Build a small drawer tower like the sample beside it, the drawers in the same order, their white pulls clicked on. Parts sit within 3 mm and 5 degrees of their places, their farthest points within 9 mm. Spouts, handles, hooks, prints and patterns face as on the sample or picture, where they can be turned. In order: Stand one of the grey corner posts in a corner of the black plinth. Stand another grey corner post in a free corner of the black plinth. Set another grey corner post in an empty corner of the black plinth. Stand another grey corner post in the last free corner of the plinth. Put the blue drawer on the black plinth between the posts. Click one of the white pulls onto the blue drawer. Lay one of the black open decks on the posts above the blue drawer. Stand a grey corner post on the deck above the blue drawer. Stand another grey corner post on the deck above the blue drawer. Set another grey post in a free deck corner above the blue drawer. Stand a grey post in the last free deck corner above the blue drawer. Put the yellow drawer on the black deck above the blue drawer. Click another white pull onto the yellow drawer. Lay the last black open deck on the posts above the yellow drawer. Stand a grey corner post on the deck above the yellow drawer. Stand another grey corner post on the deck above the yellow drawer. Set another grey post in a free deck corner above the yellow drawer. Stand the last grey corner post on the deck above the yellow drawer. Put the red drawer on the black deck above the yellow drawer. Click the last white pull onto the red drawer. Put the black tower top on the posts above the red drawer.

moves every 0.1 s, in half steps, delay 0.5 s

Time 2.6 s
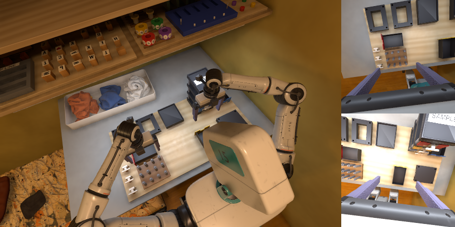C558 R530690366500600500591500542128e603636352 L451693313500600500591500542128e429634242

hold
R500494500 L500494500
R500480500e500482500 L500480500e500482500
R500464500e500464500 L500464500e500464500
R500454500e500456500 L500454500e500456500
R500450500e499456498 L500450500e503456500
R500454500e499458498 L500454500e503458500
R500462500e500460500 L500462500e500460500
R500472500e502462503 L500472500e497462500
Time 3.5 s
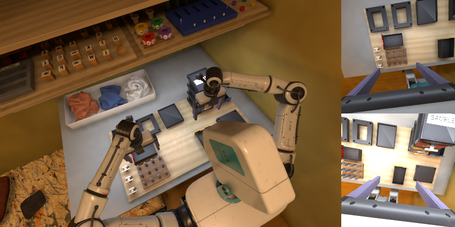C558 R530687366500600500591500542128e603635352 L451689313500600500591500542128e429632242

Re502476503 Le496476501
hold
hold
L500498500
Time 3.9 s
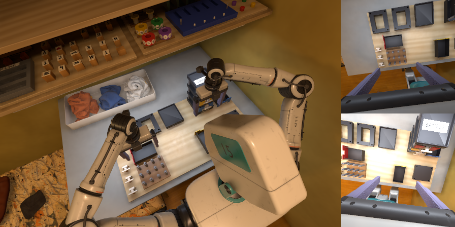C558 R530677366500600500591500543128e603625352 L451679313500600500591500542128e429622242

hold
R500498500
R498494507501502502500
R493484526504506502500e490488490
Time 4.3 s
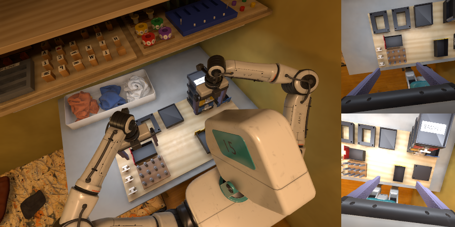C558 R530675366500600500591500542128e603620352 L451677313500600500591500542128e429617242

R487470551510512503500e480474478
R487454574514518504500e474466470
R491438586518520506500e473464465
R498428588523520507500e475464461
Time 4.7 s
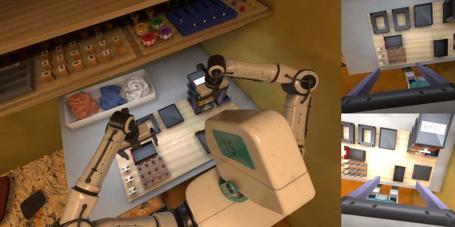C558 R530674366500600500591500542128e603620352 L451677313500600500591500542128e429617242

R504426579523518507500e477468462
R507438558521512507500e484474470
R505464532512506503500
R501488512506502501500
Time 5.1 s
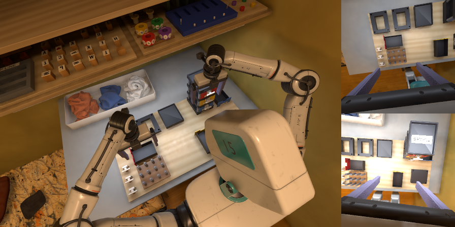C558 R528666378498600508595500532128e599615348 L451677313500600500591500542128e429617242

hold
hold
hold
hold
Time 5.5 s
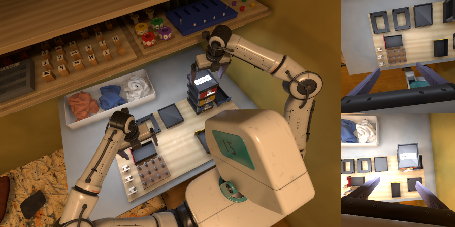C558 R529653392495598522598500522128e594609341 L451677313500600500591500542128e429617242

Re495488484
Re490480472
Re486480470
Re486482473
hold
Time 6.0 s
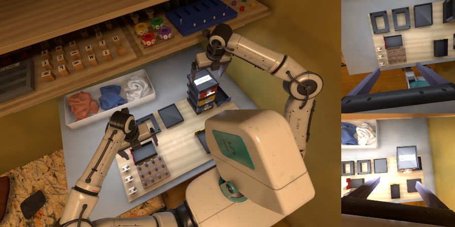C558 R529652394495597524598500521128e594608340 L451676313500600500591500542128e429617242

hold
hold
B500500501
B498500509
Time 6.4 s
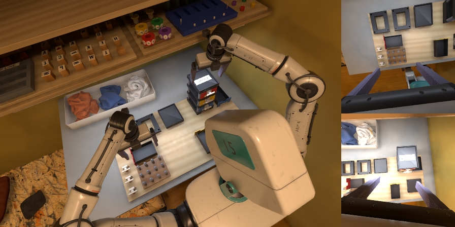C558 R529652394495597524598500521128e592605336 L451676313500600500591500542128e429617242

B494500523
B489500539
R498496497 L499500496 B486499552
R498498497 L499500496 B484499561
R499500498 B482499567
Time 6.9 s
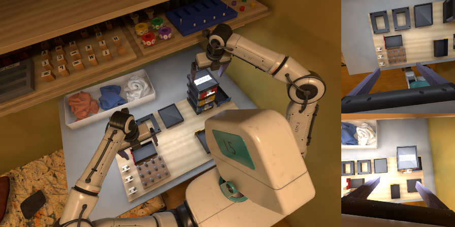C558 R529652394495597524598500522128e591604334 L451677313500600500590500543128e429617242

B481499570
L500498497 B482499569
B483499565
B485499556
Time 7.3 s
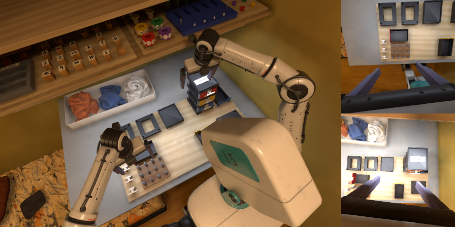C558 R513651386492597523594500534128e584604335 L447677296500600500584500554128e433617226

B488499545
L500500503 B492499531
B496500516
R501502504 L499502506 B496500503
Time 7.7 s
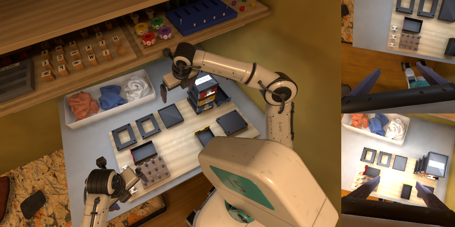C558 R493651371488597521586500551128e571604334 L445676270500600500573500569128e446617196

B486500496
B472500493
B458501490
R506494495 B448501488
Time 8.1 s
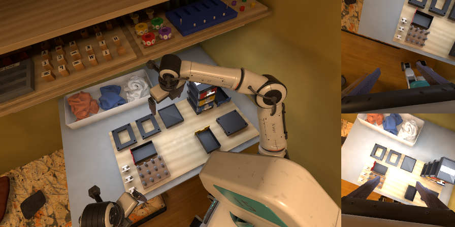C558 R480651357485597519578500563128e562604332 L447676250500600500562500579128e458617177

B442501487
B440500487
B441500487
B446501488
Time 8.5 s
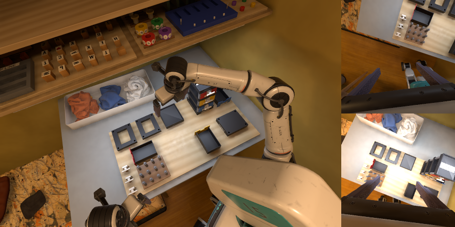C558 R487652354485597519578500562128e568604329 L453677247500600500563500578128e463617174

B455501490
B467500493
B480500496
hold
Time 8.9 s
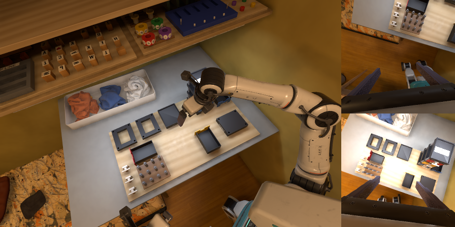C558 R512651340486597520581500559128e590604313 L474677235500600500566500575128e479617163

hold
hold
L500500500
R503498498
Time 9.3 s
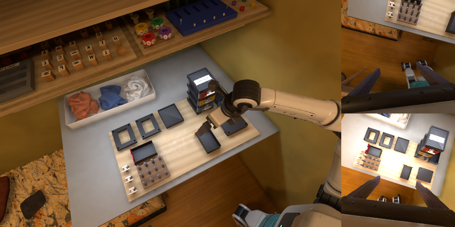C558 R529651330486597520582500557128e608604299 L488676226500600500568500573128e493617152

hold
hold
hold
hold
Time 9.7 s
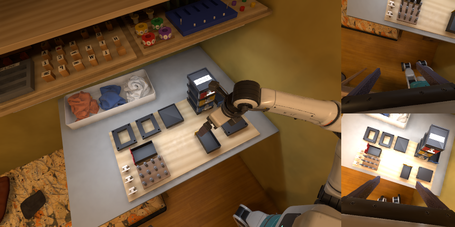C558 R529652330486597520582500557128e609604298 L488677226500600500568500573128e494617151

B500500498
B500500491
B500500478
R501500502 L501500502 B500500464
B500500452
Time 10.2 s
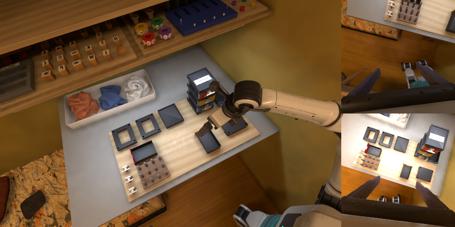C558 R529652330486597520582500557128e609604297 L488677226500600500568500573128e494617151

R504500502 B500500442
L501500502 B500500434
B500500429
L501500502 B500500427
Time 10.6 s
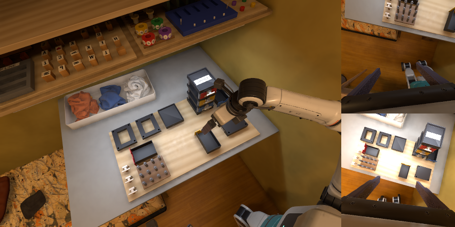C558 R535651332487597521585500553128e612604297 L489677230500600500571500570128e492617154

B500500427
R500500500 B500500430
B500500436
B500500444
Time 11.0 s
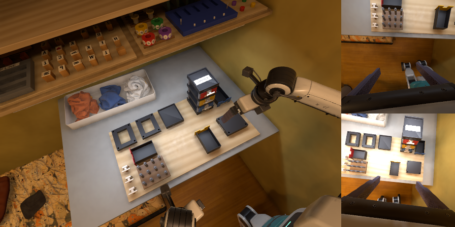C558 R555651341490597523592500539128e628604293 L494677247500600500581500558128e484617173

B500500455
R497500500 B500500467
L497500500 B500500481
B502500493
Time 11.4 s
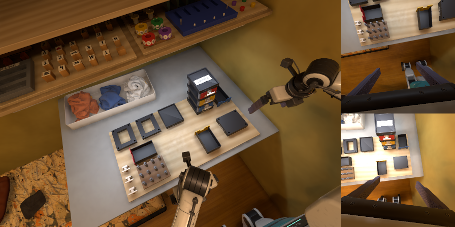C558 R589651347496597524599500515128e645604284 L506677271500600500593500537128e479617199

R497500500 L498500497 B509500499
B521500500
B534500499
B546500498
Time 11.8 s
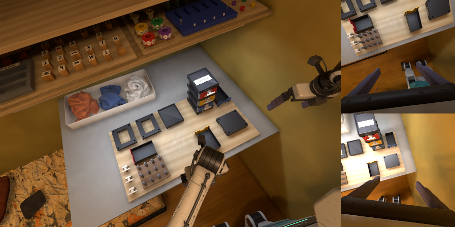C558 R607651347499597525600500503128e656604277 L515677282500600500597500524128e479617216

B555500497
B560500497
B562500497
B561500498
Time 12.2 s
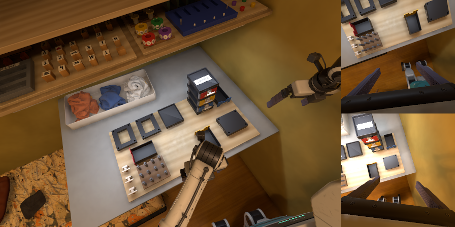C558 R606651350499597525600500502128e655604280 L514676286500600500597500524128e478617221

B557500498
B550500498
B541500498
L500498497 B530500498
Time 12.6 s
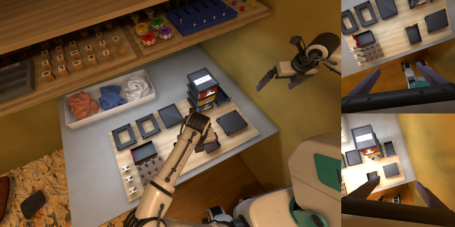C558 R601651376500597525600500501128e650604302 L508677313500600500597500523128e473617244

B517500499
hold
hold
hold
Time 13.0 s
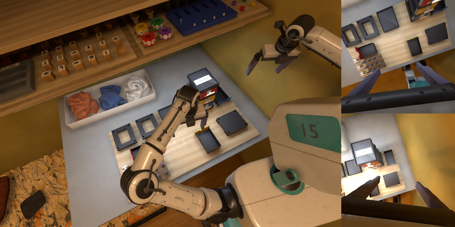C558 R596652400500597524600500500128e645604326 L503677337500600500597500523128e467617270

hold
hold
hold
hold
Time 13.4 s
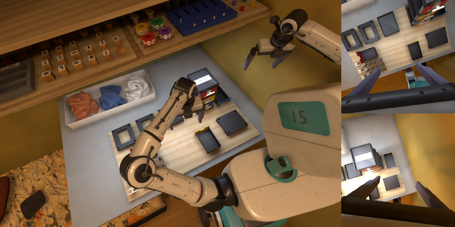C558 R595652406500597524600500500128e643604334 L502677343500600500597500522128e465617279

hold
L496500501
L489500499501498502500
L480502498504494505500e499498486
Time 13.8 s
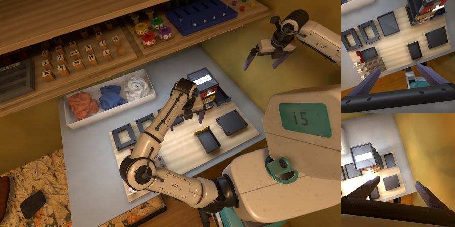C558 R595652406500597524600500500128e643604334 L502677343500600500597500522128e465617278

L469502496505492506500e501496479
L461500495503490508500e500496474
L454502493503490508500e498498471
L444504491506488511500e497500464
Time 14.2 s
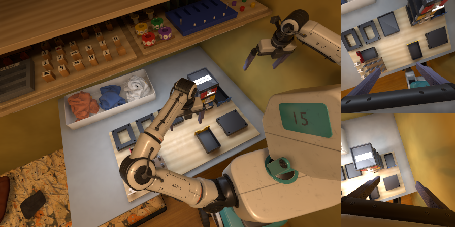C558 R595652406500597524600500500128e643604334 L501677343500600500597500522128e465617278

L436504487507486509500e498502458
L432504482507484509500e497502454
L430506479507482512500e497504451
L426508474507482512500e496510450
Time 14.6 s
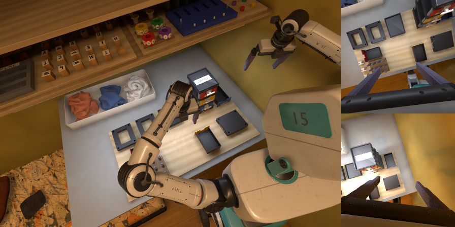C558 R595651406500597524600500500128e643604334 L494677342495600503596504529128e464617274

L422512470507482509500e495514445
L422516465507482509500e497516444
L426520461507484509500e497520444
L431524461506484508500e495526445
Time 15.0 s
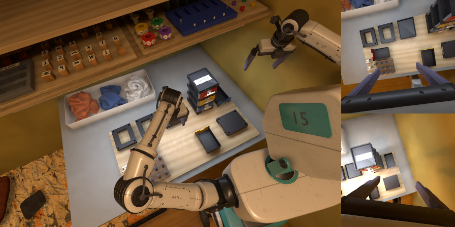C558 R595651406500597524600500500128e643604334 L480678339488599507591508540128e463618265

L435532460507484505500e495532448
L442538459505486503500e493536449
L449542461505490503500
L457548465504492502500
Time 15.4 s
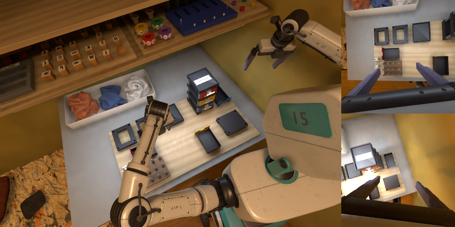C558 R595652406500597524600500500128e643604334 L463681332480597511584512552128e462621253

L468554469503494500500e491546463
L476556476503496500500e489550470
L485558484504498499500e489552473
L494558489504500499500e490552477
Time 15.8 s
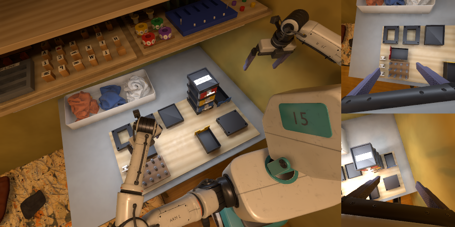C558 R595651406500597524600500500128e643604334 L449688324476596514578511562128e460628241

L503558498504504499500e489552483
L508554504504506499500e488550491
L515550509504508499500e488550494
L521548514504510499500e489544499
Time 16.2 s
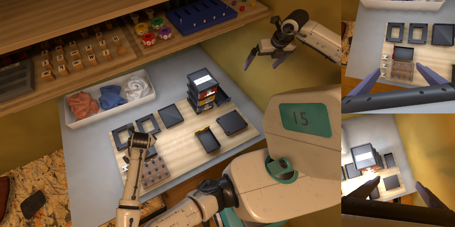C558 R595652406500597524600500500128e643604334 L443700318475595517576508565128e458639232

L524544517504512499500e490542503
L526538520506512498500e491540505
L527532522504512499500e489536506
L527528522504512499500e490532510
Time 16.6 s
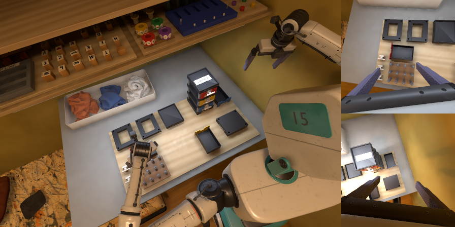C558 R595651406500597524600500500128e643604334 L444713318477595521578505563128e456650228

L526524520506512501500e493530508
L526520520506510501500e494522512
L522516518503510500500e492518509
L520514515503510500500e495516509
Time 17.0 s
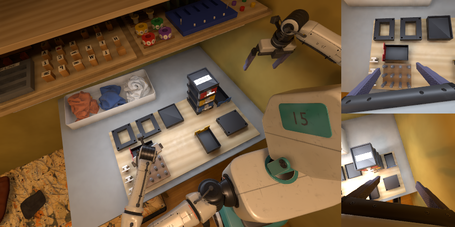C558 R595651406500597524600500500128e643604334 L449722322480594527583502555128e454660229

L517508515504508502500e496508508
L515506509503506500500e497508505
L511504507e497510505
L507504505500502500500
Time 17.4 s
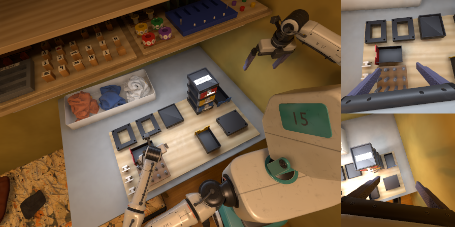C558 R595652406500597525600500500128e643604334 L455727326482593532588500548128e452666231

hold
hold
hold
hold
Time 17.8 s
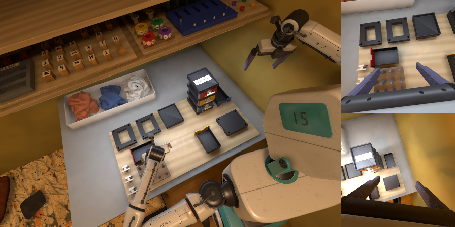C558 R595651406500597525600500500128e643604334 L458729329483592535590500543128e451669232

hold
L499500498
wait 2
L500490500
L500486500501500502460
L501514502501500502460
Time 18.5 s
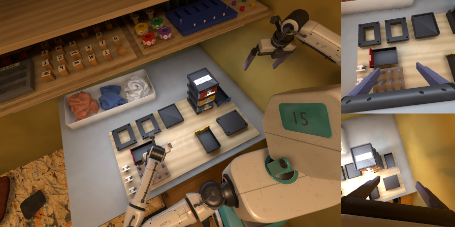C558 R595651406500597525600500500128e643604334 L459729329483592535590500543128e451669233

L500548500500500500460
L500556500
L500544500
L500524500503502500460
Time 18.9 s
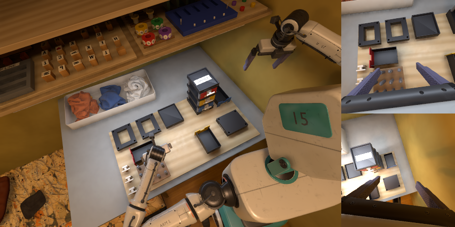C558 R595651406500597525600500500128e643604334 L459729329484592535590500543128e451669233

L500510500501502502460
L500504500500500500460
L500502500500500500460
L500500500500500500460
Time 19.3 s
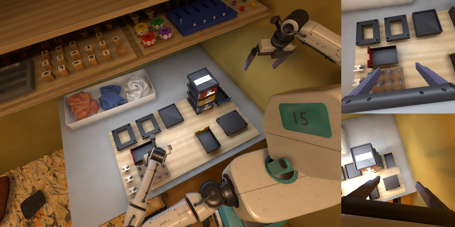C558 R595652406500597525600500500128e643604334 L459736329483592535590500543114e451669233

L500500500500500500464
L500500500
hold
hold
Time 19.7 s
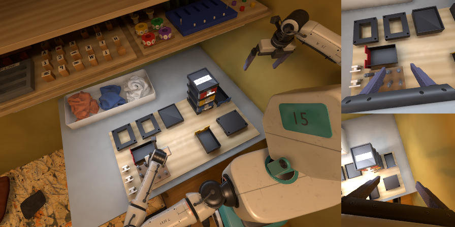C558 R595651406500597525600500500128e643604334 L459739329483592536591500542088e451668233

hold
hold
L502520499
L500542497499500498500
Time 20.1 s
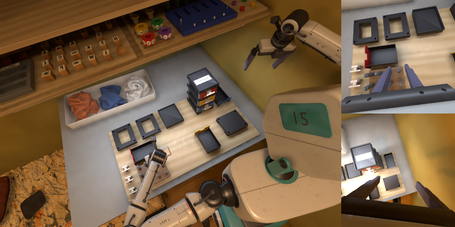C558 R595651406500597525600500500128e643604334 L459739329483592536591500542048e451668233

L500552497
L500554500
L500550500
L500542500
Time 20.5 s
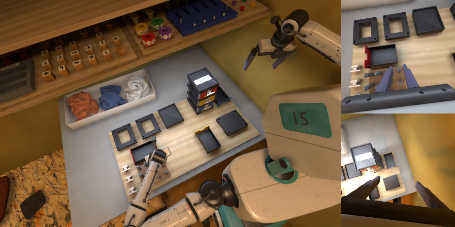C558 R595651406500597525600500500128e643604334 L459740329483592536591500542036e451668233

L500524500
hold
hold
L500500500500500500464
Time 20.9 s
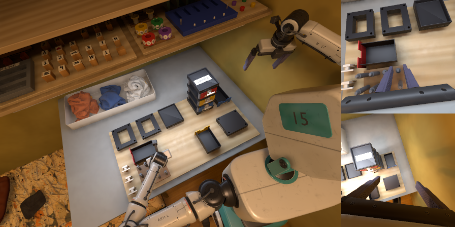C558 R595651406500597525600500500128e643604334 L459751329484592535591500542036e450668235

hold
hold
hold
hold
hold
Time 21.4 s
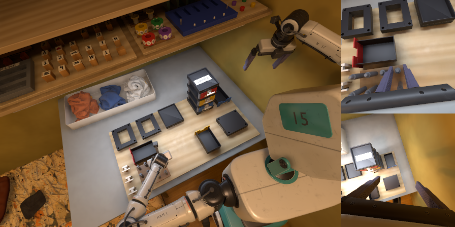C558 R595651406500597525600500500128e643604334 L459755329484592535591500542036e449668237

hold
hold
L502474499e504506489
L507448505500502500500
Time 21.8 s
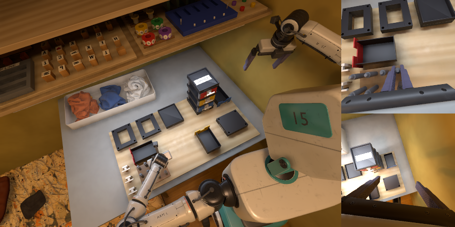C558 R595651406500597525600500500128e643604334 L459756329484592535591500542016e449668237

L530434522500510500500
L558436541500518500500
L581450561500524500500
L595466572500530500500
L605476578500534500500
L608480578500534500500
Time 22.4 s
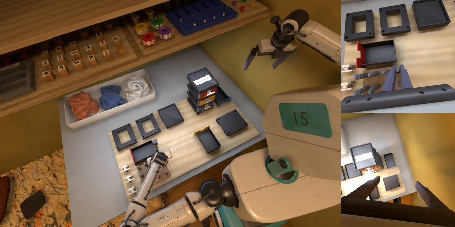C558 R595651406500597525600500500128e643604334 L460748330484592536591500541016e450669236

L608480578500534500500
L609482577502536499500e510494629
L609484574502536499500
L609486574502536499500
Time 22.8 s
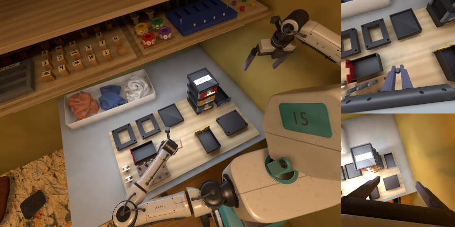C558 R595651406500597525600500500128e643604334 L476739341490592538597500525016e445670251

L613490572502536499500
L614494570502538499500
L615498568502538499500e562498601
L616500566502538499500e569498594
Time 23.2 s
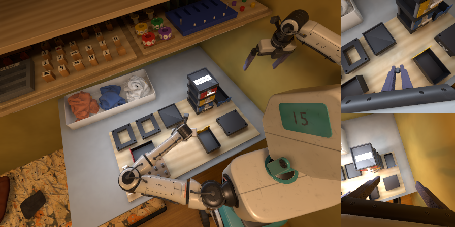C558 R595652406500597525600500500128e643604334 L502734360501592539600501495016e445671281

L618504565502540499500e575504586
L618508562502540499500e583508580
L617510561502540499500
L617514558502542499500
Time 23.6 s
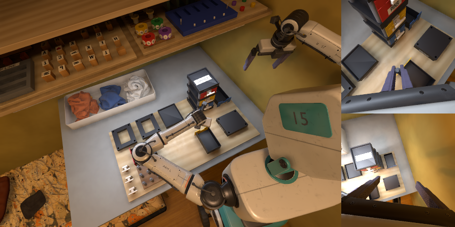C558 R595651406500597525600500500128e643604334 L527732376512592536595500468016e455671307

L619516557502542499500
L616518556502540499500
L612522554502540499500e618516539
L602526549504536499500e616518528
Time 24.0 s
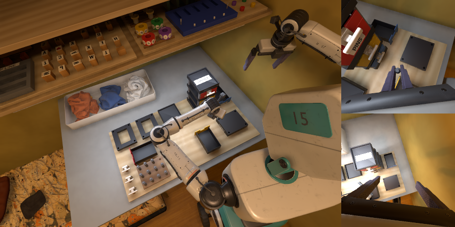C558 R595652406500597525600500500128e643604334 L553733389522593531581500441016e472671327

L575534537504526499500e594518515
L545540525503516500500
L520528515502508499500
L503512508
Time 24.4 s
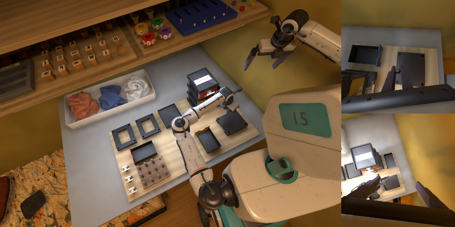C558 R595651406500597525600500500128e643604334 L579737401531593521558499419016e495675340

L497504502
hold
hold
hold
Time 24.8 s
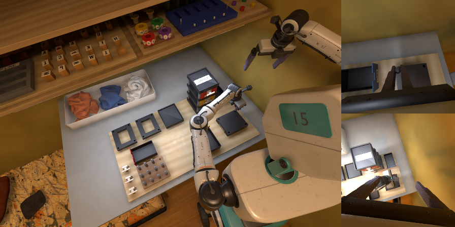C558 R595652406500597525600500500128e643604334 L594744408535592516543500410016e517679344

hold
L498508501
L500518503
L501522502
L501522502
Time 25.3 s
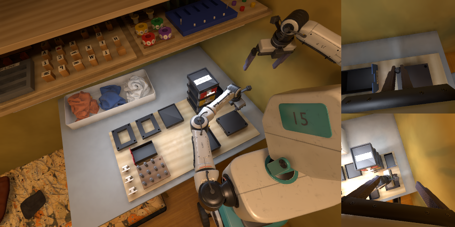C558 R595651406500597525600500500128e643604334 L594745408535592516543500409016e518680343

L500524500
L499526498
L497524500
hold
hold
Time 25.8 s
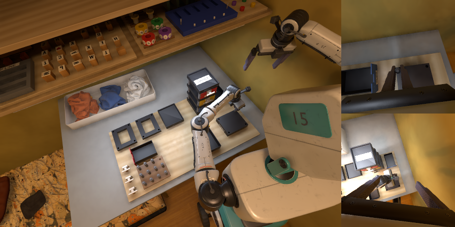C558 R595652406500597524600500500128e643604334 L594748409535592516543500410016e519681343

L497520500
L497522500
hold
hold
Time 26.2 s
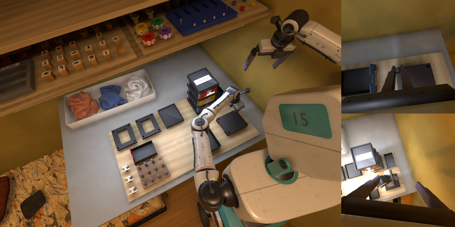C558 R595651405500597525600500500128e643604334 L594750409536592517543500410016e519683343

L500512500
L500502500498500501519
L500500500
hold
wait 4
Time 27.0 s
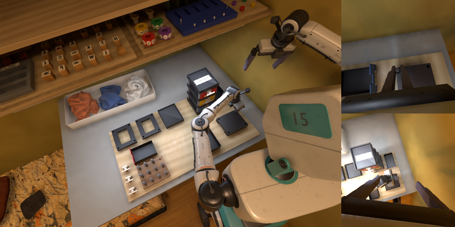C558 R595652406500597525600500500128e643604334 L594750409535592516542500409016e519683343

hold
L500474500
L499446498
L491422495
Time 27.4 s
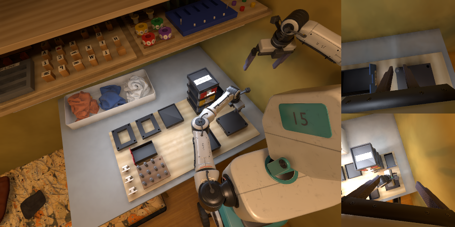C558 R595651406500597525600500500128e643604334 L594750409535592516543500409035e519683343

L480416488e466450502
L450432468e427462494
L418458448500500500500e388480481
L396484437
L389500430
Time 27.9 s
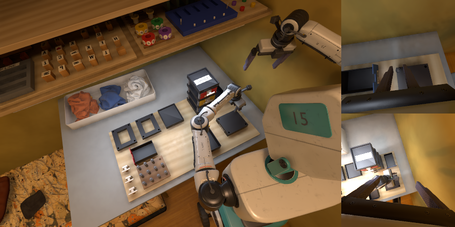C558 R595651406500597524600500500128e643604334 L594744409535592516543500410035e518680343

L387506428
L386508427e387508431
L385508428e395502422
L385508428e403500413
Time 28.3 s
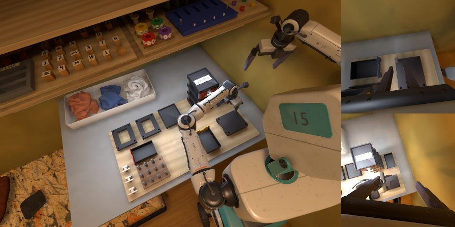C558 R595652406500597524600500500128e643604334 L581729400535592518543501410035e503672342

L386510430
L386510430
L385508428
L385508428
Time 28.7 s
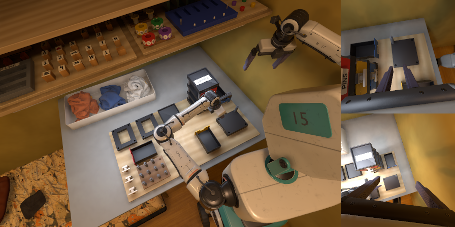C558 R595651406500597524600500500128e643604334 L556730385535592518543501410035e476674330

L384508431
L384510431
L384510431
L385508432
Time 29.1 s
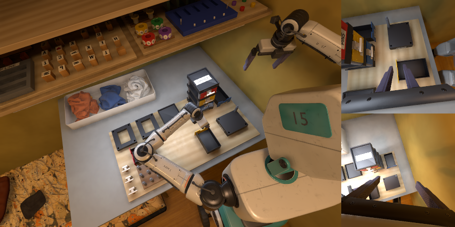C558 R595652406500597524600500500128e643604334 L531731370535592518543501410035e456674309

L385508432
L385508432
L385508432
L385508432
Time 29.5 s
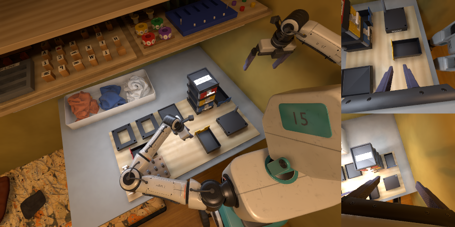C558 R595652406500597524600500500128e643604334 L509733357536592517543501410035e445674282

L388510433
L395512438e513494452
L416516452e509500470
L440516466e505500483
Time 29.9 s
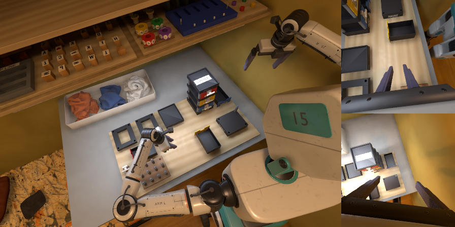C558 R595651406500597524600500500128e643604334 L480734340536592517543500410035e444671257

L468512482
L489508493
hold
hold
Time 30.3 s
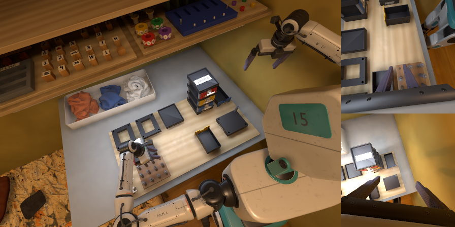C558 R595652406500597524600500500128e643604334 L457737326536592517543500410035e447668242

hold
hold
L501500502
hold
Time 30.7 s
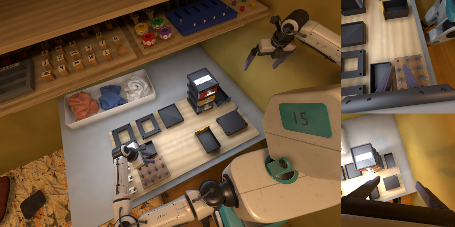C558 R595651406500597525600500500128e643604334 L451739323536592517543500409035e448667240

L501500502
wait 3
L501520502
L501542502
L501554502
L500556500
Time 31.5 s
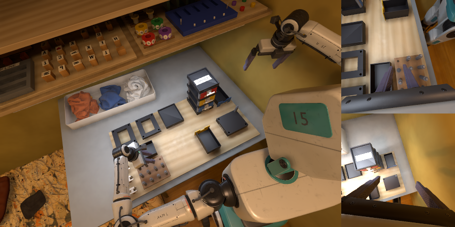C558 R595651406500597525600500500128e643604334 L451739323535592517543500410035e448667240

L499552498
L500542500
L500524500
hold
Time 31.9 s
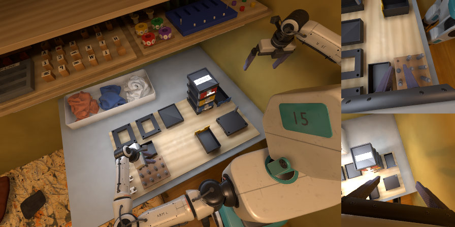C558 R595651406500597525600500500128e643604334 L451745323535592517542500409035e447668241

hold
L500500500500500500464
L500500500
hold
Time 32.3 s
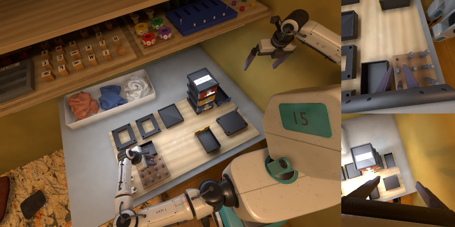C558 R595651406500597525600500500128e643604334 L451755323536592517542500409035e447668244

hold
hold
hold
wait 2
L500474500
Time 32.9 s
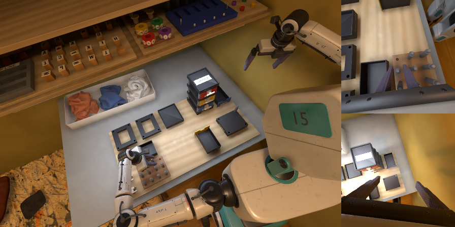C558 R595651406500597525600500500128e643604334 L451755323536592517543500409035e447668244

L504448502
L526432510
L554430523
L583446537
L604468548
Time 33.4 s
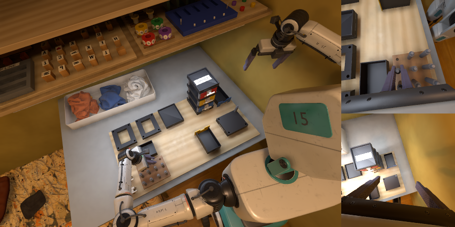C558 R595651406500597525600500500128e643604334 L451755323536592517543500409016e447668244

L616484551
L621490553
L621492553
L621492553
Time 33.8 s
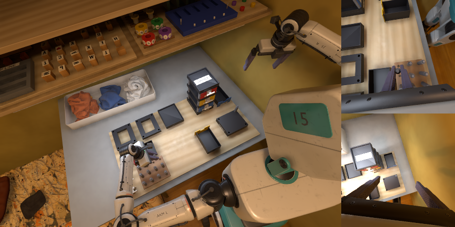C558 R595651406500597525600500500128e643604334 L459741327535592517543500410016e447667242

L619492551e493516597
L621492550e501512608
L621494550e513510620
L622496549
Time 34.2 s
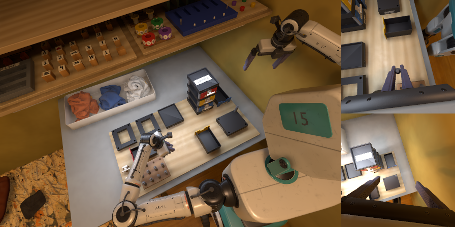C558 R595651406500597525600500500128e643604334 L485737338535592516542500409016e445670251

L621496547
L621498547
L621498547
L623500546e576502616
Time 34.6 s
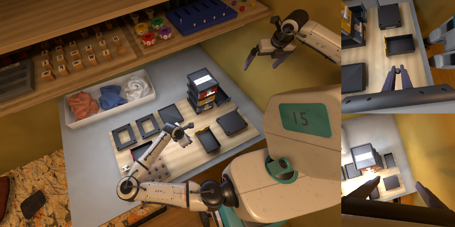C558 R595651406500597525600500500128e643604334 L508736347535592516542500409016e443673273

L623500546e584498607
L623500546e594502596
L623502543e601500586
L623502543
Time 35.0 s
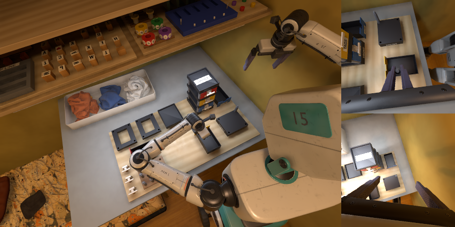C558 R595651406500597525600500500128e643604334 L538735359535592516542500409016e452676301

L622504544
L622506544
L616514544
L604522538
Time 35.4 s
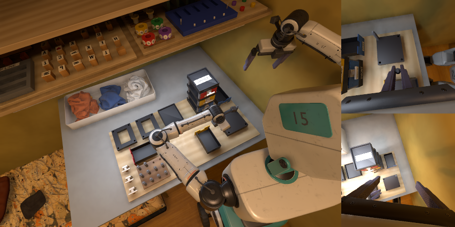C558 R595651406500597525600500500128e643604334 L565735369535592516542500409016e470677325

L572536527
L539546517e545518505
L515534509
L502514503
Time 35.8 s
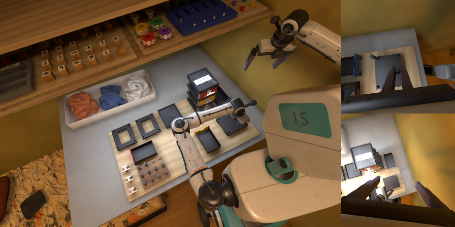C558 R595651406500597525600500500128e643604334 L593736378535592516542500409016e495677340

L498504501
hold
hold
hold
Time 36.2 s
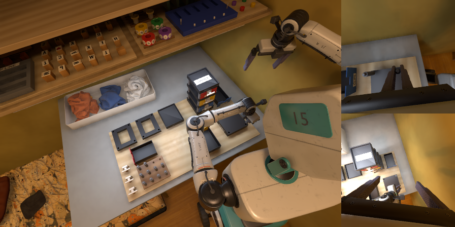C558 R595652406500597525600500500128e643604334 L607744382535592516543500410016e513680343

hold
hold
L500510500
L500520500
L500522500
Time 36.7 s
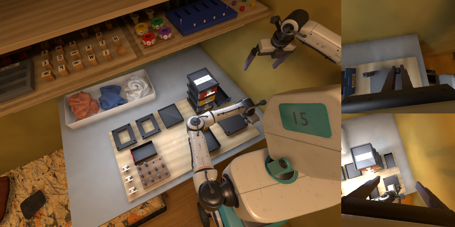C558 R595651406500597525600500500128e643604334 L607745383535592517543500410016e513681343

L500520500
L497522500
L497526500
L497524500
hold
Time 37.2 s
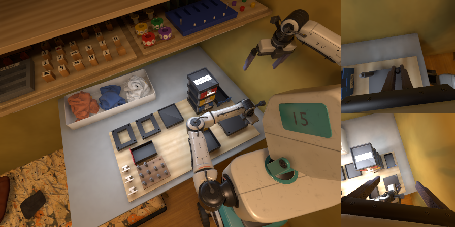C558 R595651406500597525600500500128e643604334 L607748383536592517543500409016e513683343

hold
L500508500
L500502500500500503519
hold
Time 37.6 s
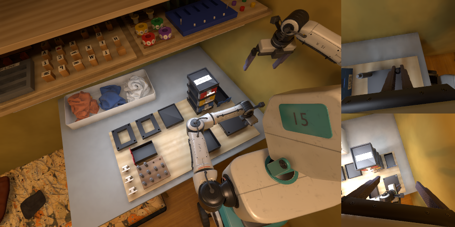C558 R595651405500597525600500500128e643604334 L607750383536592517542500409017e513684342

L500500500498500501500
hold
L500500500
hold
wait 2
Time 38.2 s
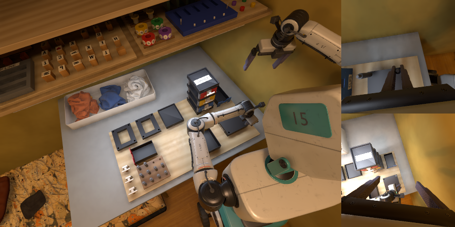C558 R595652406500597524600500500128e643604334 L607750383535592517542501409016e514684343

L500474500
L500448500
L493426498
L479416493e480452503
L447432481498500504500e448456495
L413458467497500505500e420470486
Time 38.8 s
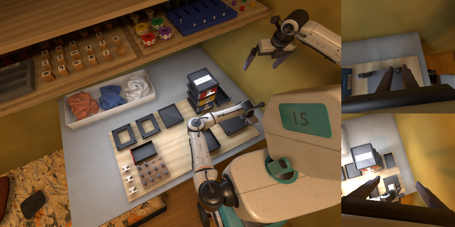C558 R595651406500597525600500500128e643604334 L607750383535592516542500409035e514684343

L390482457495500507500
L379498453496500508500
L376506450496500508500
L375508451495500509500
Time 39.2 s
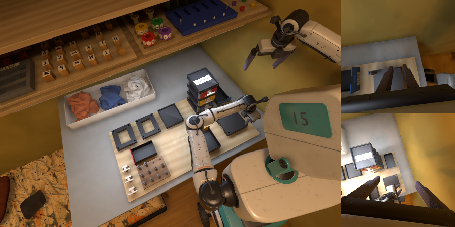C558 R595651406500597524600500500128e643604334 L606738382535592517543500410035e511677343

L375508451493500508500e403494439
L375508451493502508500
L375508451495502509500
L375508451495500509500
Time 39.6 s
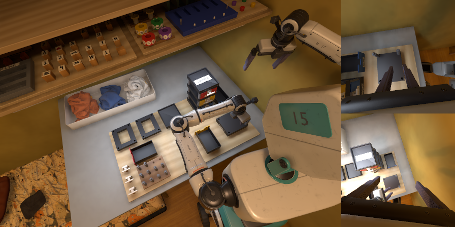C558 R595652406500597524600500500128e643604334 L583729374531594515543501410035e491673338

L376510450495500509500
L375510448495500509500e432492398
L375508451495500509500
L375508451495500509500
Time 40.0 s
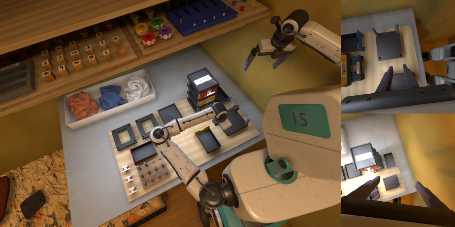C558 R595652406500597524600500500128e643605334 L559731365526596513543500410035e470672325

L374510450495500509500
L376508450495500509500
L376508450495500509500
L378508451495500509500
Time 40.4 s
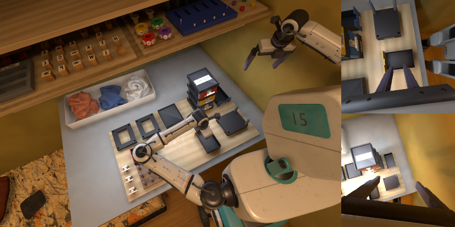C558 R595652406500597524600500500128e643605334 L528732353520598510543501410035e453672304

L376508450495500509500
L378508451496500508500
L376508450496500508500
L378508451495500509500
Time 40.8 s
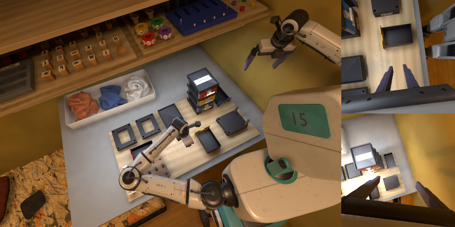C558 R595652406500597524600500500128e643605334 L504733343514599508543501410035e444672279

L379508453496500511500
L388510456497500510500
L410512464498500507500
L436516474497500505500
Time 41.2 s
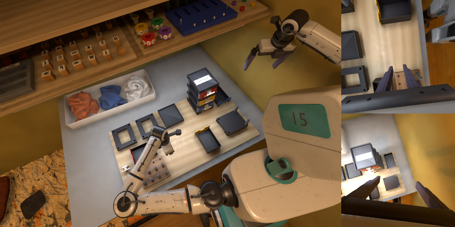C558 R595651406500597524600500500128e643605334 L474735331508600504543500410035e444671258

L466514489
L488508497
hold
hold
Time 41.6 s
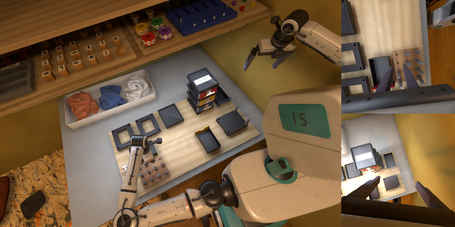C558 R595651406500597524600500500128e643605334 L448737321502600502543500410035e446669245

hold
L500520500
L499542498
L497554500
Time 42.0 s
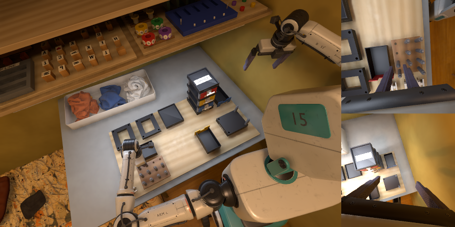C558 R595651406500597525600500500128e643605334 L439740318500600500543500410035e447669243

L500556500
L500552500
L500542500
L500524500
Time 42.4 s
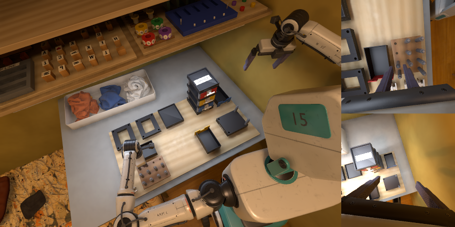C558 R595651406500597525600500500128e643605334 L439743318500600500543500410035e447669243

L500508500
hold
L500500500500500500464
hold
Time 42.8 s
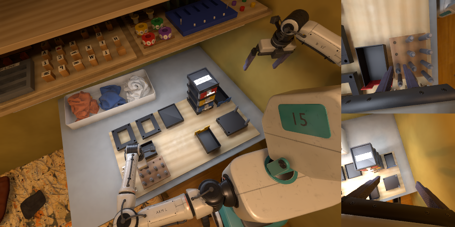C558 R595651406500597525600500500128e643605334 L439754317500600500543500410035e446669245

hold
hold
hold
hold
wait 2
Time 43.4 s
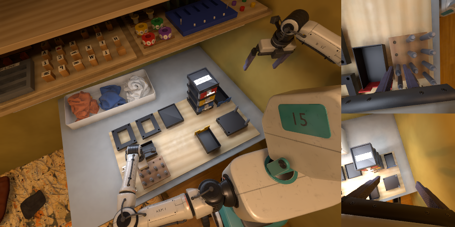C558 R595651406500597525600500500128e643605334 L439757317500600500543500410035e446669245

L500476500
L507450502
L530434515
L555432528
L577442543
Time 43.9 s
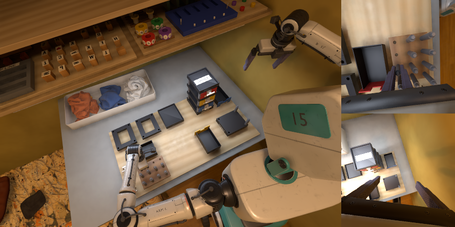C558 R595651406500597525600500500128e643605334 L439757317500600500543500410016e446669245

L595458552
L606466557e487506574
Re503494500 L609470557e489500586
L609472557e494498596
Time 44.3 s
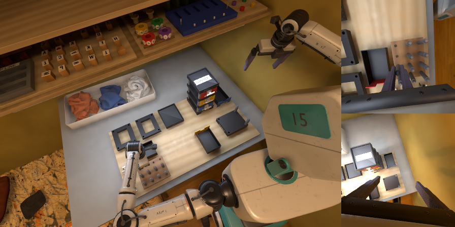C558 R595651406500597525600500500128e643605334 L441747319500600500543500410016e446669244

L609472557e501498604
L609474557e508498613
L608474560e521494614
L608478560e532492618
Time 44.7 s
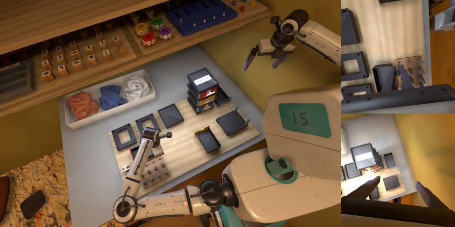C558 R595651406500597525600500500128e643604334 L464736331500600500543500410016e444671256

L608484560e542494617
L608490563e554494613
L608494565e561494607
L607502568e572498601
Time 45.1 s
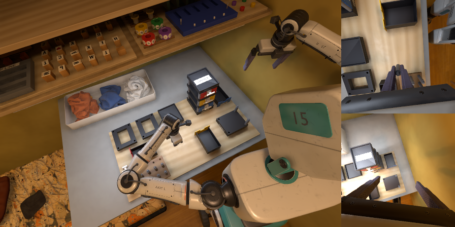C558 R595652406500597525600500500128e643604334 L488730343499600500543500410016e444670279

L606508569e583498595
L601518570
L598526573
L594538574
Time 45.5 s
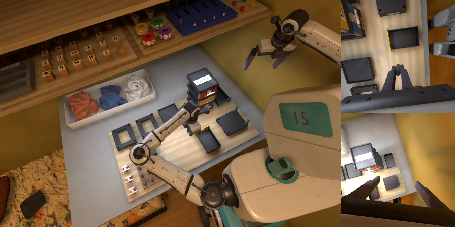C558 R595652406500597525600500500128e643603334 L512727357500600499543500410016e454668305

L589546575
L585550573
L577550569e598516537
L559546553
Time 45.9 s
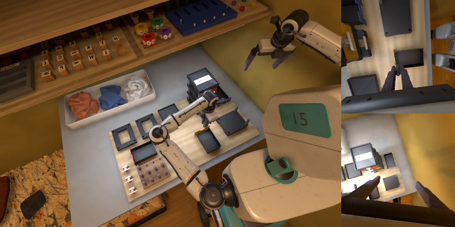C558 R595652406500597525600500500128e643604334 L535729372500600499543499410016e472668327

L540538537
L519524521
L503510508
hold
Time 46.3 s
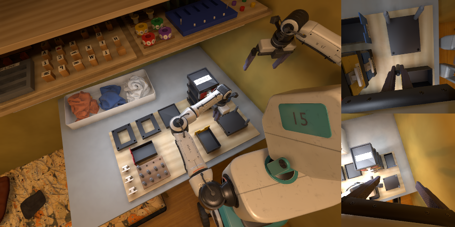C558 R595652406500597525600500500128e643604334 L554739387500600498543499410016e494673339

hold
hold
hold
hold
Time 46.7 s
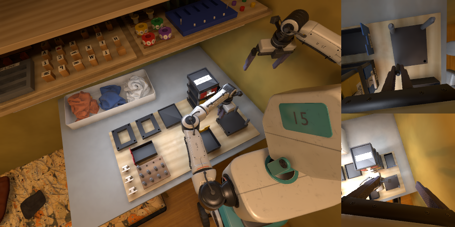C558 R595652406500597525600500500128e643604334 L562746394500600500543500410016e507676343

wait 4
L499510498
L499520498
L499524498
L500522500
L500522500
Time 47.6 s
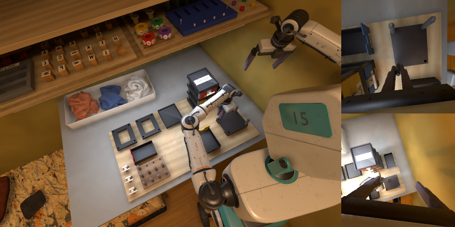C558 R595651406500597525600500500128e643604334 L562746394500600500543500410016e507676343

L499524498
L499520498
hold
hold
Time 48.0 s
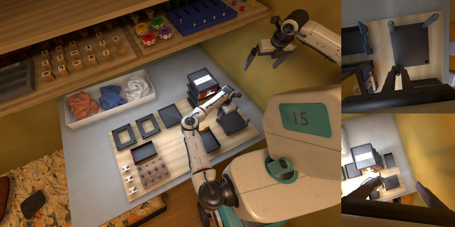C558 R595651406500597525600500500128e643604334 L562749393500600500543500410016e507678342

L499508498
L499502498498500501519
hold
L499500498
L499500498500500500500
L500500500
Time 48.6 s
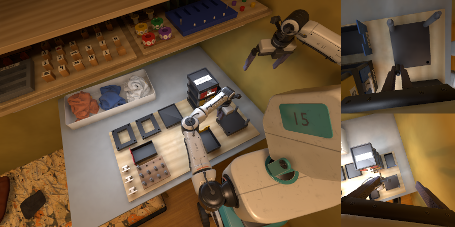C558 R595651405500597525600500500128e643604334 L562751393500600500543500410016e507679342

hold
hold
hold
L500476500
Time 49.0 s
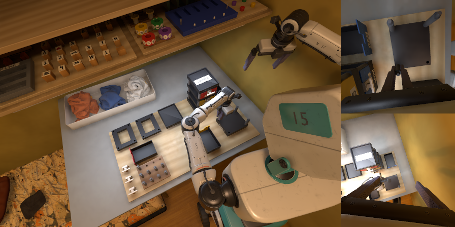C558 R595651406500597525600500500128e643604334 L562751393500600500543500410026e507679342

L500450500
L496426498
L489416493e484454500
L461428477e454458490
L431450458e416472474
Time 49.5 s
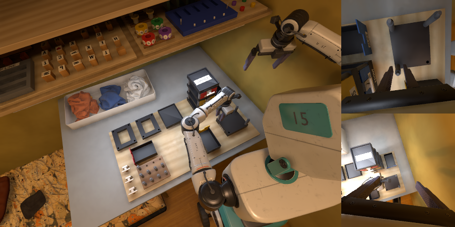C558 R595651406500597525600500500128e643604334 L562751393500600500543500410035e507679342

L407474443
L396496437
L391506433
L390508432
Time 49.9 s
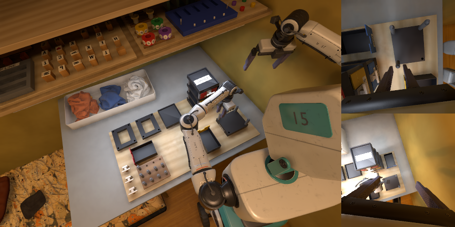C558 R595652406500597525600500500128e643604334 L560737393500600500543500410035e505672342

L390510432
L390510432e412502414
L390510432e420498405
L390510432
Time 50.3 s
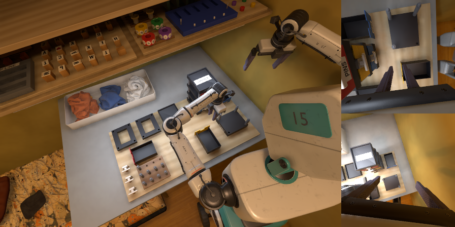C558 R595652406500597524600500500128e643604334 L542730382500600501543501410035e484668335

L391510433
L392508435
L393508432
L393508432
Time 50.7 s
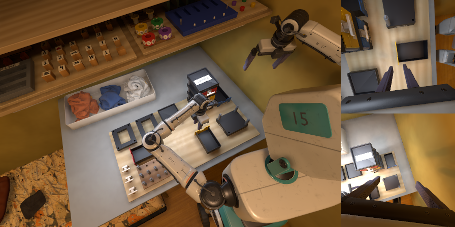C558 R595651406500597524600500500128e643604334 L521731369500600501543501410035e462670317

L392508435
L392508435
L391506433
L391506433
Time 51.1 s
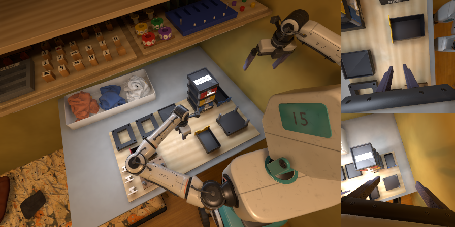C558 R595651406500597524600500500128e643604334 L494733353500600501543500410035e448671293

L392508435
L392508435
L395508435
L402510440
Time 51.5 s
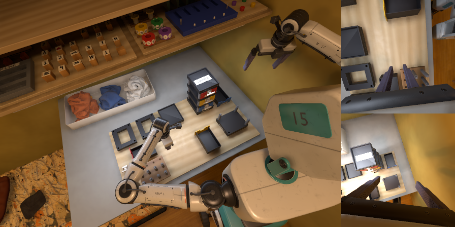C558 R595651406500597524600500500128e643604334 L470735338500600500543500410035e443671268

Re501500502 L422514452e511502466
L446516467
L472512484
L491508495
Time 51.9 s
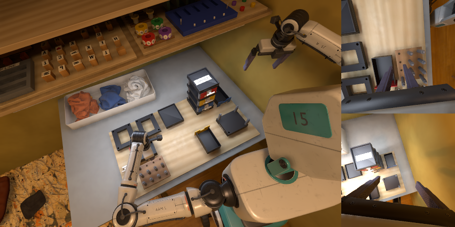C558 R595651406500597524600500500128e643604334 L446736324501600500543500410035e445669248

hold
hold
hold
hold
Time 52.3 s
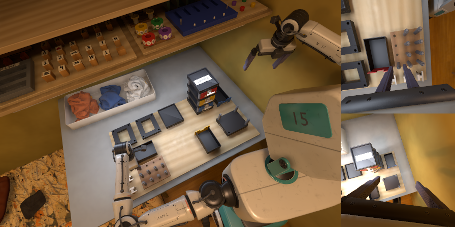C558 R595651406500597525600500500128e643604334 L429739313501600500543500410035e448669240

L503520500
L503542500
L503554500
L500556500
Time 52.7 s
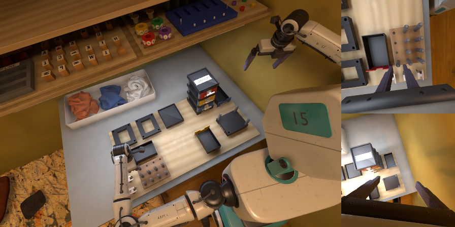C558 R595652406500597524600500500128e643604334 L428740312500600500543500410035e448669240

L500550500
L500542500
L500524500
L500508500
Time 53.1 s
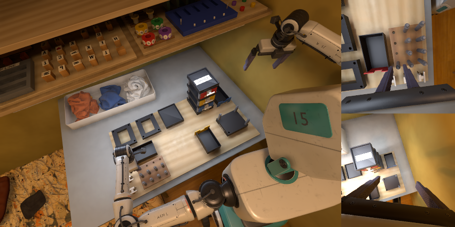C558 R595651406500597525600500500128e643604334 L428746313500600500543500410035e448669241

hold
L500500500500500500464
hold
hold
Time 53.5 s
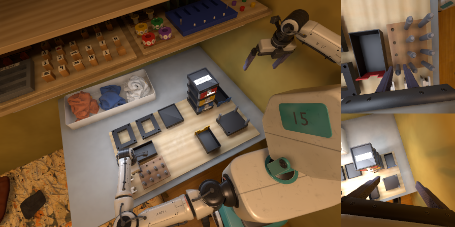C558 R595651406500597525600500500128e643604334 L428756313500600500543500410035e447669242

hold
hold
hold
hold
hold
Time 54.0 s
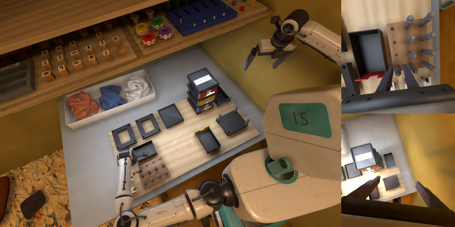C558 R595651406500597525600500500128e643604334 L428757313500600500543500410035e447669243

L500474500
L506446501
L527430512
L554428526
L584446538
L607470548
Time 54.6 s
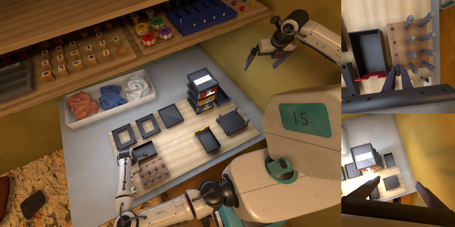C558 R595652406500597525600500500128e643604334 L428756313500600500543500410016e447669243

L619486554
L620490555
L622492554
L622492554e489506593
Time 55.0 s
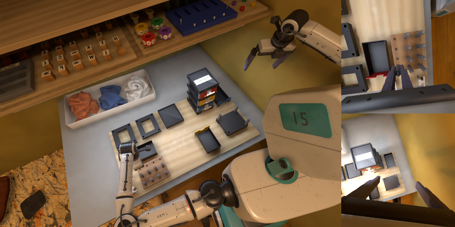C558 R595651406500597525600500500128e643604334 L437741316499600500543501410016e447668241

Re499498498 L622494551e496502605
L622496551e505504613
L624496550e515506618
L625496549e528502626
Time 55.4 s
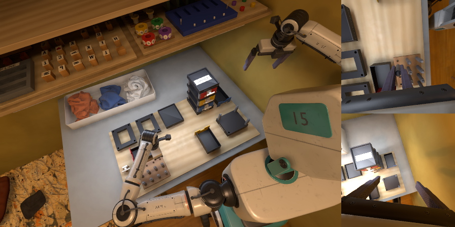C558 R595651406500597525600500500128e643604334 L459738326499600500543500410016e444670253

L624500547e539500624
L626500546
L627500545
L626502543
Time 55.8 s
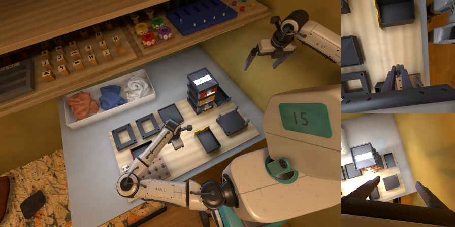C558 R595651406500597525600500500128e643604334 L489736339499600500542500409016e444671276

L626506540
L627506542
L627506542e604502581
L626506540e607500568
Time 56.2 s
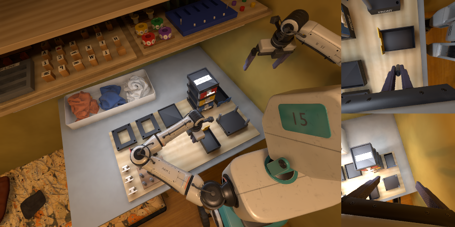C558 R595651406500597525600500500128e643604334 L517736349499600499543500410016e453672304

L621512540e607502555
L611522537
L581534528
L549542517
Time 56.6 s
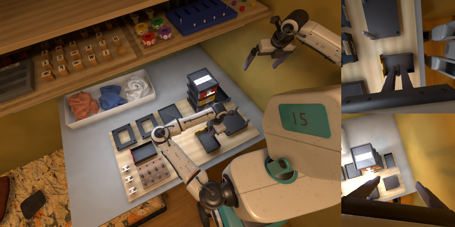C558 R595652406500597525600500500128e643604334 L545737358499600499543500410016e473673328

L520530510
L504512505
L498504501
hold
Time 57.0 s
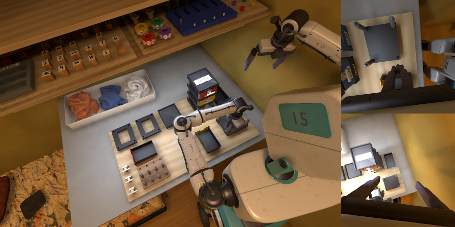C558 R595652406500597525600500500128e643604334 L568740365499600499543500410016e498674341

hold
hold
hold
L499510498
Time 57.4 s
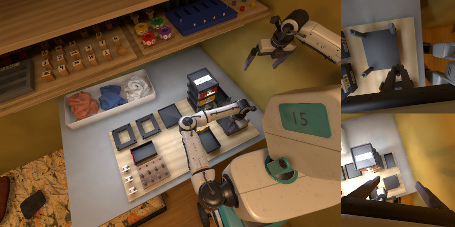C558 R595651406500597525600500500128e643604334 L574746367500600500543500410016e504677342

L499518498
L498522501
L498520501
L499522498
L499524498
L497522500
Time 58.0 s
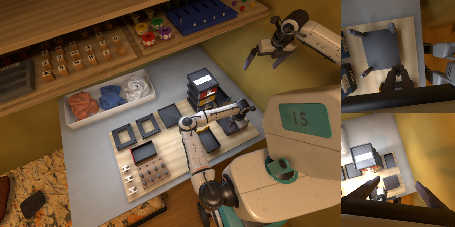C558 R595651406500597525600500500128e643604334 L574747367500600500543500410016e504678342

hold
hold
hold
L499508498
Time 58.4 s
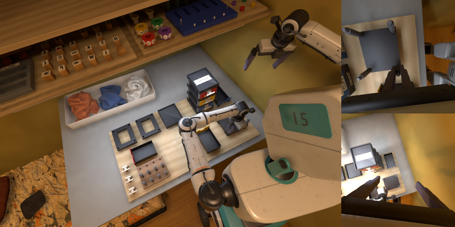C558 R595651406500597525600500500128e643604334 L574750367500600500543500410016e503680342

L500502500500500500519
L500500500
hold
hold
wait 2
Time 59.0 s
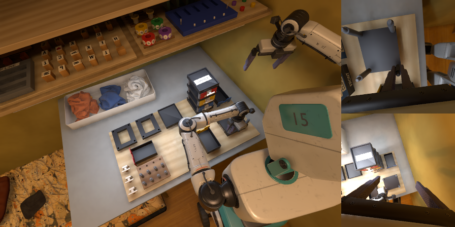C558 R595651405500597525600500500128e643604334 L574751367500600500543500410016e504680342

R498498507500498500488 L500474500
R497502515500496500500e500510520 L499446498
R492540529500492500500e518530545 L493424498
R489586544500488500500e531552565 L481418495500500500512
R487610551500486500500e530564570 L446434484
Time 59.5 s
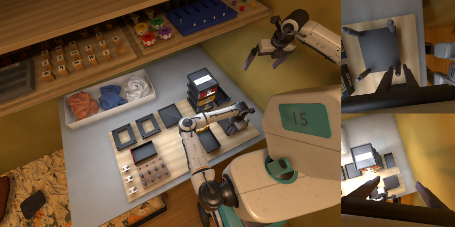C558 R595651406500597525600500500128e643604334 L574751367500600500543500410035e504680342

R485612552501486502500 L410460469498500501500
R480612549501486502500e508560555 L386486462e396492455
R479614547500486500500e500562551 L378502459e389498440
R478618546500486500500e489560544 L375512458e389506427
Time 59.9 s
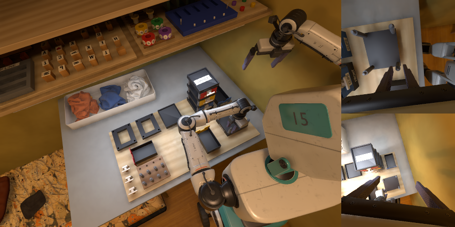C558 R594654409499597524600500504120e644607339 L573741367500600500543500410035e503675342

R475616543501486502500e481554538 L374514457e396508417
R470614539501484502500 L374512457
R466614537503484500500 L374512457
R462616535502484499500 L374514457
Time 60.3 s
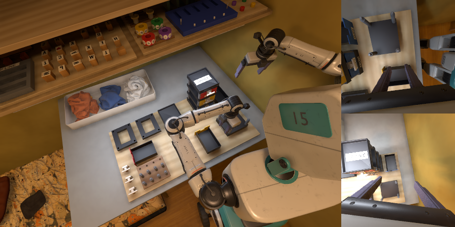C558 R591679420497597524599500514116e648621353 L556731362500600501543501410047e486670336

R458614533500484500500 L375512458
R459610532501486502500 L375512458
R462604530501486502500 L375512458
R470584524503490500500 L375512458
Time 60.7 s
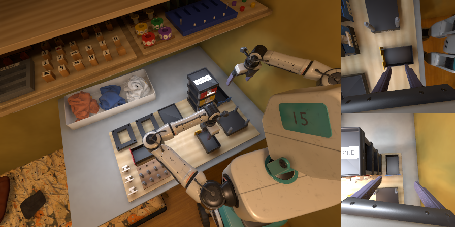C558 R585705430494597523597500525116e644634362 L529733353500600501543501410047e462671318

R477562516503492500500 L374512460
R487532510 L375512458
R495512504 L377512460
L377510460
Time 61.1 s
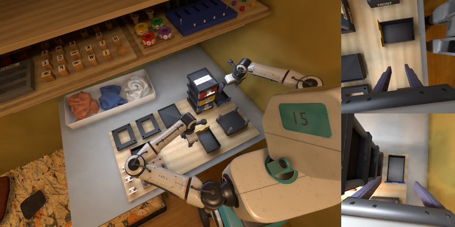C558 R577730437491597522593500537116e634651369 L501736344501600500543500409047e447673291

L375512461
L374512460
R501500502 L375512461
L377512460
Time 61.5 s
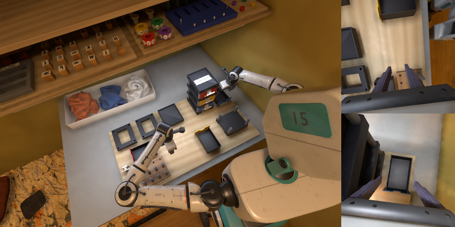C558 R572744440490597522591500543116e626662370 L477738336501600500543500410047e443672266

L378514461
L381516462
L389518466
L413526474
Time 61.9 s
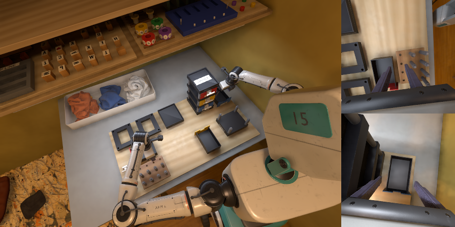C558 R572745441489597522591500542116e626662370 L446741326501600500543500410047e445670251

L444532483
L472522494
L493510501
hold
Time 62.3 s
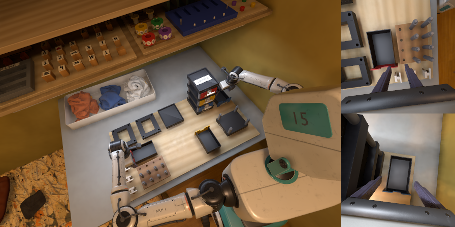C558 R572745441489597523591500542116e626662370 L419744317501600500543500410047e446669247

L501502502
hold
hold
R501520502
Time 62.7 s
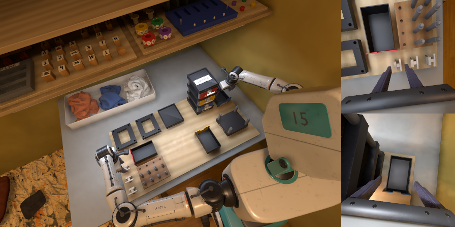C558 R572745441489597523591500542116e626662370 L406749313501600500543500410047e445670250

R501538504
R501550504
R501550502
R500548500
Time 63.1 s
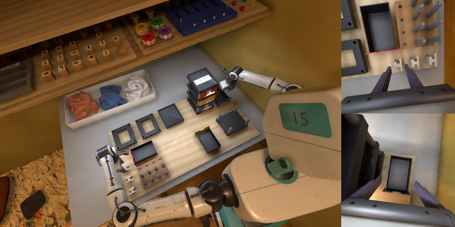C558 R572745441489597523591500542116e626662370 L406750313500600500543500410047e445670250

R500538500
R500522500
hold
hold
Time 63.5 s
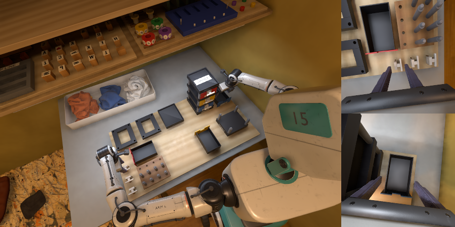C558 R572751442489597522591500542116e625667370 L406750313500600500543500409047e445670250

R499500498500500500475
hold
R500500500
hold
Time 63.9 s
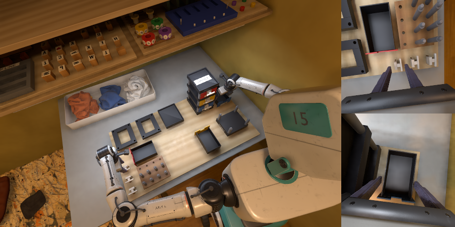C558 R572760442489597522591500542116e624672370 L406750313500600500543500410047e445670250

hold
hold
hold
hold
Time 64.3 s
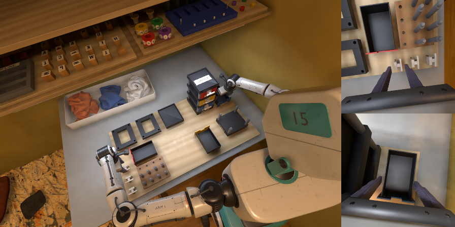C558 R572760441489597523591500542115e624672370 L406750313500600500543500410047e445670250

R500474500
R501444502
R501418502
R500406500
R500400500
R500400500
R503400495500508500500
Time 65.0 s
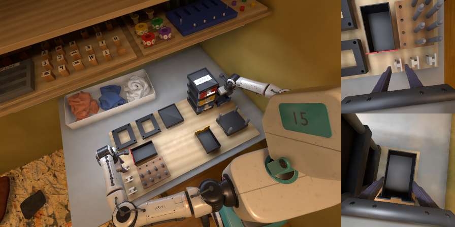C558 R572758441490597522591500542095e624671370 L406750313500600500543500410047e445670250

R510400490500518500500e506438488
R518404478500536500500e512430483
R527412466500552500500e521430481
R530428461500560500500e518436478
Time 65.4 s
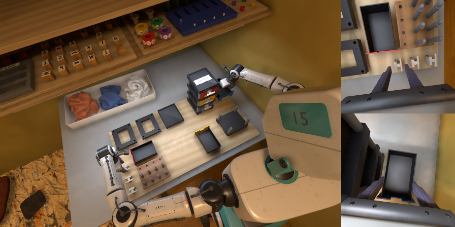C558 R572738442489597523591500542095e627660370 L406750313500600500543500410047e445670250

R529442459497560500500e510446477
R522454457497562500500
R515462455500562500500 L500500500
R508472453500562500500
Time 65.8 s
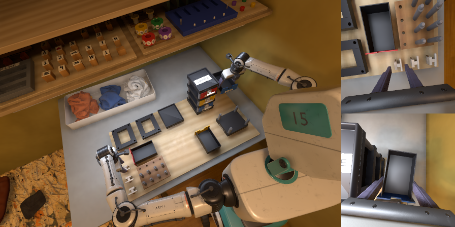C558 R574717439493597524596500528095e629646367 L406750313500600500543500409047e445670250

R500480452500562500500
R489490447500562500500e478492492
R483496447500562500500
R479508445498562501500
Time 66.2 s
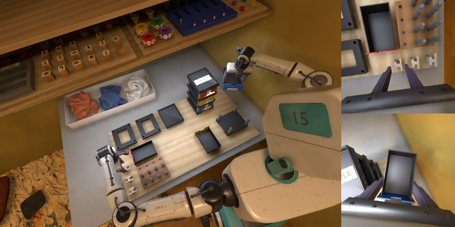C558 R580703430504597524598500483095e632634362 L406750313500600500543500410047e445669250

R481522446500558500500
R485552458500544500500
R489576473498530501500
R494588487498516501500e499542524
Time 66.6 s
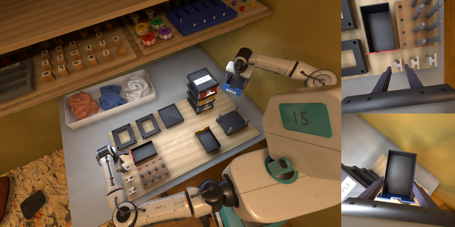C558 R580698419515597520580500439095e629629359 L406750313500600500543500409047e445670250

R499586498
R500576500
R500562500
R500538500
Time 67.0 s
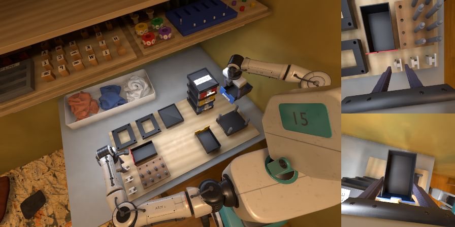C558 R576704408522597513548500413095e623629358 L406750313500600500543500410047e445670250

R500514500
hold
hold
hold
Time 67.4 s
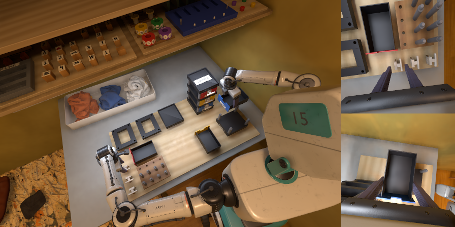C558 R575723407522597510542500409095e623638363 L406750313500600500543500410047e445670250

hold
hold
R501502479
R501504456
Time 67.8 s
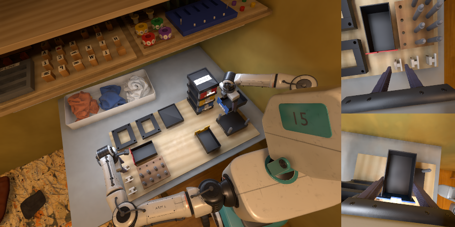C558 R575728407522597510542500409095e623640364 L406750313500600500543500410047e445670250

R502506438
R501508428
R501512428e507476489
R500512436e500480490
R502516458e496492495
R501520479
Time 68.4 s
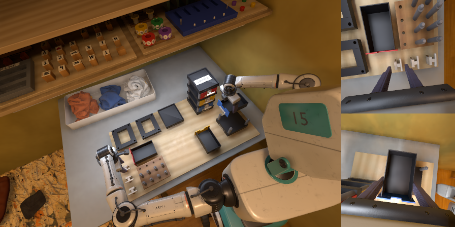C558 R576728402522597511542500409095e624638363 L406750313500600500543500410047e445670250

R501524492
R499524498
R500520500
R500516500
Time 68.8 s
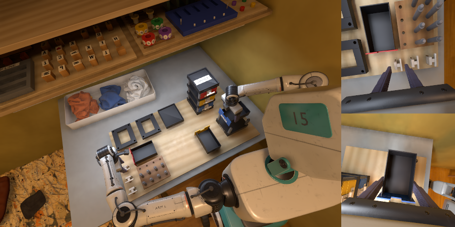C558 R576731386522597511542501409095e626633361 L406750313500600500543500410047e445670250

R500510500
hold
hold
R500514500
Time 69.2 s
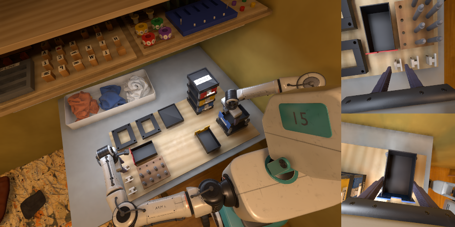C558 R576736384522597510542500409095e625635361 L406750313500600500543500409047e445670250

R500530500
R500540500
R500542500e494530512
R501536502e502536516
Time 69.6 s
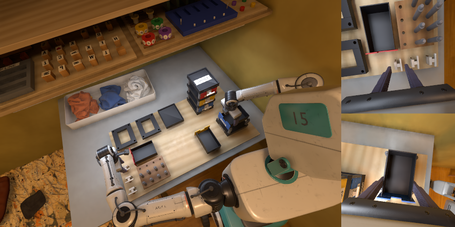C558 R576738384522597510542500409095e625636362 L406750313500600500543500409047e445670250

R504530502e504528512
R507520502e502516506
R507512502
R503506500
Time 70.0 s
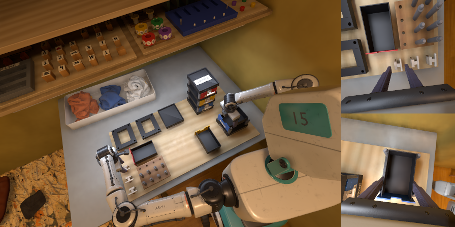C558 R576744384522597510542500409095e623639363 L406750313500600500543500410047e445670250

hold
hold
R500500500500500500521
hold
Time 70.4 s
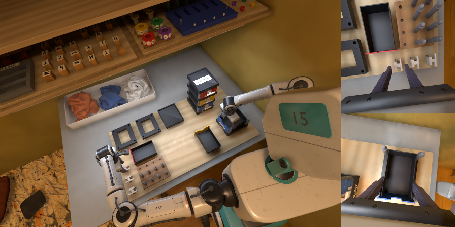C558 R577751385522597510542500409095e624645366 L406750313500600500543500410047e445670250

hold
hold
hold
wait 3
R500476500
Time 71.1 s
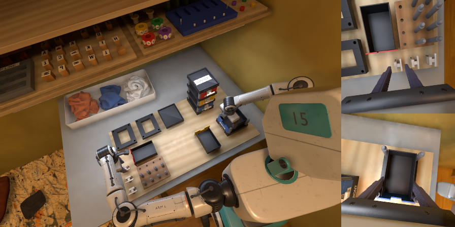C558 R577751385522597511542500409098e624645366 L406750313500600500543500410047e445670250

R500448500
R500426500
R500412500
R500406503499498498500
R500402503500494497500
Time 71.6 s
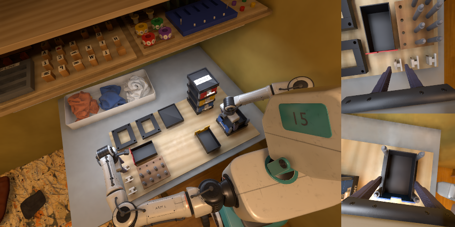C558 R577751385522597510542500409116e624645366 L406750313500600500543500410047e445670250

R499396508506486495500e506448472
R500390516509478493500e502446468
R497384522510472490500e500452467
R497380525511466489500e501454466
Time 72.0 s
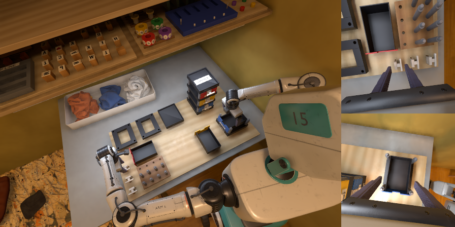C558 R577736385522597511542500409116e628637363 L406750313500600500543500410047e445670250

R497376528515464490500e504454463
R495374529518462491500e509456463
R494372531518460491500e513460464
R494372531519460492500e516464465
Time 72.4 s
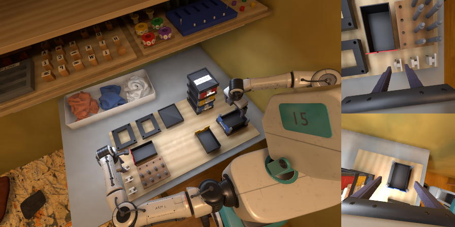C558 R577710387524595518554502416116e630627358 L406750313500600500543500410047e445670250

R492372529519462495500e520468467
R491372527520462497500e521472468
R490372529520460497500e522476473
R488372530520460500500e521482475
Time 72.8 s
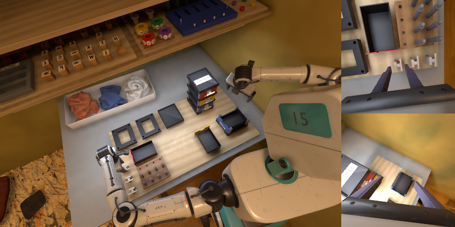C558 R576682394523590536576506435116e632617350 L406750313500600500543500410047e445670250

R488372530520462502500e521484478
R488372527520462502500
R487372526521460504500
R487372526521460504500
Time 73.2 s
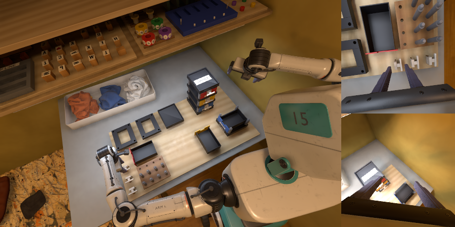C558 R574654400513583554592511462116e636610342 L406750313500600500543500410047e445670250

R487378523518462506500
R486390521516466508500
R488416517513474507500
R490446510509484505500
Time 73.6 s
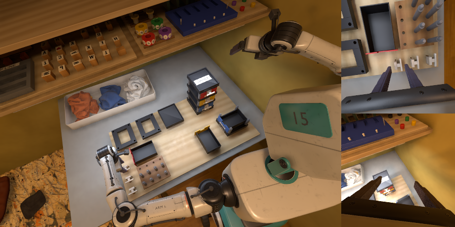C558 R571625406493574567598516492116e640606338 L406749313500600500543500410047e445669250

R494476505504492502500
hold
R500500500
hold
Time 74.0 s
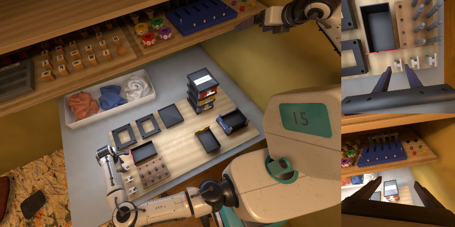C558 R569600410471565571596520521116e639605337 L406750313500600500543500410047e445670250

hold
hold
L501520502
L501542502
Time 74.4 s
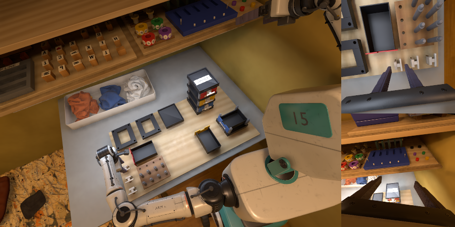C558 R568595411466563570594520527116e637605336 L406750313500600500543500410047e445670250

L501548502
L501542502
L500524500
hold
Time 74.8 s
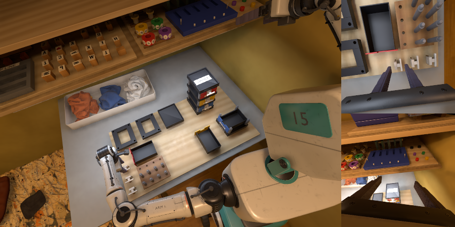C558 R568595411467562571594520527116e637605336 L406750313500600500543500410047e445670250

hold
L500500500500500500460
L500500500500500500460
L500500500500500500460
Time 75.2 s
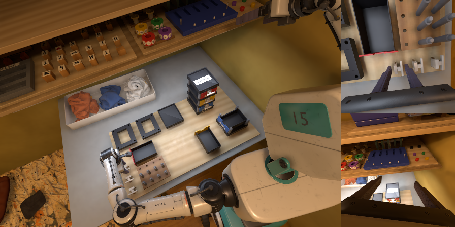C558 R568595411467562571594520527116e637605336 L406759313500600500543500410047e444671252

hold
L500500500500500500460
hold
hold
hold
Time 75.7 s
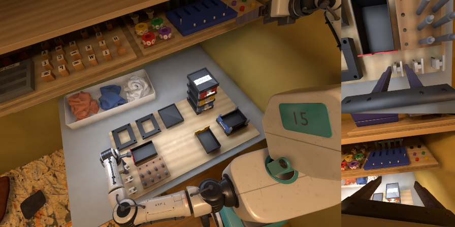C558 R568595411467562571594520527116e637605336 L406760313500600500543500410047e444671252

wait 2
L500474503
L501448504
L511422507501504502500
L529420510500510500500
L557434524499518498500
L588456537499526498500
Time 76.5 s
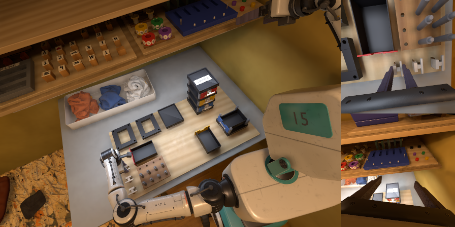C558 R568595411467562571594520527116e637605336 L406760313500600500543500410030e444671252

L607474545500532500500
L615486549500534500500
L618492549500534497500
L618494549499534496500
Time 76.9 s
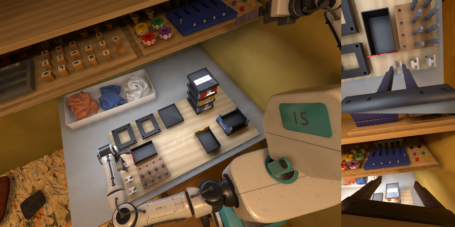C558 R568595411467562571594520526116e637605336 L409745315499600500539501408030e445669249

L618492549499536498500
L618492549499536498500
L618492549500534497500e493512572
L618492549500534497500
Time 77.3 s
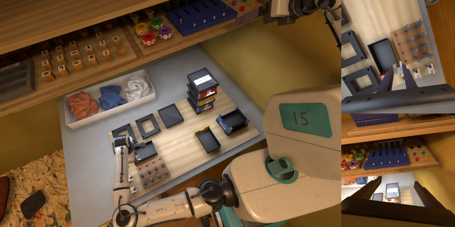C558 R568595411467562571594520526116e637605336 L431738324498600500518501402030e445669250

L616490551500534500500
L618490549500534500500
L618490549500534497500
L618492549500534497500e530508606
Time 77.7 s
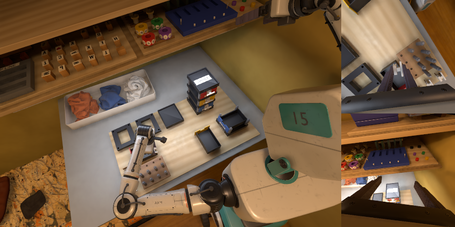C558 R568595411467562571594520526116e637605336 L456736334499600500491500400030e443672261

Re502498496 L616492551502532499500e541502610
L615492549500532500500e550502608
Re498502497 L617492548500532500500e563502606
L618490549502532499500e570498598
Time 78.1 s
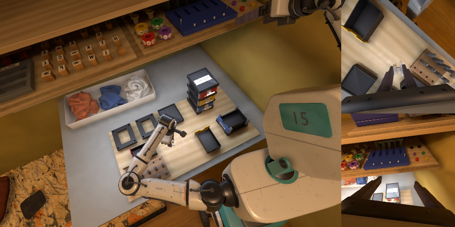C558 R568595411467562571594520526116e638605336 L482734345499600500465499406030e445675281

L618490549502532499500
L618492549502532499500
L616492551502534499500
L615494549502532499500
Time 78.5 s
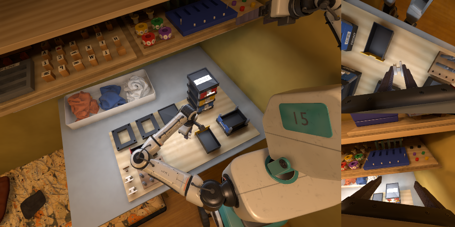C558 R568595411467562571594520526116e637605336 L508733356499600500443499418030e454676306

R500500500 L611502547502530499500
L600516543502528499500
L569532529502520499500
L536544517503510498500
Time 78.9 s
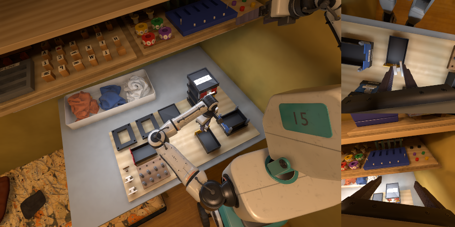C558 R568595411467562571594520526116e637605336 L534731366499600499425499434030e472676327

L515534509
L502514503
hold
hold
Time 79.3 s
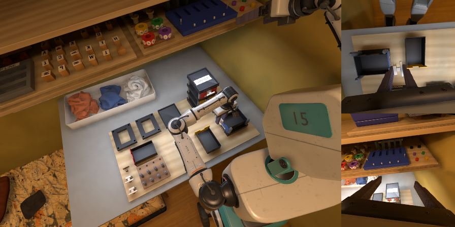C558 R568595411467562571594520526116e637605336 L556731375499600499413499451030e495675339

hold
hold
hold
L500508500507502505500
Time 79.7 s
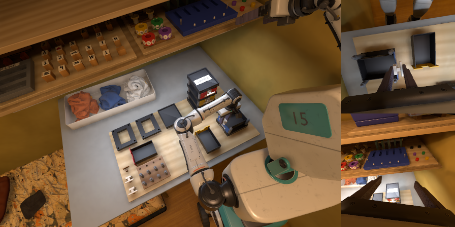C558 R568595411467562571594520527116e637605336 L563738379500600500409500457030e499678341

L497516500513502507500e494492499
L497518500516502508500e493498498
L498516501515500506500e496504498
L500514500508500504500e500502500
L500512500
L502508499
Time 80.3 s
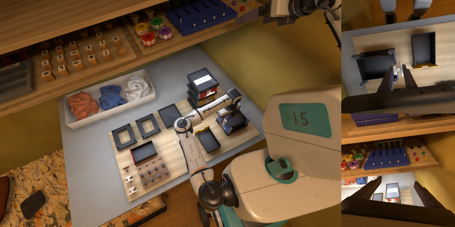C558 R568595411467562571594520527116e637605336 L563738379498600502409500458030e499678341

L502504496
L502502496493500498500
L500504497487500493500
L500506500483500491500
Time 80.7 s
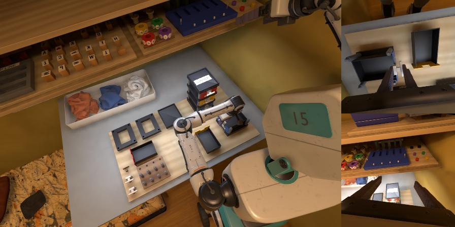C558 R568595411467562571594520526116e637605336 L563742379494599512409500458030e498678340

L500506500484500492500
hold
L500500500499500498500
hold
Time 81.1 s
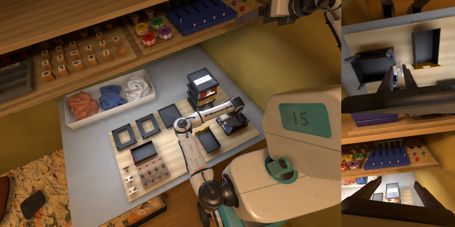C558 R568595411467562571594520527116e637605336 L563743378495599511409499458030e498679340

hold
L500506500
L501512502
L500514503
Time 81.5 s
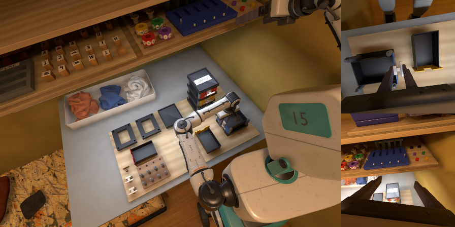C558 R568595411467562571594520527116e637605336 L563744378500600500409500458030e499681340

L500514500
hold
hold
hold
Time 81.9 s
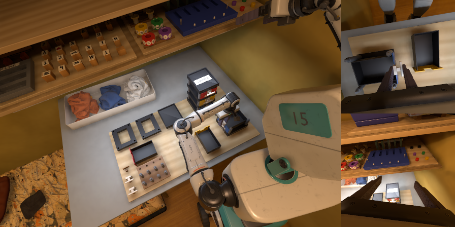C558 R568595411467562571594520527116e637605336 L563745378500600500409500458030e498681340

L498510501
L498514501
L500514500
L500514500
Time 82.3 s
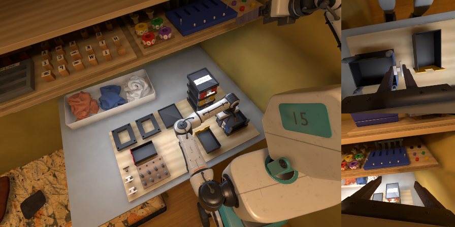C558 R568595411467562571594520527116e637605336 L563747378500600500409500458030e498682340

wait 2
L500508500
L500502500498500501518
L500500500
hold
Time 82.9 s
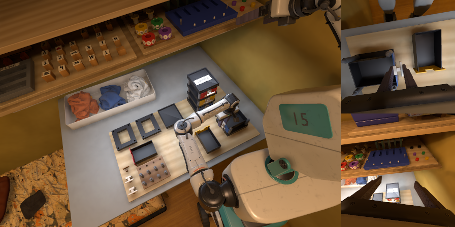C558 R568595411467562571594520527116e637605336 L563747378500600500409500458030e498682340

hold
hold
hold
hold
hold
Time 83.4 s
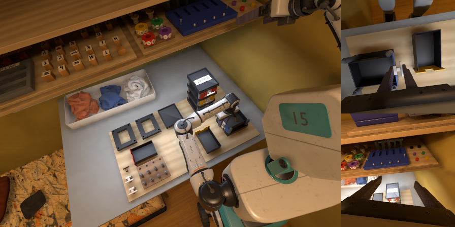C558 R568595411467562571594520526116e637605336 L563747378500600500409500458030e499682340

L500474500
L496448501500498500519
L473434501500490500500
L441438503500480500500
L408464506500470500500
L384492508500460500500e416492462
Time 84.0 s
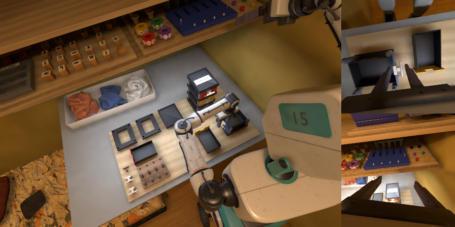C558 R568595411467562571594520527116e637605336 L563747378500600500409499458048e499682340

L374510508500456500500
L372514509500456500500
L371518508498456501500
L369518509498456501500
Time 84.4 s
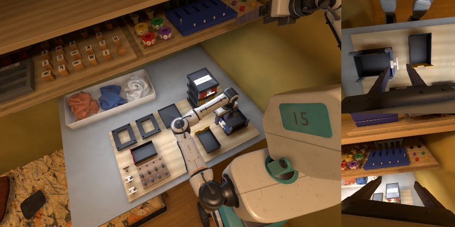C558 R568595411467562571594520527116e637605336 L557735379500600500413500452068e494677339

L369518509500456500500
L371518508500454500500
L371518508501454502500e462498459
L372518509501454502500e470496465
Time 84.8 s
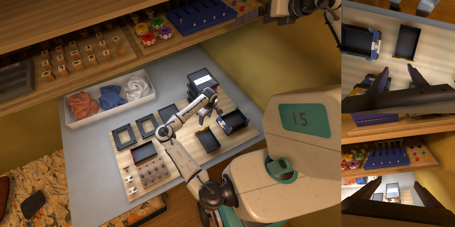C558 R568595411467562571594520527116e637605336 L530735381500600500432500427067e476677329

L371518508500454500500e475498469
L371520508500454500500
L371518508500452503500
L373518506500452503500
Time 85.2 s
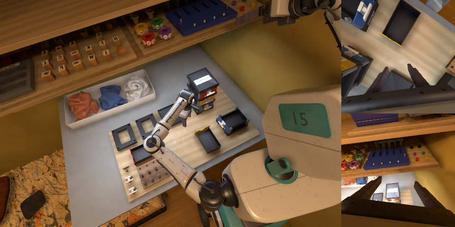C558 R568595411467562571594520527116e637605336 L505738382501600500457500410067e463679318

L375518507501454502500
L381518507501456502500
L404518507501464502500
L431516506500474503500
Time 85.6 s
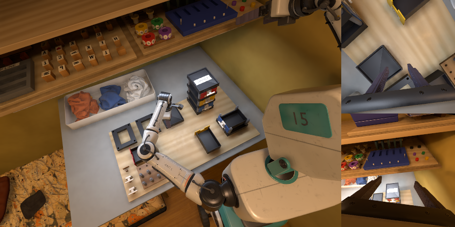C558 R568595411467562571594520526116e637605336 L473743385501600500496500400067e458678311

L464510506
L489504506502496503500
L500502503
hold
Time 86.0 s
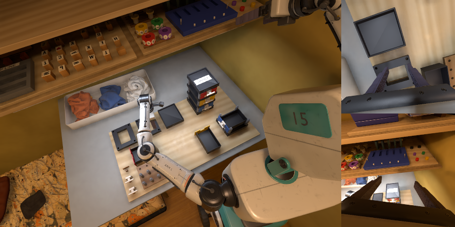C558 R568595411467562571594520527116e637605336 L446747386501600500531499405067e459679312

hold
hold
hold
L501520502
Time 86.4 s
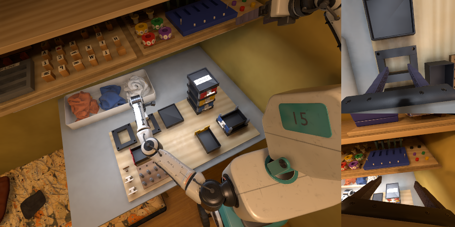C558 R568595411467562571594520526116e637605336 L436749387500600500543500410067e462679316

L502540503
L502550503499502498500
L501546502500502500526
L500530500
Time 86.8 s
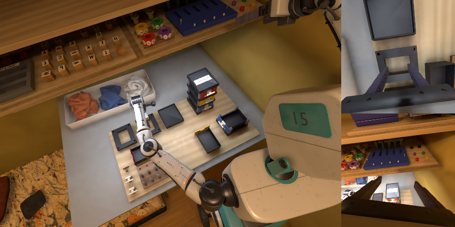C558 R568595411467562571594520527116e637605336 L436750387500600500543501410067e461680315

L498512501
L500504500
hold
hold
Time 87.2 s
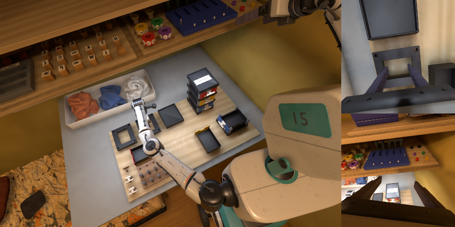C558 R568595411467562571594520527116e637605336 L436757387500600500542500409067e463683317

hold
hold
hold
hold
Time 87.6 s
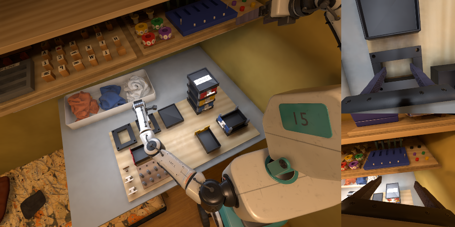C558 R568595411467562571594520527116e637605336 L436761387500600500542500409084e464684318

L500480500
L504454499500498500500e485472491
L520428497500494500500
L545420490500490500500
L576434483500482500500
L599450478499476498500
L614464474499474498500
L620470471499472498500
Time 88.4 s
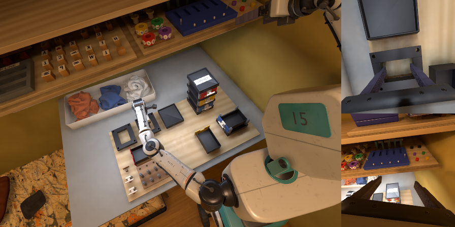C558 R568595411467563571594520527116e637605336 L437758387500600500542500409084e463682316

L623474475500470497500e496496495
L624476479500468497500e503492508
L626478485499464498500
L628480491499462498500
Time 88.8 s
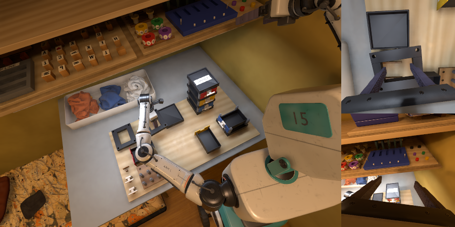C558 R568595411467562571594520527116e638605336 L452742383499600500554500416084e456678308

L628484498499460498500
L628488504499456498500
L627490509500454497500
L627492512500452497500e564500564
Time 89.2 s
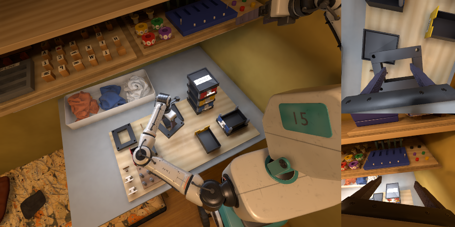C558 R568595411467562571594520526116e637605336 L478736378499600501571501430084e455677306

L626496515499450498500e571494564
L625496519500450500500
L624498525502448499500
L624500527502446499500
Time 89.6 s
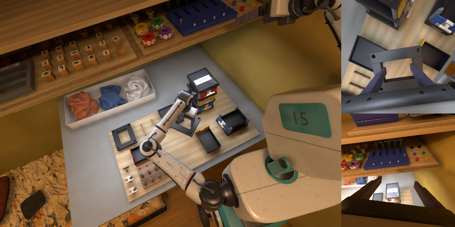C558 R568595411467563571594520526116e637605336 L506733377499600500589501455084e462678317

L621500527500448497500
L612500526502452499500
L589500522502460499500
L564500516502472499500e556492512
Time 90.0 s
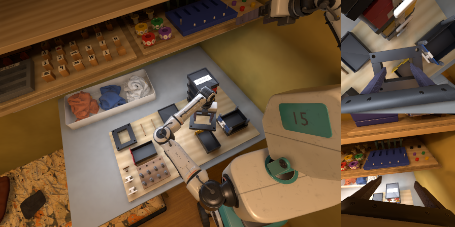C558 R568595411467562571594520526116e637605336 L533732380499600500600501490084e478677331

L533500510502484499500
L511500504
hold
hold
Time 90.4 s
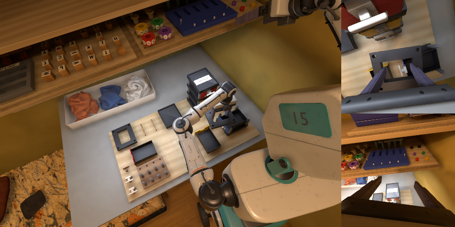C558 R568595411467563571594520526116e637605336 L560732385499600500596501529084e501677341

L500498500
hold
hold
hold
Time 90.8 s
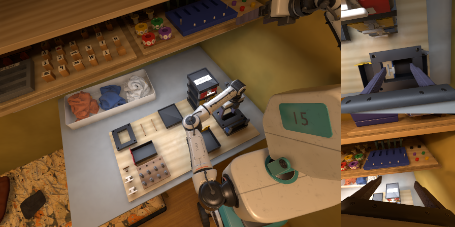C558 R568595411467562571594520526116e637605336 L569732387500600500591501542084e509676343

L524504501
L548510503
L564514500
L564516500
L543520499
L520522500
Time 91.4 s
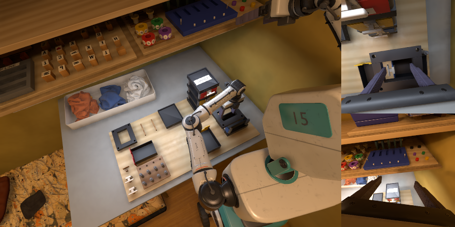C558 R568595411467562571594520527116e637605336 L569732387500600500591500542084e509676343

L506524501
L503524500
L500522500
L500524500
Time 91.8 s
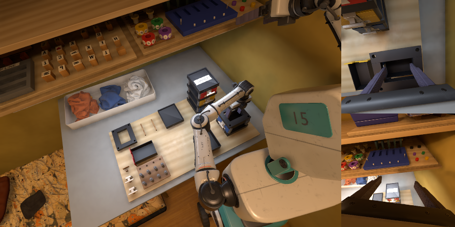C558 R568595411467562571594520526116e637605336 L581735388500600500591500542084e521677344

L500520500
hold
hold
hold
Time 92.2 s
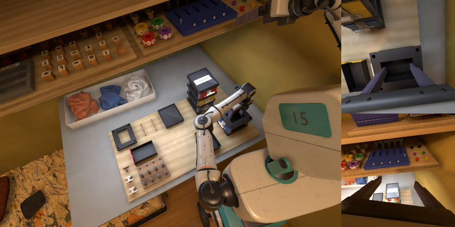C558 R568595411467562571594520527116e637605336 L583740388500600500591500542084e524680344

L500520500
L500522500
hold
hold
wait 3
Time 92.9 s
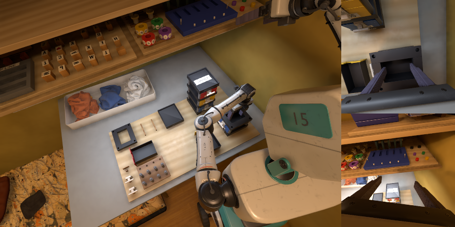C558 R568595411467562571594520527116e638605336 L584741388500600500591500542084e524680343

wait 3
L500520500
L500512500
L500502500500500500490
L500500500500500500490
L500500500500500500490
L500500500500500500490
L500500500500500500493
hold
hold
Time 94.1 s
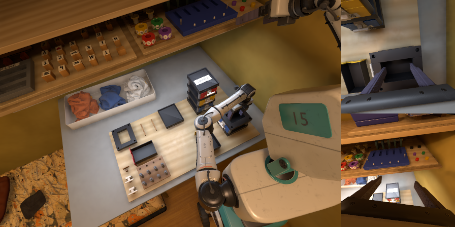C558 R568595411467562571594520526116e637605336 L584741388500600500591500542084e524680343

hold
L500476500e500480503
L496450498500502500469
L474434490503508500500
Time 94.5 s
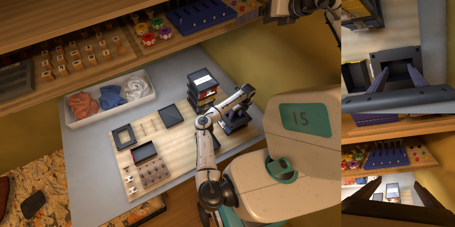C558 R568595411467562571594520527116e637605336 L584741388500600500591500542067e524680343

L447436478504516502500
L414458466506528501500
L393486457507536502500
L383506452508538504500e366512463
L382512451508540504500e369510450
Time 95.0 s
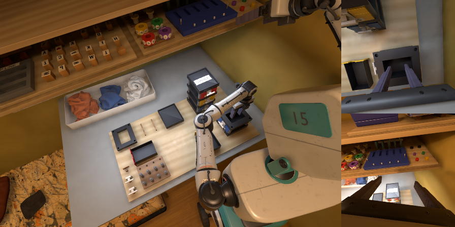C558 R568595411467562571594520527116e637605336 L583734387500600500591500541037e523677344

L381514449508542501500e372516435
L382514448508540501500e376516420
L384514446508540501500e382510405
L386514442507542499500
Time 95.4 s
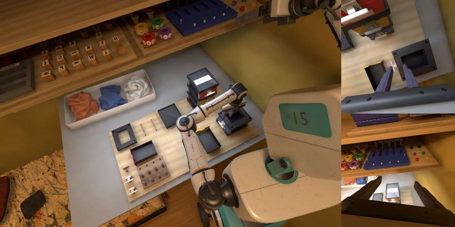C558 R568595411467562571594520527116e637605336 L563726380499600507598499520036e503675342

L389514440507542499500
L391514436509542498500
L395514432508542497500
L397514428508542497500
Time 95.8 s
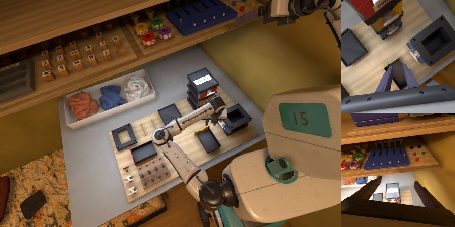C558 R568595411467562571594520527116e637605336 L537729369502599515599500490036e474678328

L398514425509542495500
L400514421508542494500
L403514419506542495500
L404514418506542495500
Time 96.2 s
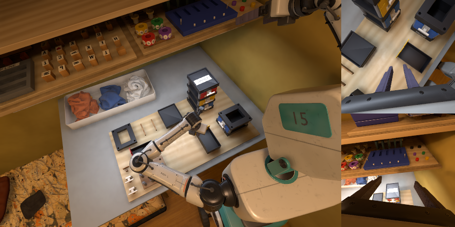C558 R568595411467562571594520527116e637605336 L513732355509597520591500459036e451679300

L406514416507542492500e533456390
L411512420507540492500e532470418
L429512436505534493500e523482449
L450510453503524498500e513492477
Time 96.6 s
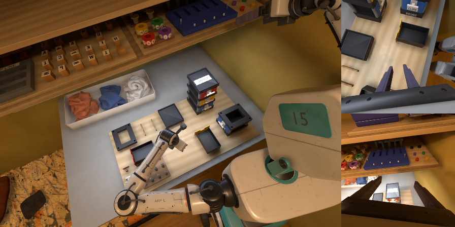C558 R568595411467562571594520527116e637605336 L491735339521595522574500432036e443673261

L473508473500514500500
L490504490
hold
hold
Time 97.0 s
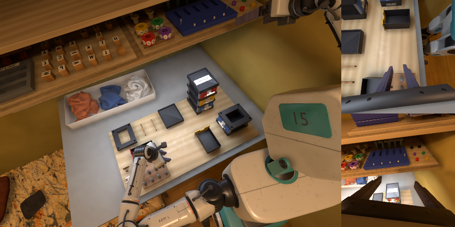C558 R568595411467562571594520527116e637605336 L472738322533593519551500414036e450663236

hold
hold
L500522500
L500544500
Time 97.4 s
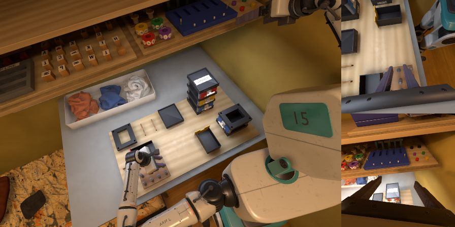C558 R568595411467562571594520527116e638604336 L467739317535592517543500410036e452662232

L500554500
L498554501
L500550500
L499542498
L499524498
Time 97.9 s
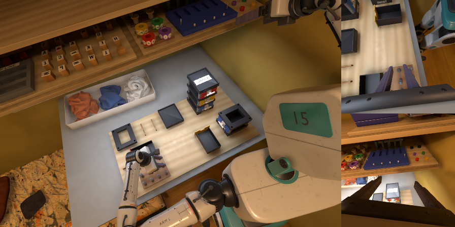C558 R568595411467562571594520527116e638604336 L467741317535592517543500410036e451662233

L500508500
hold
L500500500500500500464
hold
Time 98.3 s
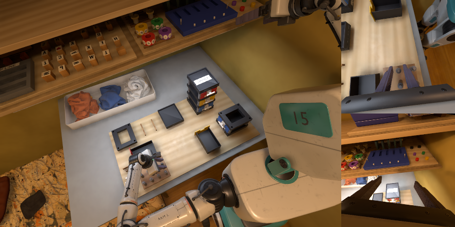C558 R568595411467562571594520527116e638604336 L467752317535592516543500410036e450663236

hold
hold
hold
hold
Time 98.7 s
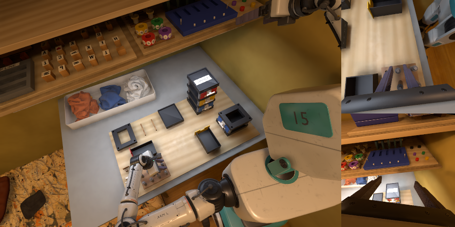C558 R568595411467562571594520527116e638604336 L467756317535592517543500410036e449663237

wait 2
L502474503
L509446508
L532432528
L558434548
L579444568
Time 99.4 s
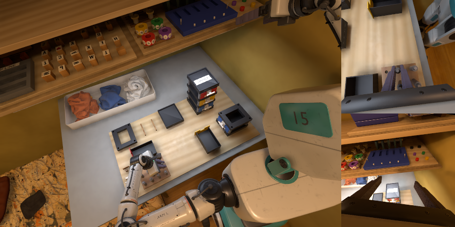C558 R568595411467562571594520527116e638604336 L467756317535592517543500410016e449663237

L590454579
L596462582
L598464583
L600464584
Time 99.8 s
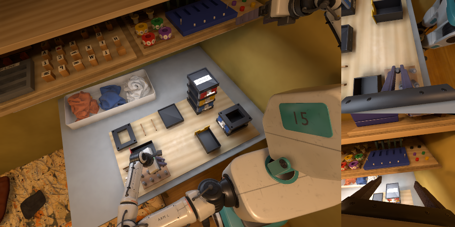C558 R568595411467562571594520527116e638604336 L470746320535592517543500410016e450663236

L600466584
L601468583e514518634
L604472581502500499500
L606474579
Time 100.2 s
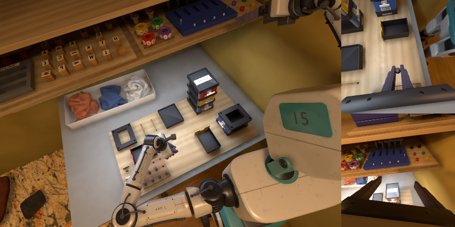C558 R568595411467562571594520526116e638604336 L489735336535592516543500410016e444669253

L606476579
L606478577
L608480575e573488608
L611482576e581482599
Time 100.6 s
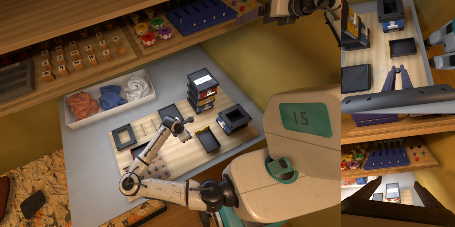C558 R568595411467562571594520526116e638604336 L511728354535592516543500410016e445676282

L612486574
L613490572
L614492570
L613492572
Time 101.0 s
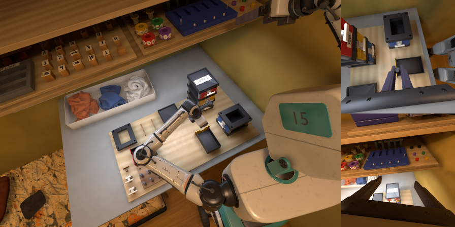C558 R568595411467562571594520526116e637604336 L534723371535592516543499410016e457677310

L613492572
L609500570e621480540
L601510563
L573528547
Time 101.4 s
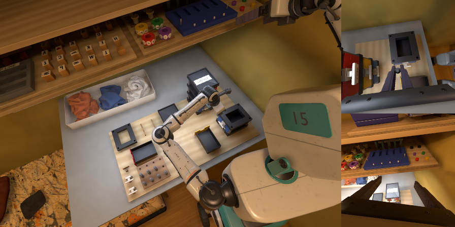C558 R568595411467562571594520526116e637605336 L558719387535592516543499410016e478674331

L542542531
L515532516
L504514505
hold
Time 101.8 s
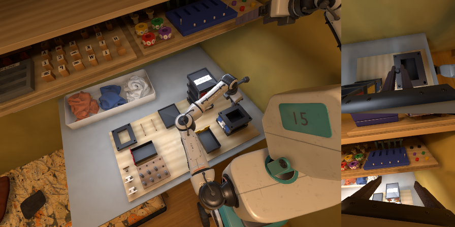C558 R568595411467562571594520526116e637605336 L583718402535593515543499410016e505670342

hold
hold
hold
hold
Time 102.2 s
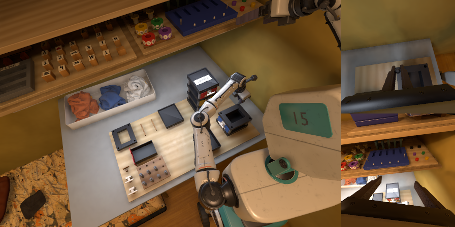C558 R568595411467562571594520526116e637605336 L595725409535592516543500410016e519672344

L498510501
L498520501
L498524501
L499522498
L499522498
L497526500
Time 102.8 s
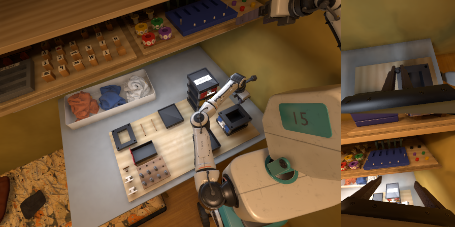C558 R568595411467562571594520527116e637605336 L594725409535592517543500410016e519673344

hold
L497516500
hold
hold
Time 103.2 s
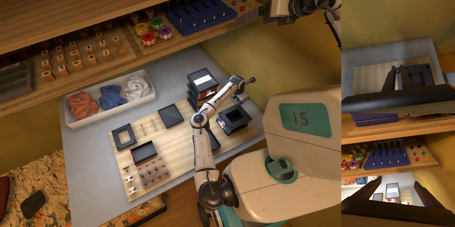C558 R568595411467562571594520527116e637605336 L594729409536592517543500410016e518675344

L500508500
L500502500498500501519
L500500500
hold
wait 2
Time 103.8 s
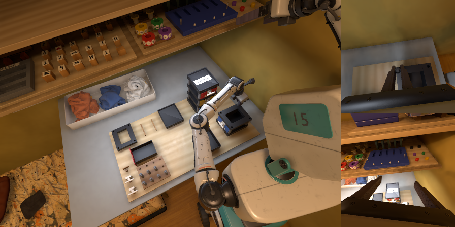C558 R568595411467562571594520527116e637605336 L594730409536592517543500410016e518676344

hold
hold
hold
L500474500
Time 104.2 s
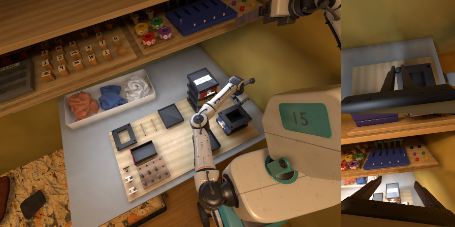C558 R568595411467562571594520527116e637605336 L594730409536592517543500410031e518676344

L499448498
L495424497
L487416490e486454498
L458436467e439466494
L429468442
L409496427
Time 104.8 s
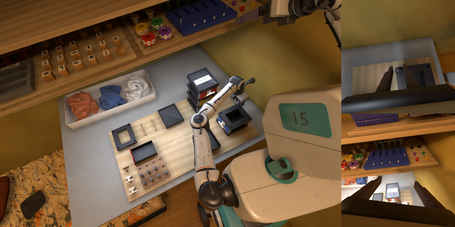C558 R568595411467562571594520527116e637605336 L594728409536592517543500410035e518675344

L401516420
L400526418
L402528417e386520440
L400528416e393520429
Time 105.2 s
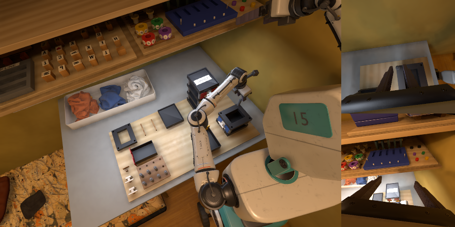C558 R568595411467562571594520527116e637605336 L592713407536592517543500410035e513667344

L400526416e402520422
L400526416
L400528416
L400528416
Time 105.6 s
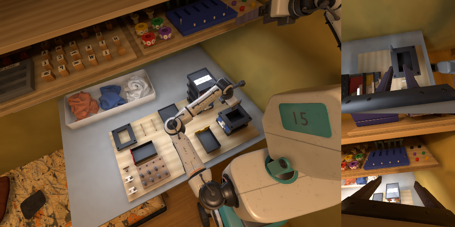C558 R568595411467562571594520527116e637605336 L569714389536592518543501410035e486671336

L402528417
L403526416
L402526414
L403526413
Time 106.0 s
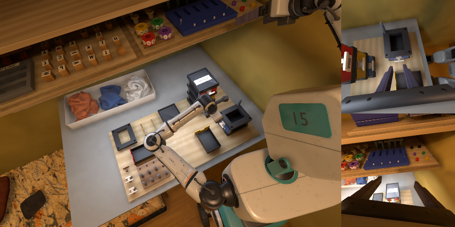C558 R568595411467562571594520527116e637605336 L548719371536592518543501410035e463675318

L403526413
L405526415
L405524415
L405524415
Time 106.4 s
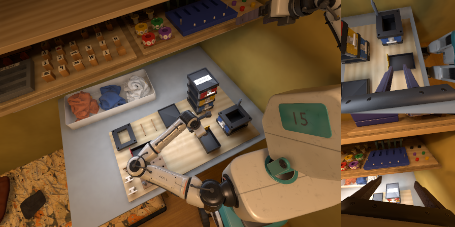C558 R568595411467562571594520527116e637605336 L526725353536592518543501410035e448677292

L405524415e542458385
L406524416e546470400
L411524423e545472421
L428522435e536478446
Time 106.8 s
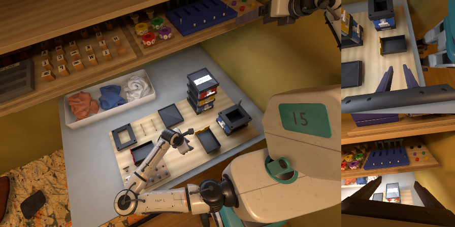C558 R568595411467562571594520527116e637605336 L505730335536592517543500410035e444671258

L447516452
L471510477
L490506490
hold
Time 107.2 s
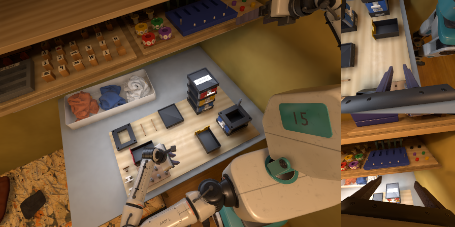C558 R568595411467562571594520527116e638604336 L484735316536592517543500410035e452662231

hold
hold
L499520498
L499542498
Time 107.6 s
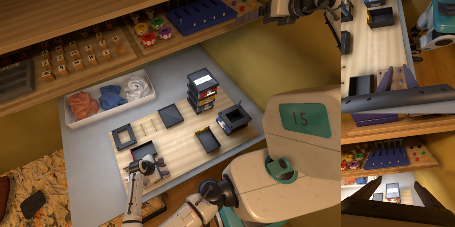C558 R568595411467562571594520527116e637605336 L472739306536592517543500410035e458658222

L499554498
L499556498
L499552498
L500542500
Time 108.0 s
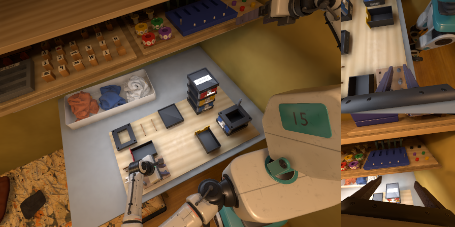C558 R568595411467562571594520527116e637605336 L472739305536592517543500410035e458658222

L500524500
hold
hold
L500498500501500502464
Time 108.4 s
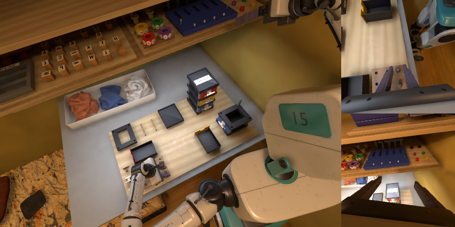C558 R568595411467562571594520527116e637605336 L472751305536592516543499410035e456659225

hold
L500500500
hold
hold
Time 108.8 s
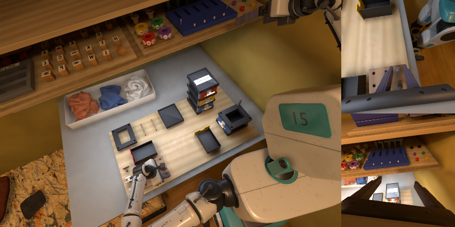C558 R568595411467562571594520527116e637605336 L472756305536592517543500410035e455660227

hold
hold
hold
L501474502
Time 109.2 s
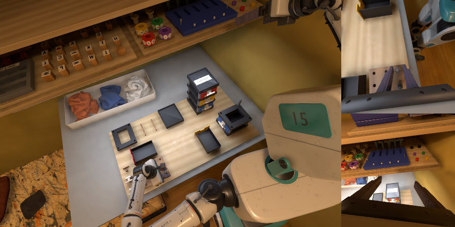C558 R568595411467562571594520527116e637605336 L472755305535592517543501410032e455659227

L509448508
L532434528
L559434553499500498500
L581448571
L593462582
L598468586
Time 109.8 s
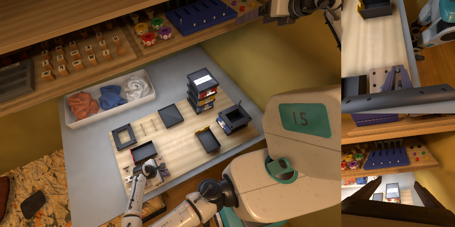C558 R568595411467562571594520526116e637605336 L472753305535592517543501410016e455659226

L600470584
L601470586
L601472586e485544649
L603472585e502532654
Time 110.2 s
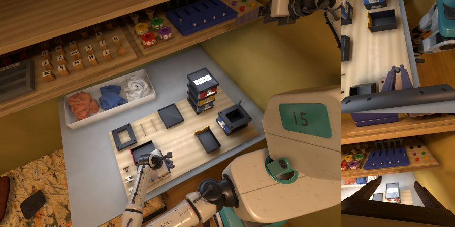C558 R568595411467562571594520526116e637605336 L481741313535592516543500410016e452661231

L606472579e521522656
L609474574e538516651
L611474573e552506643
L615476568
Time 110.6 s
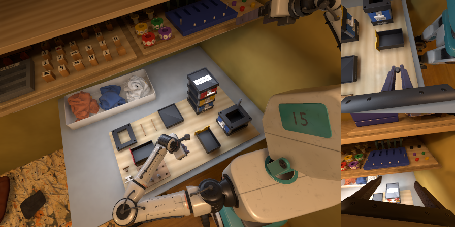C558 R568595411467562571594520526116e637605336 L505733334535592516542500409016e444672258

L618476562
L620478558
L623480556
L625482549
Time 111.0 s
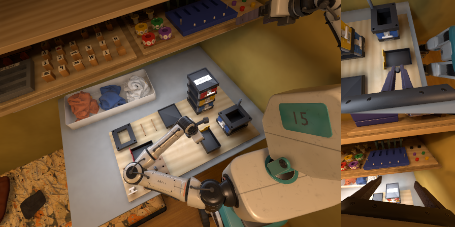C558 R568595411467562571594520526116e637605336 L528727351535592516543500410016e448677293

L627482545e607476574
L629484541
L628486539
L621498537
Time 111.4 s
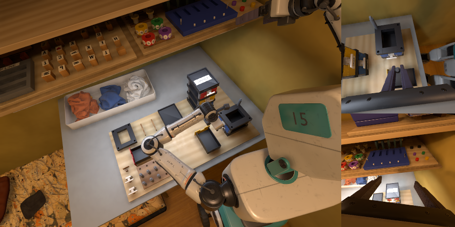C558 R568595411467563571594520526116e637605336 L554722365535592516543500410016e465676320

L610508536
L579530526
L545544515
L516534508
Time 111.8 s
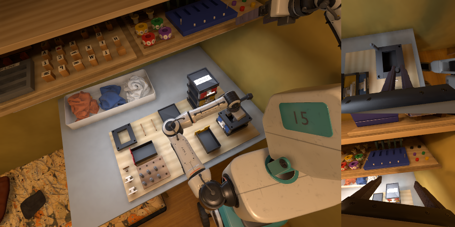C558 R568595411467562571594520526116e638604336 L578719374535592516543500410016e490672338

L502516503
hold
hold
L499500498
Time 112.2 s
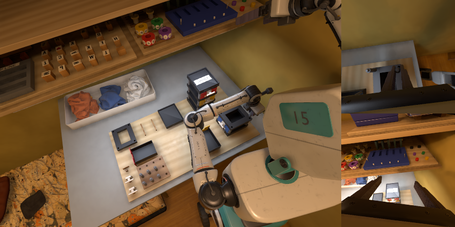C558 R568595411467563571594520526116e638604336 L603719381534593516543500410016e513672344

hold
hold
hold
L499510498
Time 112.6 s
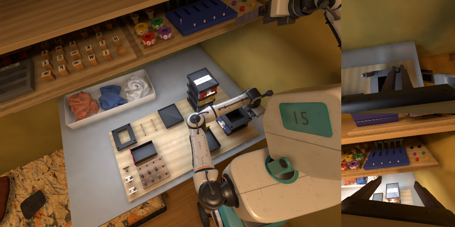C558 R568595411467562571594520527116e638604336 L607725383535592517543500410016e514674344

L496518498
L497522500
L500522500
L500522500
L499526498
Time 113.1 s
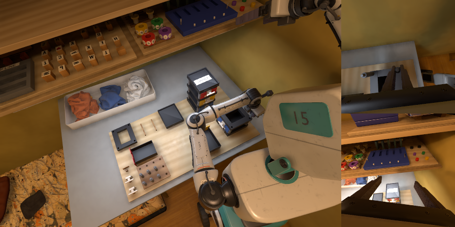C558 R568595411467562571594520527116e638604336 L607725383535592517543500410016e514674344

L499524498
hold
hold
L500508500e504494502
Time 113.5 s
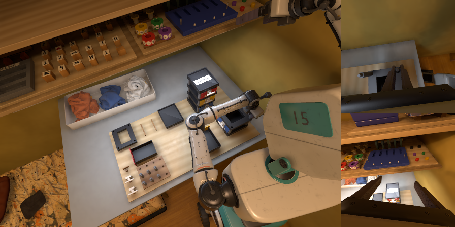C558 R568595411467562571594520527116e638604336 L606728382536592517543500410016e513677343

L500502500498500501519
hold
L500500500
hold
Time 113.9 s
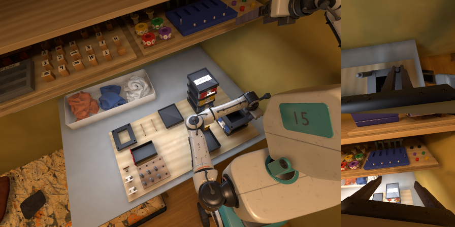C558 R568595411467562571594520527116e638604336 L606730382536592517543500410016e513678343

hold
hold
L500474500
L499446498
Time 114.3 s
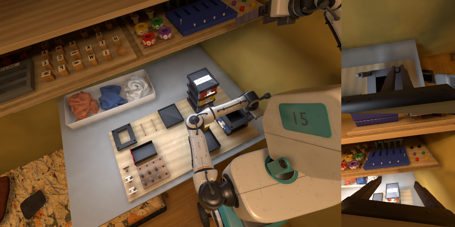C558 R568595411467563571594520526116e637605336 L606730382536592517543500410029e513677343

L492424496498500501500
L479418489500500503500
L443440473498500504500
L407472456497500505500e419482485
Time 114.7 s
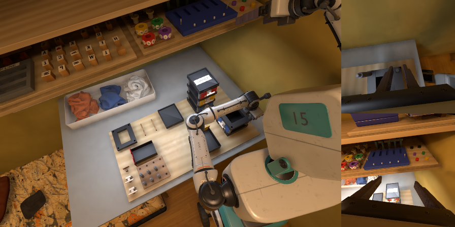C558 R568595411467562571594520527116e637605336 L606730382535592517543500410035e513676343

L385500448496500508500
L380516445495500509500
L379524443493500508500
L377526441495502509500
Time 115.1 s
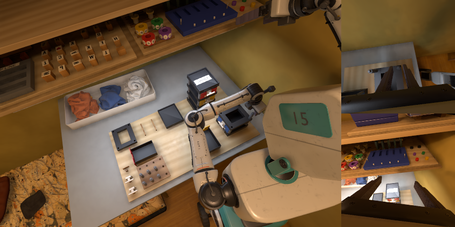C558 R568595411467562571594520527116e637605336 L603713380535592517543500410035e512669344

L376526440495502509500e403510439
L377524441493500511500e407508431
L377526441493500511500e412510421
L377526441495500509500e415510409
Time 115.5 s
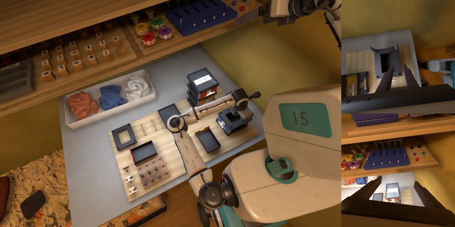C558 R568595411467562571594520527116e638604336 L578713370530594515543500410035e492668339

L376526440495500509500e423510400
L378526439492500509500e428506389
L377526441495500509500
L377524441495500509500
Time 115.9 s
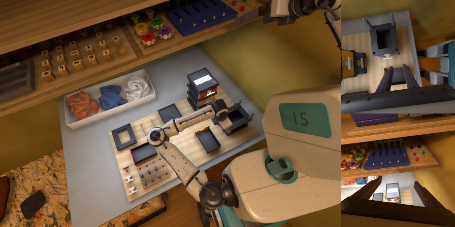C558 R568595411467562571594520527116e637605336 L551718357523597512543501409035e470671325

L379524440495500509500
L379524440495500509500
L379526440493500511500
L380526442493500511500
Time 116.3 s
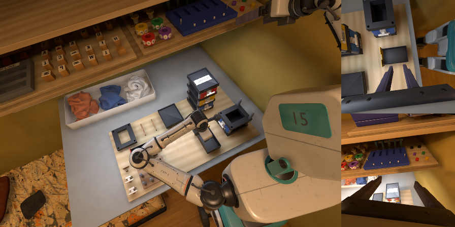C558 R568595411467562571594520527116e637605336 L525724345518598509543500410035e452673303

L380524442495500509500
L380524442496500511500
L384524444496500511500
L391524446495500509500
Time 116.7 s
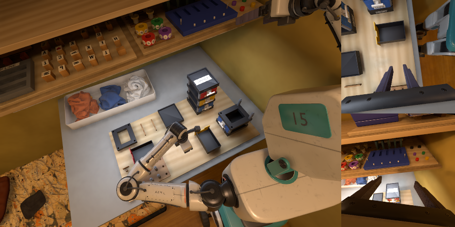C558 R568595411467562571594520527116e637605336 L498729332512599506543500410035e444673274

L413526457496500508500
L438524470
L468516485
L489508496500500503500
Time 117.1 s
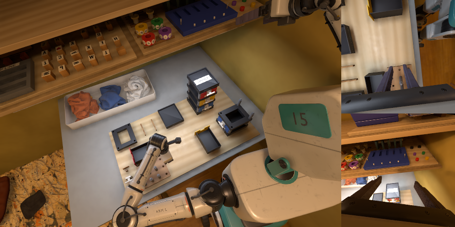C558 R568595411467562571594520527116e637605336 L472734319505600502543500410035e445669249

hold
hold
hold
L501522502e497508502
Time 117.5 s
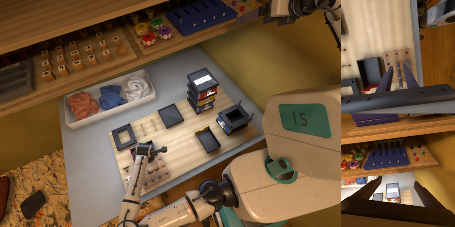C558 R568595411467562571594520527116e637605336 L455739311501600500543500410035e449665237

L502542503
L502552503
L500556500
L500552500
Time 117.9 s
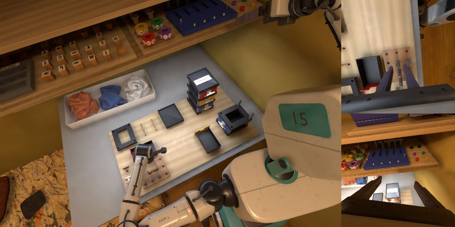C558 R568595411467562571594520526116e637605336 L454740311500600500543500410035e450664236

L500542500
L500524500
hold
hold
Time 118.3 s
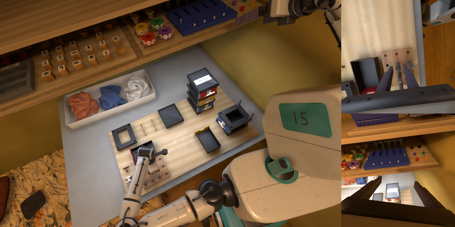C558 R568595411467562571594520527116e637605336 L455748311500600500543500409035e449666238

L500498500500500500464
hold
L500500500
hold
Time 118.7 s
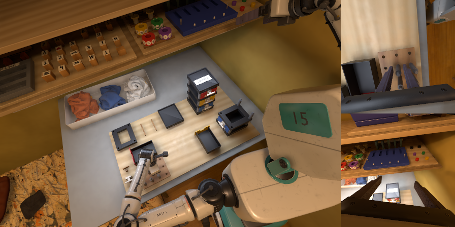C558 R568595411467562571594520527116e637605336 L454757311500600500543500410035e448666240

hold
hold
hold
hold
L501476502
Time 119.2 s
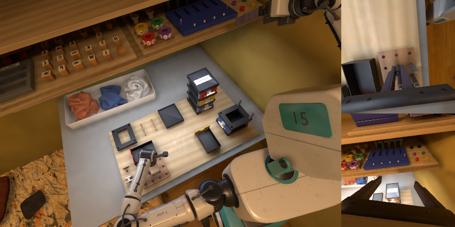C558 R568595411467562571594520527116e637605336 L455756311500600500543500410017e448666240

L507452505
L529436523
L552432543
L574442561
L587456571
L594464577
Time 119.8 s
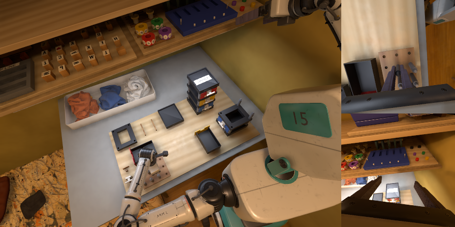C558 R568595411467562571594520527116e637605336 L455755311500600500543500410016e448666240

L595464578
L596466577e503514633
L596466577e516504633
L596468577e530498635
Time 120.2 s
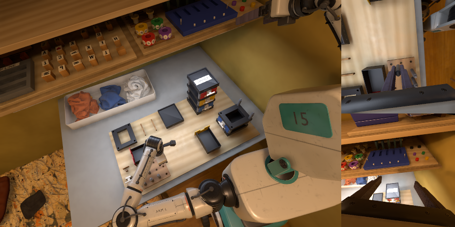C558 R568595411467562571594520526116e637605336 L467740322500600500543500410016e446668247

L598470578e540498629
Re504498502 L598472578
L599474577
L602480577
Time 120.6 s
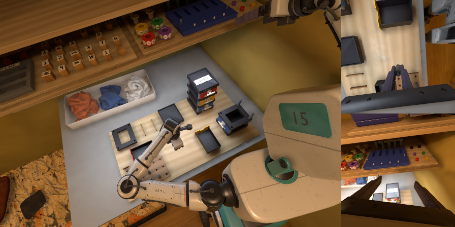C558 R568595411467562571594520526116e637605336 L488732338499600499543500410016e444673275

L602484577
L602484577
L602486577
L604490576
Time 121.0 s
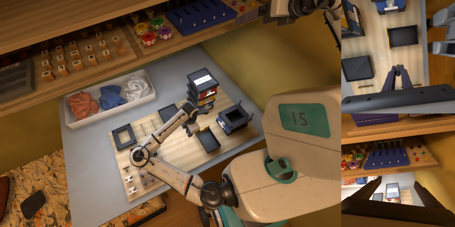C558 R568595411467562571594520527116e637605336 L510725355500600499543499410016e453672304

L601492576
L597500574
L590510569
L567524552
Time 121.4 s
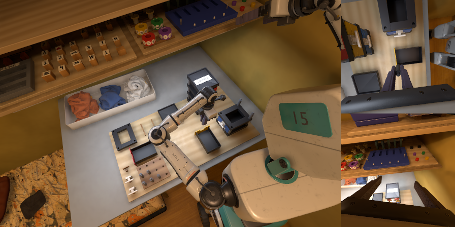C558 R568595411467563571594520526116e638605336 L532721372499600499543499410016e471670326

L539536530
L515530516
L502514506
hold
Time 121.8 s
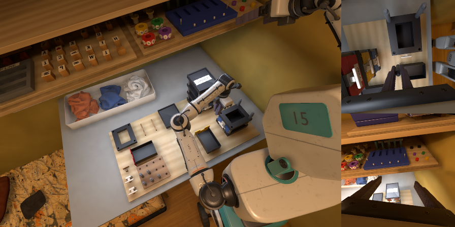C558 R568595411467562571594520526116e637605336 L552720386499600498543499410016e495667340

hold
hold
hold
hold
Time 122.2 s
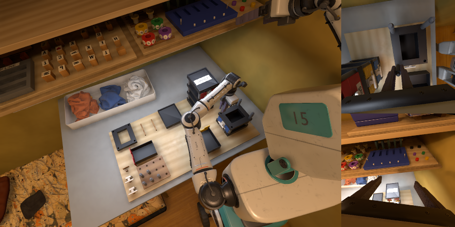C558 R568595411467562571594520526116e638605336 L562726394500600499543500410016e508669343

L500510500
L500520500
L500524500
L500522500
L500520500
L500524500e496506498
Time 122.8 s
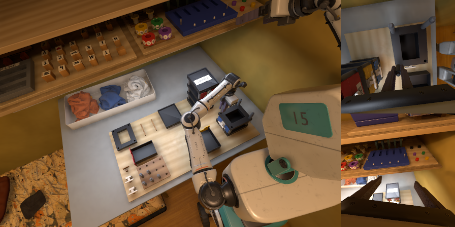C558 R568595411467562571594520527116e638605336 L562726394500600500543500410016e508670343

L500522500500500500500
hold
hold
L500508500
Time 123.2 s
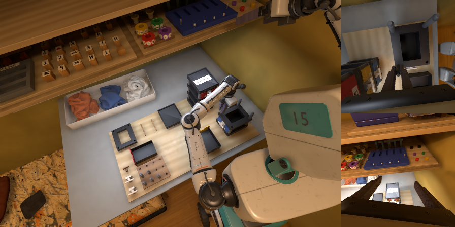C558 R568595411467562571594520527116e638605336 L562730394500600500543500410016e507672343

L500502500500500500519
L500500500
hold
hold
hold
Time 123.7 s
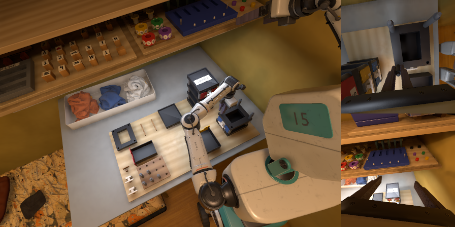C558 R568595411467562571594520527116e638605336 L562731394500600500543500410016e507672343

hold
L500476500
L500450500
L499428498
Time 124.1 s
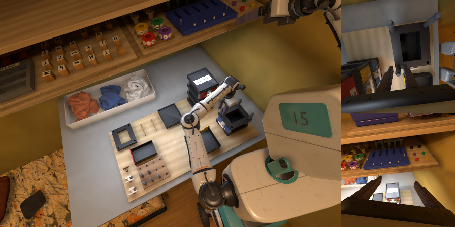C558 R568595411467562571594520527116e637605336 L562731394500600500543500410035e507672343

L490418490
L465434469e457464488
L438462444e412468473
L419492426e391486462
L412514417e385508451
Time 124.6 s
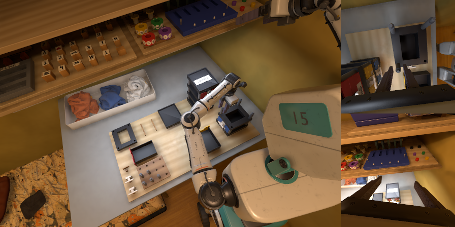C558 R568595411467562571594520527116e637605336 L562724394500600500543500410035e507669343

L409526414e393520445
L409528414
L409528414
L408530412
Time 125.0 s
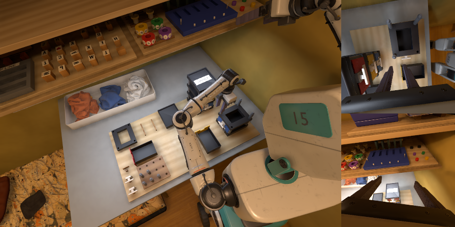C558 R568595411467562571594520527116e637605336 L555712387500600501543501410035e498661340

L408528412
L409528414
L409528414
L409530414e441508373
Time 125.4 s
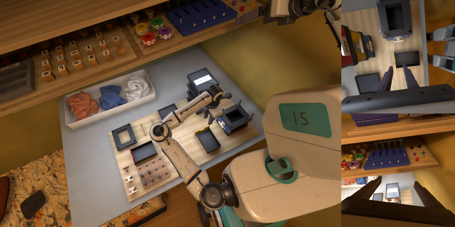C558 R568595411467562571594520527116e637605336 L535716369500600502543501410035e474664328

L409528414
L409528414
L409526414
L409526417
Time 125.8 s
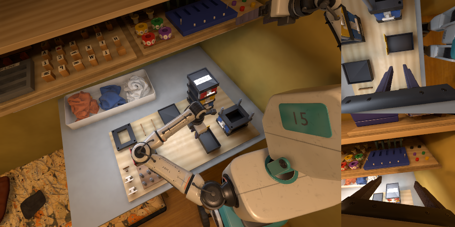C558 R568595411467562571594520527116e637605336 L513722349500600501543501410035e455669308

L409526417
L410526415
L413526419
L418526425
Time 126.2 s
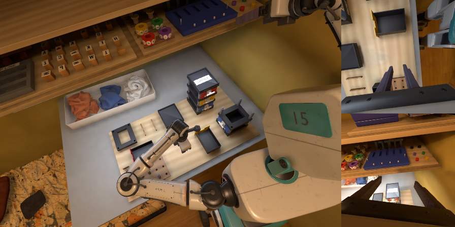C558 R568595411467562571594520527116e638605336 L493728330500600501543501410035e444671277

L434526440e539488423
L455524456e528494452
L475516479e514496479
L492508493e503498495
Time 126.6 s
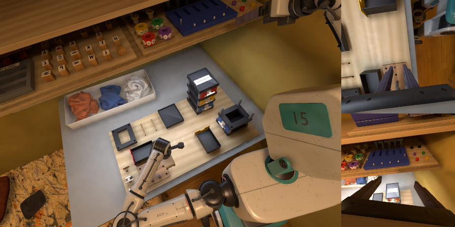C558 R568595411467562571594520527116e638605336 L473734312500600501543500410035e446668244

Le498502501
hold
hold
hold
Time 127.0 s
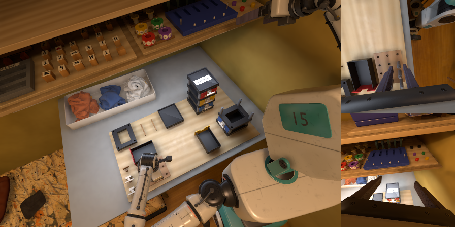C558 R568595411467562571594520527116e637605336 L460739300500600501543500410035e455664226

hold
L500522500
L500544500
L500554500
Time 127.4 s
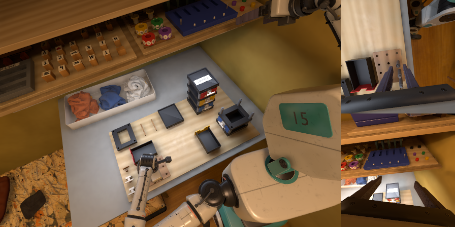C558 R568595411467562571594520527116e638604336 L460740300500600500543500410035e455664225

L500554500
L500550500
L500542500
L499524498
hold
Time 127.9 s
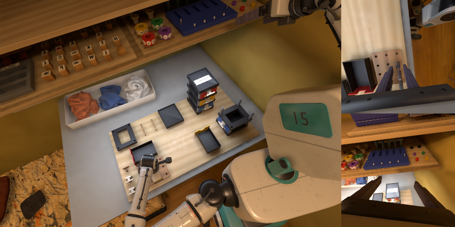C558 R568595411467562571594520527116e638605336 L460745300500600500543500410035e455664226

L500500500
L500500500500500500464
hold
hold
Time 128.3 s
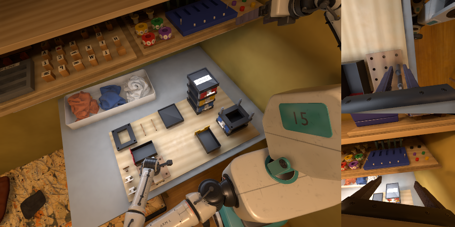C558 R568595411467562571594520527116e637605336 L460755300500600500543500410035e453664229

hold
hold
hold
hold
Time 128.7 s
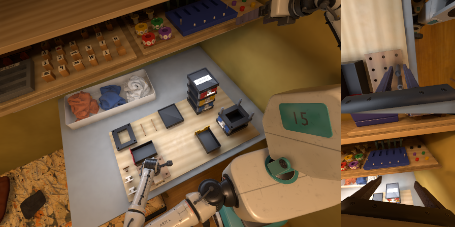C558 R568595411467562571594520527116e637605336 L460757300500600500543500410035e453664229

hold
L501474502
L508450507e505506491
L529436523
L552432540
L573438557
L587450569
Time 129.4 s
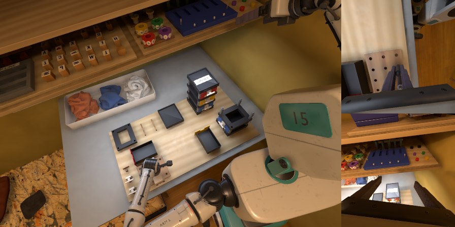C558 R568595411467562571594520527116e637605336 L460757300500600500543500410016e453664229

L594456574
L595458575
L597460574
L598462573e501508657
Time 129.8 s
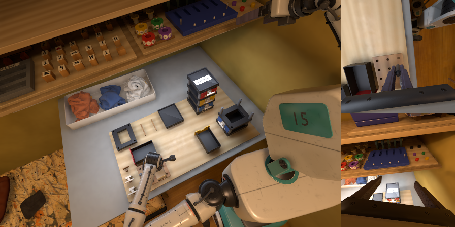C558 R568595411467562571594520526116e637605336 L466744304500600500543501410016e452665231

L603466572e519498656
L604468571e536492652
L606472567e550490644
L608474565e564486630
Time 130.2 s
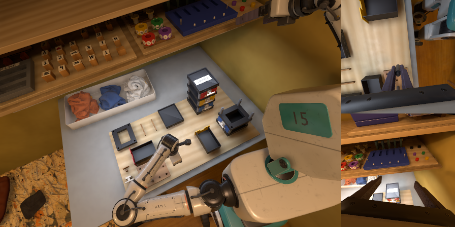C558 R568595411467562571594520526116e637605336 L486733320499600500543500409016e444670258

L611478560e576482619
L613482559
L616486556
L617490555
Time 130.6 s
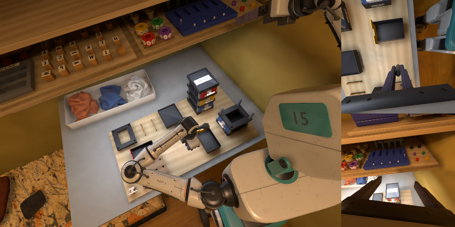C558 R568595411467562571594520526116e637605336 L508725335499600500543500410016e448670293

L618494552
L616496551
L611504550
L603514546e597496536
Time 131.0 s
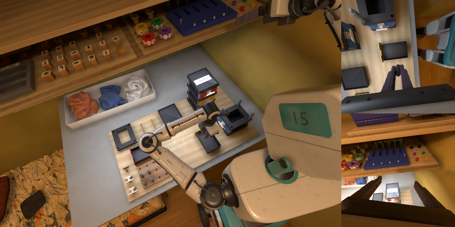C558 R568595411467562571594520526116e637605336 L532720349499600499543500410016e465667320

L573532534
L539542520
L515532509
L504514502
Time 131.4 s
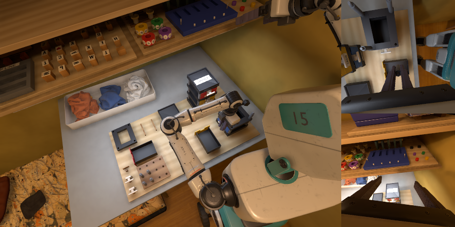C558 R568595411467563571594520526116e637605336 L557718360499600499543500410016e488665337

L500504500
hold
hold
hold
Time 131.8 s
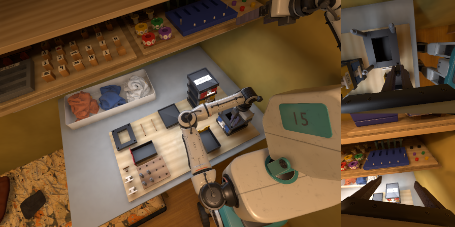C558 R568595411467563571594520526116e637605336 L574724367499600500543500410016e504666342

hold
L498510501
L498520501
L498522501
L500522500
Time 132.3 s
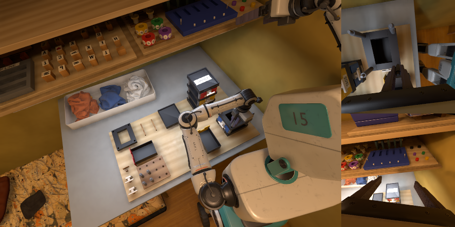C558 R568595411467562571594520527116e637605336 L574726367500600500543500410016e504667342

L500522500
L500524500
L498522501
hold
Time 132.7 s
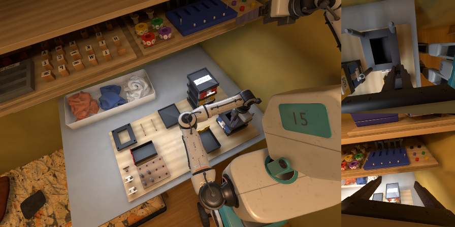C558 R568595411467562571594520527116e637605336 L574729367500600500543500410016e504669342

hold
L500508500
L500502500500500500519
L500500500
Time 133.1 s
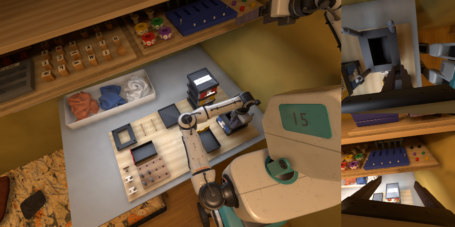C558 R568595411467562571594520527116e637605336 L574731367500600500543500410016e504670342

hold
hold
hold
hold
L500472500
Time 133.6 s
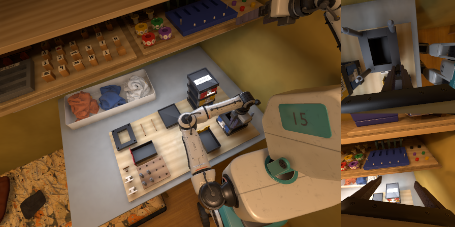C558 R568595411467562571594520526116e637605336 L574731367500600500543500410016e504670342

L500444500
L499420498500504500500
L490414497498512501540e499448496
L471444495498532501540
L451484490500550500540
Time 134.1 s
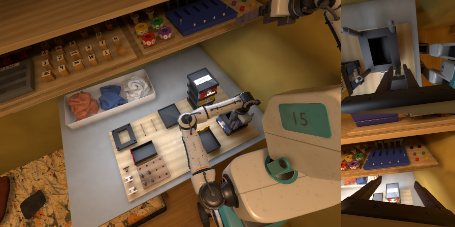C558 R568595411467562571594520527116e637605336 L574731367500600500543500410035e504670342

L442518487500560500540
L440536489500562500540
L446546489498562501540
L449550490498564501522
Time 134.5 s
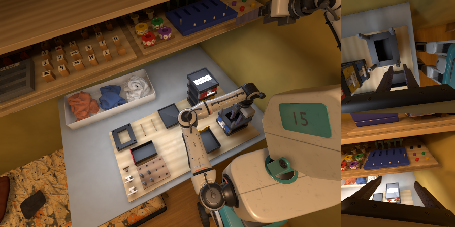C558 R568595411467562571594520527116e637605336 L573716367500600500539500408035e504662342

L449552490500564500500
L450554491500562500500
L453554492500562500500
L453556492500562500500e456524471
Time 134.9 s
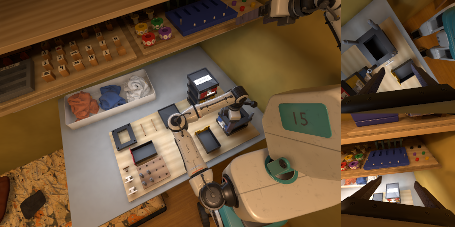C558 R568595411467562571594520527116e637605336 L560718365500600500492500400104e493665339

L454556490500562500500e463516473
L458552492500558500500e465522472
L467542493500548500500e474520477
L473532495500536500500
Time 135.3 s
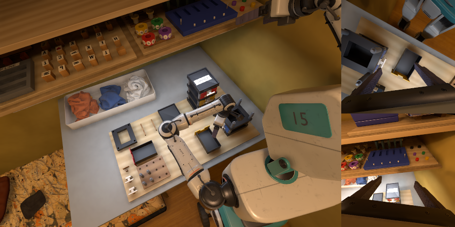C558 R568595411467562571594520527116e637605336 L549730363500600500447500415116e482672334

L485518497501520502500
L494506499501508502500
L500502500
hold
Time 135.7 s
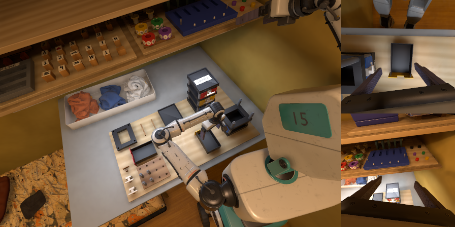C558 R568595411467562571594520527116e637605336 L540742361501600500415500447116e473677327

hold
hold
L501518502
L501538502
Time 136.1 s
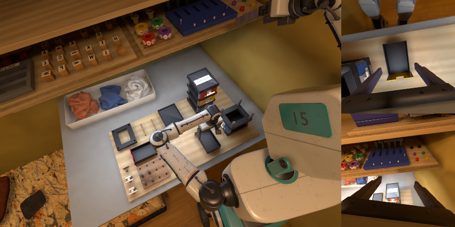C558 R568595411467562571594520527116e637605336 L537745360500600500409500459116e471679325

L500550500
L500550500
L500546500
L501538502
L500522500
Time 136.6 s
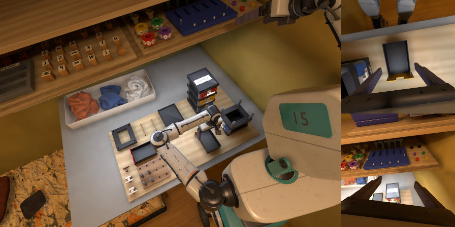C558 R568595411467562571594520527116e637605336 L537748361500600500409500459116e471680325

hold
L500500500
L500500500500500500475
hold
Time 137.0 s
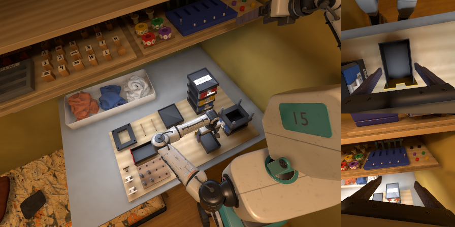C558 R568595411467562571594520527116e637605336 L537758361500600500409500459116e471685324

hold
hold
hold
hold
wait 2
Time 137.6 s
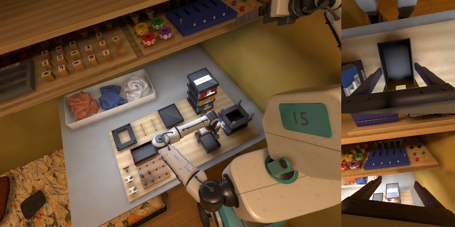C558 R568595411467562571594520527116e637605336 L537760361500600500409500459116e472687324

L500476500
L500450500
L500428500
L502414499
L501406502499498498500e502450509
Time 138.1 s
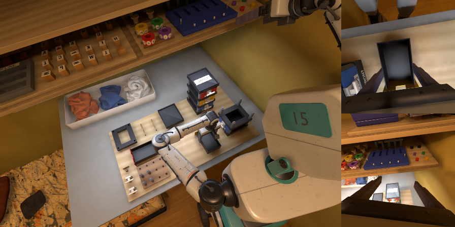C558 R568595411467562571594520527116e637605336 L537760361500600500409500459095e472687324

L502406503499492498500e501448507
L507402505498478501500
L515402509498462501500
L518410514500452500500
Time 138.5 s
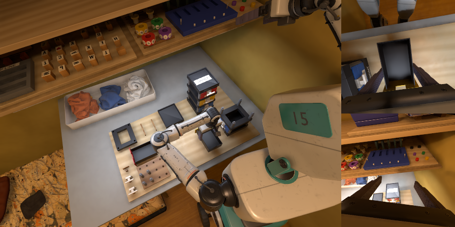C558 R568595411467562571594520527116e637605336 L537748361500600500409500459095e471683325

L521420514500446500500e523438513
L525432516500442500500e527432512
L532442521500442500500e535446516
L538456526500444500500e545464521
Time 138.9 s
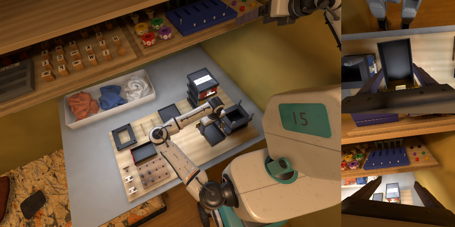C558 R568595411467562571594520527116e637605336 L538727361500600500414500448095e472672327

L546466530500444500500e551470523
L554478533500442500500
L563486537502442499500
L569496542502442499500
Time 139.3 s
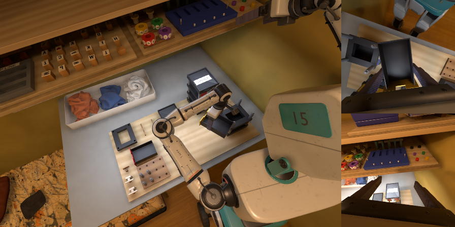C558 R568595411467562571594520527116e637605336 L543710365500600500443500418095e477659330

L574504546500444500500
L576514545501444502500
L572520543503448500500e581498515
L557528534502460499500
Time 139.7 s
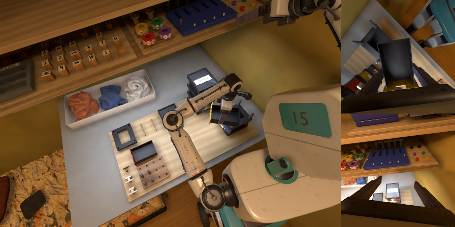C558 R568595411467562571594520526116e637605336 L554704371500600499483499401095e489652335

L537532524502474499500
L517526512502486499500
L505512503502496499500
hold
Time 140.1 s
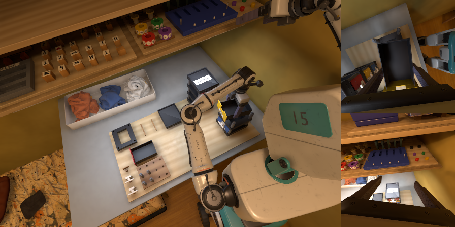C558 R568595411467563571594520526116e637605336 L571705381499600499526499404095e507651340

hold
hold
hold
hold
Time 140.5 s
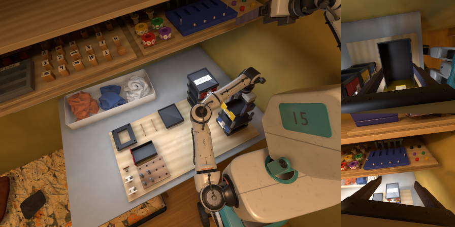C558 R568595411467563571594520526116e637605336 L578711385500600499543500410095e517653342

L499510498
L499520498
L500524500
L500522500
L500522500
L500518500
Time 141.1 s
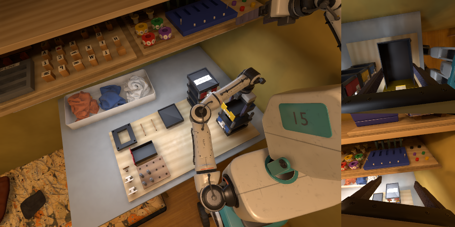C558 R568595411467562571594520527116e637605336 L578711385500600500542500409095e517653342

L500510500
hold
hold
hold
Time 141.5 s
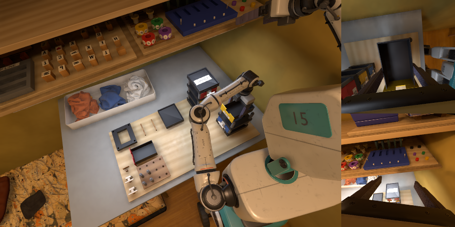C558 R568595411467562571594520527116e637605336 L577716385500600500542500409095e516656343

L500516500
L500532500
L500540500
L500540500e500514503
L503536500
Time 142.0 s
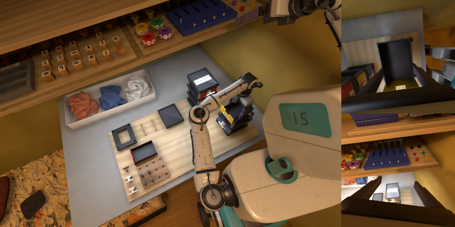C558 R568595411467562571594520527116e637605336 L577719385500600500542500409095e516657343

L506528501
L507520502
L504514502
L501506502
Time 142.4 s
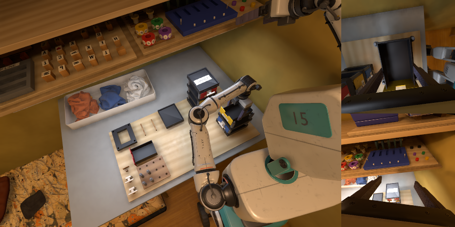C558 R568595411467562571594520527116e637605336 L577724385500600500542500409095e515660343

hold
hold
hold
L500500500500500500521
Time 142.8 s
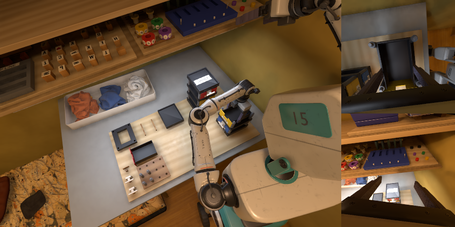C558 R568595411467562571594520526116e637605336 L578731385500600500542500409095e516663344

hold
hold
hold
hold
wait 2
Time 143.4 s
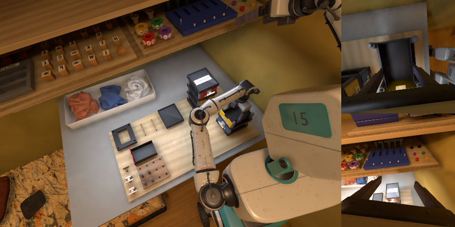C558 R568595411467562571594520527116e637605336 L579732385500600500542500409095e516663344

L500474500
L500444500
L497420500
L488412494500500500460e490452490
L454428478500500500460e452456487
L421454458500500500460
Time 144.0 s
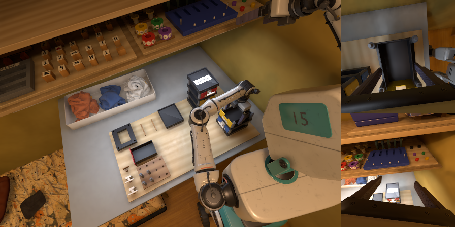C558 R568595411467562571594520526116e637605336 L579732385500600500542500409116e516663344

L397484447
L384504441498500501460
L379516437497500502460e379510450
L381518436497500500472e386510440
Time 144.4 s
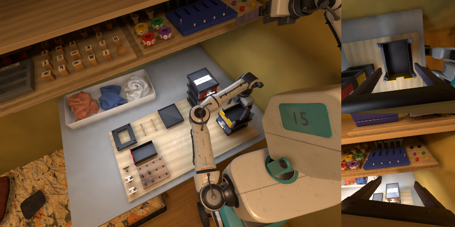C558 R568595411467562571594520527116e637605336 L577716385500600500542500409116e515656343

L381518436497500500500e389514427
L379518437
L379520437
L381522436
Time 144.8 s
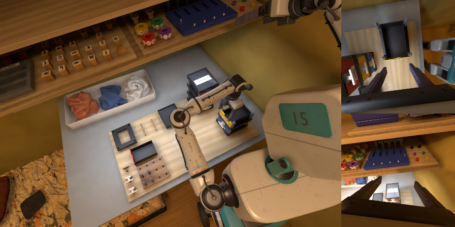C558 R568595411467562571594520527116e638605336 L557711375500600501542501409076e492653337

L381522436
L381522436e435522383
L384524436e446518374
L384524436
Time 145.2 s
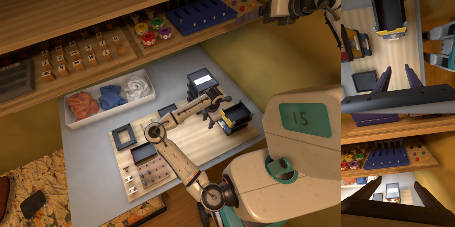C558 R568595411467562571594520527116e637605336 L531714361501600501542501409048e467656321

L384524436
L385526435
L385528435
L386528437
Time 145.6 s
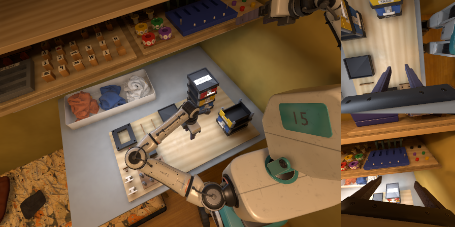C558 R568595411467562571594520527116e638604336 L504718348501600501542500409048e450662297

L385528438
L385530435
L385530435e522508424
L386530437e521508440
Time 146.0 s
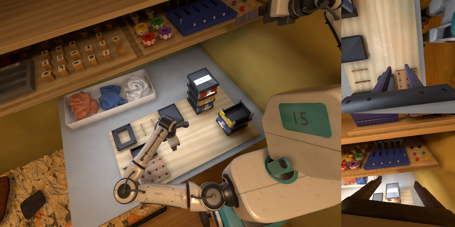C558 R568595411467562571594520527116e637605336 L479724334501600500542500409048e443667268

Re497502500 L388530436e520508451
L389532437e519504462
L394538441e511502476
L406546449
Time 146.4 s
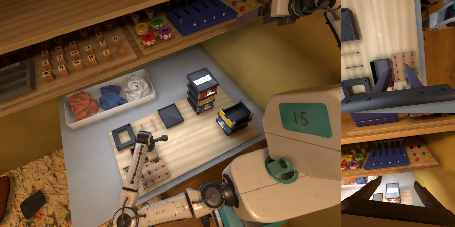C558 R568595411467562571594520527116e637605336 L454730320501600500542500409048e446670245

L433552464
L462552481
L485534494500500503500
L496514501
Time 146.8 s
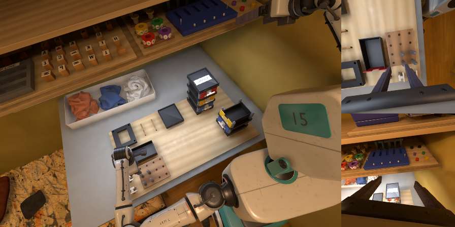C558 R568595411467562571594520527116e637605336 L429737306501600500542499409048e450671234

hold
hold
hold
L501520502
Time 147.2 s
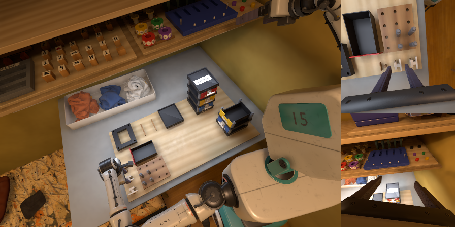C558 R568595411467562571594520527116e637605336 L414748297501600500542499409048e451671233

L502540503
L502546503
L500542500
L500524500
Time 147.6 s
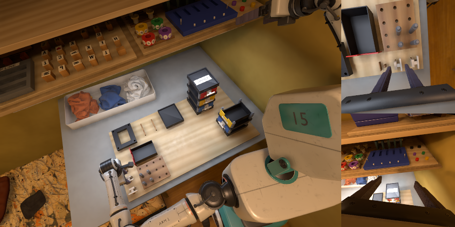C558 R568595411467562571594520527116e637605336 L413750297500600500542500409048e451671233

hold
L500500500
L500500500500500500460
L500500500500500500460
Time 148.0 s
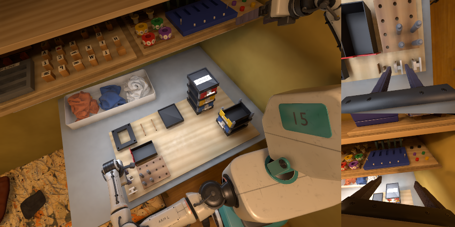C558 R568595411467562571594520527116e637605336 L413757298500600500542500409048e450671235

L500500500500500500460
hold
L500500500500500500464
hold
hold
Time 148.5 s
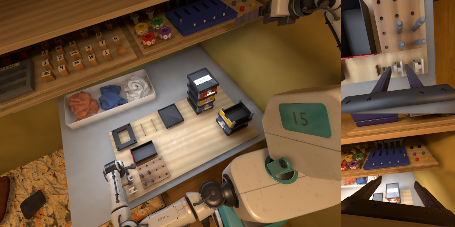C558 R568595411467562571594520527116e637605336 L413760298500600500542500409048e450671236

hold
L498474504
L499448506
L509424511501504502500e509504485
L524416514500508500500e506508488
L551422529499514498500
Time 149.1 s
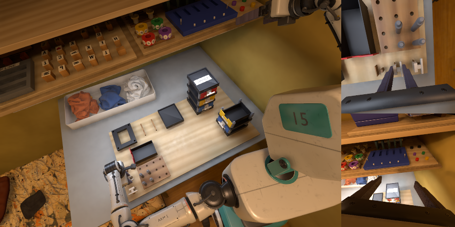C558 R568595411467562571594520527116e637605336 L414760297500600499542499409030e450671236

L577436543499522498500
L596448554500528500500
L604458558499530498500
L606462559500532497500
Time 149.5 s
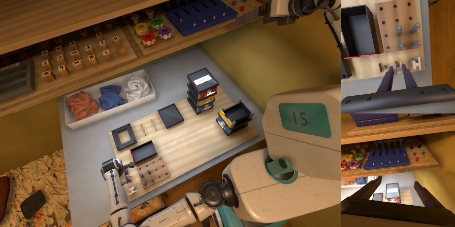C558 R568595411467562571594520526116e637605336 L414750299500600500541500409030e451671233

L607464561500532497500
L608464560500532497500
L611466560499532498500
L610466561499532498500
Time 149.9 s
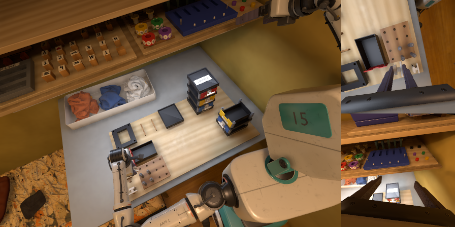C558 R568595411467562571594520526116e637605336 L430735307499600500527500404030e450671234

L610468561500532497500
L610472561502532499500e496480605
L610476561502532499500e504474612
L610476561502534499500e515470616
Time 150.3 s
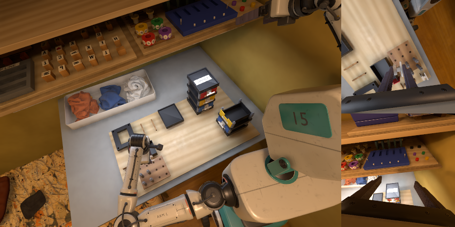C558 R568595411467562571594520526116e637605336 L453727320499600500503500400030e446670246

L611480560500534497500
L611482560500534497500
L613486559502534499500
L614490560502534499500
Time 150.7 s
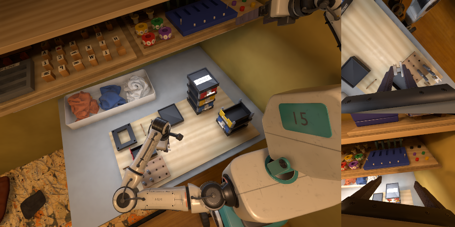C558 R568595411467562571594520526116e637605336 L477720333499600500478500402030e443667268

L612492562502534499500
L612492562502534499500e580482598
L614494560502536499500e589482590
L614496560502536499500e594488581
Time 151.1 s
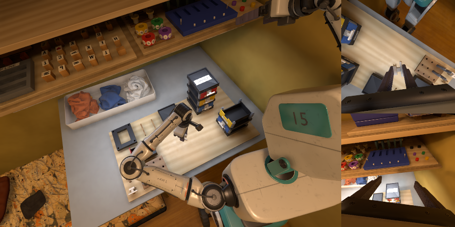C558 R568595411467562571594520526116e637605336 L502715346500600500454500411030e449661295

L612498562502534499500e600494572
L607502561502534499500e601498560
L600508556502532499500e596500547
L576520542503524498500
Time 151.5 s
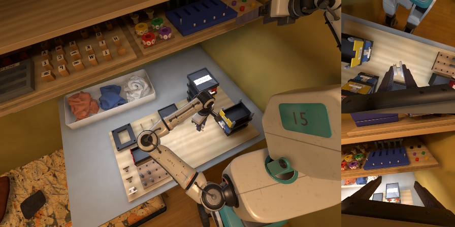C558 R568595411467562571594520526116e637605336 L527713359499600499433499426030e465658319

L548528528504514499500
L521522517502506499500
L505512506
hold
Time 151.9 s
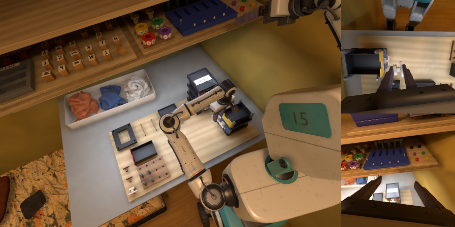C558 R568595411467562571594520526116e637605336 L551713372499600499416499447030e487656335

L497500500
hold
hold
hold
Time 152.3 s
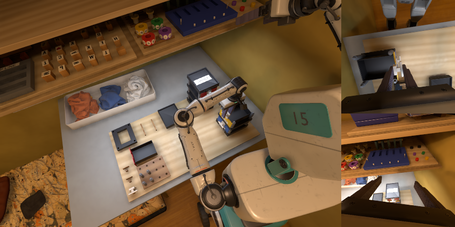C558 R568595411467562571594520526116e637605336 L563717378500600500410500457030e500658340

L497508500508500504500
L497516500516500508500
L499518498519500508500
L500516500515500506500
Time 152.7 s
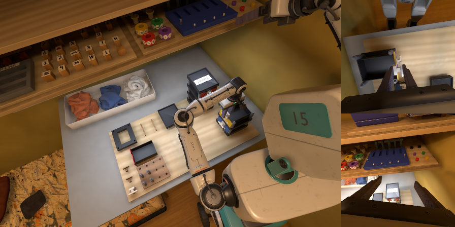C558 R568595411467562571594520527116e637605336 L563718378500600500410500457030e499658340

L500514500508500504500
L500512500
L500508497
L502504496
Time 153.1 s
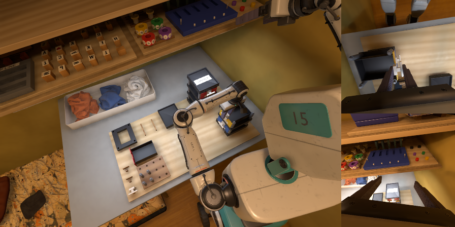C558 R568595411467562571594520527116e637605336 L563720378497600508410500457030e498658340

L502502496493500498500
L502504499485500494500
L500506500483500491500
L500506500484500492500
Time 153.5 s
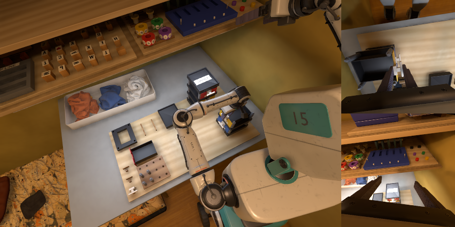C558 R568595411467562571594520527116e637605336 L563723378494599513410500457030e498658340

hold
hold
hold
hold
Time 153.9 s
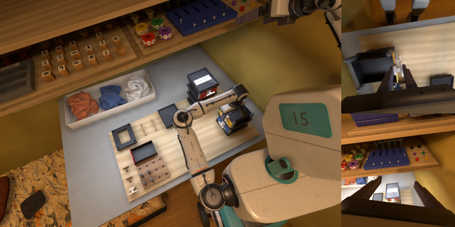C558 R568595411467562571594520526116e637605336 L563724378497600506410500457030e498660340

L498506501
L498512501
L500516500
L500514500
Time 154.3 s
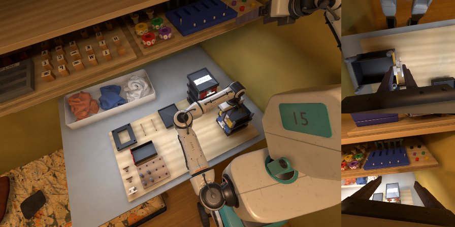C558 R568595411467562571594520527116e637605336 L563724378500600500410500457030e498662340

hold
hold
hold
L500508500
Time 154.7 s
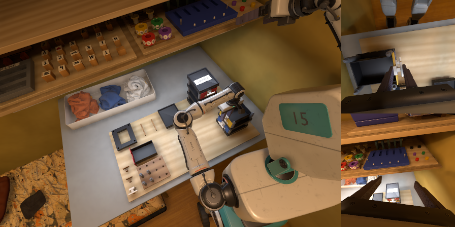C558 R568595411467562571594520527116e637605336 L563726378500600500410500457030e498662340

L500514500
L500514500
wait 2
L500506500
L500502500500500500518
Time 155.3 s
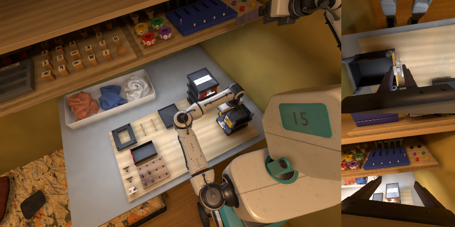C558 R568595411467562571594520527116e637605336 L563727378500600501410500457030e498663340

L500500500
hold
L500500500500500500500
hold
hold
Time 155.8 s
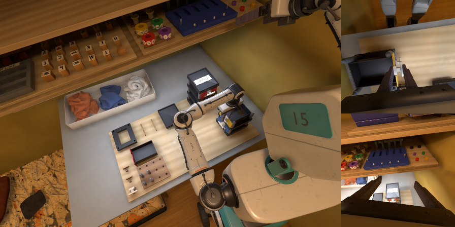C558 R568595411467562571594520526116e637605336 L563727378500600500410500457030e498664341

L500476500
L497450500500498500488e499468496
L476434499500486500500
L449436494499472498500
L419464490498458497500
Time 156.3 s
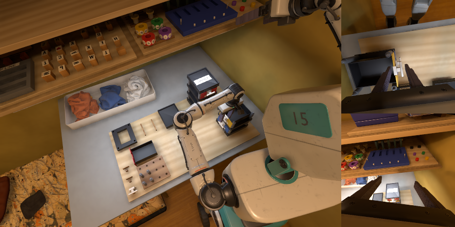C558 R568595411467562571594520526116e637605336 L563727378500600500410500457048e498664340

L399496488496448498500
L392516489496442498500e417508456
L392522489496440498500e420510451
L392524489496442498500e423514444
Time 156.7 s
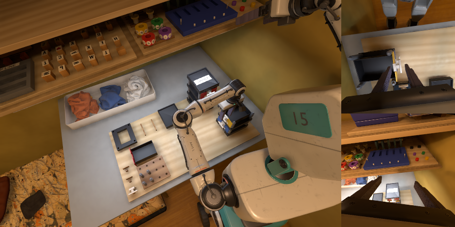C558 R568595411467562571594520526116e637605336 L561718378500600500411500453048e497658339

L392524489498442497500e427518440
L392524489498442497500e433518438
L392524489498442497500e440512433
L393524490499442498500
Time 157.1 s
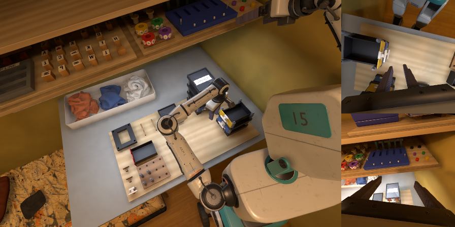C558 R568595411467562571594520527116e637605336 L541715375502600499435501424036e480658331

L394522492500442497500
L393522490500442497500
L393522490500442497500
L394524492500442497500
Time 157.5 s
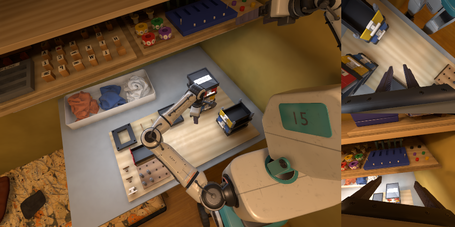C558 R568595411467562571594520527116e638604336 L517720373506600499474500403036e463662318

L393524493500442497500
L391524491503442498500e482502451
L391522491503440498500
L393522493503440498500
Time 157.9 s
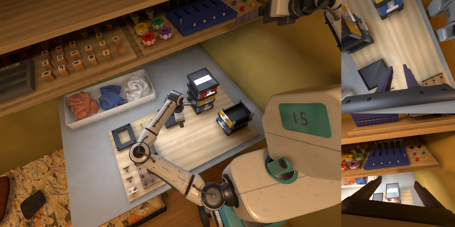C558 R568595411467562571594520527116e637605336 L496725371508600501513500401036e453665304

L393524493503442500500
L393524493503442500500
L393522493503442500500
L393522493504442499500
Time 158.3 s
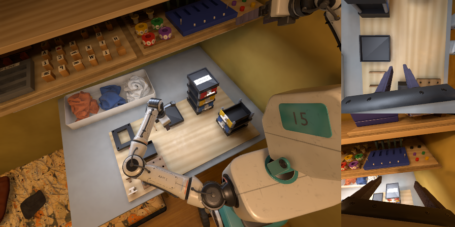C558 R568595411467562571594520527116e637605336 L470731369510599506560499420036e447667292

L391524491504442499500
L391524491504442502500e500502503
L394524492504442502500e501498514
L395524493504442502500e506506523
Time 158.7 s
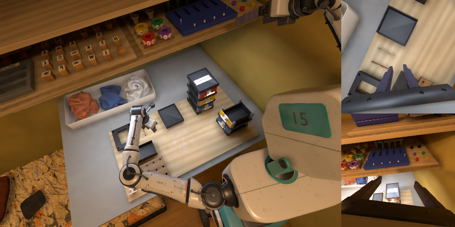C558 R568595411467562571594520527116e637605336 L446736368507599512589499454036e445670284

L400526492502446503500
L419530495502458503500
L443528496502470503500
L472518500502484503500
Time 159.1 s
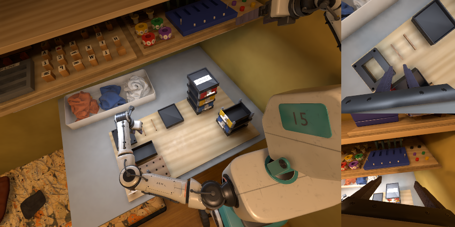C558 R568595411467562571594520527116e637605336 L422741366501599517600499497036e445671284

L490510500
hold
L501500502
hold
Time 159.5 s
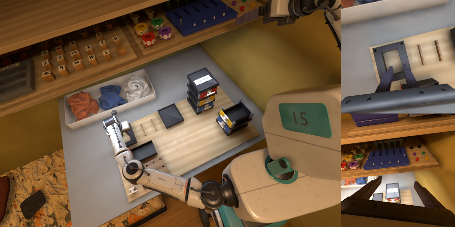C558 R568595411467562571594520527116e637605336 L401747364494598518593499536036e447673290

hold
hold
L500520500
L501540502
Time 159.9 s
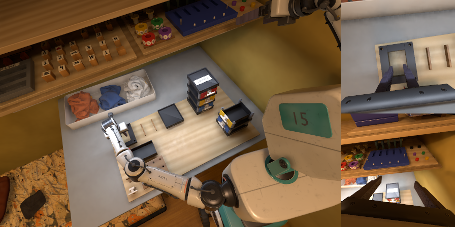C558 R568595411467562571594520527116e637605336 L397750364492598518590500543036e448675292

L501550502
L500546500500500500526
L500530500
L500514500
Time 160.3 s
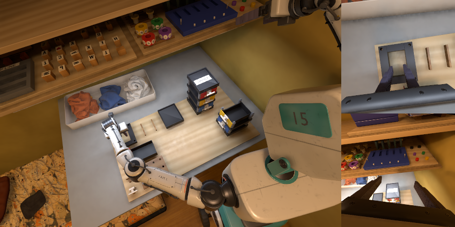C558 R568595411467562571594520527116e637605336 L397750364491598519591500542036e448675292

hold
hold
hold
hold
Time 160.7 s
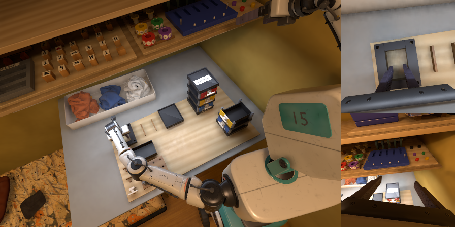C558 R568595411467562571594520527116e637605336 L397760364492598518591500542036e449679294

hold
hold
L501472502
L507444502
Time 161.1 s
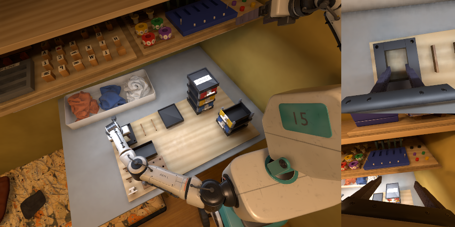C558 R568595411467562571594520527116e637605336 L397761364492598518591500542052e449680295

L527422502500506500500
L554412503500512500500e481456456
L581414505500518500500
L602424506499522498500
L613430508499524498500
L617432507500524497500
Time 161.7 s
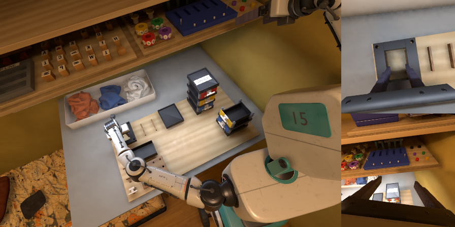C558 R568595411467562571594520526116e637605336 L399753365491598518591500542053e448677293

L617432507500524497500
L619432508499526498500
L621432509499526498500e503480510
L621432509500524497500e505474519
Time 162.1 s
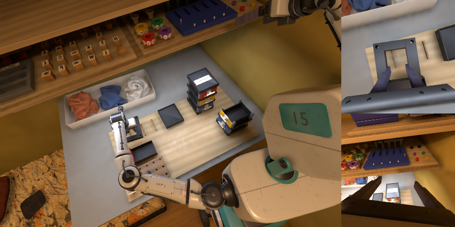C558 R568595411467562571594520527116e637605336 L417735366494598519596501529053e445670282

L621432509500526497500e508474529
L621434509499526498500
L623436510499526498500
L624438512499528498500
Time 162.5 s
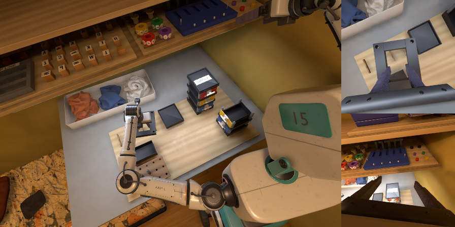C558 R568595411467563571594520526116e637605336 L442721367497598520599501510053e444667279

L624444512499530498500
L627452512502530499500e531464562
L629458515502530499500e538462564
L630464517499532498500e546466571
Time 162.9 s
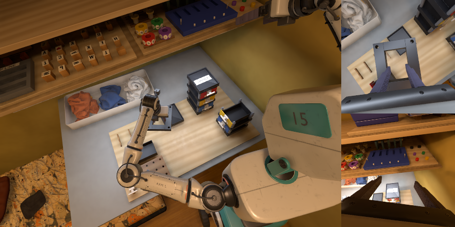C558 R568595411467563571594520526116e637605336 L468706368501598520600501492053e446661285

L630470520499534498500e554472575
L631478521502534499500e561476574
L633488523502536499500e569478571
L632496526500538497500
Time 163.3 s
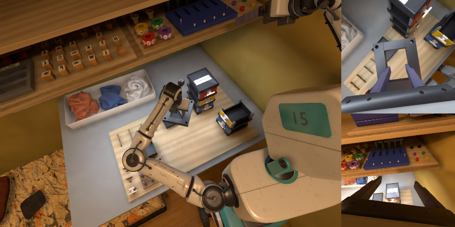C558 R568595411467562571594520526116e637605336 L496694371505598519595501470053e451655298

L631504527502538499500
L631510527502538499500
L632512528502538499500
L629516528502538499500e601500550
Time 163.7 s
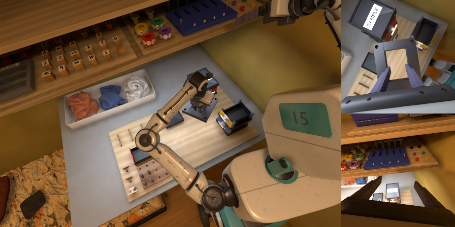C558 R568595411467562571594520526116e637605336 L525689375510598517584500446053e464648314

L617530525502536499500e593510541
L599546522502530499500e578520530
L562568514502518499500
L527580509502508499500
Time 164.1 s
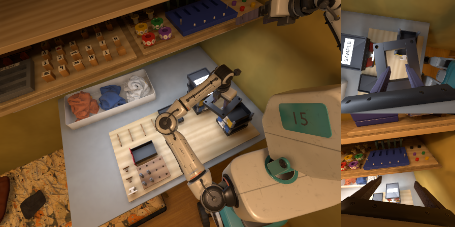C558 R568595411467563571594520526116e637605336 L554690381515598512565500424053e482646329

L507578505
L500566503
L498538501
L499514498
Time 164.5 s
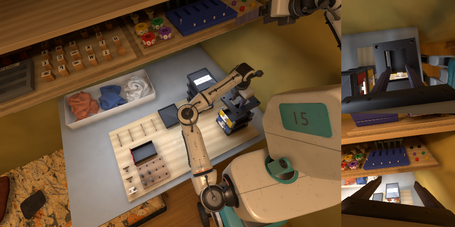C558 R568595411467562571594520526116e637605336 L578698385517598508544500410053e504648339

L497502500
hold
hold
hold
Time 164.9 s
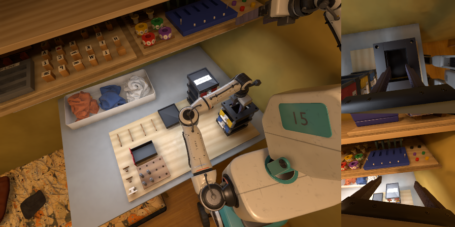C558 R568595411467562571594520527116e637605336 L580714386518598508543500409053e505657341

hold
hold
L500508500
L501516502500502500500
L503520500
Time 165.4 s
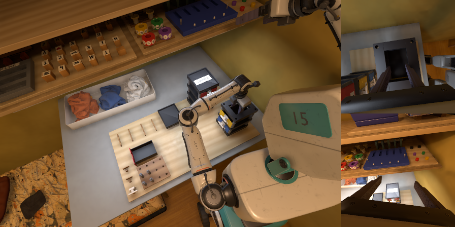C558 R568595411467562571594520527116e637605336 L580715386518598508543500410053e504658341

L502520499
L500518500e493504498
L498518501e497504500
L499520498e497508500
L500522500e497510500
L500516500
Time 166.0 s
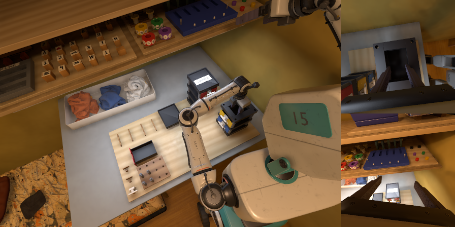C558 R568595411467562571594520526116e637605336 L580718386518598508542500409053e504660342

L500516500
hold
hold
hold
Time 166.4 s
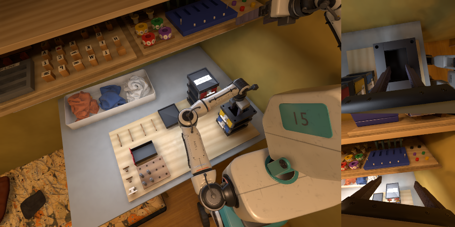C558 R568595411467562571594520527116e637605336 L580721386518598509542500409053e504661342

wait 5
L500508500
L500502500500500500490
L500500500500500500490
L500500500500500500490
hold
hold
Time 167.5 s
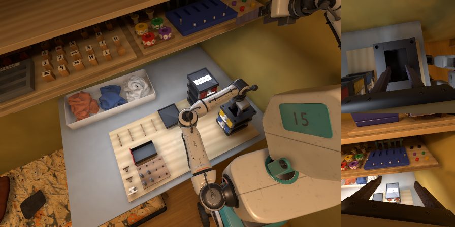C558 R568595411467562571594520527116e638605336 L580721386518598509542500409053e504661342

L500500500500500500494
hold
hold
hold
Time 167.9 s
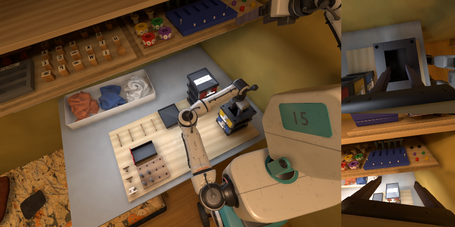C558 R568595411467562571594520527116e638605336 L580721386518598509542500409053e504661342

hold
L500476500
L499450498
L489428493
L474426483
L443450466500500497500e437474476
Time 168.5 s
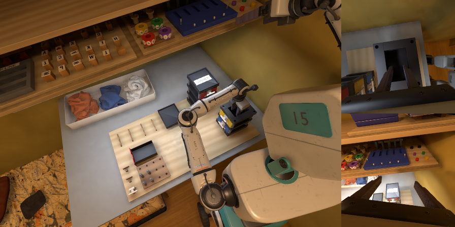C558 R568595411467562571594520527116e638605336 L580721386518598509542500409037e503661342

L413482449e401492461
L398508438500500497500e388512451
L394522436500500497500e383526439
L394528436500500497500e390526429
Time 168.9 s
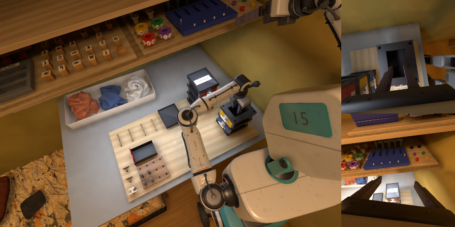C558 R568595411467562571594520527116e638605336 L579712385518598509542500409037e503657341

L395528435500500497500
L394528433499500496500
L392528435499500496500
L394528436500500497500
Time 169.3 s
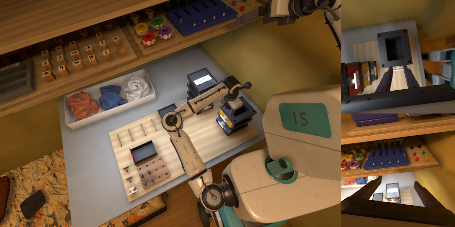C558 R568595411467562571594520527116e637605336 L563706376520597510542501409037e484654333

L395528435500502497500
L394530433500502497500e449520364
L394530436500500497500e462516359
L395530438500500497500e478512359
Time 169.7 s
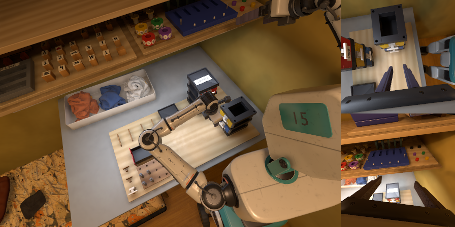C558 R568595411467562571594520527116e637605336 L542711364523597512543501409037e461661315

L395530438500500497500
L394528436500500497500
L394530436500500497500
L395530438500500497500
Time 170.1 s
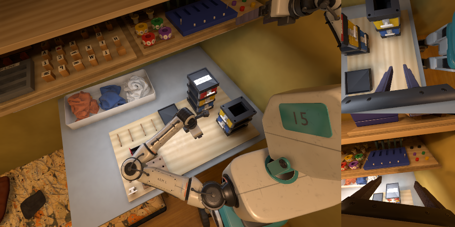C558 R568595411467562571594520527116e637605336 L516717348527596513542501409037e446667287

L394530441500500497500e525500412
L394530441500500497500e527502428
L396530439500500497500e524502443
L399532440500500497500
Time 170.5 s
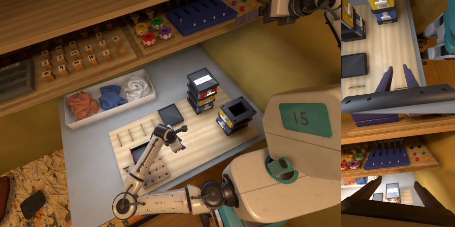C558 R568595411467562571594520527116e638605336 L493724334530594514542501409037e444669256

L404532443502500499500
L423530454502500499500
L445524469
L472516484
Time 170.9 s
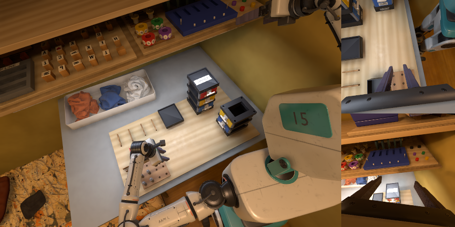C558 R568595411467562571594520527116e637605336 L470730321533593515543500410037e450669236

L491508495
hold
hold
hold
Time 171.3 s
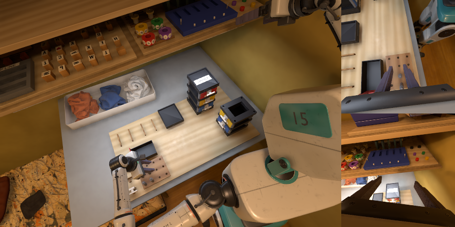C558 R568595411467562571594520527116e637605336 L451736310535592517543500410037e453668228

L500520500
L500542500
L498554501
L498556501
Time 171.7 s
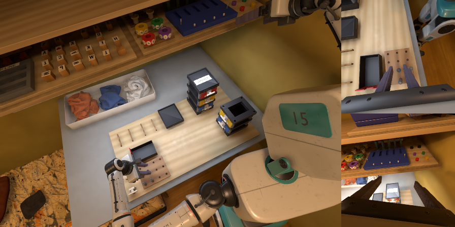C558 R568595411467562571594520527116e637605336 L446739307535592517543500410037e453668228

L499552498
L499542498
L500524500
hold
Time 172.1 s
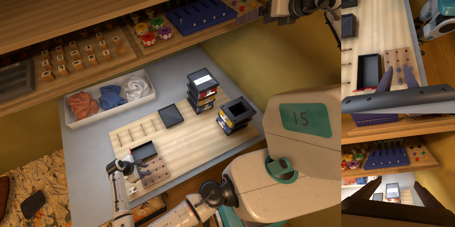C558 R568595411467562571594520527116e637605336 L446742307535592516543500410037e453668229

hold
L500500500500500500463
L500500500
hold
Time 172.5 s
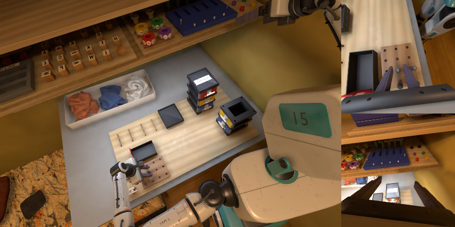C558 R568595411467562571594520527116e637605336 L445755307535592516543500410037e452668231

hold
hold
hold
hold
hold
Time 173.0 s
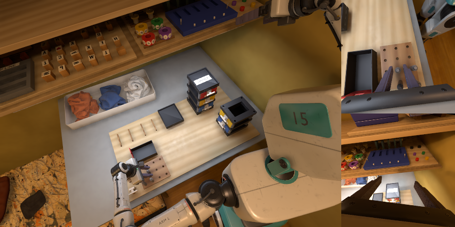C558 R568595411467562571594520527116e637605336 L446756307535592516543500410037e451668232

L501474502
L508446507
L530430525e504504492
L555426543e498506504
L574432561e487506526
L588442573
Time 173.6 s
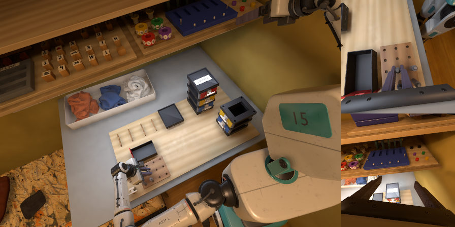C558 R568595411467562571594520527116e637605336 L446756307535592516543500410016e451668232

L593448579
L594450581
L596450580
L595450578
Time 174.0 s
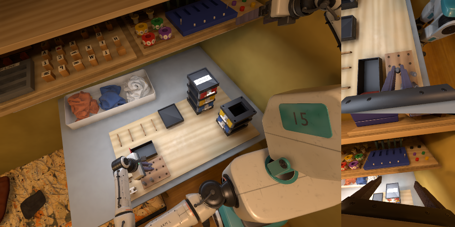C558 R568595411467562571594520526116e637605336 L452742312534592517543500410016e452668230

L598450578
L598452578
L599454577e501488614
L601458576e510482619
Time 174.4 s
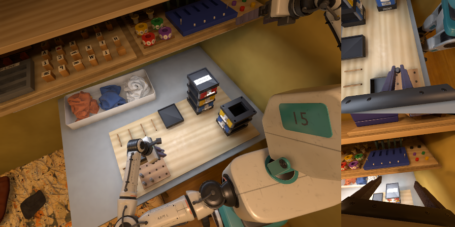C558 R568595411467562571594520526116e637605336 L469731326534592516543500409016e447669243

L601460576e521480621
L605462575e533476619
L607464574
L608468573
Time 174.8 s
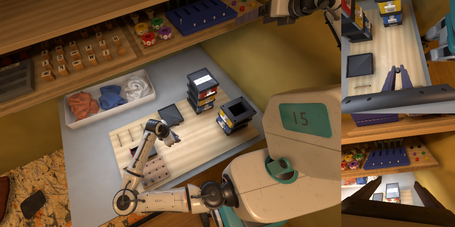C558 R568595411467562571594520526116e637605336 L493719346535592516542500409016e443669266

L610472571
L610474571e573476595
L611478570e581474586
L613480569e592476581
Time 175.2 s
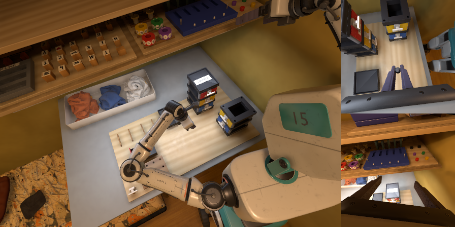C558 R568595411467562571594520526116e637605336 L516710362535592516543500410016e448664293

L615482568e602480575
L615484568e606484564
L615486568e615484555
L615486568e624486545
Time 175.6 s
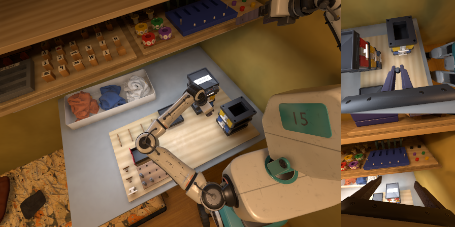C558 R568595411467562571594520526116e637605336 L540703378535592516543499410016e463659317

L610496566e627494532
L600510559
L570528544
L538542526
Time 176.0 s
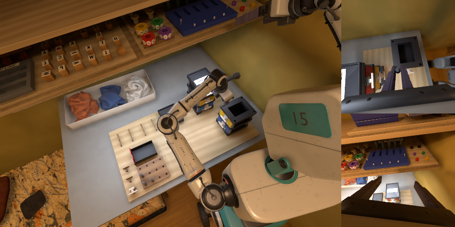C558 R568595411467563571594520526116e637605336 L565699392535593515542499409016e486654334

L511534514
L502516506
hold
hold
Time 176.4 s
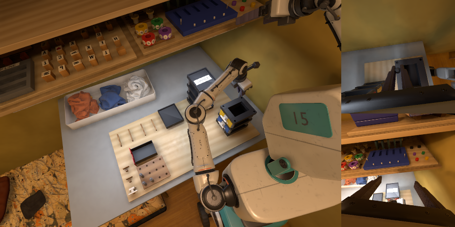C558 R568595411467563571594520526116e637605336 L589699405535593515542499409016e515652342

hold
hold
hold
L496508498
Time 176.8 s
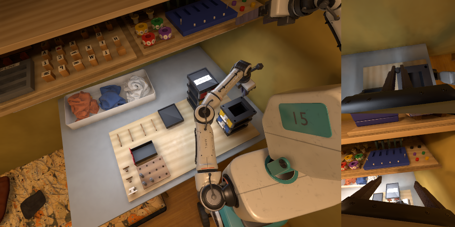C558 R568595411467562571594520527116e637605336 L595705409535592516543500410016e521656343

L495518497
L496524498
L500524500
L500526500500500500500
L500534500
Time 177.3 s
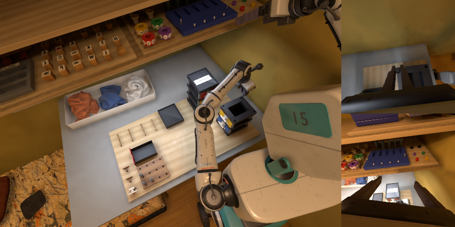C558 R568595411467562571594520527116e637605336 L595705409535592516543500410016e521656343

R501502507500500500500
L500536500
hold
hold
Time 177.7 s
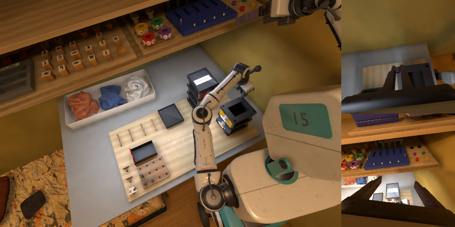C558 R568595411467562571594520527116e637605336 L594708409536592517543501410016e519658343

L501524502
L501512502
R501502504 L501498502
L500488500
L502484499
L502488499
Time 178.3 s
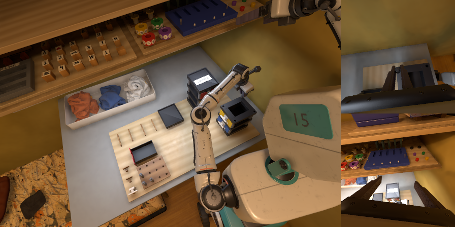C558 R568595411467562571594520527116e637605336 L594708409537591518543501410016e518658343

hold
hold
hold
hold
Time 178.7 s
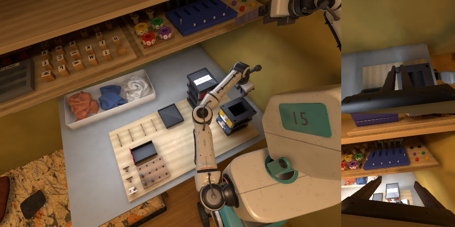C558 R568595412467562571594520527116e637605336 L594707409535592517543500410016e520658343

L500510500e496496498
L500520500502500499500
L500520500
L500520500
L498522501
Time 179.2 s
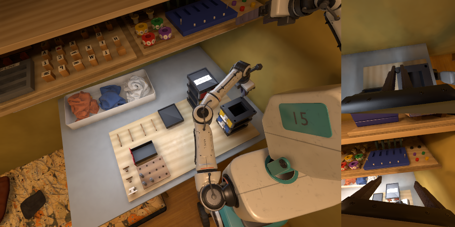C558 R568595411467562571594520527116e637605336 L594705409535592517543500410016e520657343

L497526500
L499522498
hold
hold
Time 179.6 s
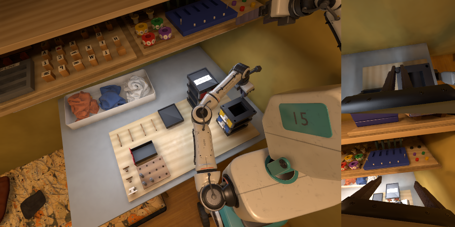C558 R568595411467562571594520527116e637605336 L594708409536592518543500410016e518657343

L500508500
L500502500497500502519
L500500500
hold
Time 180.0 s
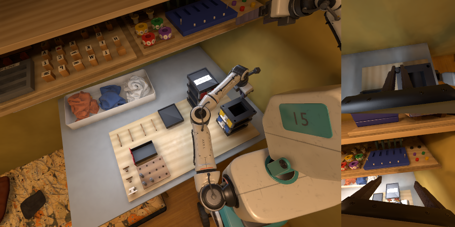C558 R568595411467562571594520527116e637605336 L594710409537591518543501410016e517659343

hold
hold
hold
L500474500
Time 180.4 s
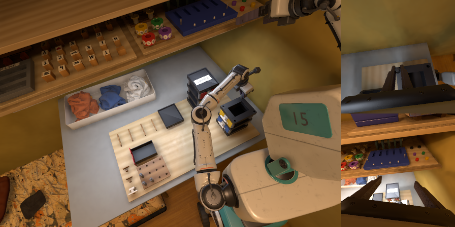C558 R568595411467562571594520527116e637605336 L594710409536592517543500410016e518659343

L499448498
L496426495
L487420490
L458440469e443466486
L428472445e392482483
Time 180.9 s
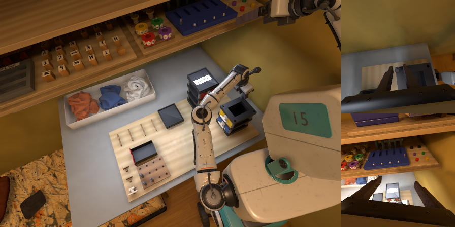C558 R568595411467562571594520527116e637605336 L594710409536592517543500410035e519659343

L407504431e368502474
L402524424e363518463
L401534423e372526454
L400536421e381526443
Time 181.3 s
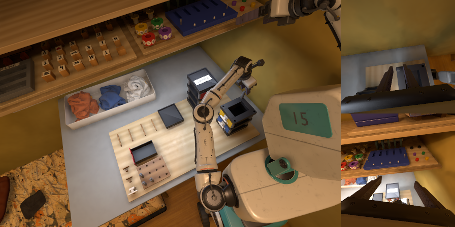C558 R568595411467562571594520527116e637605336 L593696408536592517543500410035e520652342

L400538421e394524436
L400538421
L400536421
L400536421
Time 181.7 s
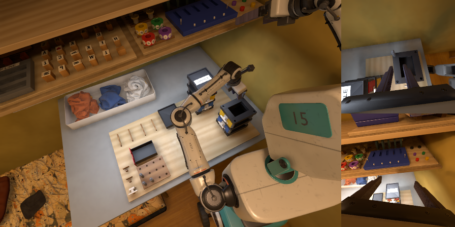C558 R568595411467562571594520527116e638605336 L574694394536592518543501410035e493651337

L401538420
L401538420e433524390
L402536422e440524379
L402534422e452522372
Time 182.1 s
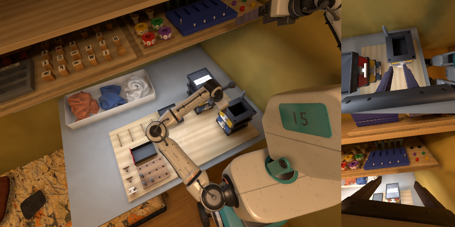C558 R568595411467562571594520527116e637605336 L553701377536592518543501410035e469656323

L403536419
L403536419
L401536420
L402534422
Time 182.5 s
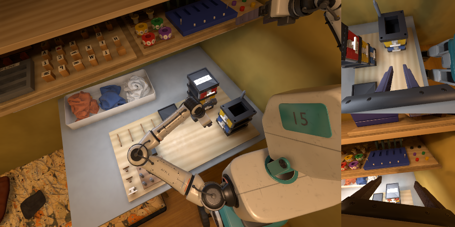C558 R568595411467562571594520527116e637605336 L531709361536592518543501410035e451663300

L404534420
L404534420
L404534420
L404534420e538500409
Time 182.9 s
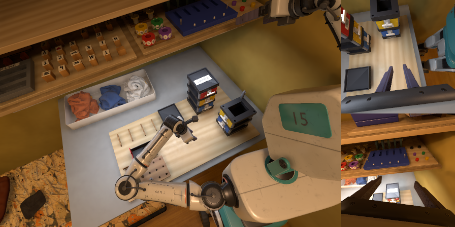C558 R568595411467562571594520527116e637605336 L509716344536592518543501410035e443668271

L404532420e540502425
L405532422e537500437
L408534422e533500451
L415534427
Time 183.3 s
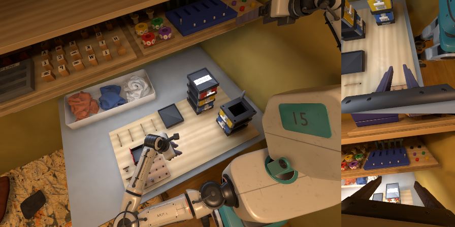C558 R568595411467562571594520527116e637605336 L488724326536592517543500410035e447669242

L431532442
L452530462
L475520481
L491508495
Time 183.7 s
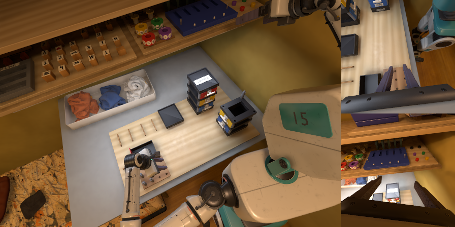C558 R568595411467562571594520527116e638605336 L467731309536592517543500410035e456669223

hold
hold
hold
L500502500
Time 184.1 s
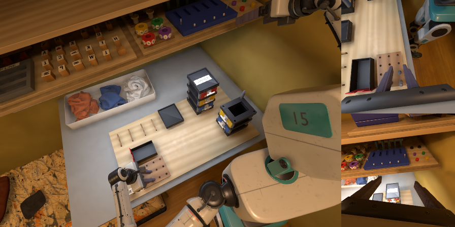C558 R568595411467562571594520527116e638605336 L452738296536592517543500410035e460669218

L500504500
L501520502
L502540503
L503552500
L502556499
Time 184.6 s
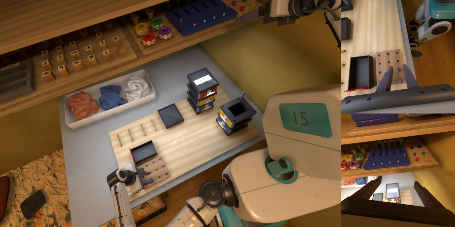C558 R568595411467562571594520527116e638605336 L451739296536592517543500410035e460669218

L500552500e492508506
L500542500
L500524500
hold
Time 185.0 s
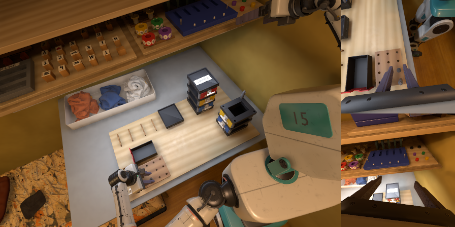C558 R568595411467562571594520527116e638605336 L451744296536592517543500410035e460669218

hold
L500500500498500501464
hold
hold
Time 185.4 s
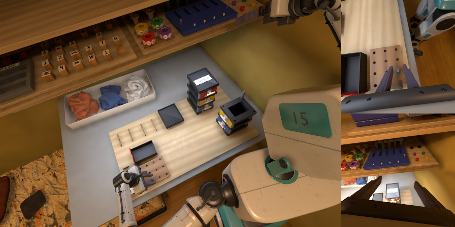C558 R568595411467562571594520527116e637605336 L451755296536592517543500410035e458670220

hold
hold
hold
hold
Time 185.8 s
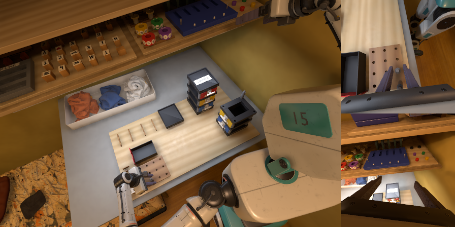C558 R568595411467562571594520527116e637605336 L451756296536592517543500410035e458670220

hold
L501472502
L508446507
L532430521
L557424537
L578430550e491504512
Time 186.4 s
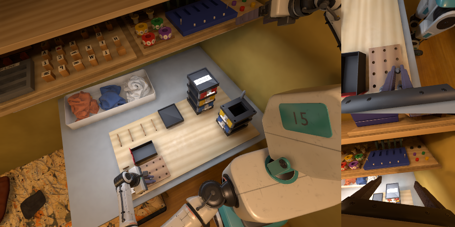C558 R568595411467562571594520527116e637605336 L451756296535592516543500410016e458670221

L594440561e481508525
L600446566e473504539
L602448567e465502556
L603448569e460502572
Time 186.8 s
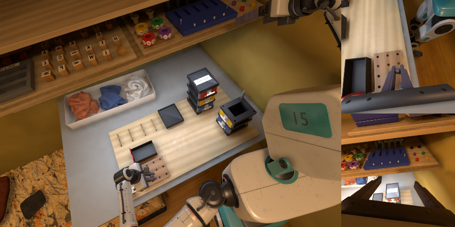C558 R568595411467562571594520527116e637605336 L456744299535592516543500410016e459669219

L603448569e458502589
L605450568
L605450568
L606452567
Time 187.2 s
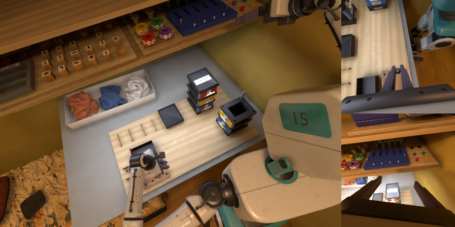C558 R568595411467562571594520527116e637605336 L476730312534593516543500410016e456669224

L606454567
L608458565e506474646
L609462564
L612464564
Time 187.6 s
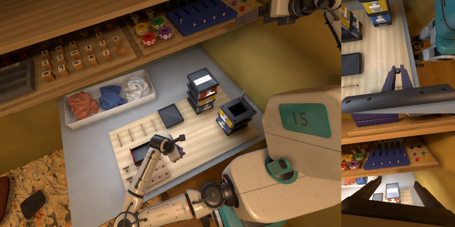C558 R568595411467562571594520527116e637605336 L499719327534593516542500409016e446669245

L614466563
L615470562e567464623
L617474561e581460612
L617478561e591466602
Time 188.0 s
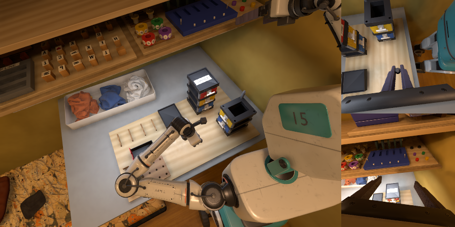C558 R568595411467562571594520527116e637605336 L522710341535593516543499410016e444666277

L617480561e597474591
L618484559503500498500e602476577
L618486559e606480567
L618488559e610482556
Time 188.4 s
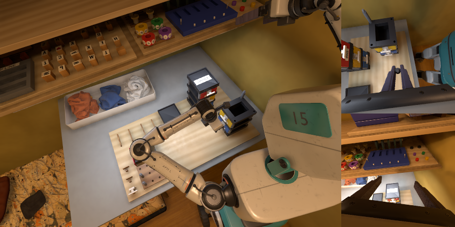C558 R568595411467562571594520526116e637605336 L548703354535593515543499410016e456658308

L617490558
L611500557
L602512552
L571534538
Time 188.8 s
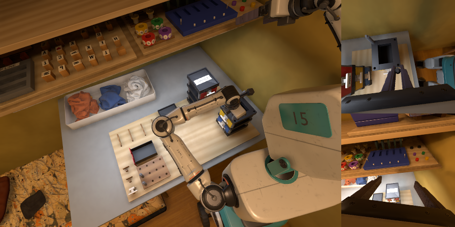C558 R568595411467562571594520526116e637605336 L574699367535592516542499409016e478651329

L536546523
L511534511
L501516504
Le499492498
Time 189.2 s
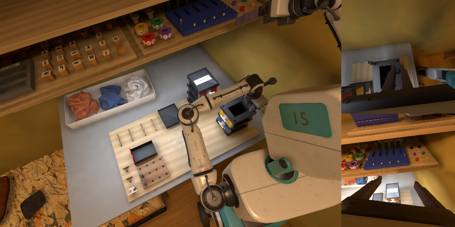C558 R568595411467562571594520526116e637605336 L599697378535592516542499409016e504649339

hold
hold
hold
hold
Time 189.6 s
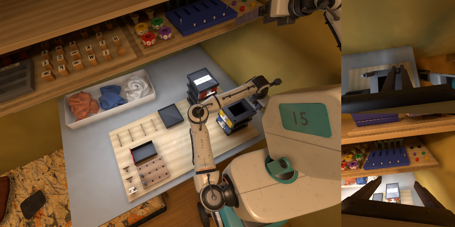C558 R568595411467562571594520527116e637605336 L607705382536592517543500410016e515653342

hold
L498510501
L498520501
L498524501
L500522500
L498522501
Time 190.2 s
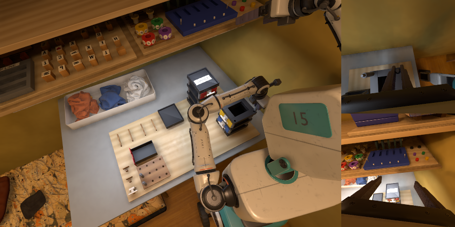C558 R568595411467562571594520527116e637605336 L607705383535592517543500410016e514652342

L498526501
L498526501
hold
hold
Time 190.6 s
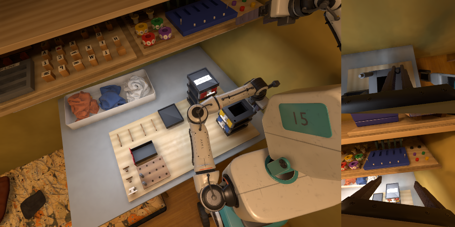C558 R568595411467562571594520527116e637605336 L607708383536592517543500409016e514654342

L499508498
L500502500500500503519
L500500500
hold
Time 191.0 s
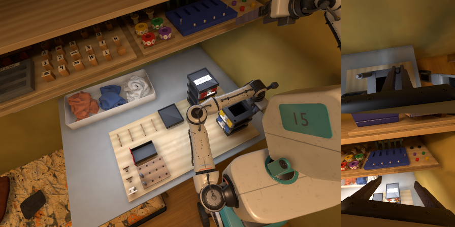C558 R568595411467562571594520527116e637605336 L607710383536592517543500410016e513655342

hold
hold
hold
hold
hold
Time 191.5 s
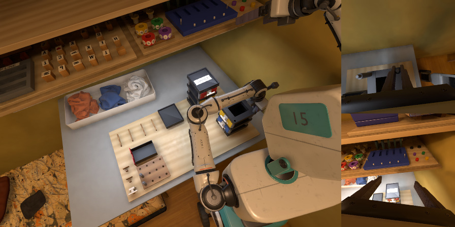C558 R568595411467562571594520527116e637605336 L607710383536592517543500410016e514655342

L500474500
L499446498
L495424497
L484418492498500501500
L449440477498500504500e462464484
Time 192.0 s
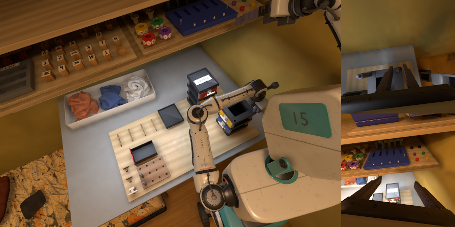C558 R568595411467562571594520527116e637605336 L607710383535592517543500410035e514655342

L412474460497500505500e421478481
L391506449497500505500e397498477
L385526445495500507500e392512470
L384538444495500509500e397520464
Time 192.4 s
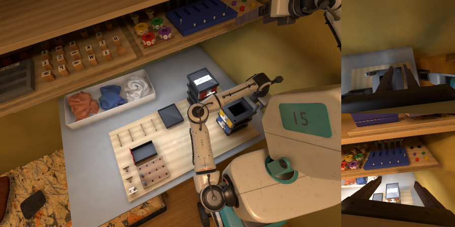C558 R568595411467562571594520527116e637605336 L606698382535592517543500410035e514650341

L383540442495500509500e398522455
L381538443493500508500e401522446
L380538442493502508500
L380540442495502509500
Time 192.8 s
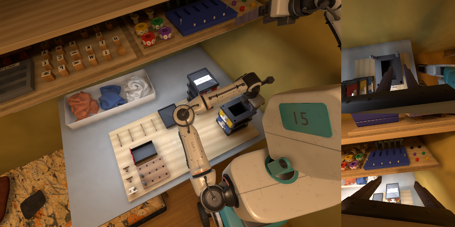C558 R568595411467562571594520527116e638605336 L586693373532593516543501410035e500646337

L383538442496500508500
L383538442496500508500
L381538443493500508500e429526401
L381538443493500508500
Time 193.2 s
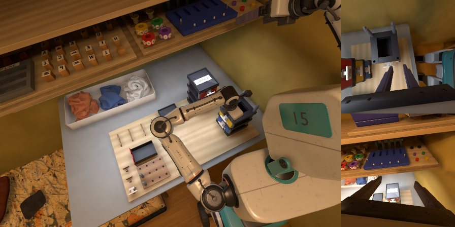C558 R568595411467562571594520527116e638605336 L561701362527595513543500410035e477650327

L383538442495500509500
L383536442495500509500
L381536443495500509500
L381536443496500508500
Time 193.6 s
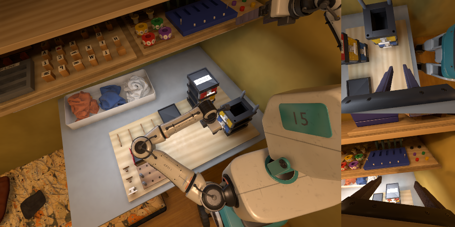C558 R568595411467562571594520527116e637605336 L535709349522597511543501410035e458657310

L383536445496500508500
L383536442495500509500
L383536445495500509500
L383534445496500508500
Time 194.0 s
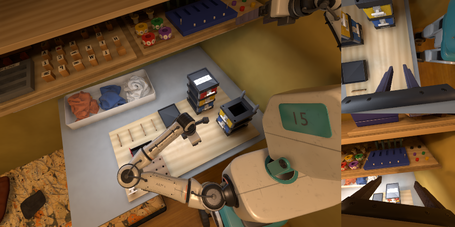C558 R568595411467562571594520527116e637605336 L509717337516598508543500410035e446664285

L383534445496500508500e523506416
Re497502500 L383536445496500511500e525510429
L383536445496500511500
L387532447496500508500
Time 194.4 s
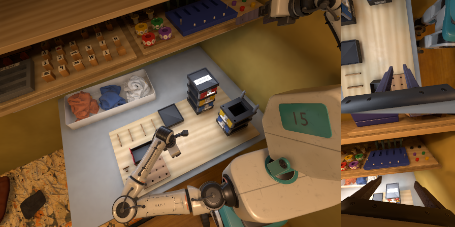C558 R568595411467562571594520527116e637605336 L484725325511599505543500410035e444669257

L392532447496500508500
L411528458498500507500
Re501500502 L436522471498500507500e507504487
L466512486
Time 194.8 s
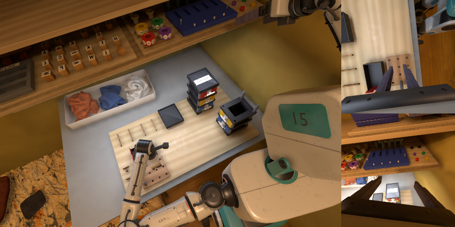C558 R568595411467562571594520527116e637605336 L458732313506600503543500410035e449671238

L488506497
hold
hold
hold
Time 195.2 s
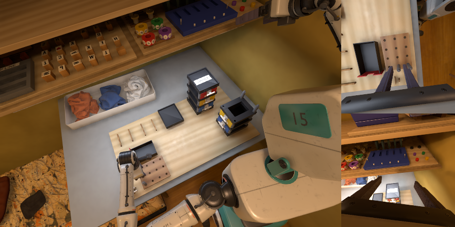C558 R568595411467562571594520527116e637605336 L437739303502600500543500410035e452670230

hold
L500520500
L500542500
L500554500
L500554500
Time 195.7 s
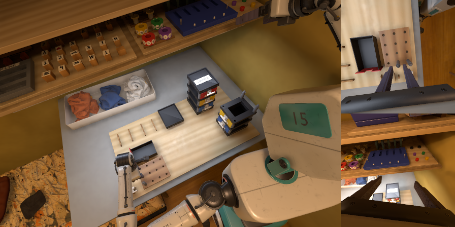C558 R568595411467562571594520527116e637605336 L434740301500600500543500410035e453670229

L500550500
L500542500
L500524500
hold
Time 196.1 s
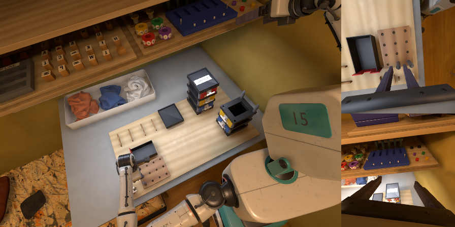C558 R568595411467562571594520527116e637605336 L434746302500600500543500410035e453670229

hold
L500500500500502500464
hold
L500500500500500500500
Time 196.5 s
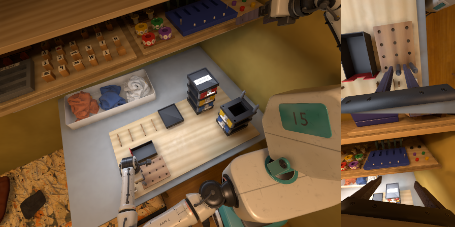C558 R568595411467562571594520527116e637605336 L434756301500600500543500410035e452670231

hold
L500500500
hold
hold
hold
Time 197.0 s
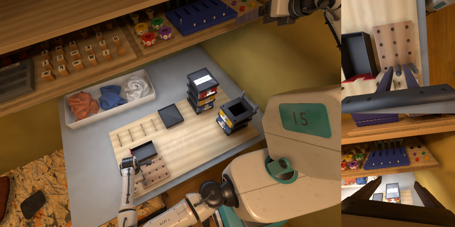C558 R568595411467562571594520527116e637605336 L434757302500600500542500409028e452670231

L501476502
L507450505e504504489
L527432522e500508500
L552428540
L573434554
L586444564
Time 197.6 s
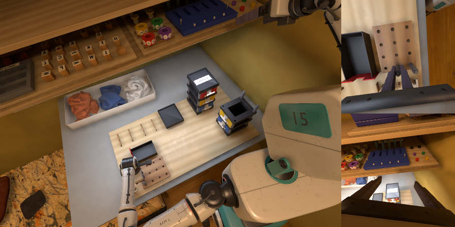C558 R568595411467562571594520527116e637605336 L434757301500600500542500409016e452670231

L593448569
L594450571
L594452571
L594452571
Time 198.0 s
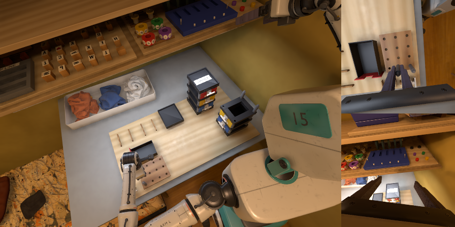C558 R568595411467562571594520527116e637605336 L438745305500600500543501409016e451670232

L594452571e491484611
L597454571e499474615
L597456571
L597458571
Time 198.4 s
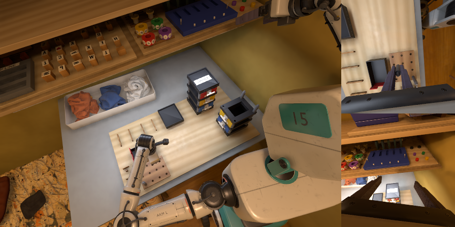C558 R568595411467562571594520527116e637605336 L459731321499600500542500409016e446670247

L598460573
L599462574
L601464573
L600468572e567466600
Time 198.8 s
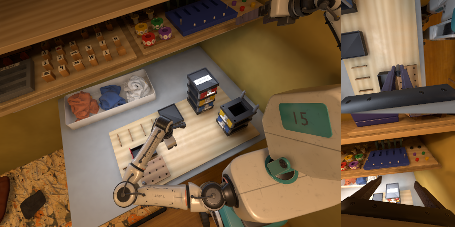C558 R568595411467562571594520527116e637605336 L480721336499600500542500409016e443666272

L601470573
L601472573
L603474572
L602476575
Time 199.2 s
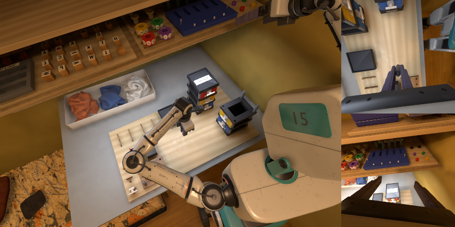C558 R568595411467562571594520527116e637605336 L502712352499600499543500409016e451660300

L602476575e604476561
L602480575e611476550
L598490573
L588504566
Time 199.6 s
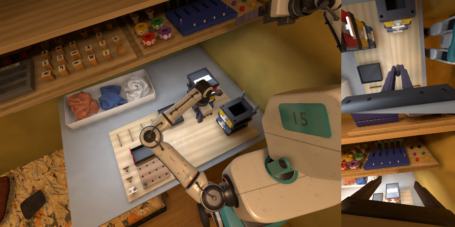C558 R568595411467562571594520527116e637605336 L524705367499600499543499409016e468654321

L562526546
L532542528
L510532513
L501514504
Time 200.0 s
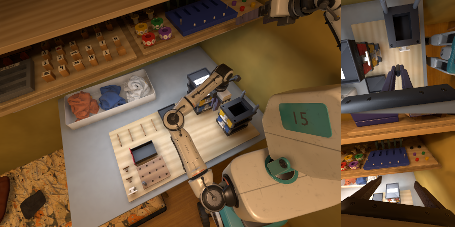C558 R568595411467562571594520526116e637605336 L547700383500600499543499410016e493649336

hold
hold
hold
hold
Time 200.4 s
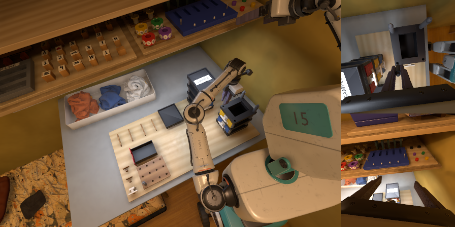C558 R568595411467562571594520527116e637605336 L562704393499600499542500409016e510651341

hold
L500510500
L499520498
L499524498
L498520501
L498522501500500500500
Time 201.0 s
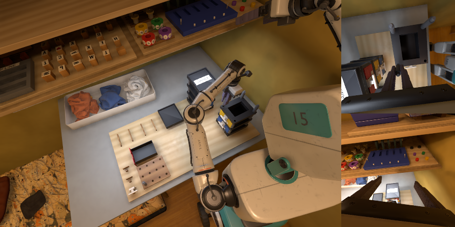C558 R568595411467562571594520527116e637605336 L562706394500600500542500409016e510652341

L498526501
hold
L498516501
hold
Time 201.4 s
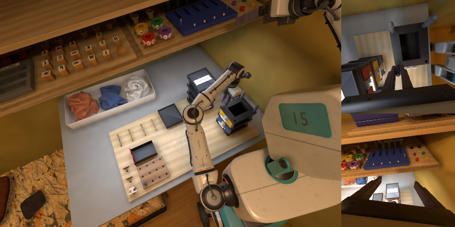C558 R568595411467562571594520527116e637605336 L562709393500600500542500409016e509654342

hold
L500508500
L500502500500500500519e500494500
L500500500e500494500
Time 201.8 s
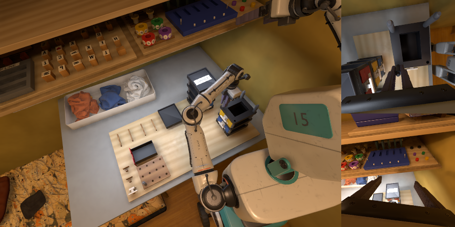C558 R568595411467562571594520527116e637605336 L562711394501600500542500409016e508655342

Le500496500
hold
hold
hold
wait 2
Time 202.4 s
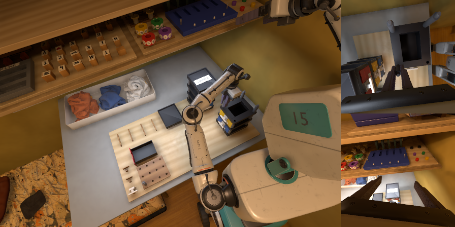C558 R568595411467562571594520527116e637605336 L562711394500600500542500409016e508655342

L500472500
L500444500
L499420498
L491414492
L460434468e460464481
L427468443e406470468
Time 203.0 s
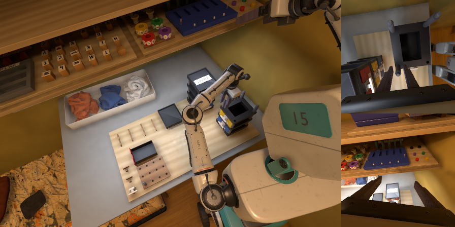C558 R568595411467562571594520527116e637605336 L562711394500600500542500409035e508654342

L406504426e378484456
L400530418e372504448
L400542416e377522441
L399544414e387532434
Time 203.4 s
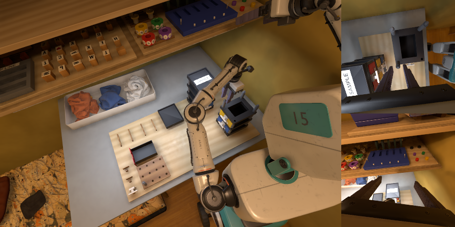C558 R568595411467562571594520527116e637605336 L561696393501600500542500409035e510647340

L399544414e396532424
L397544415e406532414
L399546414e414536404
L399546414e421540394
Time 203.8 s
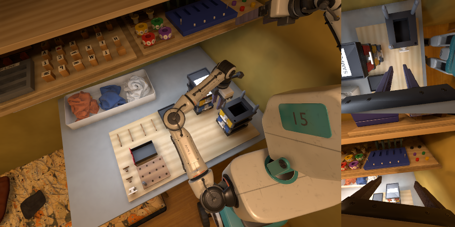C558 R568595411467562571594520527116e637605336 L543694379501600501542501409035e486644331

L399544414e434542387
L401544413e445540375
L401542413
L402542414
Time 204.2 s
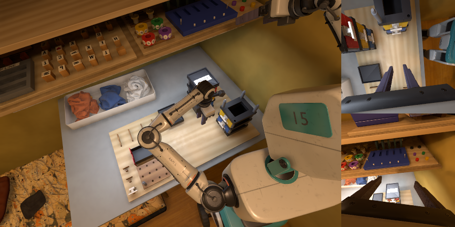C558 R568595411467562571594520527116e637605336 L521703361501600502542501409035e462650314

L402542414
L402542414
L403540413
L403540413
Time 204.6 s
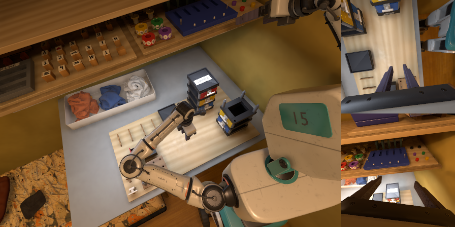C558 R568595411467562571594520527116e637605336 L502711345501600501542501409035e447659288

L402540414
L402542414
L406542416e549516413
L412540421
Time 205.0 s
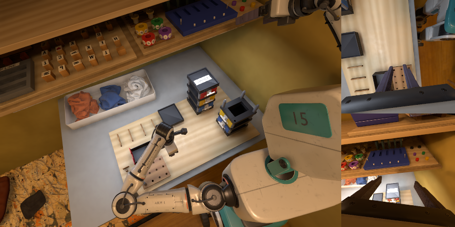C558 R568595411467562571594520527116e637605336 L477722324501600501542500409035e444668257

L429536439500500503500
L450532456
L474522477
L492510493
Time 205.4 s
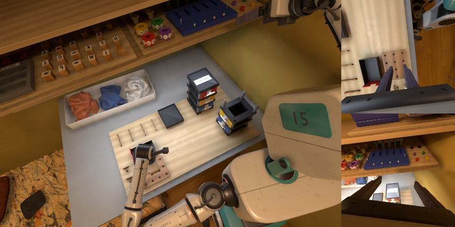C558 R568595411467562571594520527116e637605336 L456731305501600501543500409035e452672230

hold
hold
hold
hold
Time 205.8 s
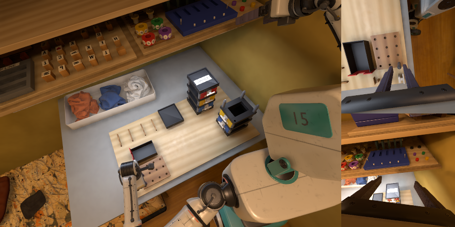C558 R568595411467562571594520527116e638605336 L440739291501600501543500410035e460674218

L500520500
L500542500e498502504
L500554500e498506504
L500556503e497504505
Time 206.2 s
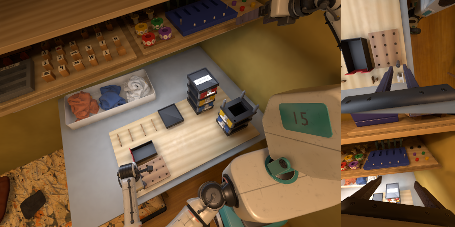C558 R568595411467562571594520527116e638605336 L439740290500600500543500410035e460674218

L501550502e497502505
L500542500
L500524500
hold
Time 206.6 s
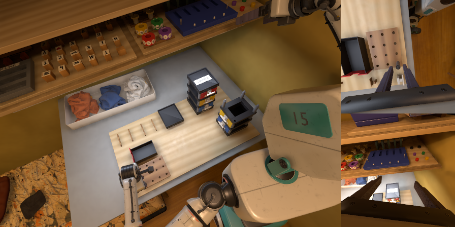C558 R568595411467562571594520527116e637605336 L439746290500600500543500410035e460674218

hold
L500500500500500500464
L500500500
hold
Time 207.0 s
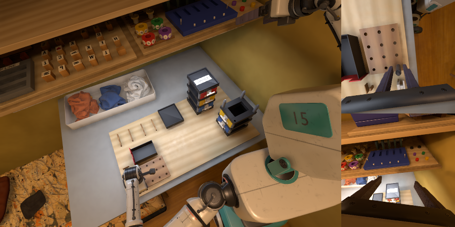C558 R568595411467562571594520527116e638605336 L439756290500600500543500410035e459674219

hold
hold
hold
hold
hold
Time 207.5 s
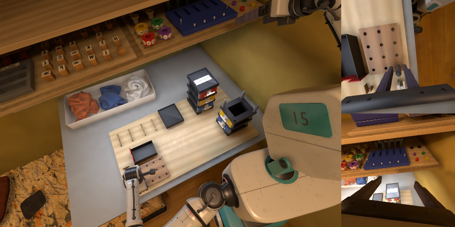C558 R568595411467562571594520527116e638605336 L439757290500600500543500410028e459674219

L501476502
L507450505
L526430517
L552424530e490504516
L572426543e480506529
L585432553e468498546
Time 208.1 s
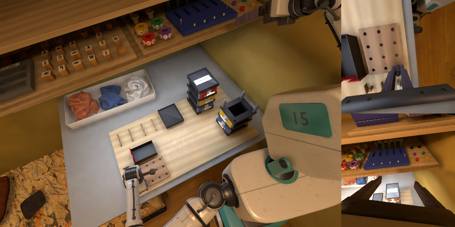C558 R568595411467562571594520527116e638605336 L439757290500600500543500410016e459674219

L593436557e460494562
L596438557
L596438557
L597440558
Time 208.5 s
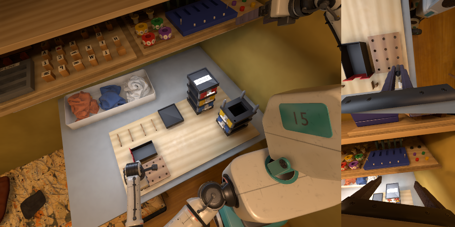C558 R568595411467562571594520527116e638605336 L445743294500600501543501410016e459674220

L598440560
L598442560
L600446559e491458640
L601450560e506450640
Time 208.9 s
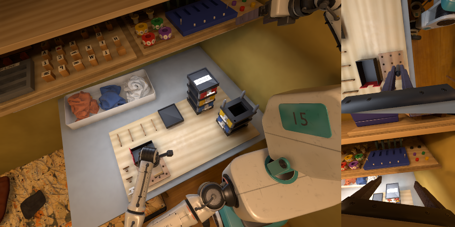C558 R568595411467562571594520527116e637605336 L465728305499600500543501410016e451673232

L602454562e523448639
L605458562e538450635
L608464563e552450627
L610472561e565454617
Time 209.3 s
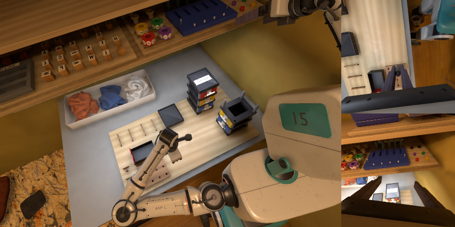C558 R568595411467562571594520527116e637605336 L486715318499600500542501409016e444667259

L611478563e576460609
L609484564e584468600
L609492564e591474589
L611498563e593484579
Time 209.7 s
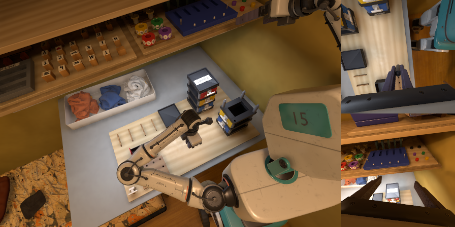C558 R568595411467562571594520527116e637605336 L508704331499600500543500410016e448656291

L612502564e601484570
L610506566
L606510564
L597516556
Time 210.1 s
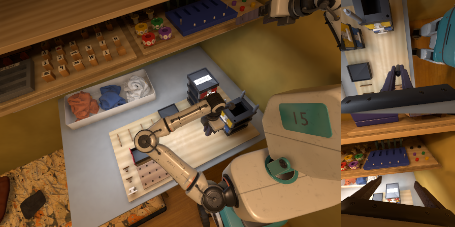C558 R568595411467562571594520527116e637605336 L532699344499600499543500410016e465646316

L572528543
L544536529
L518526516
L505512506
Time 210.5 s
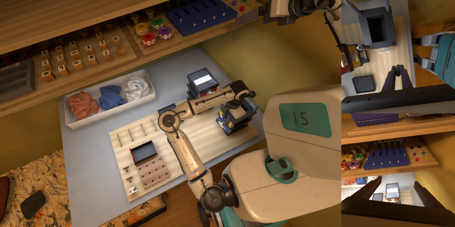C558 R568595411467562571594520527116e637605336 L557699358499600499543500410016e488643332

hold
hold
hold
hold
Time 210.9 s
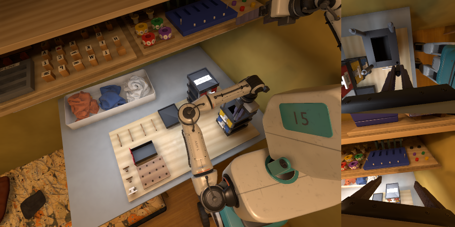C558 R568595411467562571594520526116e637605336 L573704367499600500543500410016e505646339

hold
L500510500
L497520500e498504501
L497524500e496506501
L500520500e496508501
L498524501e500510503
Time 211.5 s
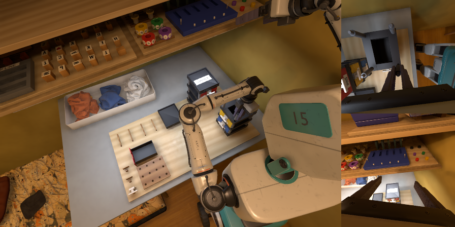C558 R568595411467562571594520527116e637605336 L574706367500600500543500409016e505646339

L498526501
hold
hold
L500508500
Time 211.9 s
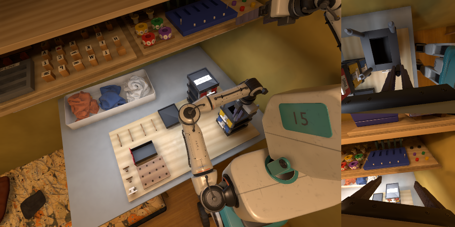C558 R568595411467562571594520527116e637605336 L574709367500600500542500409016e505647339

L500502500498500501519
L500500500
hold
hold
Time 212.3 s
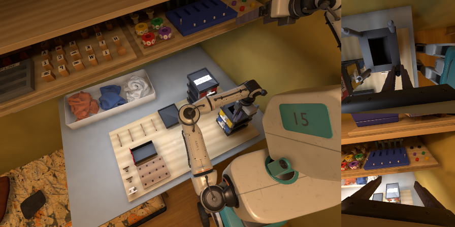C558 R568595411467562571594520527116e637605336 L574711367500600500543500410016e504648339

hold
hold
hold
hold
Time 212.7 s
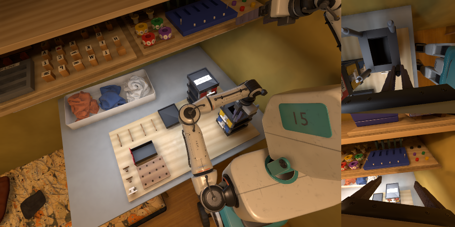C558 R568595411467562571594520527116e637605336 L574711368500600500543500410016e505648339

L500474500
L500448500
L494426499
L482418496500500500540
L447444488500500500540e457472478
L410482479500500500540e418492470
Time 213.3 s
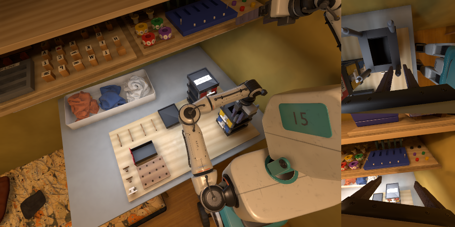C558 R568595411467562571594520527116e637605336 L574711367500600500543500410035e505648339

L387516477500500500540e396514465
L382538473500502500540e391530459
L382546473498502501540e395536451
L382546473498500501540e401538443
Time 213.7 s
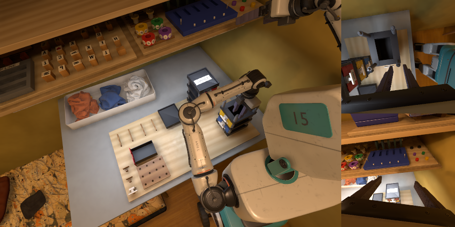C558 R568595411467562571594520527116e637605336 L571695367500600500542500409035e505642337

L381546475498500501500e407540433
L379546473e415538424
L382546473e427536420
L382544473e436534416
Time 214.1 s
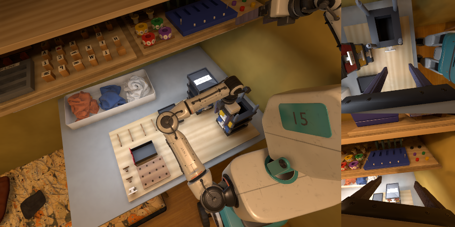C558 R568595411467562571594520527116e637605336 L547699362501600501542501409076e483644329

L382544473
L382544473
L382546473
L381544475
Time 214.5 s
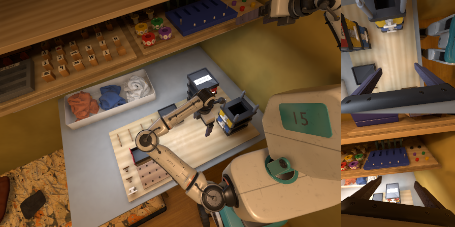C558 R568595411467562571594520527116e638605336 L521709356501600500542500409115e462653315

L381544475498502501500
L382544473
L382544473
L381544475
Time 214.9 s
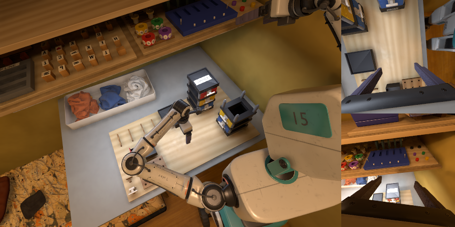C558 R568595411467562571594520527116e637605336 L495719350501600500542500409115e449661295

L381544475
L383542475
L386542475
L392540476501502502500
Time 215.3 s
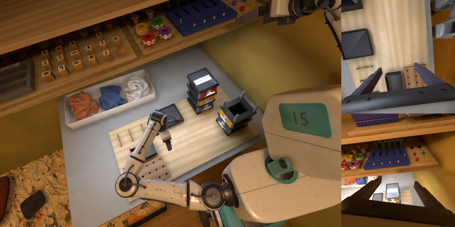C558 R568595411467562571594520527116e637605336 L468729345501600499541499409115e444667276

L414532481
L440522489
L468510495
L489502499
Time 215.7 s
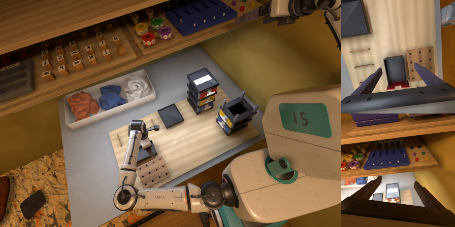C558 R568595411467562571594520527116e637605336 L446737340501600499541499409115e443670265

L498500501
hold
hold
hold
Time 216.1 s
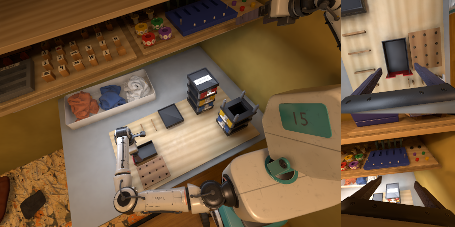C558 R568595411467562571594520527116e637605336 L425745335501600500540499408115e443671263

hold
L501500502
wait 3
L503518500
L503538500e498500504
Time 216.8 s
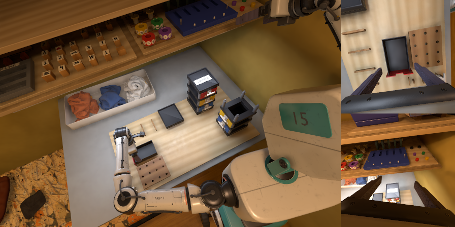C558 R568595411467562571594520527116e637605336 L425745335500600500540500408115e443671263

L501550502e499500506
L500550503e498502507
L500548500
L500538500
L499522498
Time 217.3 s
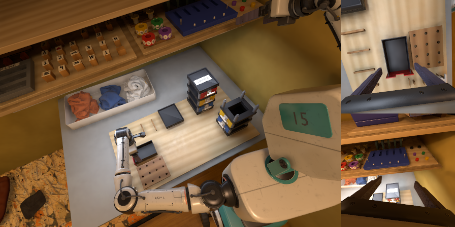C558 R568595411467562571594520527116e637605336 L425746336500600500540500408115e443671263

L500506500
hold
L500498500501500502476
hold
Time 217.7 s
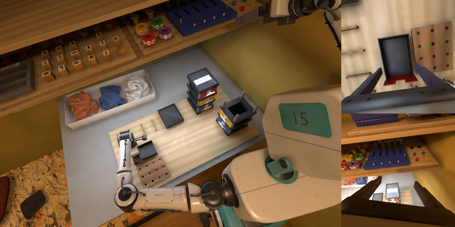C558 R568595411467562571594520527116e637605336 L425758336501600500540499408115e443672265

hold
hold
hold
hold
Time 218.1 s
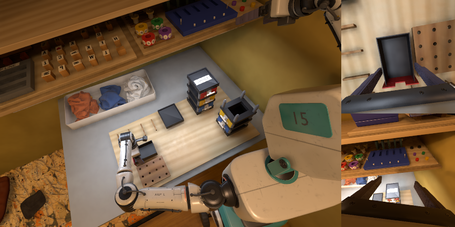C558 R568595411467562571594520527116e637605336 L425760336500600500540500408115e443672266

hold
hold
L500474500
L504446502
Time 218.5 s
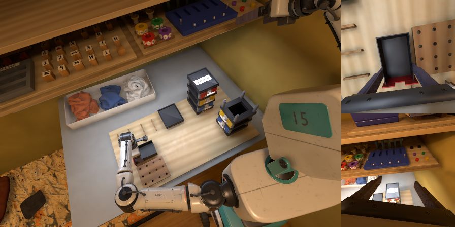C558 R568595411467562571594520527116e637605336 L425760336500600500540500408095e443672265

L518420506
L536408513
L561408523
L585416530
L598422534
L604424538499498498500e502482544
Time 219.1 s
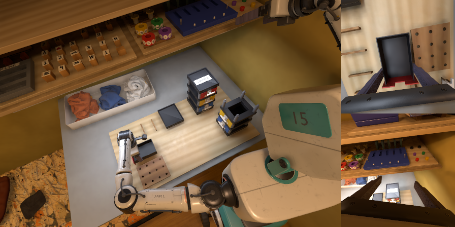C558 R568595411467562571594520527116e637605336 L426752336500600500540501408095e443672264

L607426538e504474553
L607426538
L605428537
L607430538
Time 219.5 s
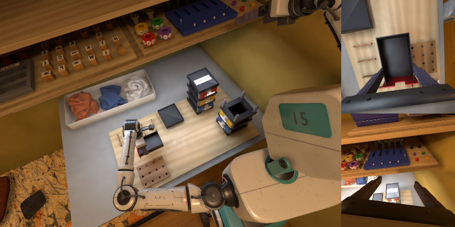C558 R568595411467562571594520527116e637605336 L441733341499600501540501408095e443669265

L609434538
L612438539e532460582
L615442539e540456583
L618446539e549460584
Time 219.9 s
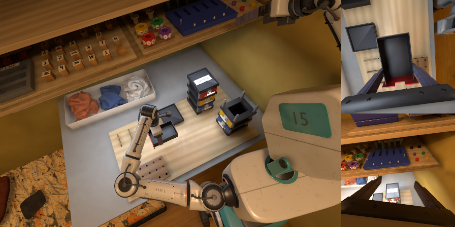C558 R568595411467562571594520527116e637605336 L464716349499600500541500409095e444664277

L621454540e561444577
L621458540e569440571
L621464540e576454570
L623470540e583466570
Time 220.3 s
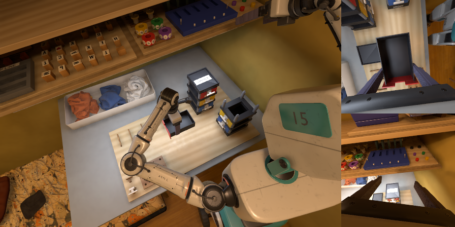C558 R568595411467562571594520527116e637605336 L488702358499600500541500409095e449657294

L625478539502498499500e590472566
L628482539e598474560
L628486539e605482555
L628490539e612488549
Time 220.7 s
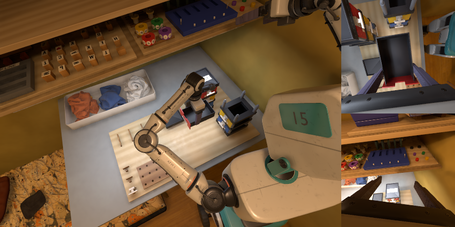C558 R568595411467562571594520527116e637605336 L515692366499600500541500409095e463645312

L624494537e617492538
L615500536e614498528
L588516527e585508520
L555530518e548516513
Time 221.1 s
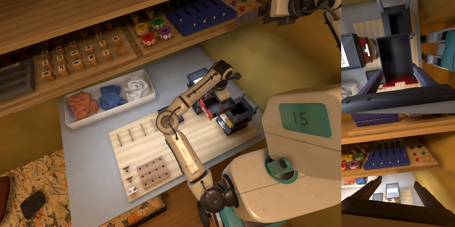C558 R568595411467562571594520527116e637605336 L543687374499600499542500409095e484638327

L524524511e519510505
L507512505e504504502
L500502500
hold
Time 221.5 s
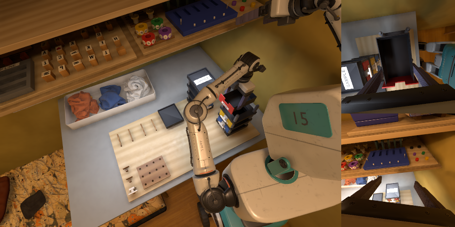C558 R568595411467562571594520527116e637605336 L569687382499600499542500409095e510637336

hold
hold
hold
hold
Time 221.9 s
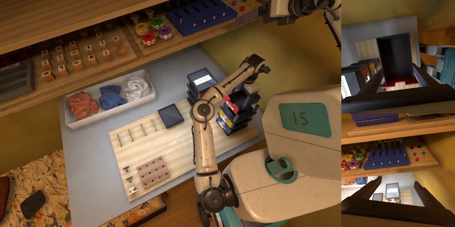C558 R568595411467562571594520527116e637605336 L574691384500600500542500409095e517639337

hold
L497500500
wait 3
L502510499499498498500
L503520500
L501524502
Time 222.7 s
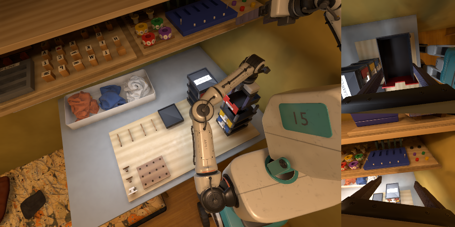C558 R568595411467562571594520527116e637605336 L574691383500600500542500409095e516639337

L501522502
L500520500
L500518500
L500510500
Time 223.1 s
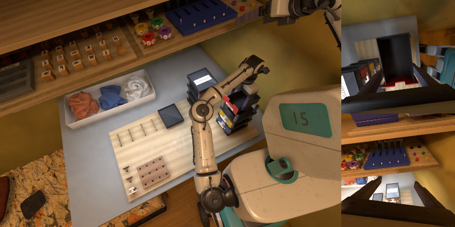C558 R568595411467562571594520527116e637605336 L574693383500600500543499410095e516639338

L499506498
hold
hold
L500516500
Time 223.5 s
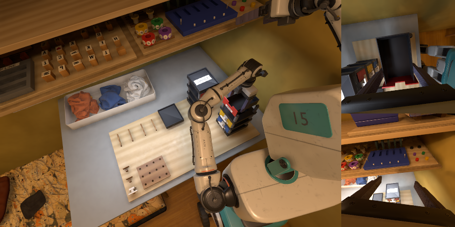C558 R568595411467562571594520527116e637605336 L574697384501600500543500410095e515642339

L500534500
L500544500
L502540499
L503534500
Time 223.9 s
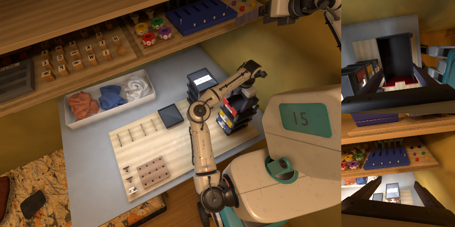C558 R568595411467562571594520527116e637605336 L574698384501600500543500410095e514642339

L504528502
L505520503
L505514503e506500501
hold
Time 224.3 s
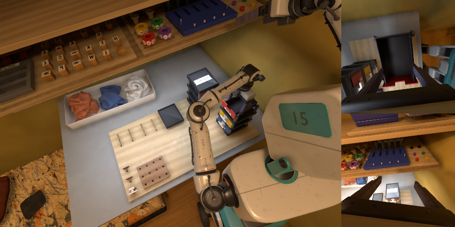C558 R568595411467562571594520527116e637605336 L574704384500600499543499410095e514646340

hold
L503504500
hold
L501504502502500499521
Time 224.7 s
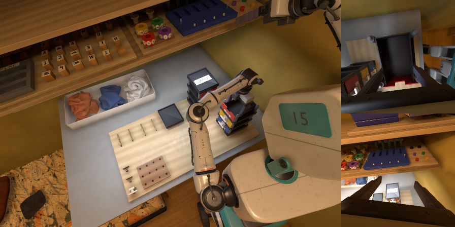C558 R568595411467562571594520527116e637605336 L575711384500600500543500410095e513649341

L500502500
L500500500
hold
hold
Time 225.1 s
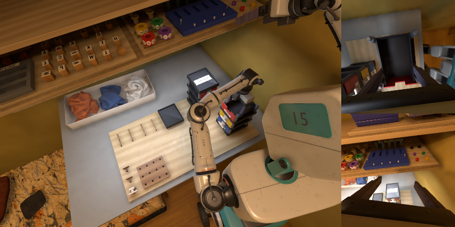C558 R568595411467562571594520527116e637605336 L575711384499600500543500410095e514648341

hold
hold
hold
L500472500
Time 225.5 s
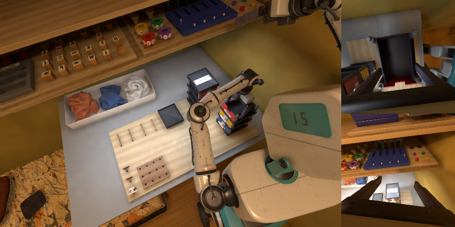C558 R568595411467562571594520527116e637605336 L575711384500600500543500410116e514648341

L498444501
L499420498
L491414492499500498460
L459432474500500500460e462462481
L424464453498500501460e416472474
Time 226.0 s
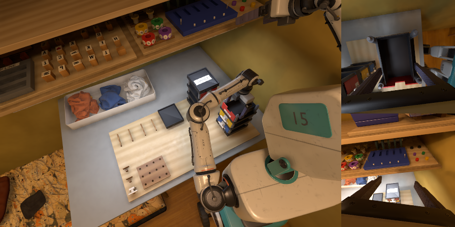C558 R568595411467562571594520527116e637605336 L575711384500600500543500410116e514648341

L403500439498500501460e384496469
L394526433499500498465e373512462
L390540432e375520451
L390542429
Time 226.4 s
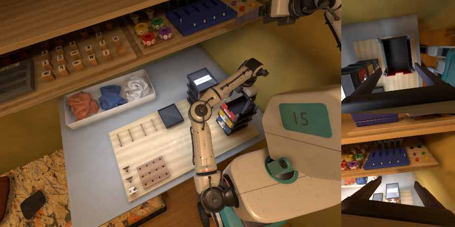C558 R568595411467562571594520527116e637605336 L574696383500600500543500410116e515642339

L392542427
L390542429
L390542429497500502500e406532414
L390542429e417532405
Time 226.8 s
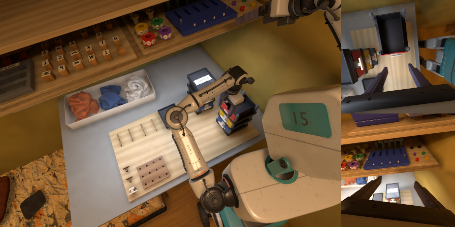C558 R568595411467562571594520527116e637605336 L552695370501600501543500410062e492639332

L392542427e423540393
L392544427
L392544427
L395544428
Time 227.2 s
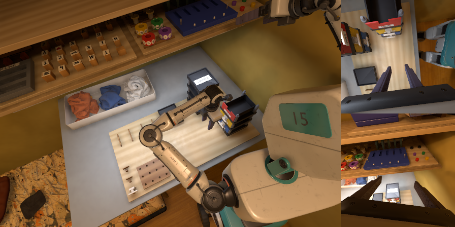C558 R568595411467562571594520527116e637605336 L528703355501600501543500410048e467646317

L395544428
L395544428
L395546428
L395546428
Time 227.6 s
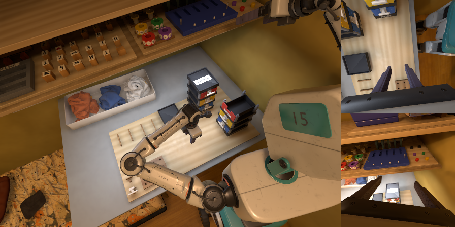C558 R568595411467562571594520527116e637605336 L504713339501600500543500410048e450655294

L396546427
L397546428e538530393
L397546428e541526409
L396546429e542520421
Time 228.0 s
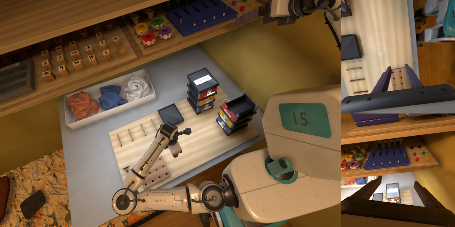C558 R568595411467562571594520527116e637605336 L481722324501600500543500410048e443666263

L396548427e541514432
L397548428e534510450
L399546430e526504465
L404542436e519502475
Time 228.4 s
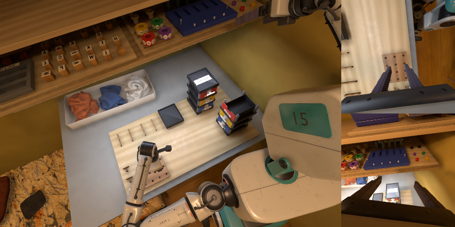C558 R568595411467562571594520527116e637605336 L461731310501600500543500410048e449673236

L423534448e510502487
L447522465e505500493
L471512482e500498500
L489504496
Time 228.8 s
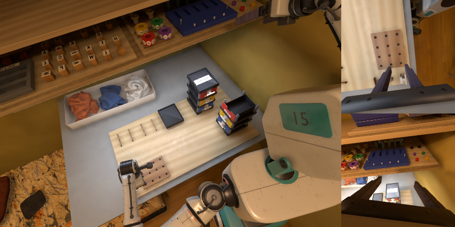C558 R568595411467562571594520527116e638605336 L436743292501600500543499410048e458677221

hold
hold
hold
L500520503
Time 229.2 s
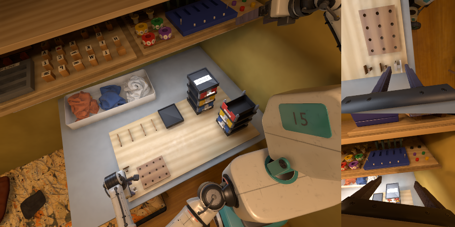C558 R568595411467562571594520527116e637605336 L421749281501600500543500410048e461677218

L500540503
L500546500
L500540500e498508504
L501524502
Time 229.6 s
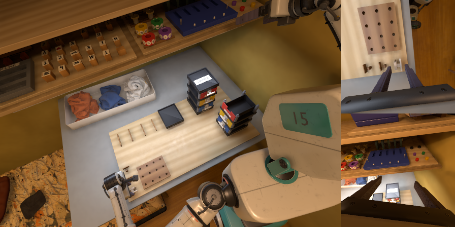C558 R568595411467562571594520527116e637605336 L421750281500600500543500410048e460677218

L501508502
hold
L499500498500500500460
L500500500500502500460
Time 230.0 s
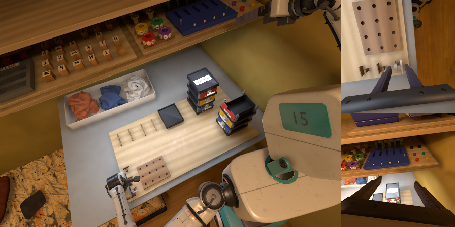C558 R568595411467562571594520527116e637605336 L421758282500600499543499410048e460677219

L500500500500502500460
L500500500500500500460
hold
hold
hold
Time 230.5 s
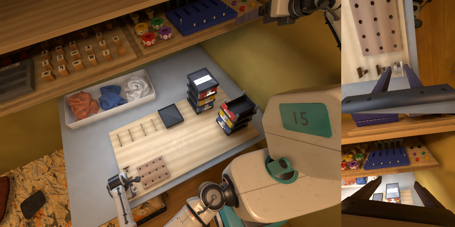C558 R568595411467562571594520527116e637605336 L421760282500600500543500410048e460678219

hold
L506476511501502502500
L517454522501506502500
L546440545503516500500
L574444561502526499500e490500513
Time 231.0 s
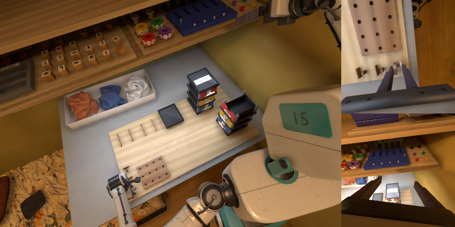C558 R568595411467562571594520527116e637605336 L421760281500600499542499409030e460678219

L590446572499530498500e480502526
L595446575499532498500
L598446576499534498500
L599448577500532497500
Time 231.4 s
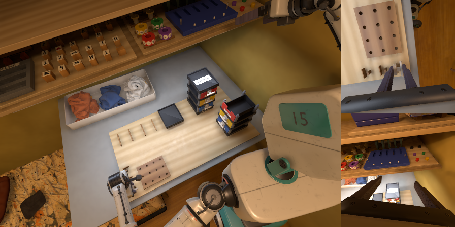C558 R568595411467562571594520527116e637605336 L424753285499600500539500408030e460677219

L599448577500532497500
L599448577500532497500
L599448577502532499500
L601450576502534499500
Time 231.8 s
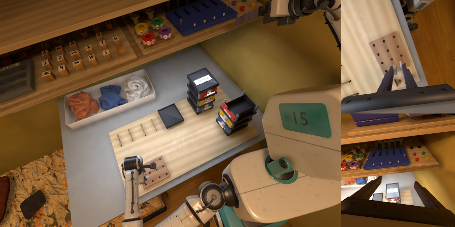C558 R568595411467562571594520527116e637605336 L441743298499600500520500402030e456676224

L602450575499534498500
L601450573499532498500e497456635
L604452573502532499500e510448629
L605454572502534499500e525448628
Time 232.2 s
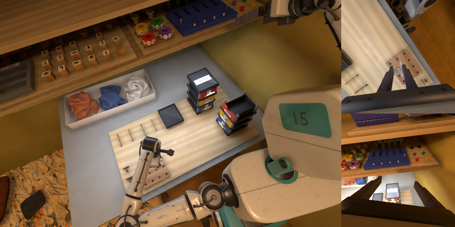C558 R568595411467562571594520527116e637605336 L465730317500600500492500400030e447672242

L607456571502534499500e539454627
L609456570502534499500e551456620
L609456567500534497500e564458613
L609456567500534497500e575460604
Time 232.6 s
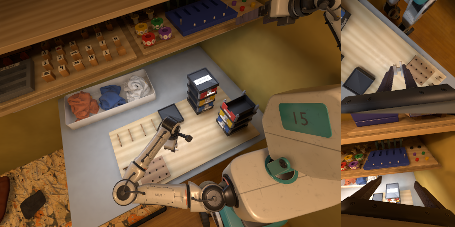C558 R568595411467562571594520526116e637605336 L488718333499600499467499405030e443664270

L610458568502534499500
L612460567502534499500
L610460566502532499500
L610462566502532499500e603476566
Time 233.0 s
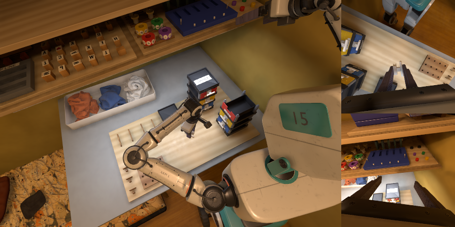C558 R568595411467562571594520527116e637605336 L511709348499600500444499417030e452653299

L608466565504534499500e611476557
L601478563504532499500e608486547
L576504547502524499500
L546528530502514499500
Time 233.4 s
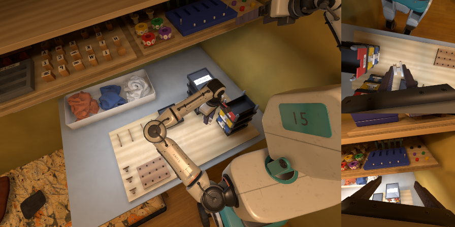C558 R568595411467562571594520527116e637605336 L536699362500600499425499434030e471645321

L518526516
L503512508502502499500
hold
hold
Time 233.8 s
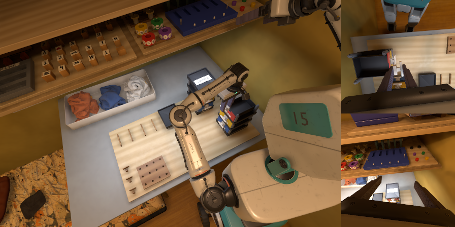C558 R568595411467562571594520526116e637605336 L559693376499600499411499454030e496641334

hold
hold
hold
L500508500508500504500
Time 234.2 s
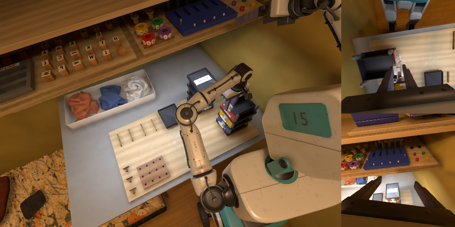C558 R568595411467562571594520527116e637605336 L563698378500600500409500458030e502644337

L500516500516500508500
L497518500517500509500
L498516501513500507500
L500516500508498504500
L500512500
L500508497500500500500
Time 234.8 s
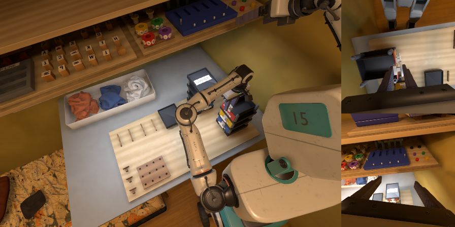C558 R568595411467562571594520527116e637605336 L563699379498600504409500458030e501644337

L502504496
L502502496493500498500
L502504499487500493500
L500506500483500491500
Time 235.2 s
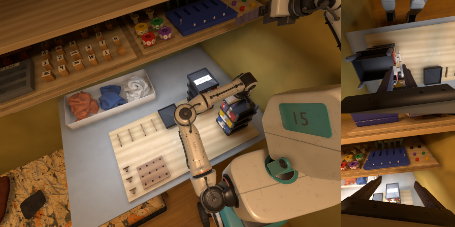C558 R568595411467562571594520527116e637605336 L563702378494599513410500457030e500643336

L500506500484500492500
hold
L500500500499500498500
hold
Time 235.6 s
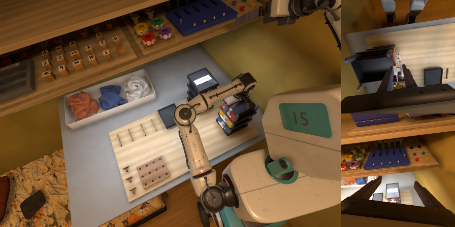C558 R568595411467562571594520527116e637605336 L563703378495599509410500457030e500644337

hold
L498506501e499496498
L498512501
L498514501
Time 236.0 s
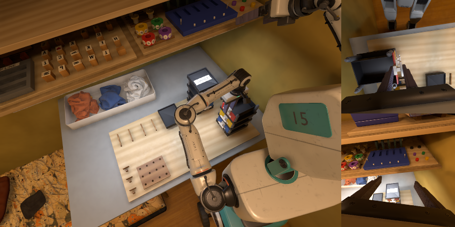C558 R568595411467562571594520527116e637605336 L563704378500600500410500457030e500647338

L501512502
L501508502
hold
hold
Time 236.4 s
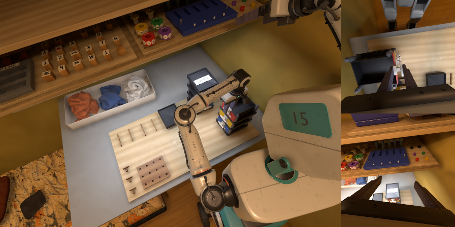C558 R568595411467562571594520527116e637605336 L563705378500600500410500457030e500647338

hold
L500508500
L500514500
L500516500
L500514500498500501500
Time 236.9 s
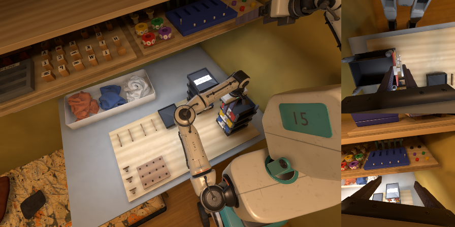C558 R568595411467562571594520527116e637605336 L563707378500600501410500457030e500648338

hold
hold
L500506500
L500502500498500501518
L500500500
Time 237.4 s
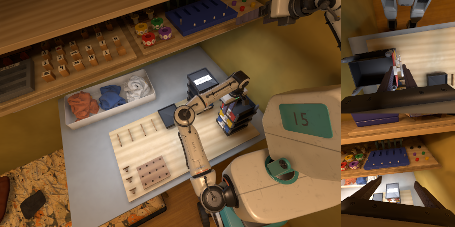C558 R568595411467562571594520527116e637605336 L563707378500600501410501457030e500648338

hold
hold
hold
hold
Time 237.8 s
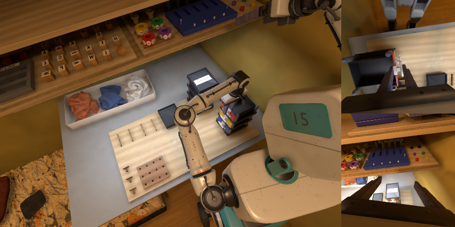C558 R568595411467562571594520527116e638605336 L563707378500600500410500457030e500648338

hold
hold
L500474500
L496448501502500499540
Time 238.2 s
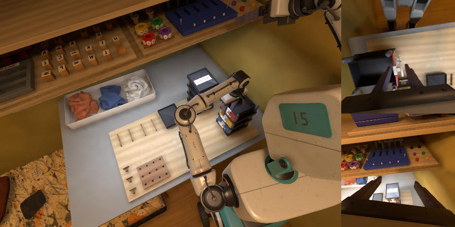C558 R568595411467562571594520527116e637605336 L563707378499600500410499457048e500648338

L477434503500500500540e490468485
L451434508500500500540e478468482
L417462514500500500534e451488477
L390498518e432508475
L376522521e425520473
L378534523e428530473
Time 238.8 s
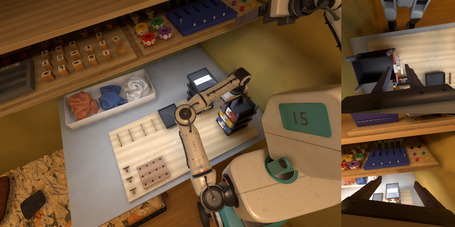C558 R568595411467562571594520527116e637605336 L563702378500600500410500457048e500646337

L384548528e440534476
L388558532e451536480
L394566537e462536484
L400572538
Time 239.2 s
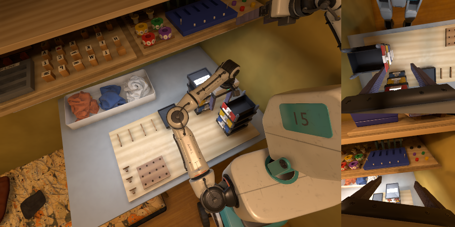C558 R568595411467562571594520527116e637605336 L546694381500600500410500457093e491643333

L405578542
L408580545
L413584545
L416586546
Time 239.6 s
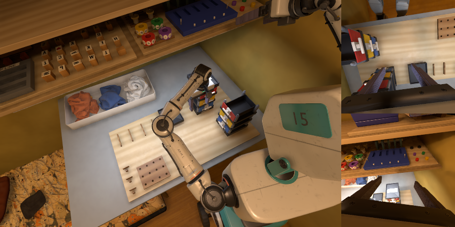C558 R568595411467562571594520527116e637605336 L520703387500600500410500457092e477650327

L422588546
L426584545
L443568537
L458548528
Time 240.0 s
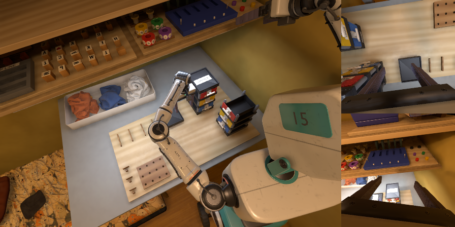C558 R568595411467562571594520527116e637605336 L499720396500600500410500457092e473659326

L479526519
L495510509
hold
hold
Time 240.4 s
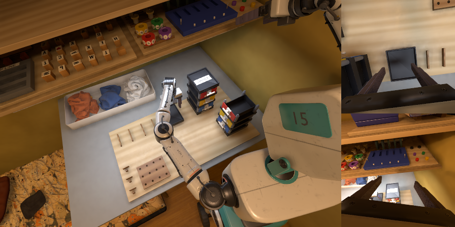C558 R568595411467562571594520527116e637605336 L481739406501600499410500457092e478670331

hold
hold
L500500500500502500500
L500502500
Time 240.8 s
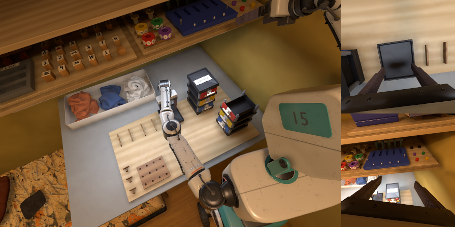C558 R568595411467562571594520527116e637605336 L475746410500600500410500457092e485674335

L501518502
L501534502
L501542502
L498540501500500500526
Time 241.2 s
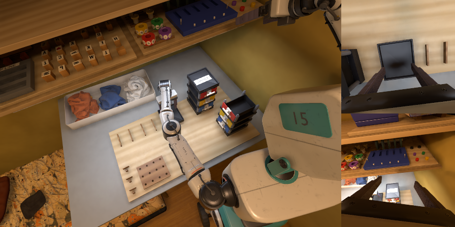C558 R568595411467562571594520527116e637605336 L475746410500600500410500457092e485674335

L500528500
L500512500
L500504500
hold
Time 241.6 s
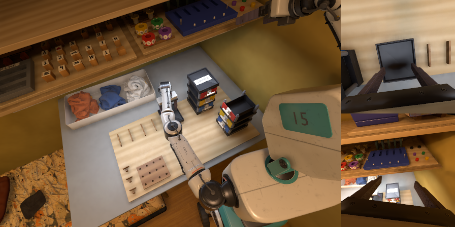C558 R568595411467562571594520527116e637605336 L475750410500600500409500458092e486676336

hold
hold
hold
hold
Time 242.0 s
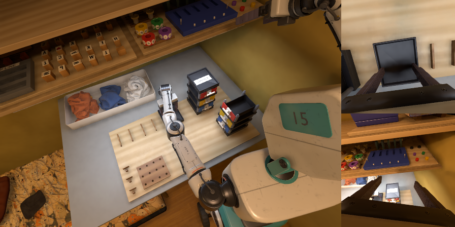C558 R568595411467562571594520527116e637605336 L475756410500600500409500458106e489679337

L500478500
L500452500500498500500
L508424494500494500500e462452481
L520410484500490500500e447446475
L532406470500480500500e445444469
L546406461499472498500
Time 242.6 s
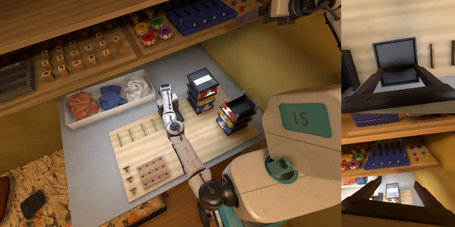C558 R568595411467562571594520527116e637605336 L475756410500600500409500458109e489679337

L554406452499466498500
L562406446500462500500
L565406444499460498500
L566408445499460498500e487452477
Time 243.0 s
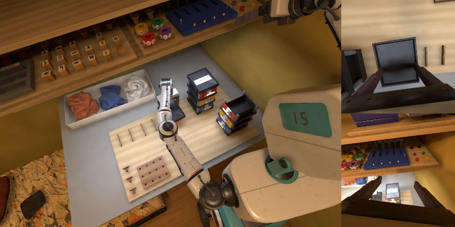C558 R568595411467562571594520527116e638605336 L478739408499600500412500452109e481671333

L570410447499458498500e496450482
L576410451499456498500e508450491
L583414457499452498500
L592422465499450498500
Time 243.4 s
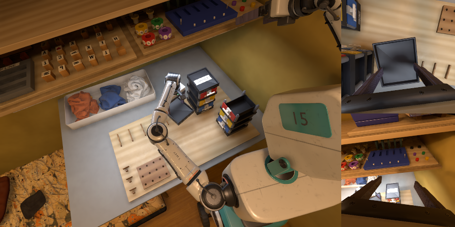C558 R568595411467562571594520527116e637605336 L490719397499600501428500431109e471660325

L601434479499448498500
L607446494499444498500
L613466510499442498500e578464538
L615482524499444498500e589472539
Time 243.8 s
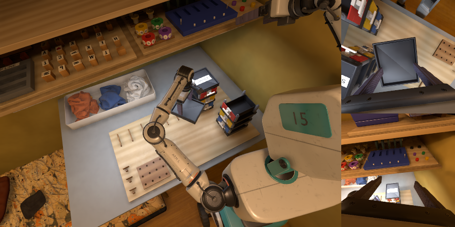C558 R568595411467562571594520527116e637605336 L505700385499600501454500411109e469650321

L613494533502446499500e598482540
L605502537502448499500e598492534
L586508531502458499500e584498526
L561510523502470499500e562502517
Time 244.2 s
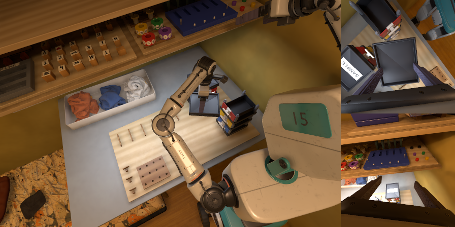C558 R568595411467562571594520527116e637605336 L528686382499600500493500400109e479641325

L531508511502484499500
L510504503
hold
L498500501
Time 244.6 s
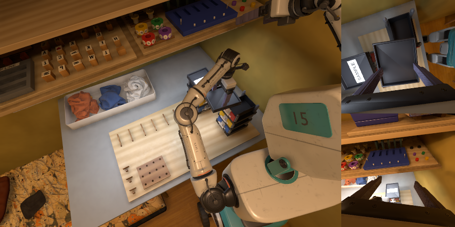C558 R568595411467562571594520527116e637605336 L551686389500600500533500406109e501636334

hold
hold
hold
hold
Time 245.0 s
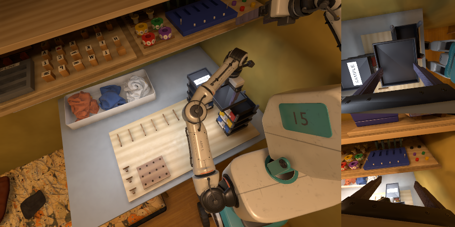C558 R568595411467562571594520527116e637605336 L558687391500600500543500410109e509637336

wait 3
L523502494498500501500
L547504488
L567508485498500501500
L575510482500500503500
L570512483500500503500
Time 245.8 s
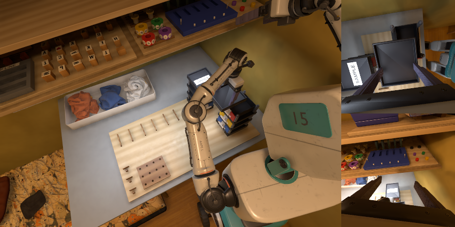C558 R568595411467562571594520527116e637605336 L557688391500600500542500409109e509637336

L560512486e548498500
L538518493
L516522498500500500500
L503524500
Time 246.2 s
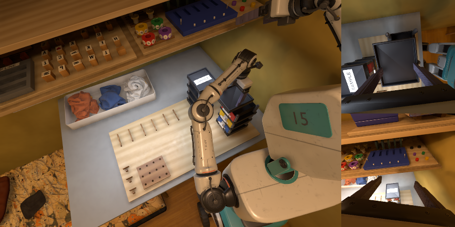C558 R568595411467562571594520527116e637605336 L568689388499600499542500409109e516638337

L500522500
L499524498
L499526498
L499520498
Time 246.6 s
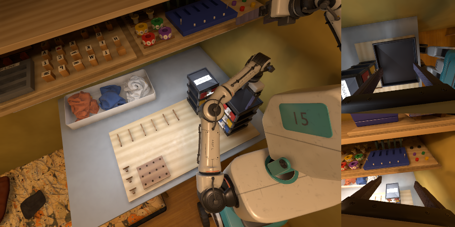C558 R568595411467562571594520527116e637605336 L579693386497600499542500409109e525638337

hold
hold
hold
L500520500
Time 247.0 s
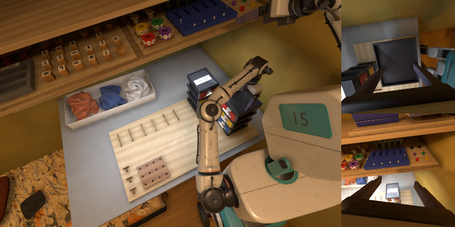C558 R568595411467562571594520527116e637605336 L579697386499600500543500410108e524640338

L500522500
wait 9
L499512498
L499502498498500504490
L499500498498500504490
L499500498498500504490
L499500498498500504490
hold
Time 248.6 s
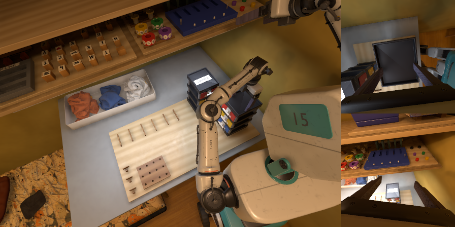C558 R568595411467562571594520527116e637605336 L579697386499600499543500410109e524641338

L500500500500500500500
hold
hold
L500478500
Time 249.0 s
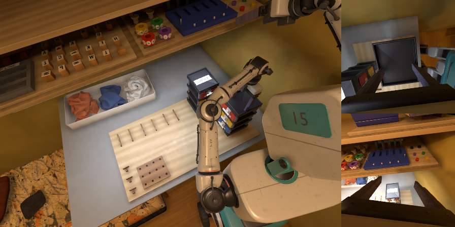C558 R568595411467562571594520527116e637605336 L579697386498600499543500410093e524641338

L494458499500500500535
L467452488
L435460475e430470486
L407474466e397474479
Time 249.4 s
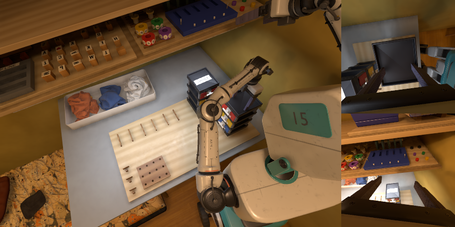C558 R568595411467562571594520527116e637605336 L579696386498600499543500410093e524641338

L393488462e386486475
L389494460e387496470
L391494462e395500463
L396494465e408502461
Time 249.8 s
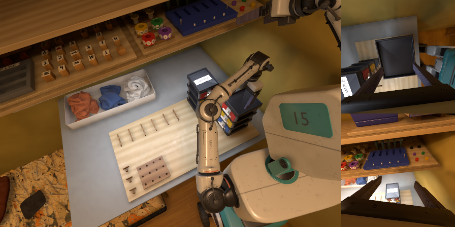C558 R569595411467562571594520527116e637605336 L577689385497600499543500410105e523638337

L407494469e423506461
L429496477e447506468
L453498486
L477498493
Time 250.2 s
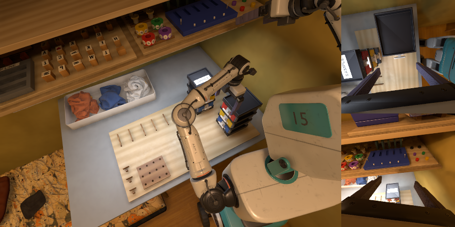C558 R568595411467562571594520527116e637605336 L552685376498600500543501410128e499634331

L493500498
hold
hold
hold
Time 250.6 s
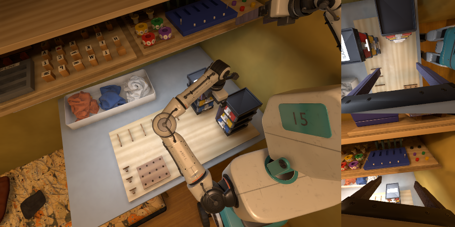C558 R568595411467562571594520527116e637605336 L533684370498600499543500410128e481635323

hold
hold
hold
hold
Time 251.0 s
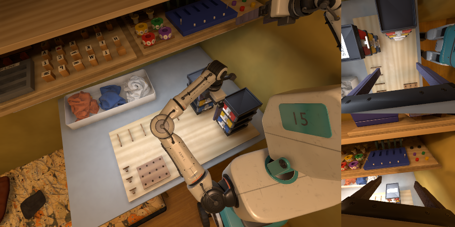C558 R568595411467562571594520527116e637605336 L532684370498600499543500410128e479635322

hold
hold
hold
hold
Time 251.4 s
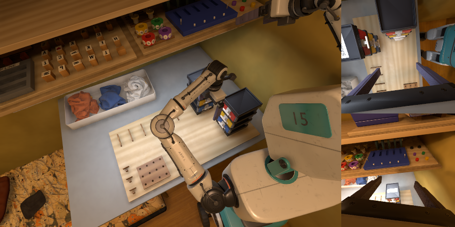C558 R568595411467562571594520527116e637605336 L532684370498600499543500410128e479635322

hold
hold
hold
hold
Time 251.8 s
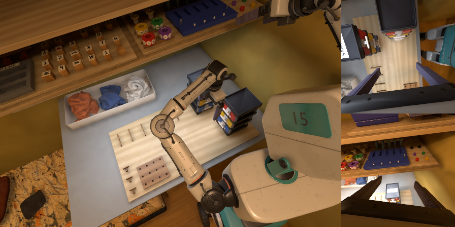C558 R568595411467562571594520527116e637605336 L532684370498600499543500410128e479635322

done
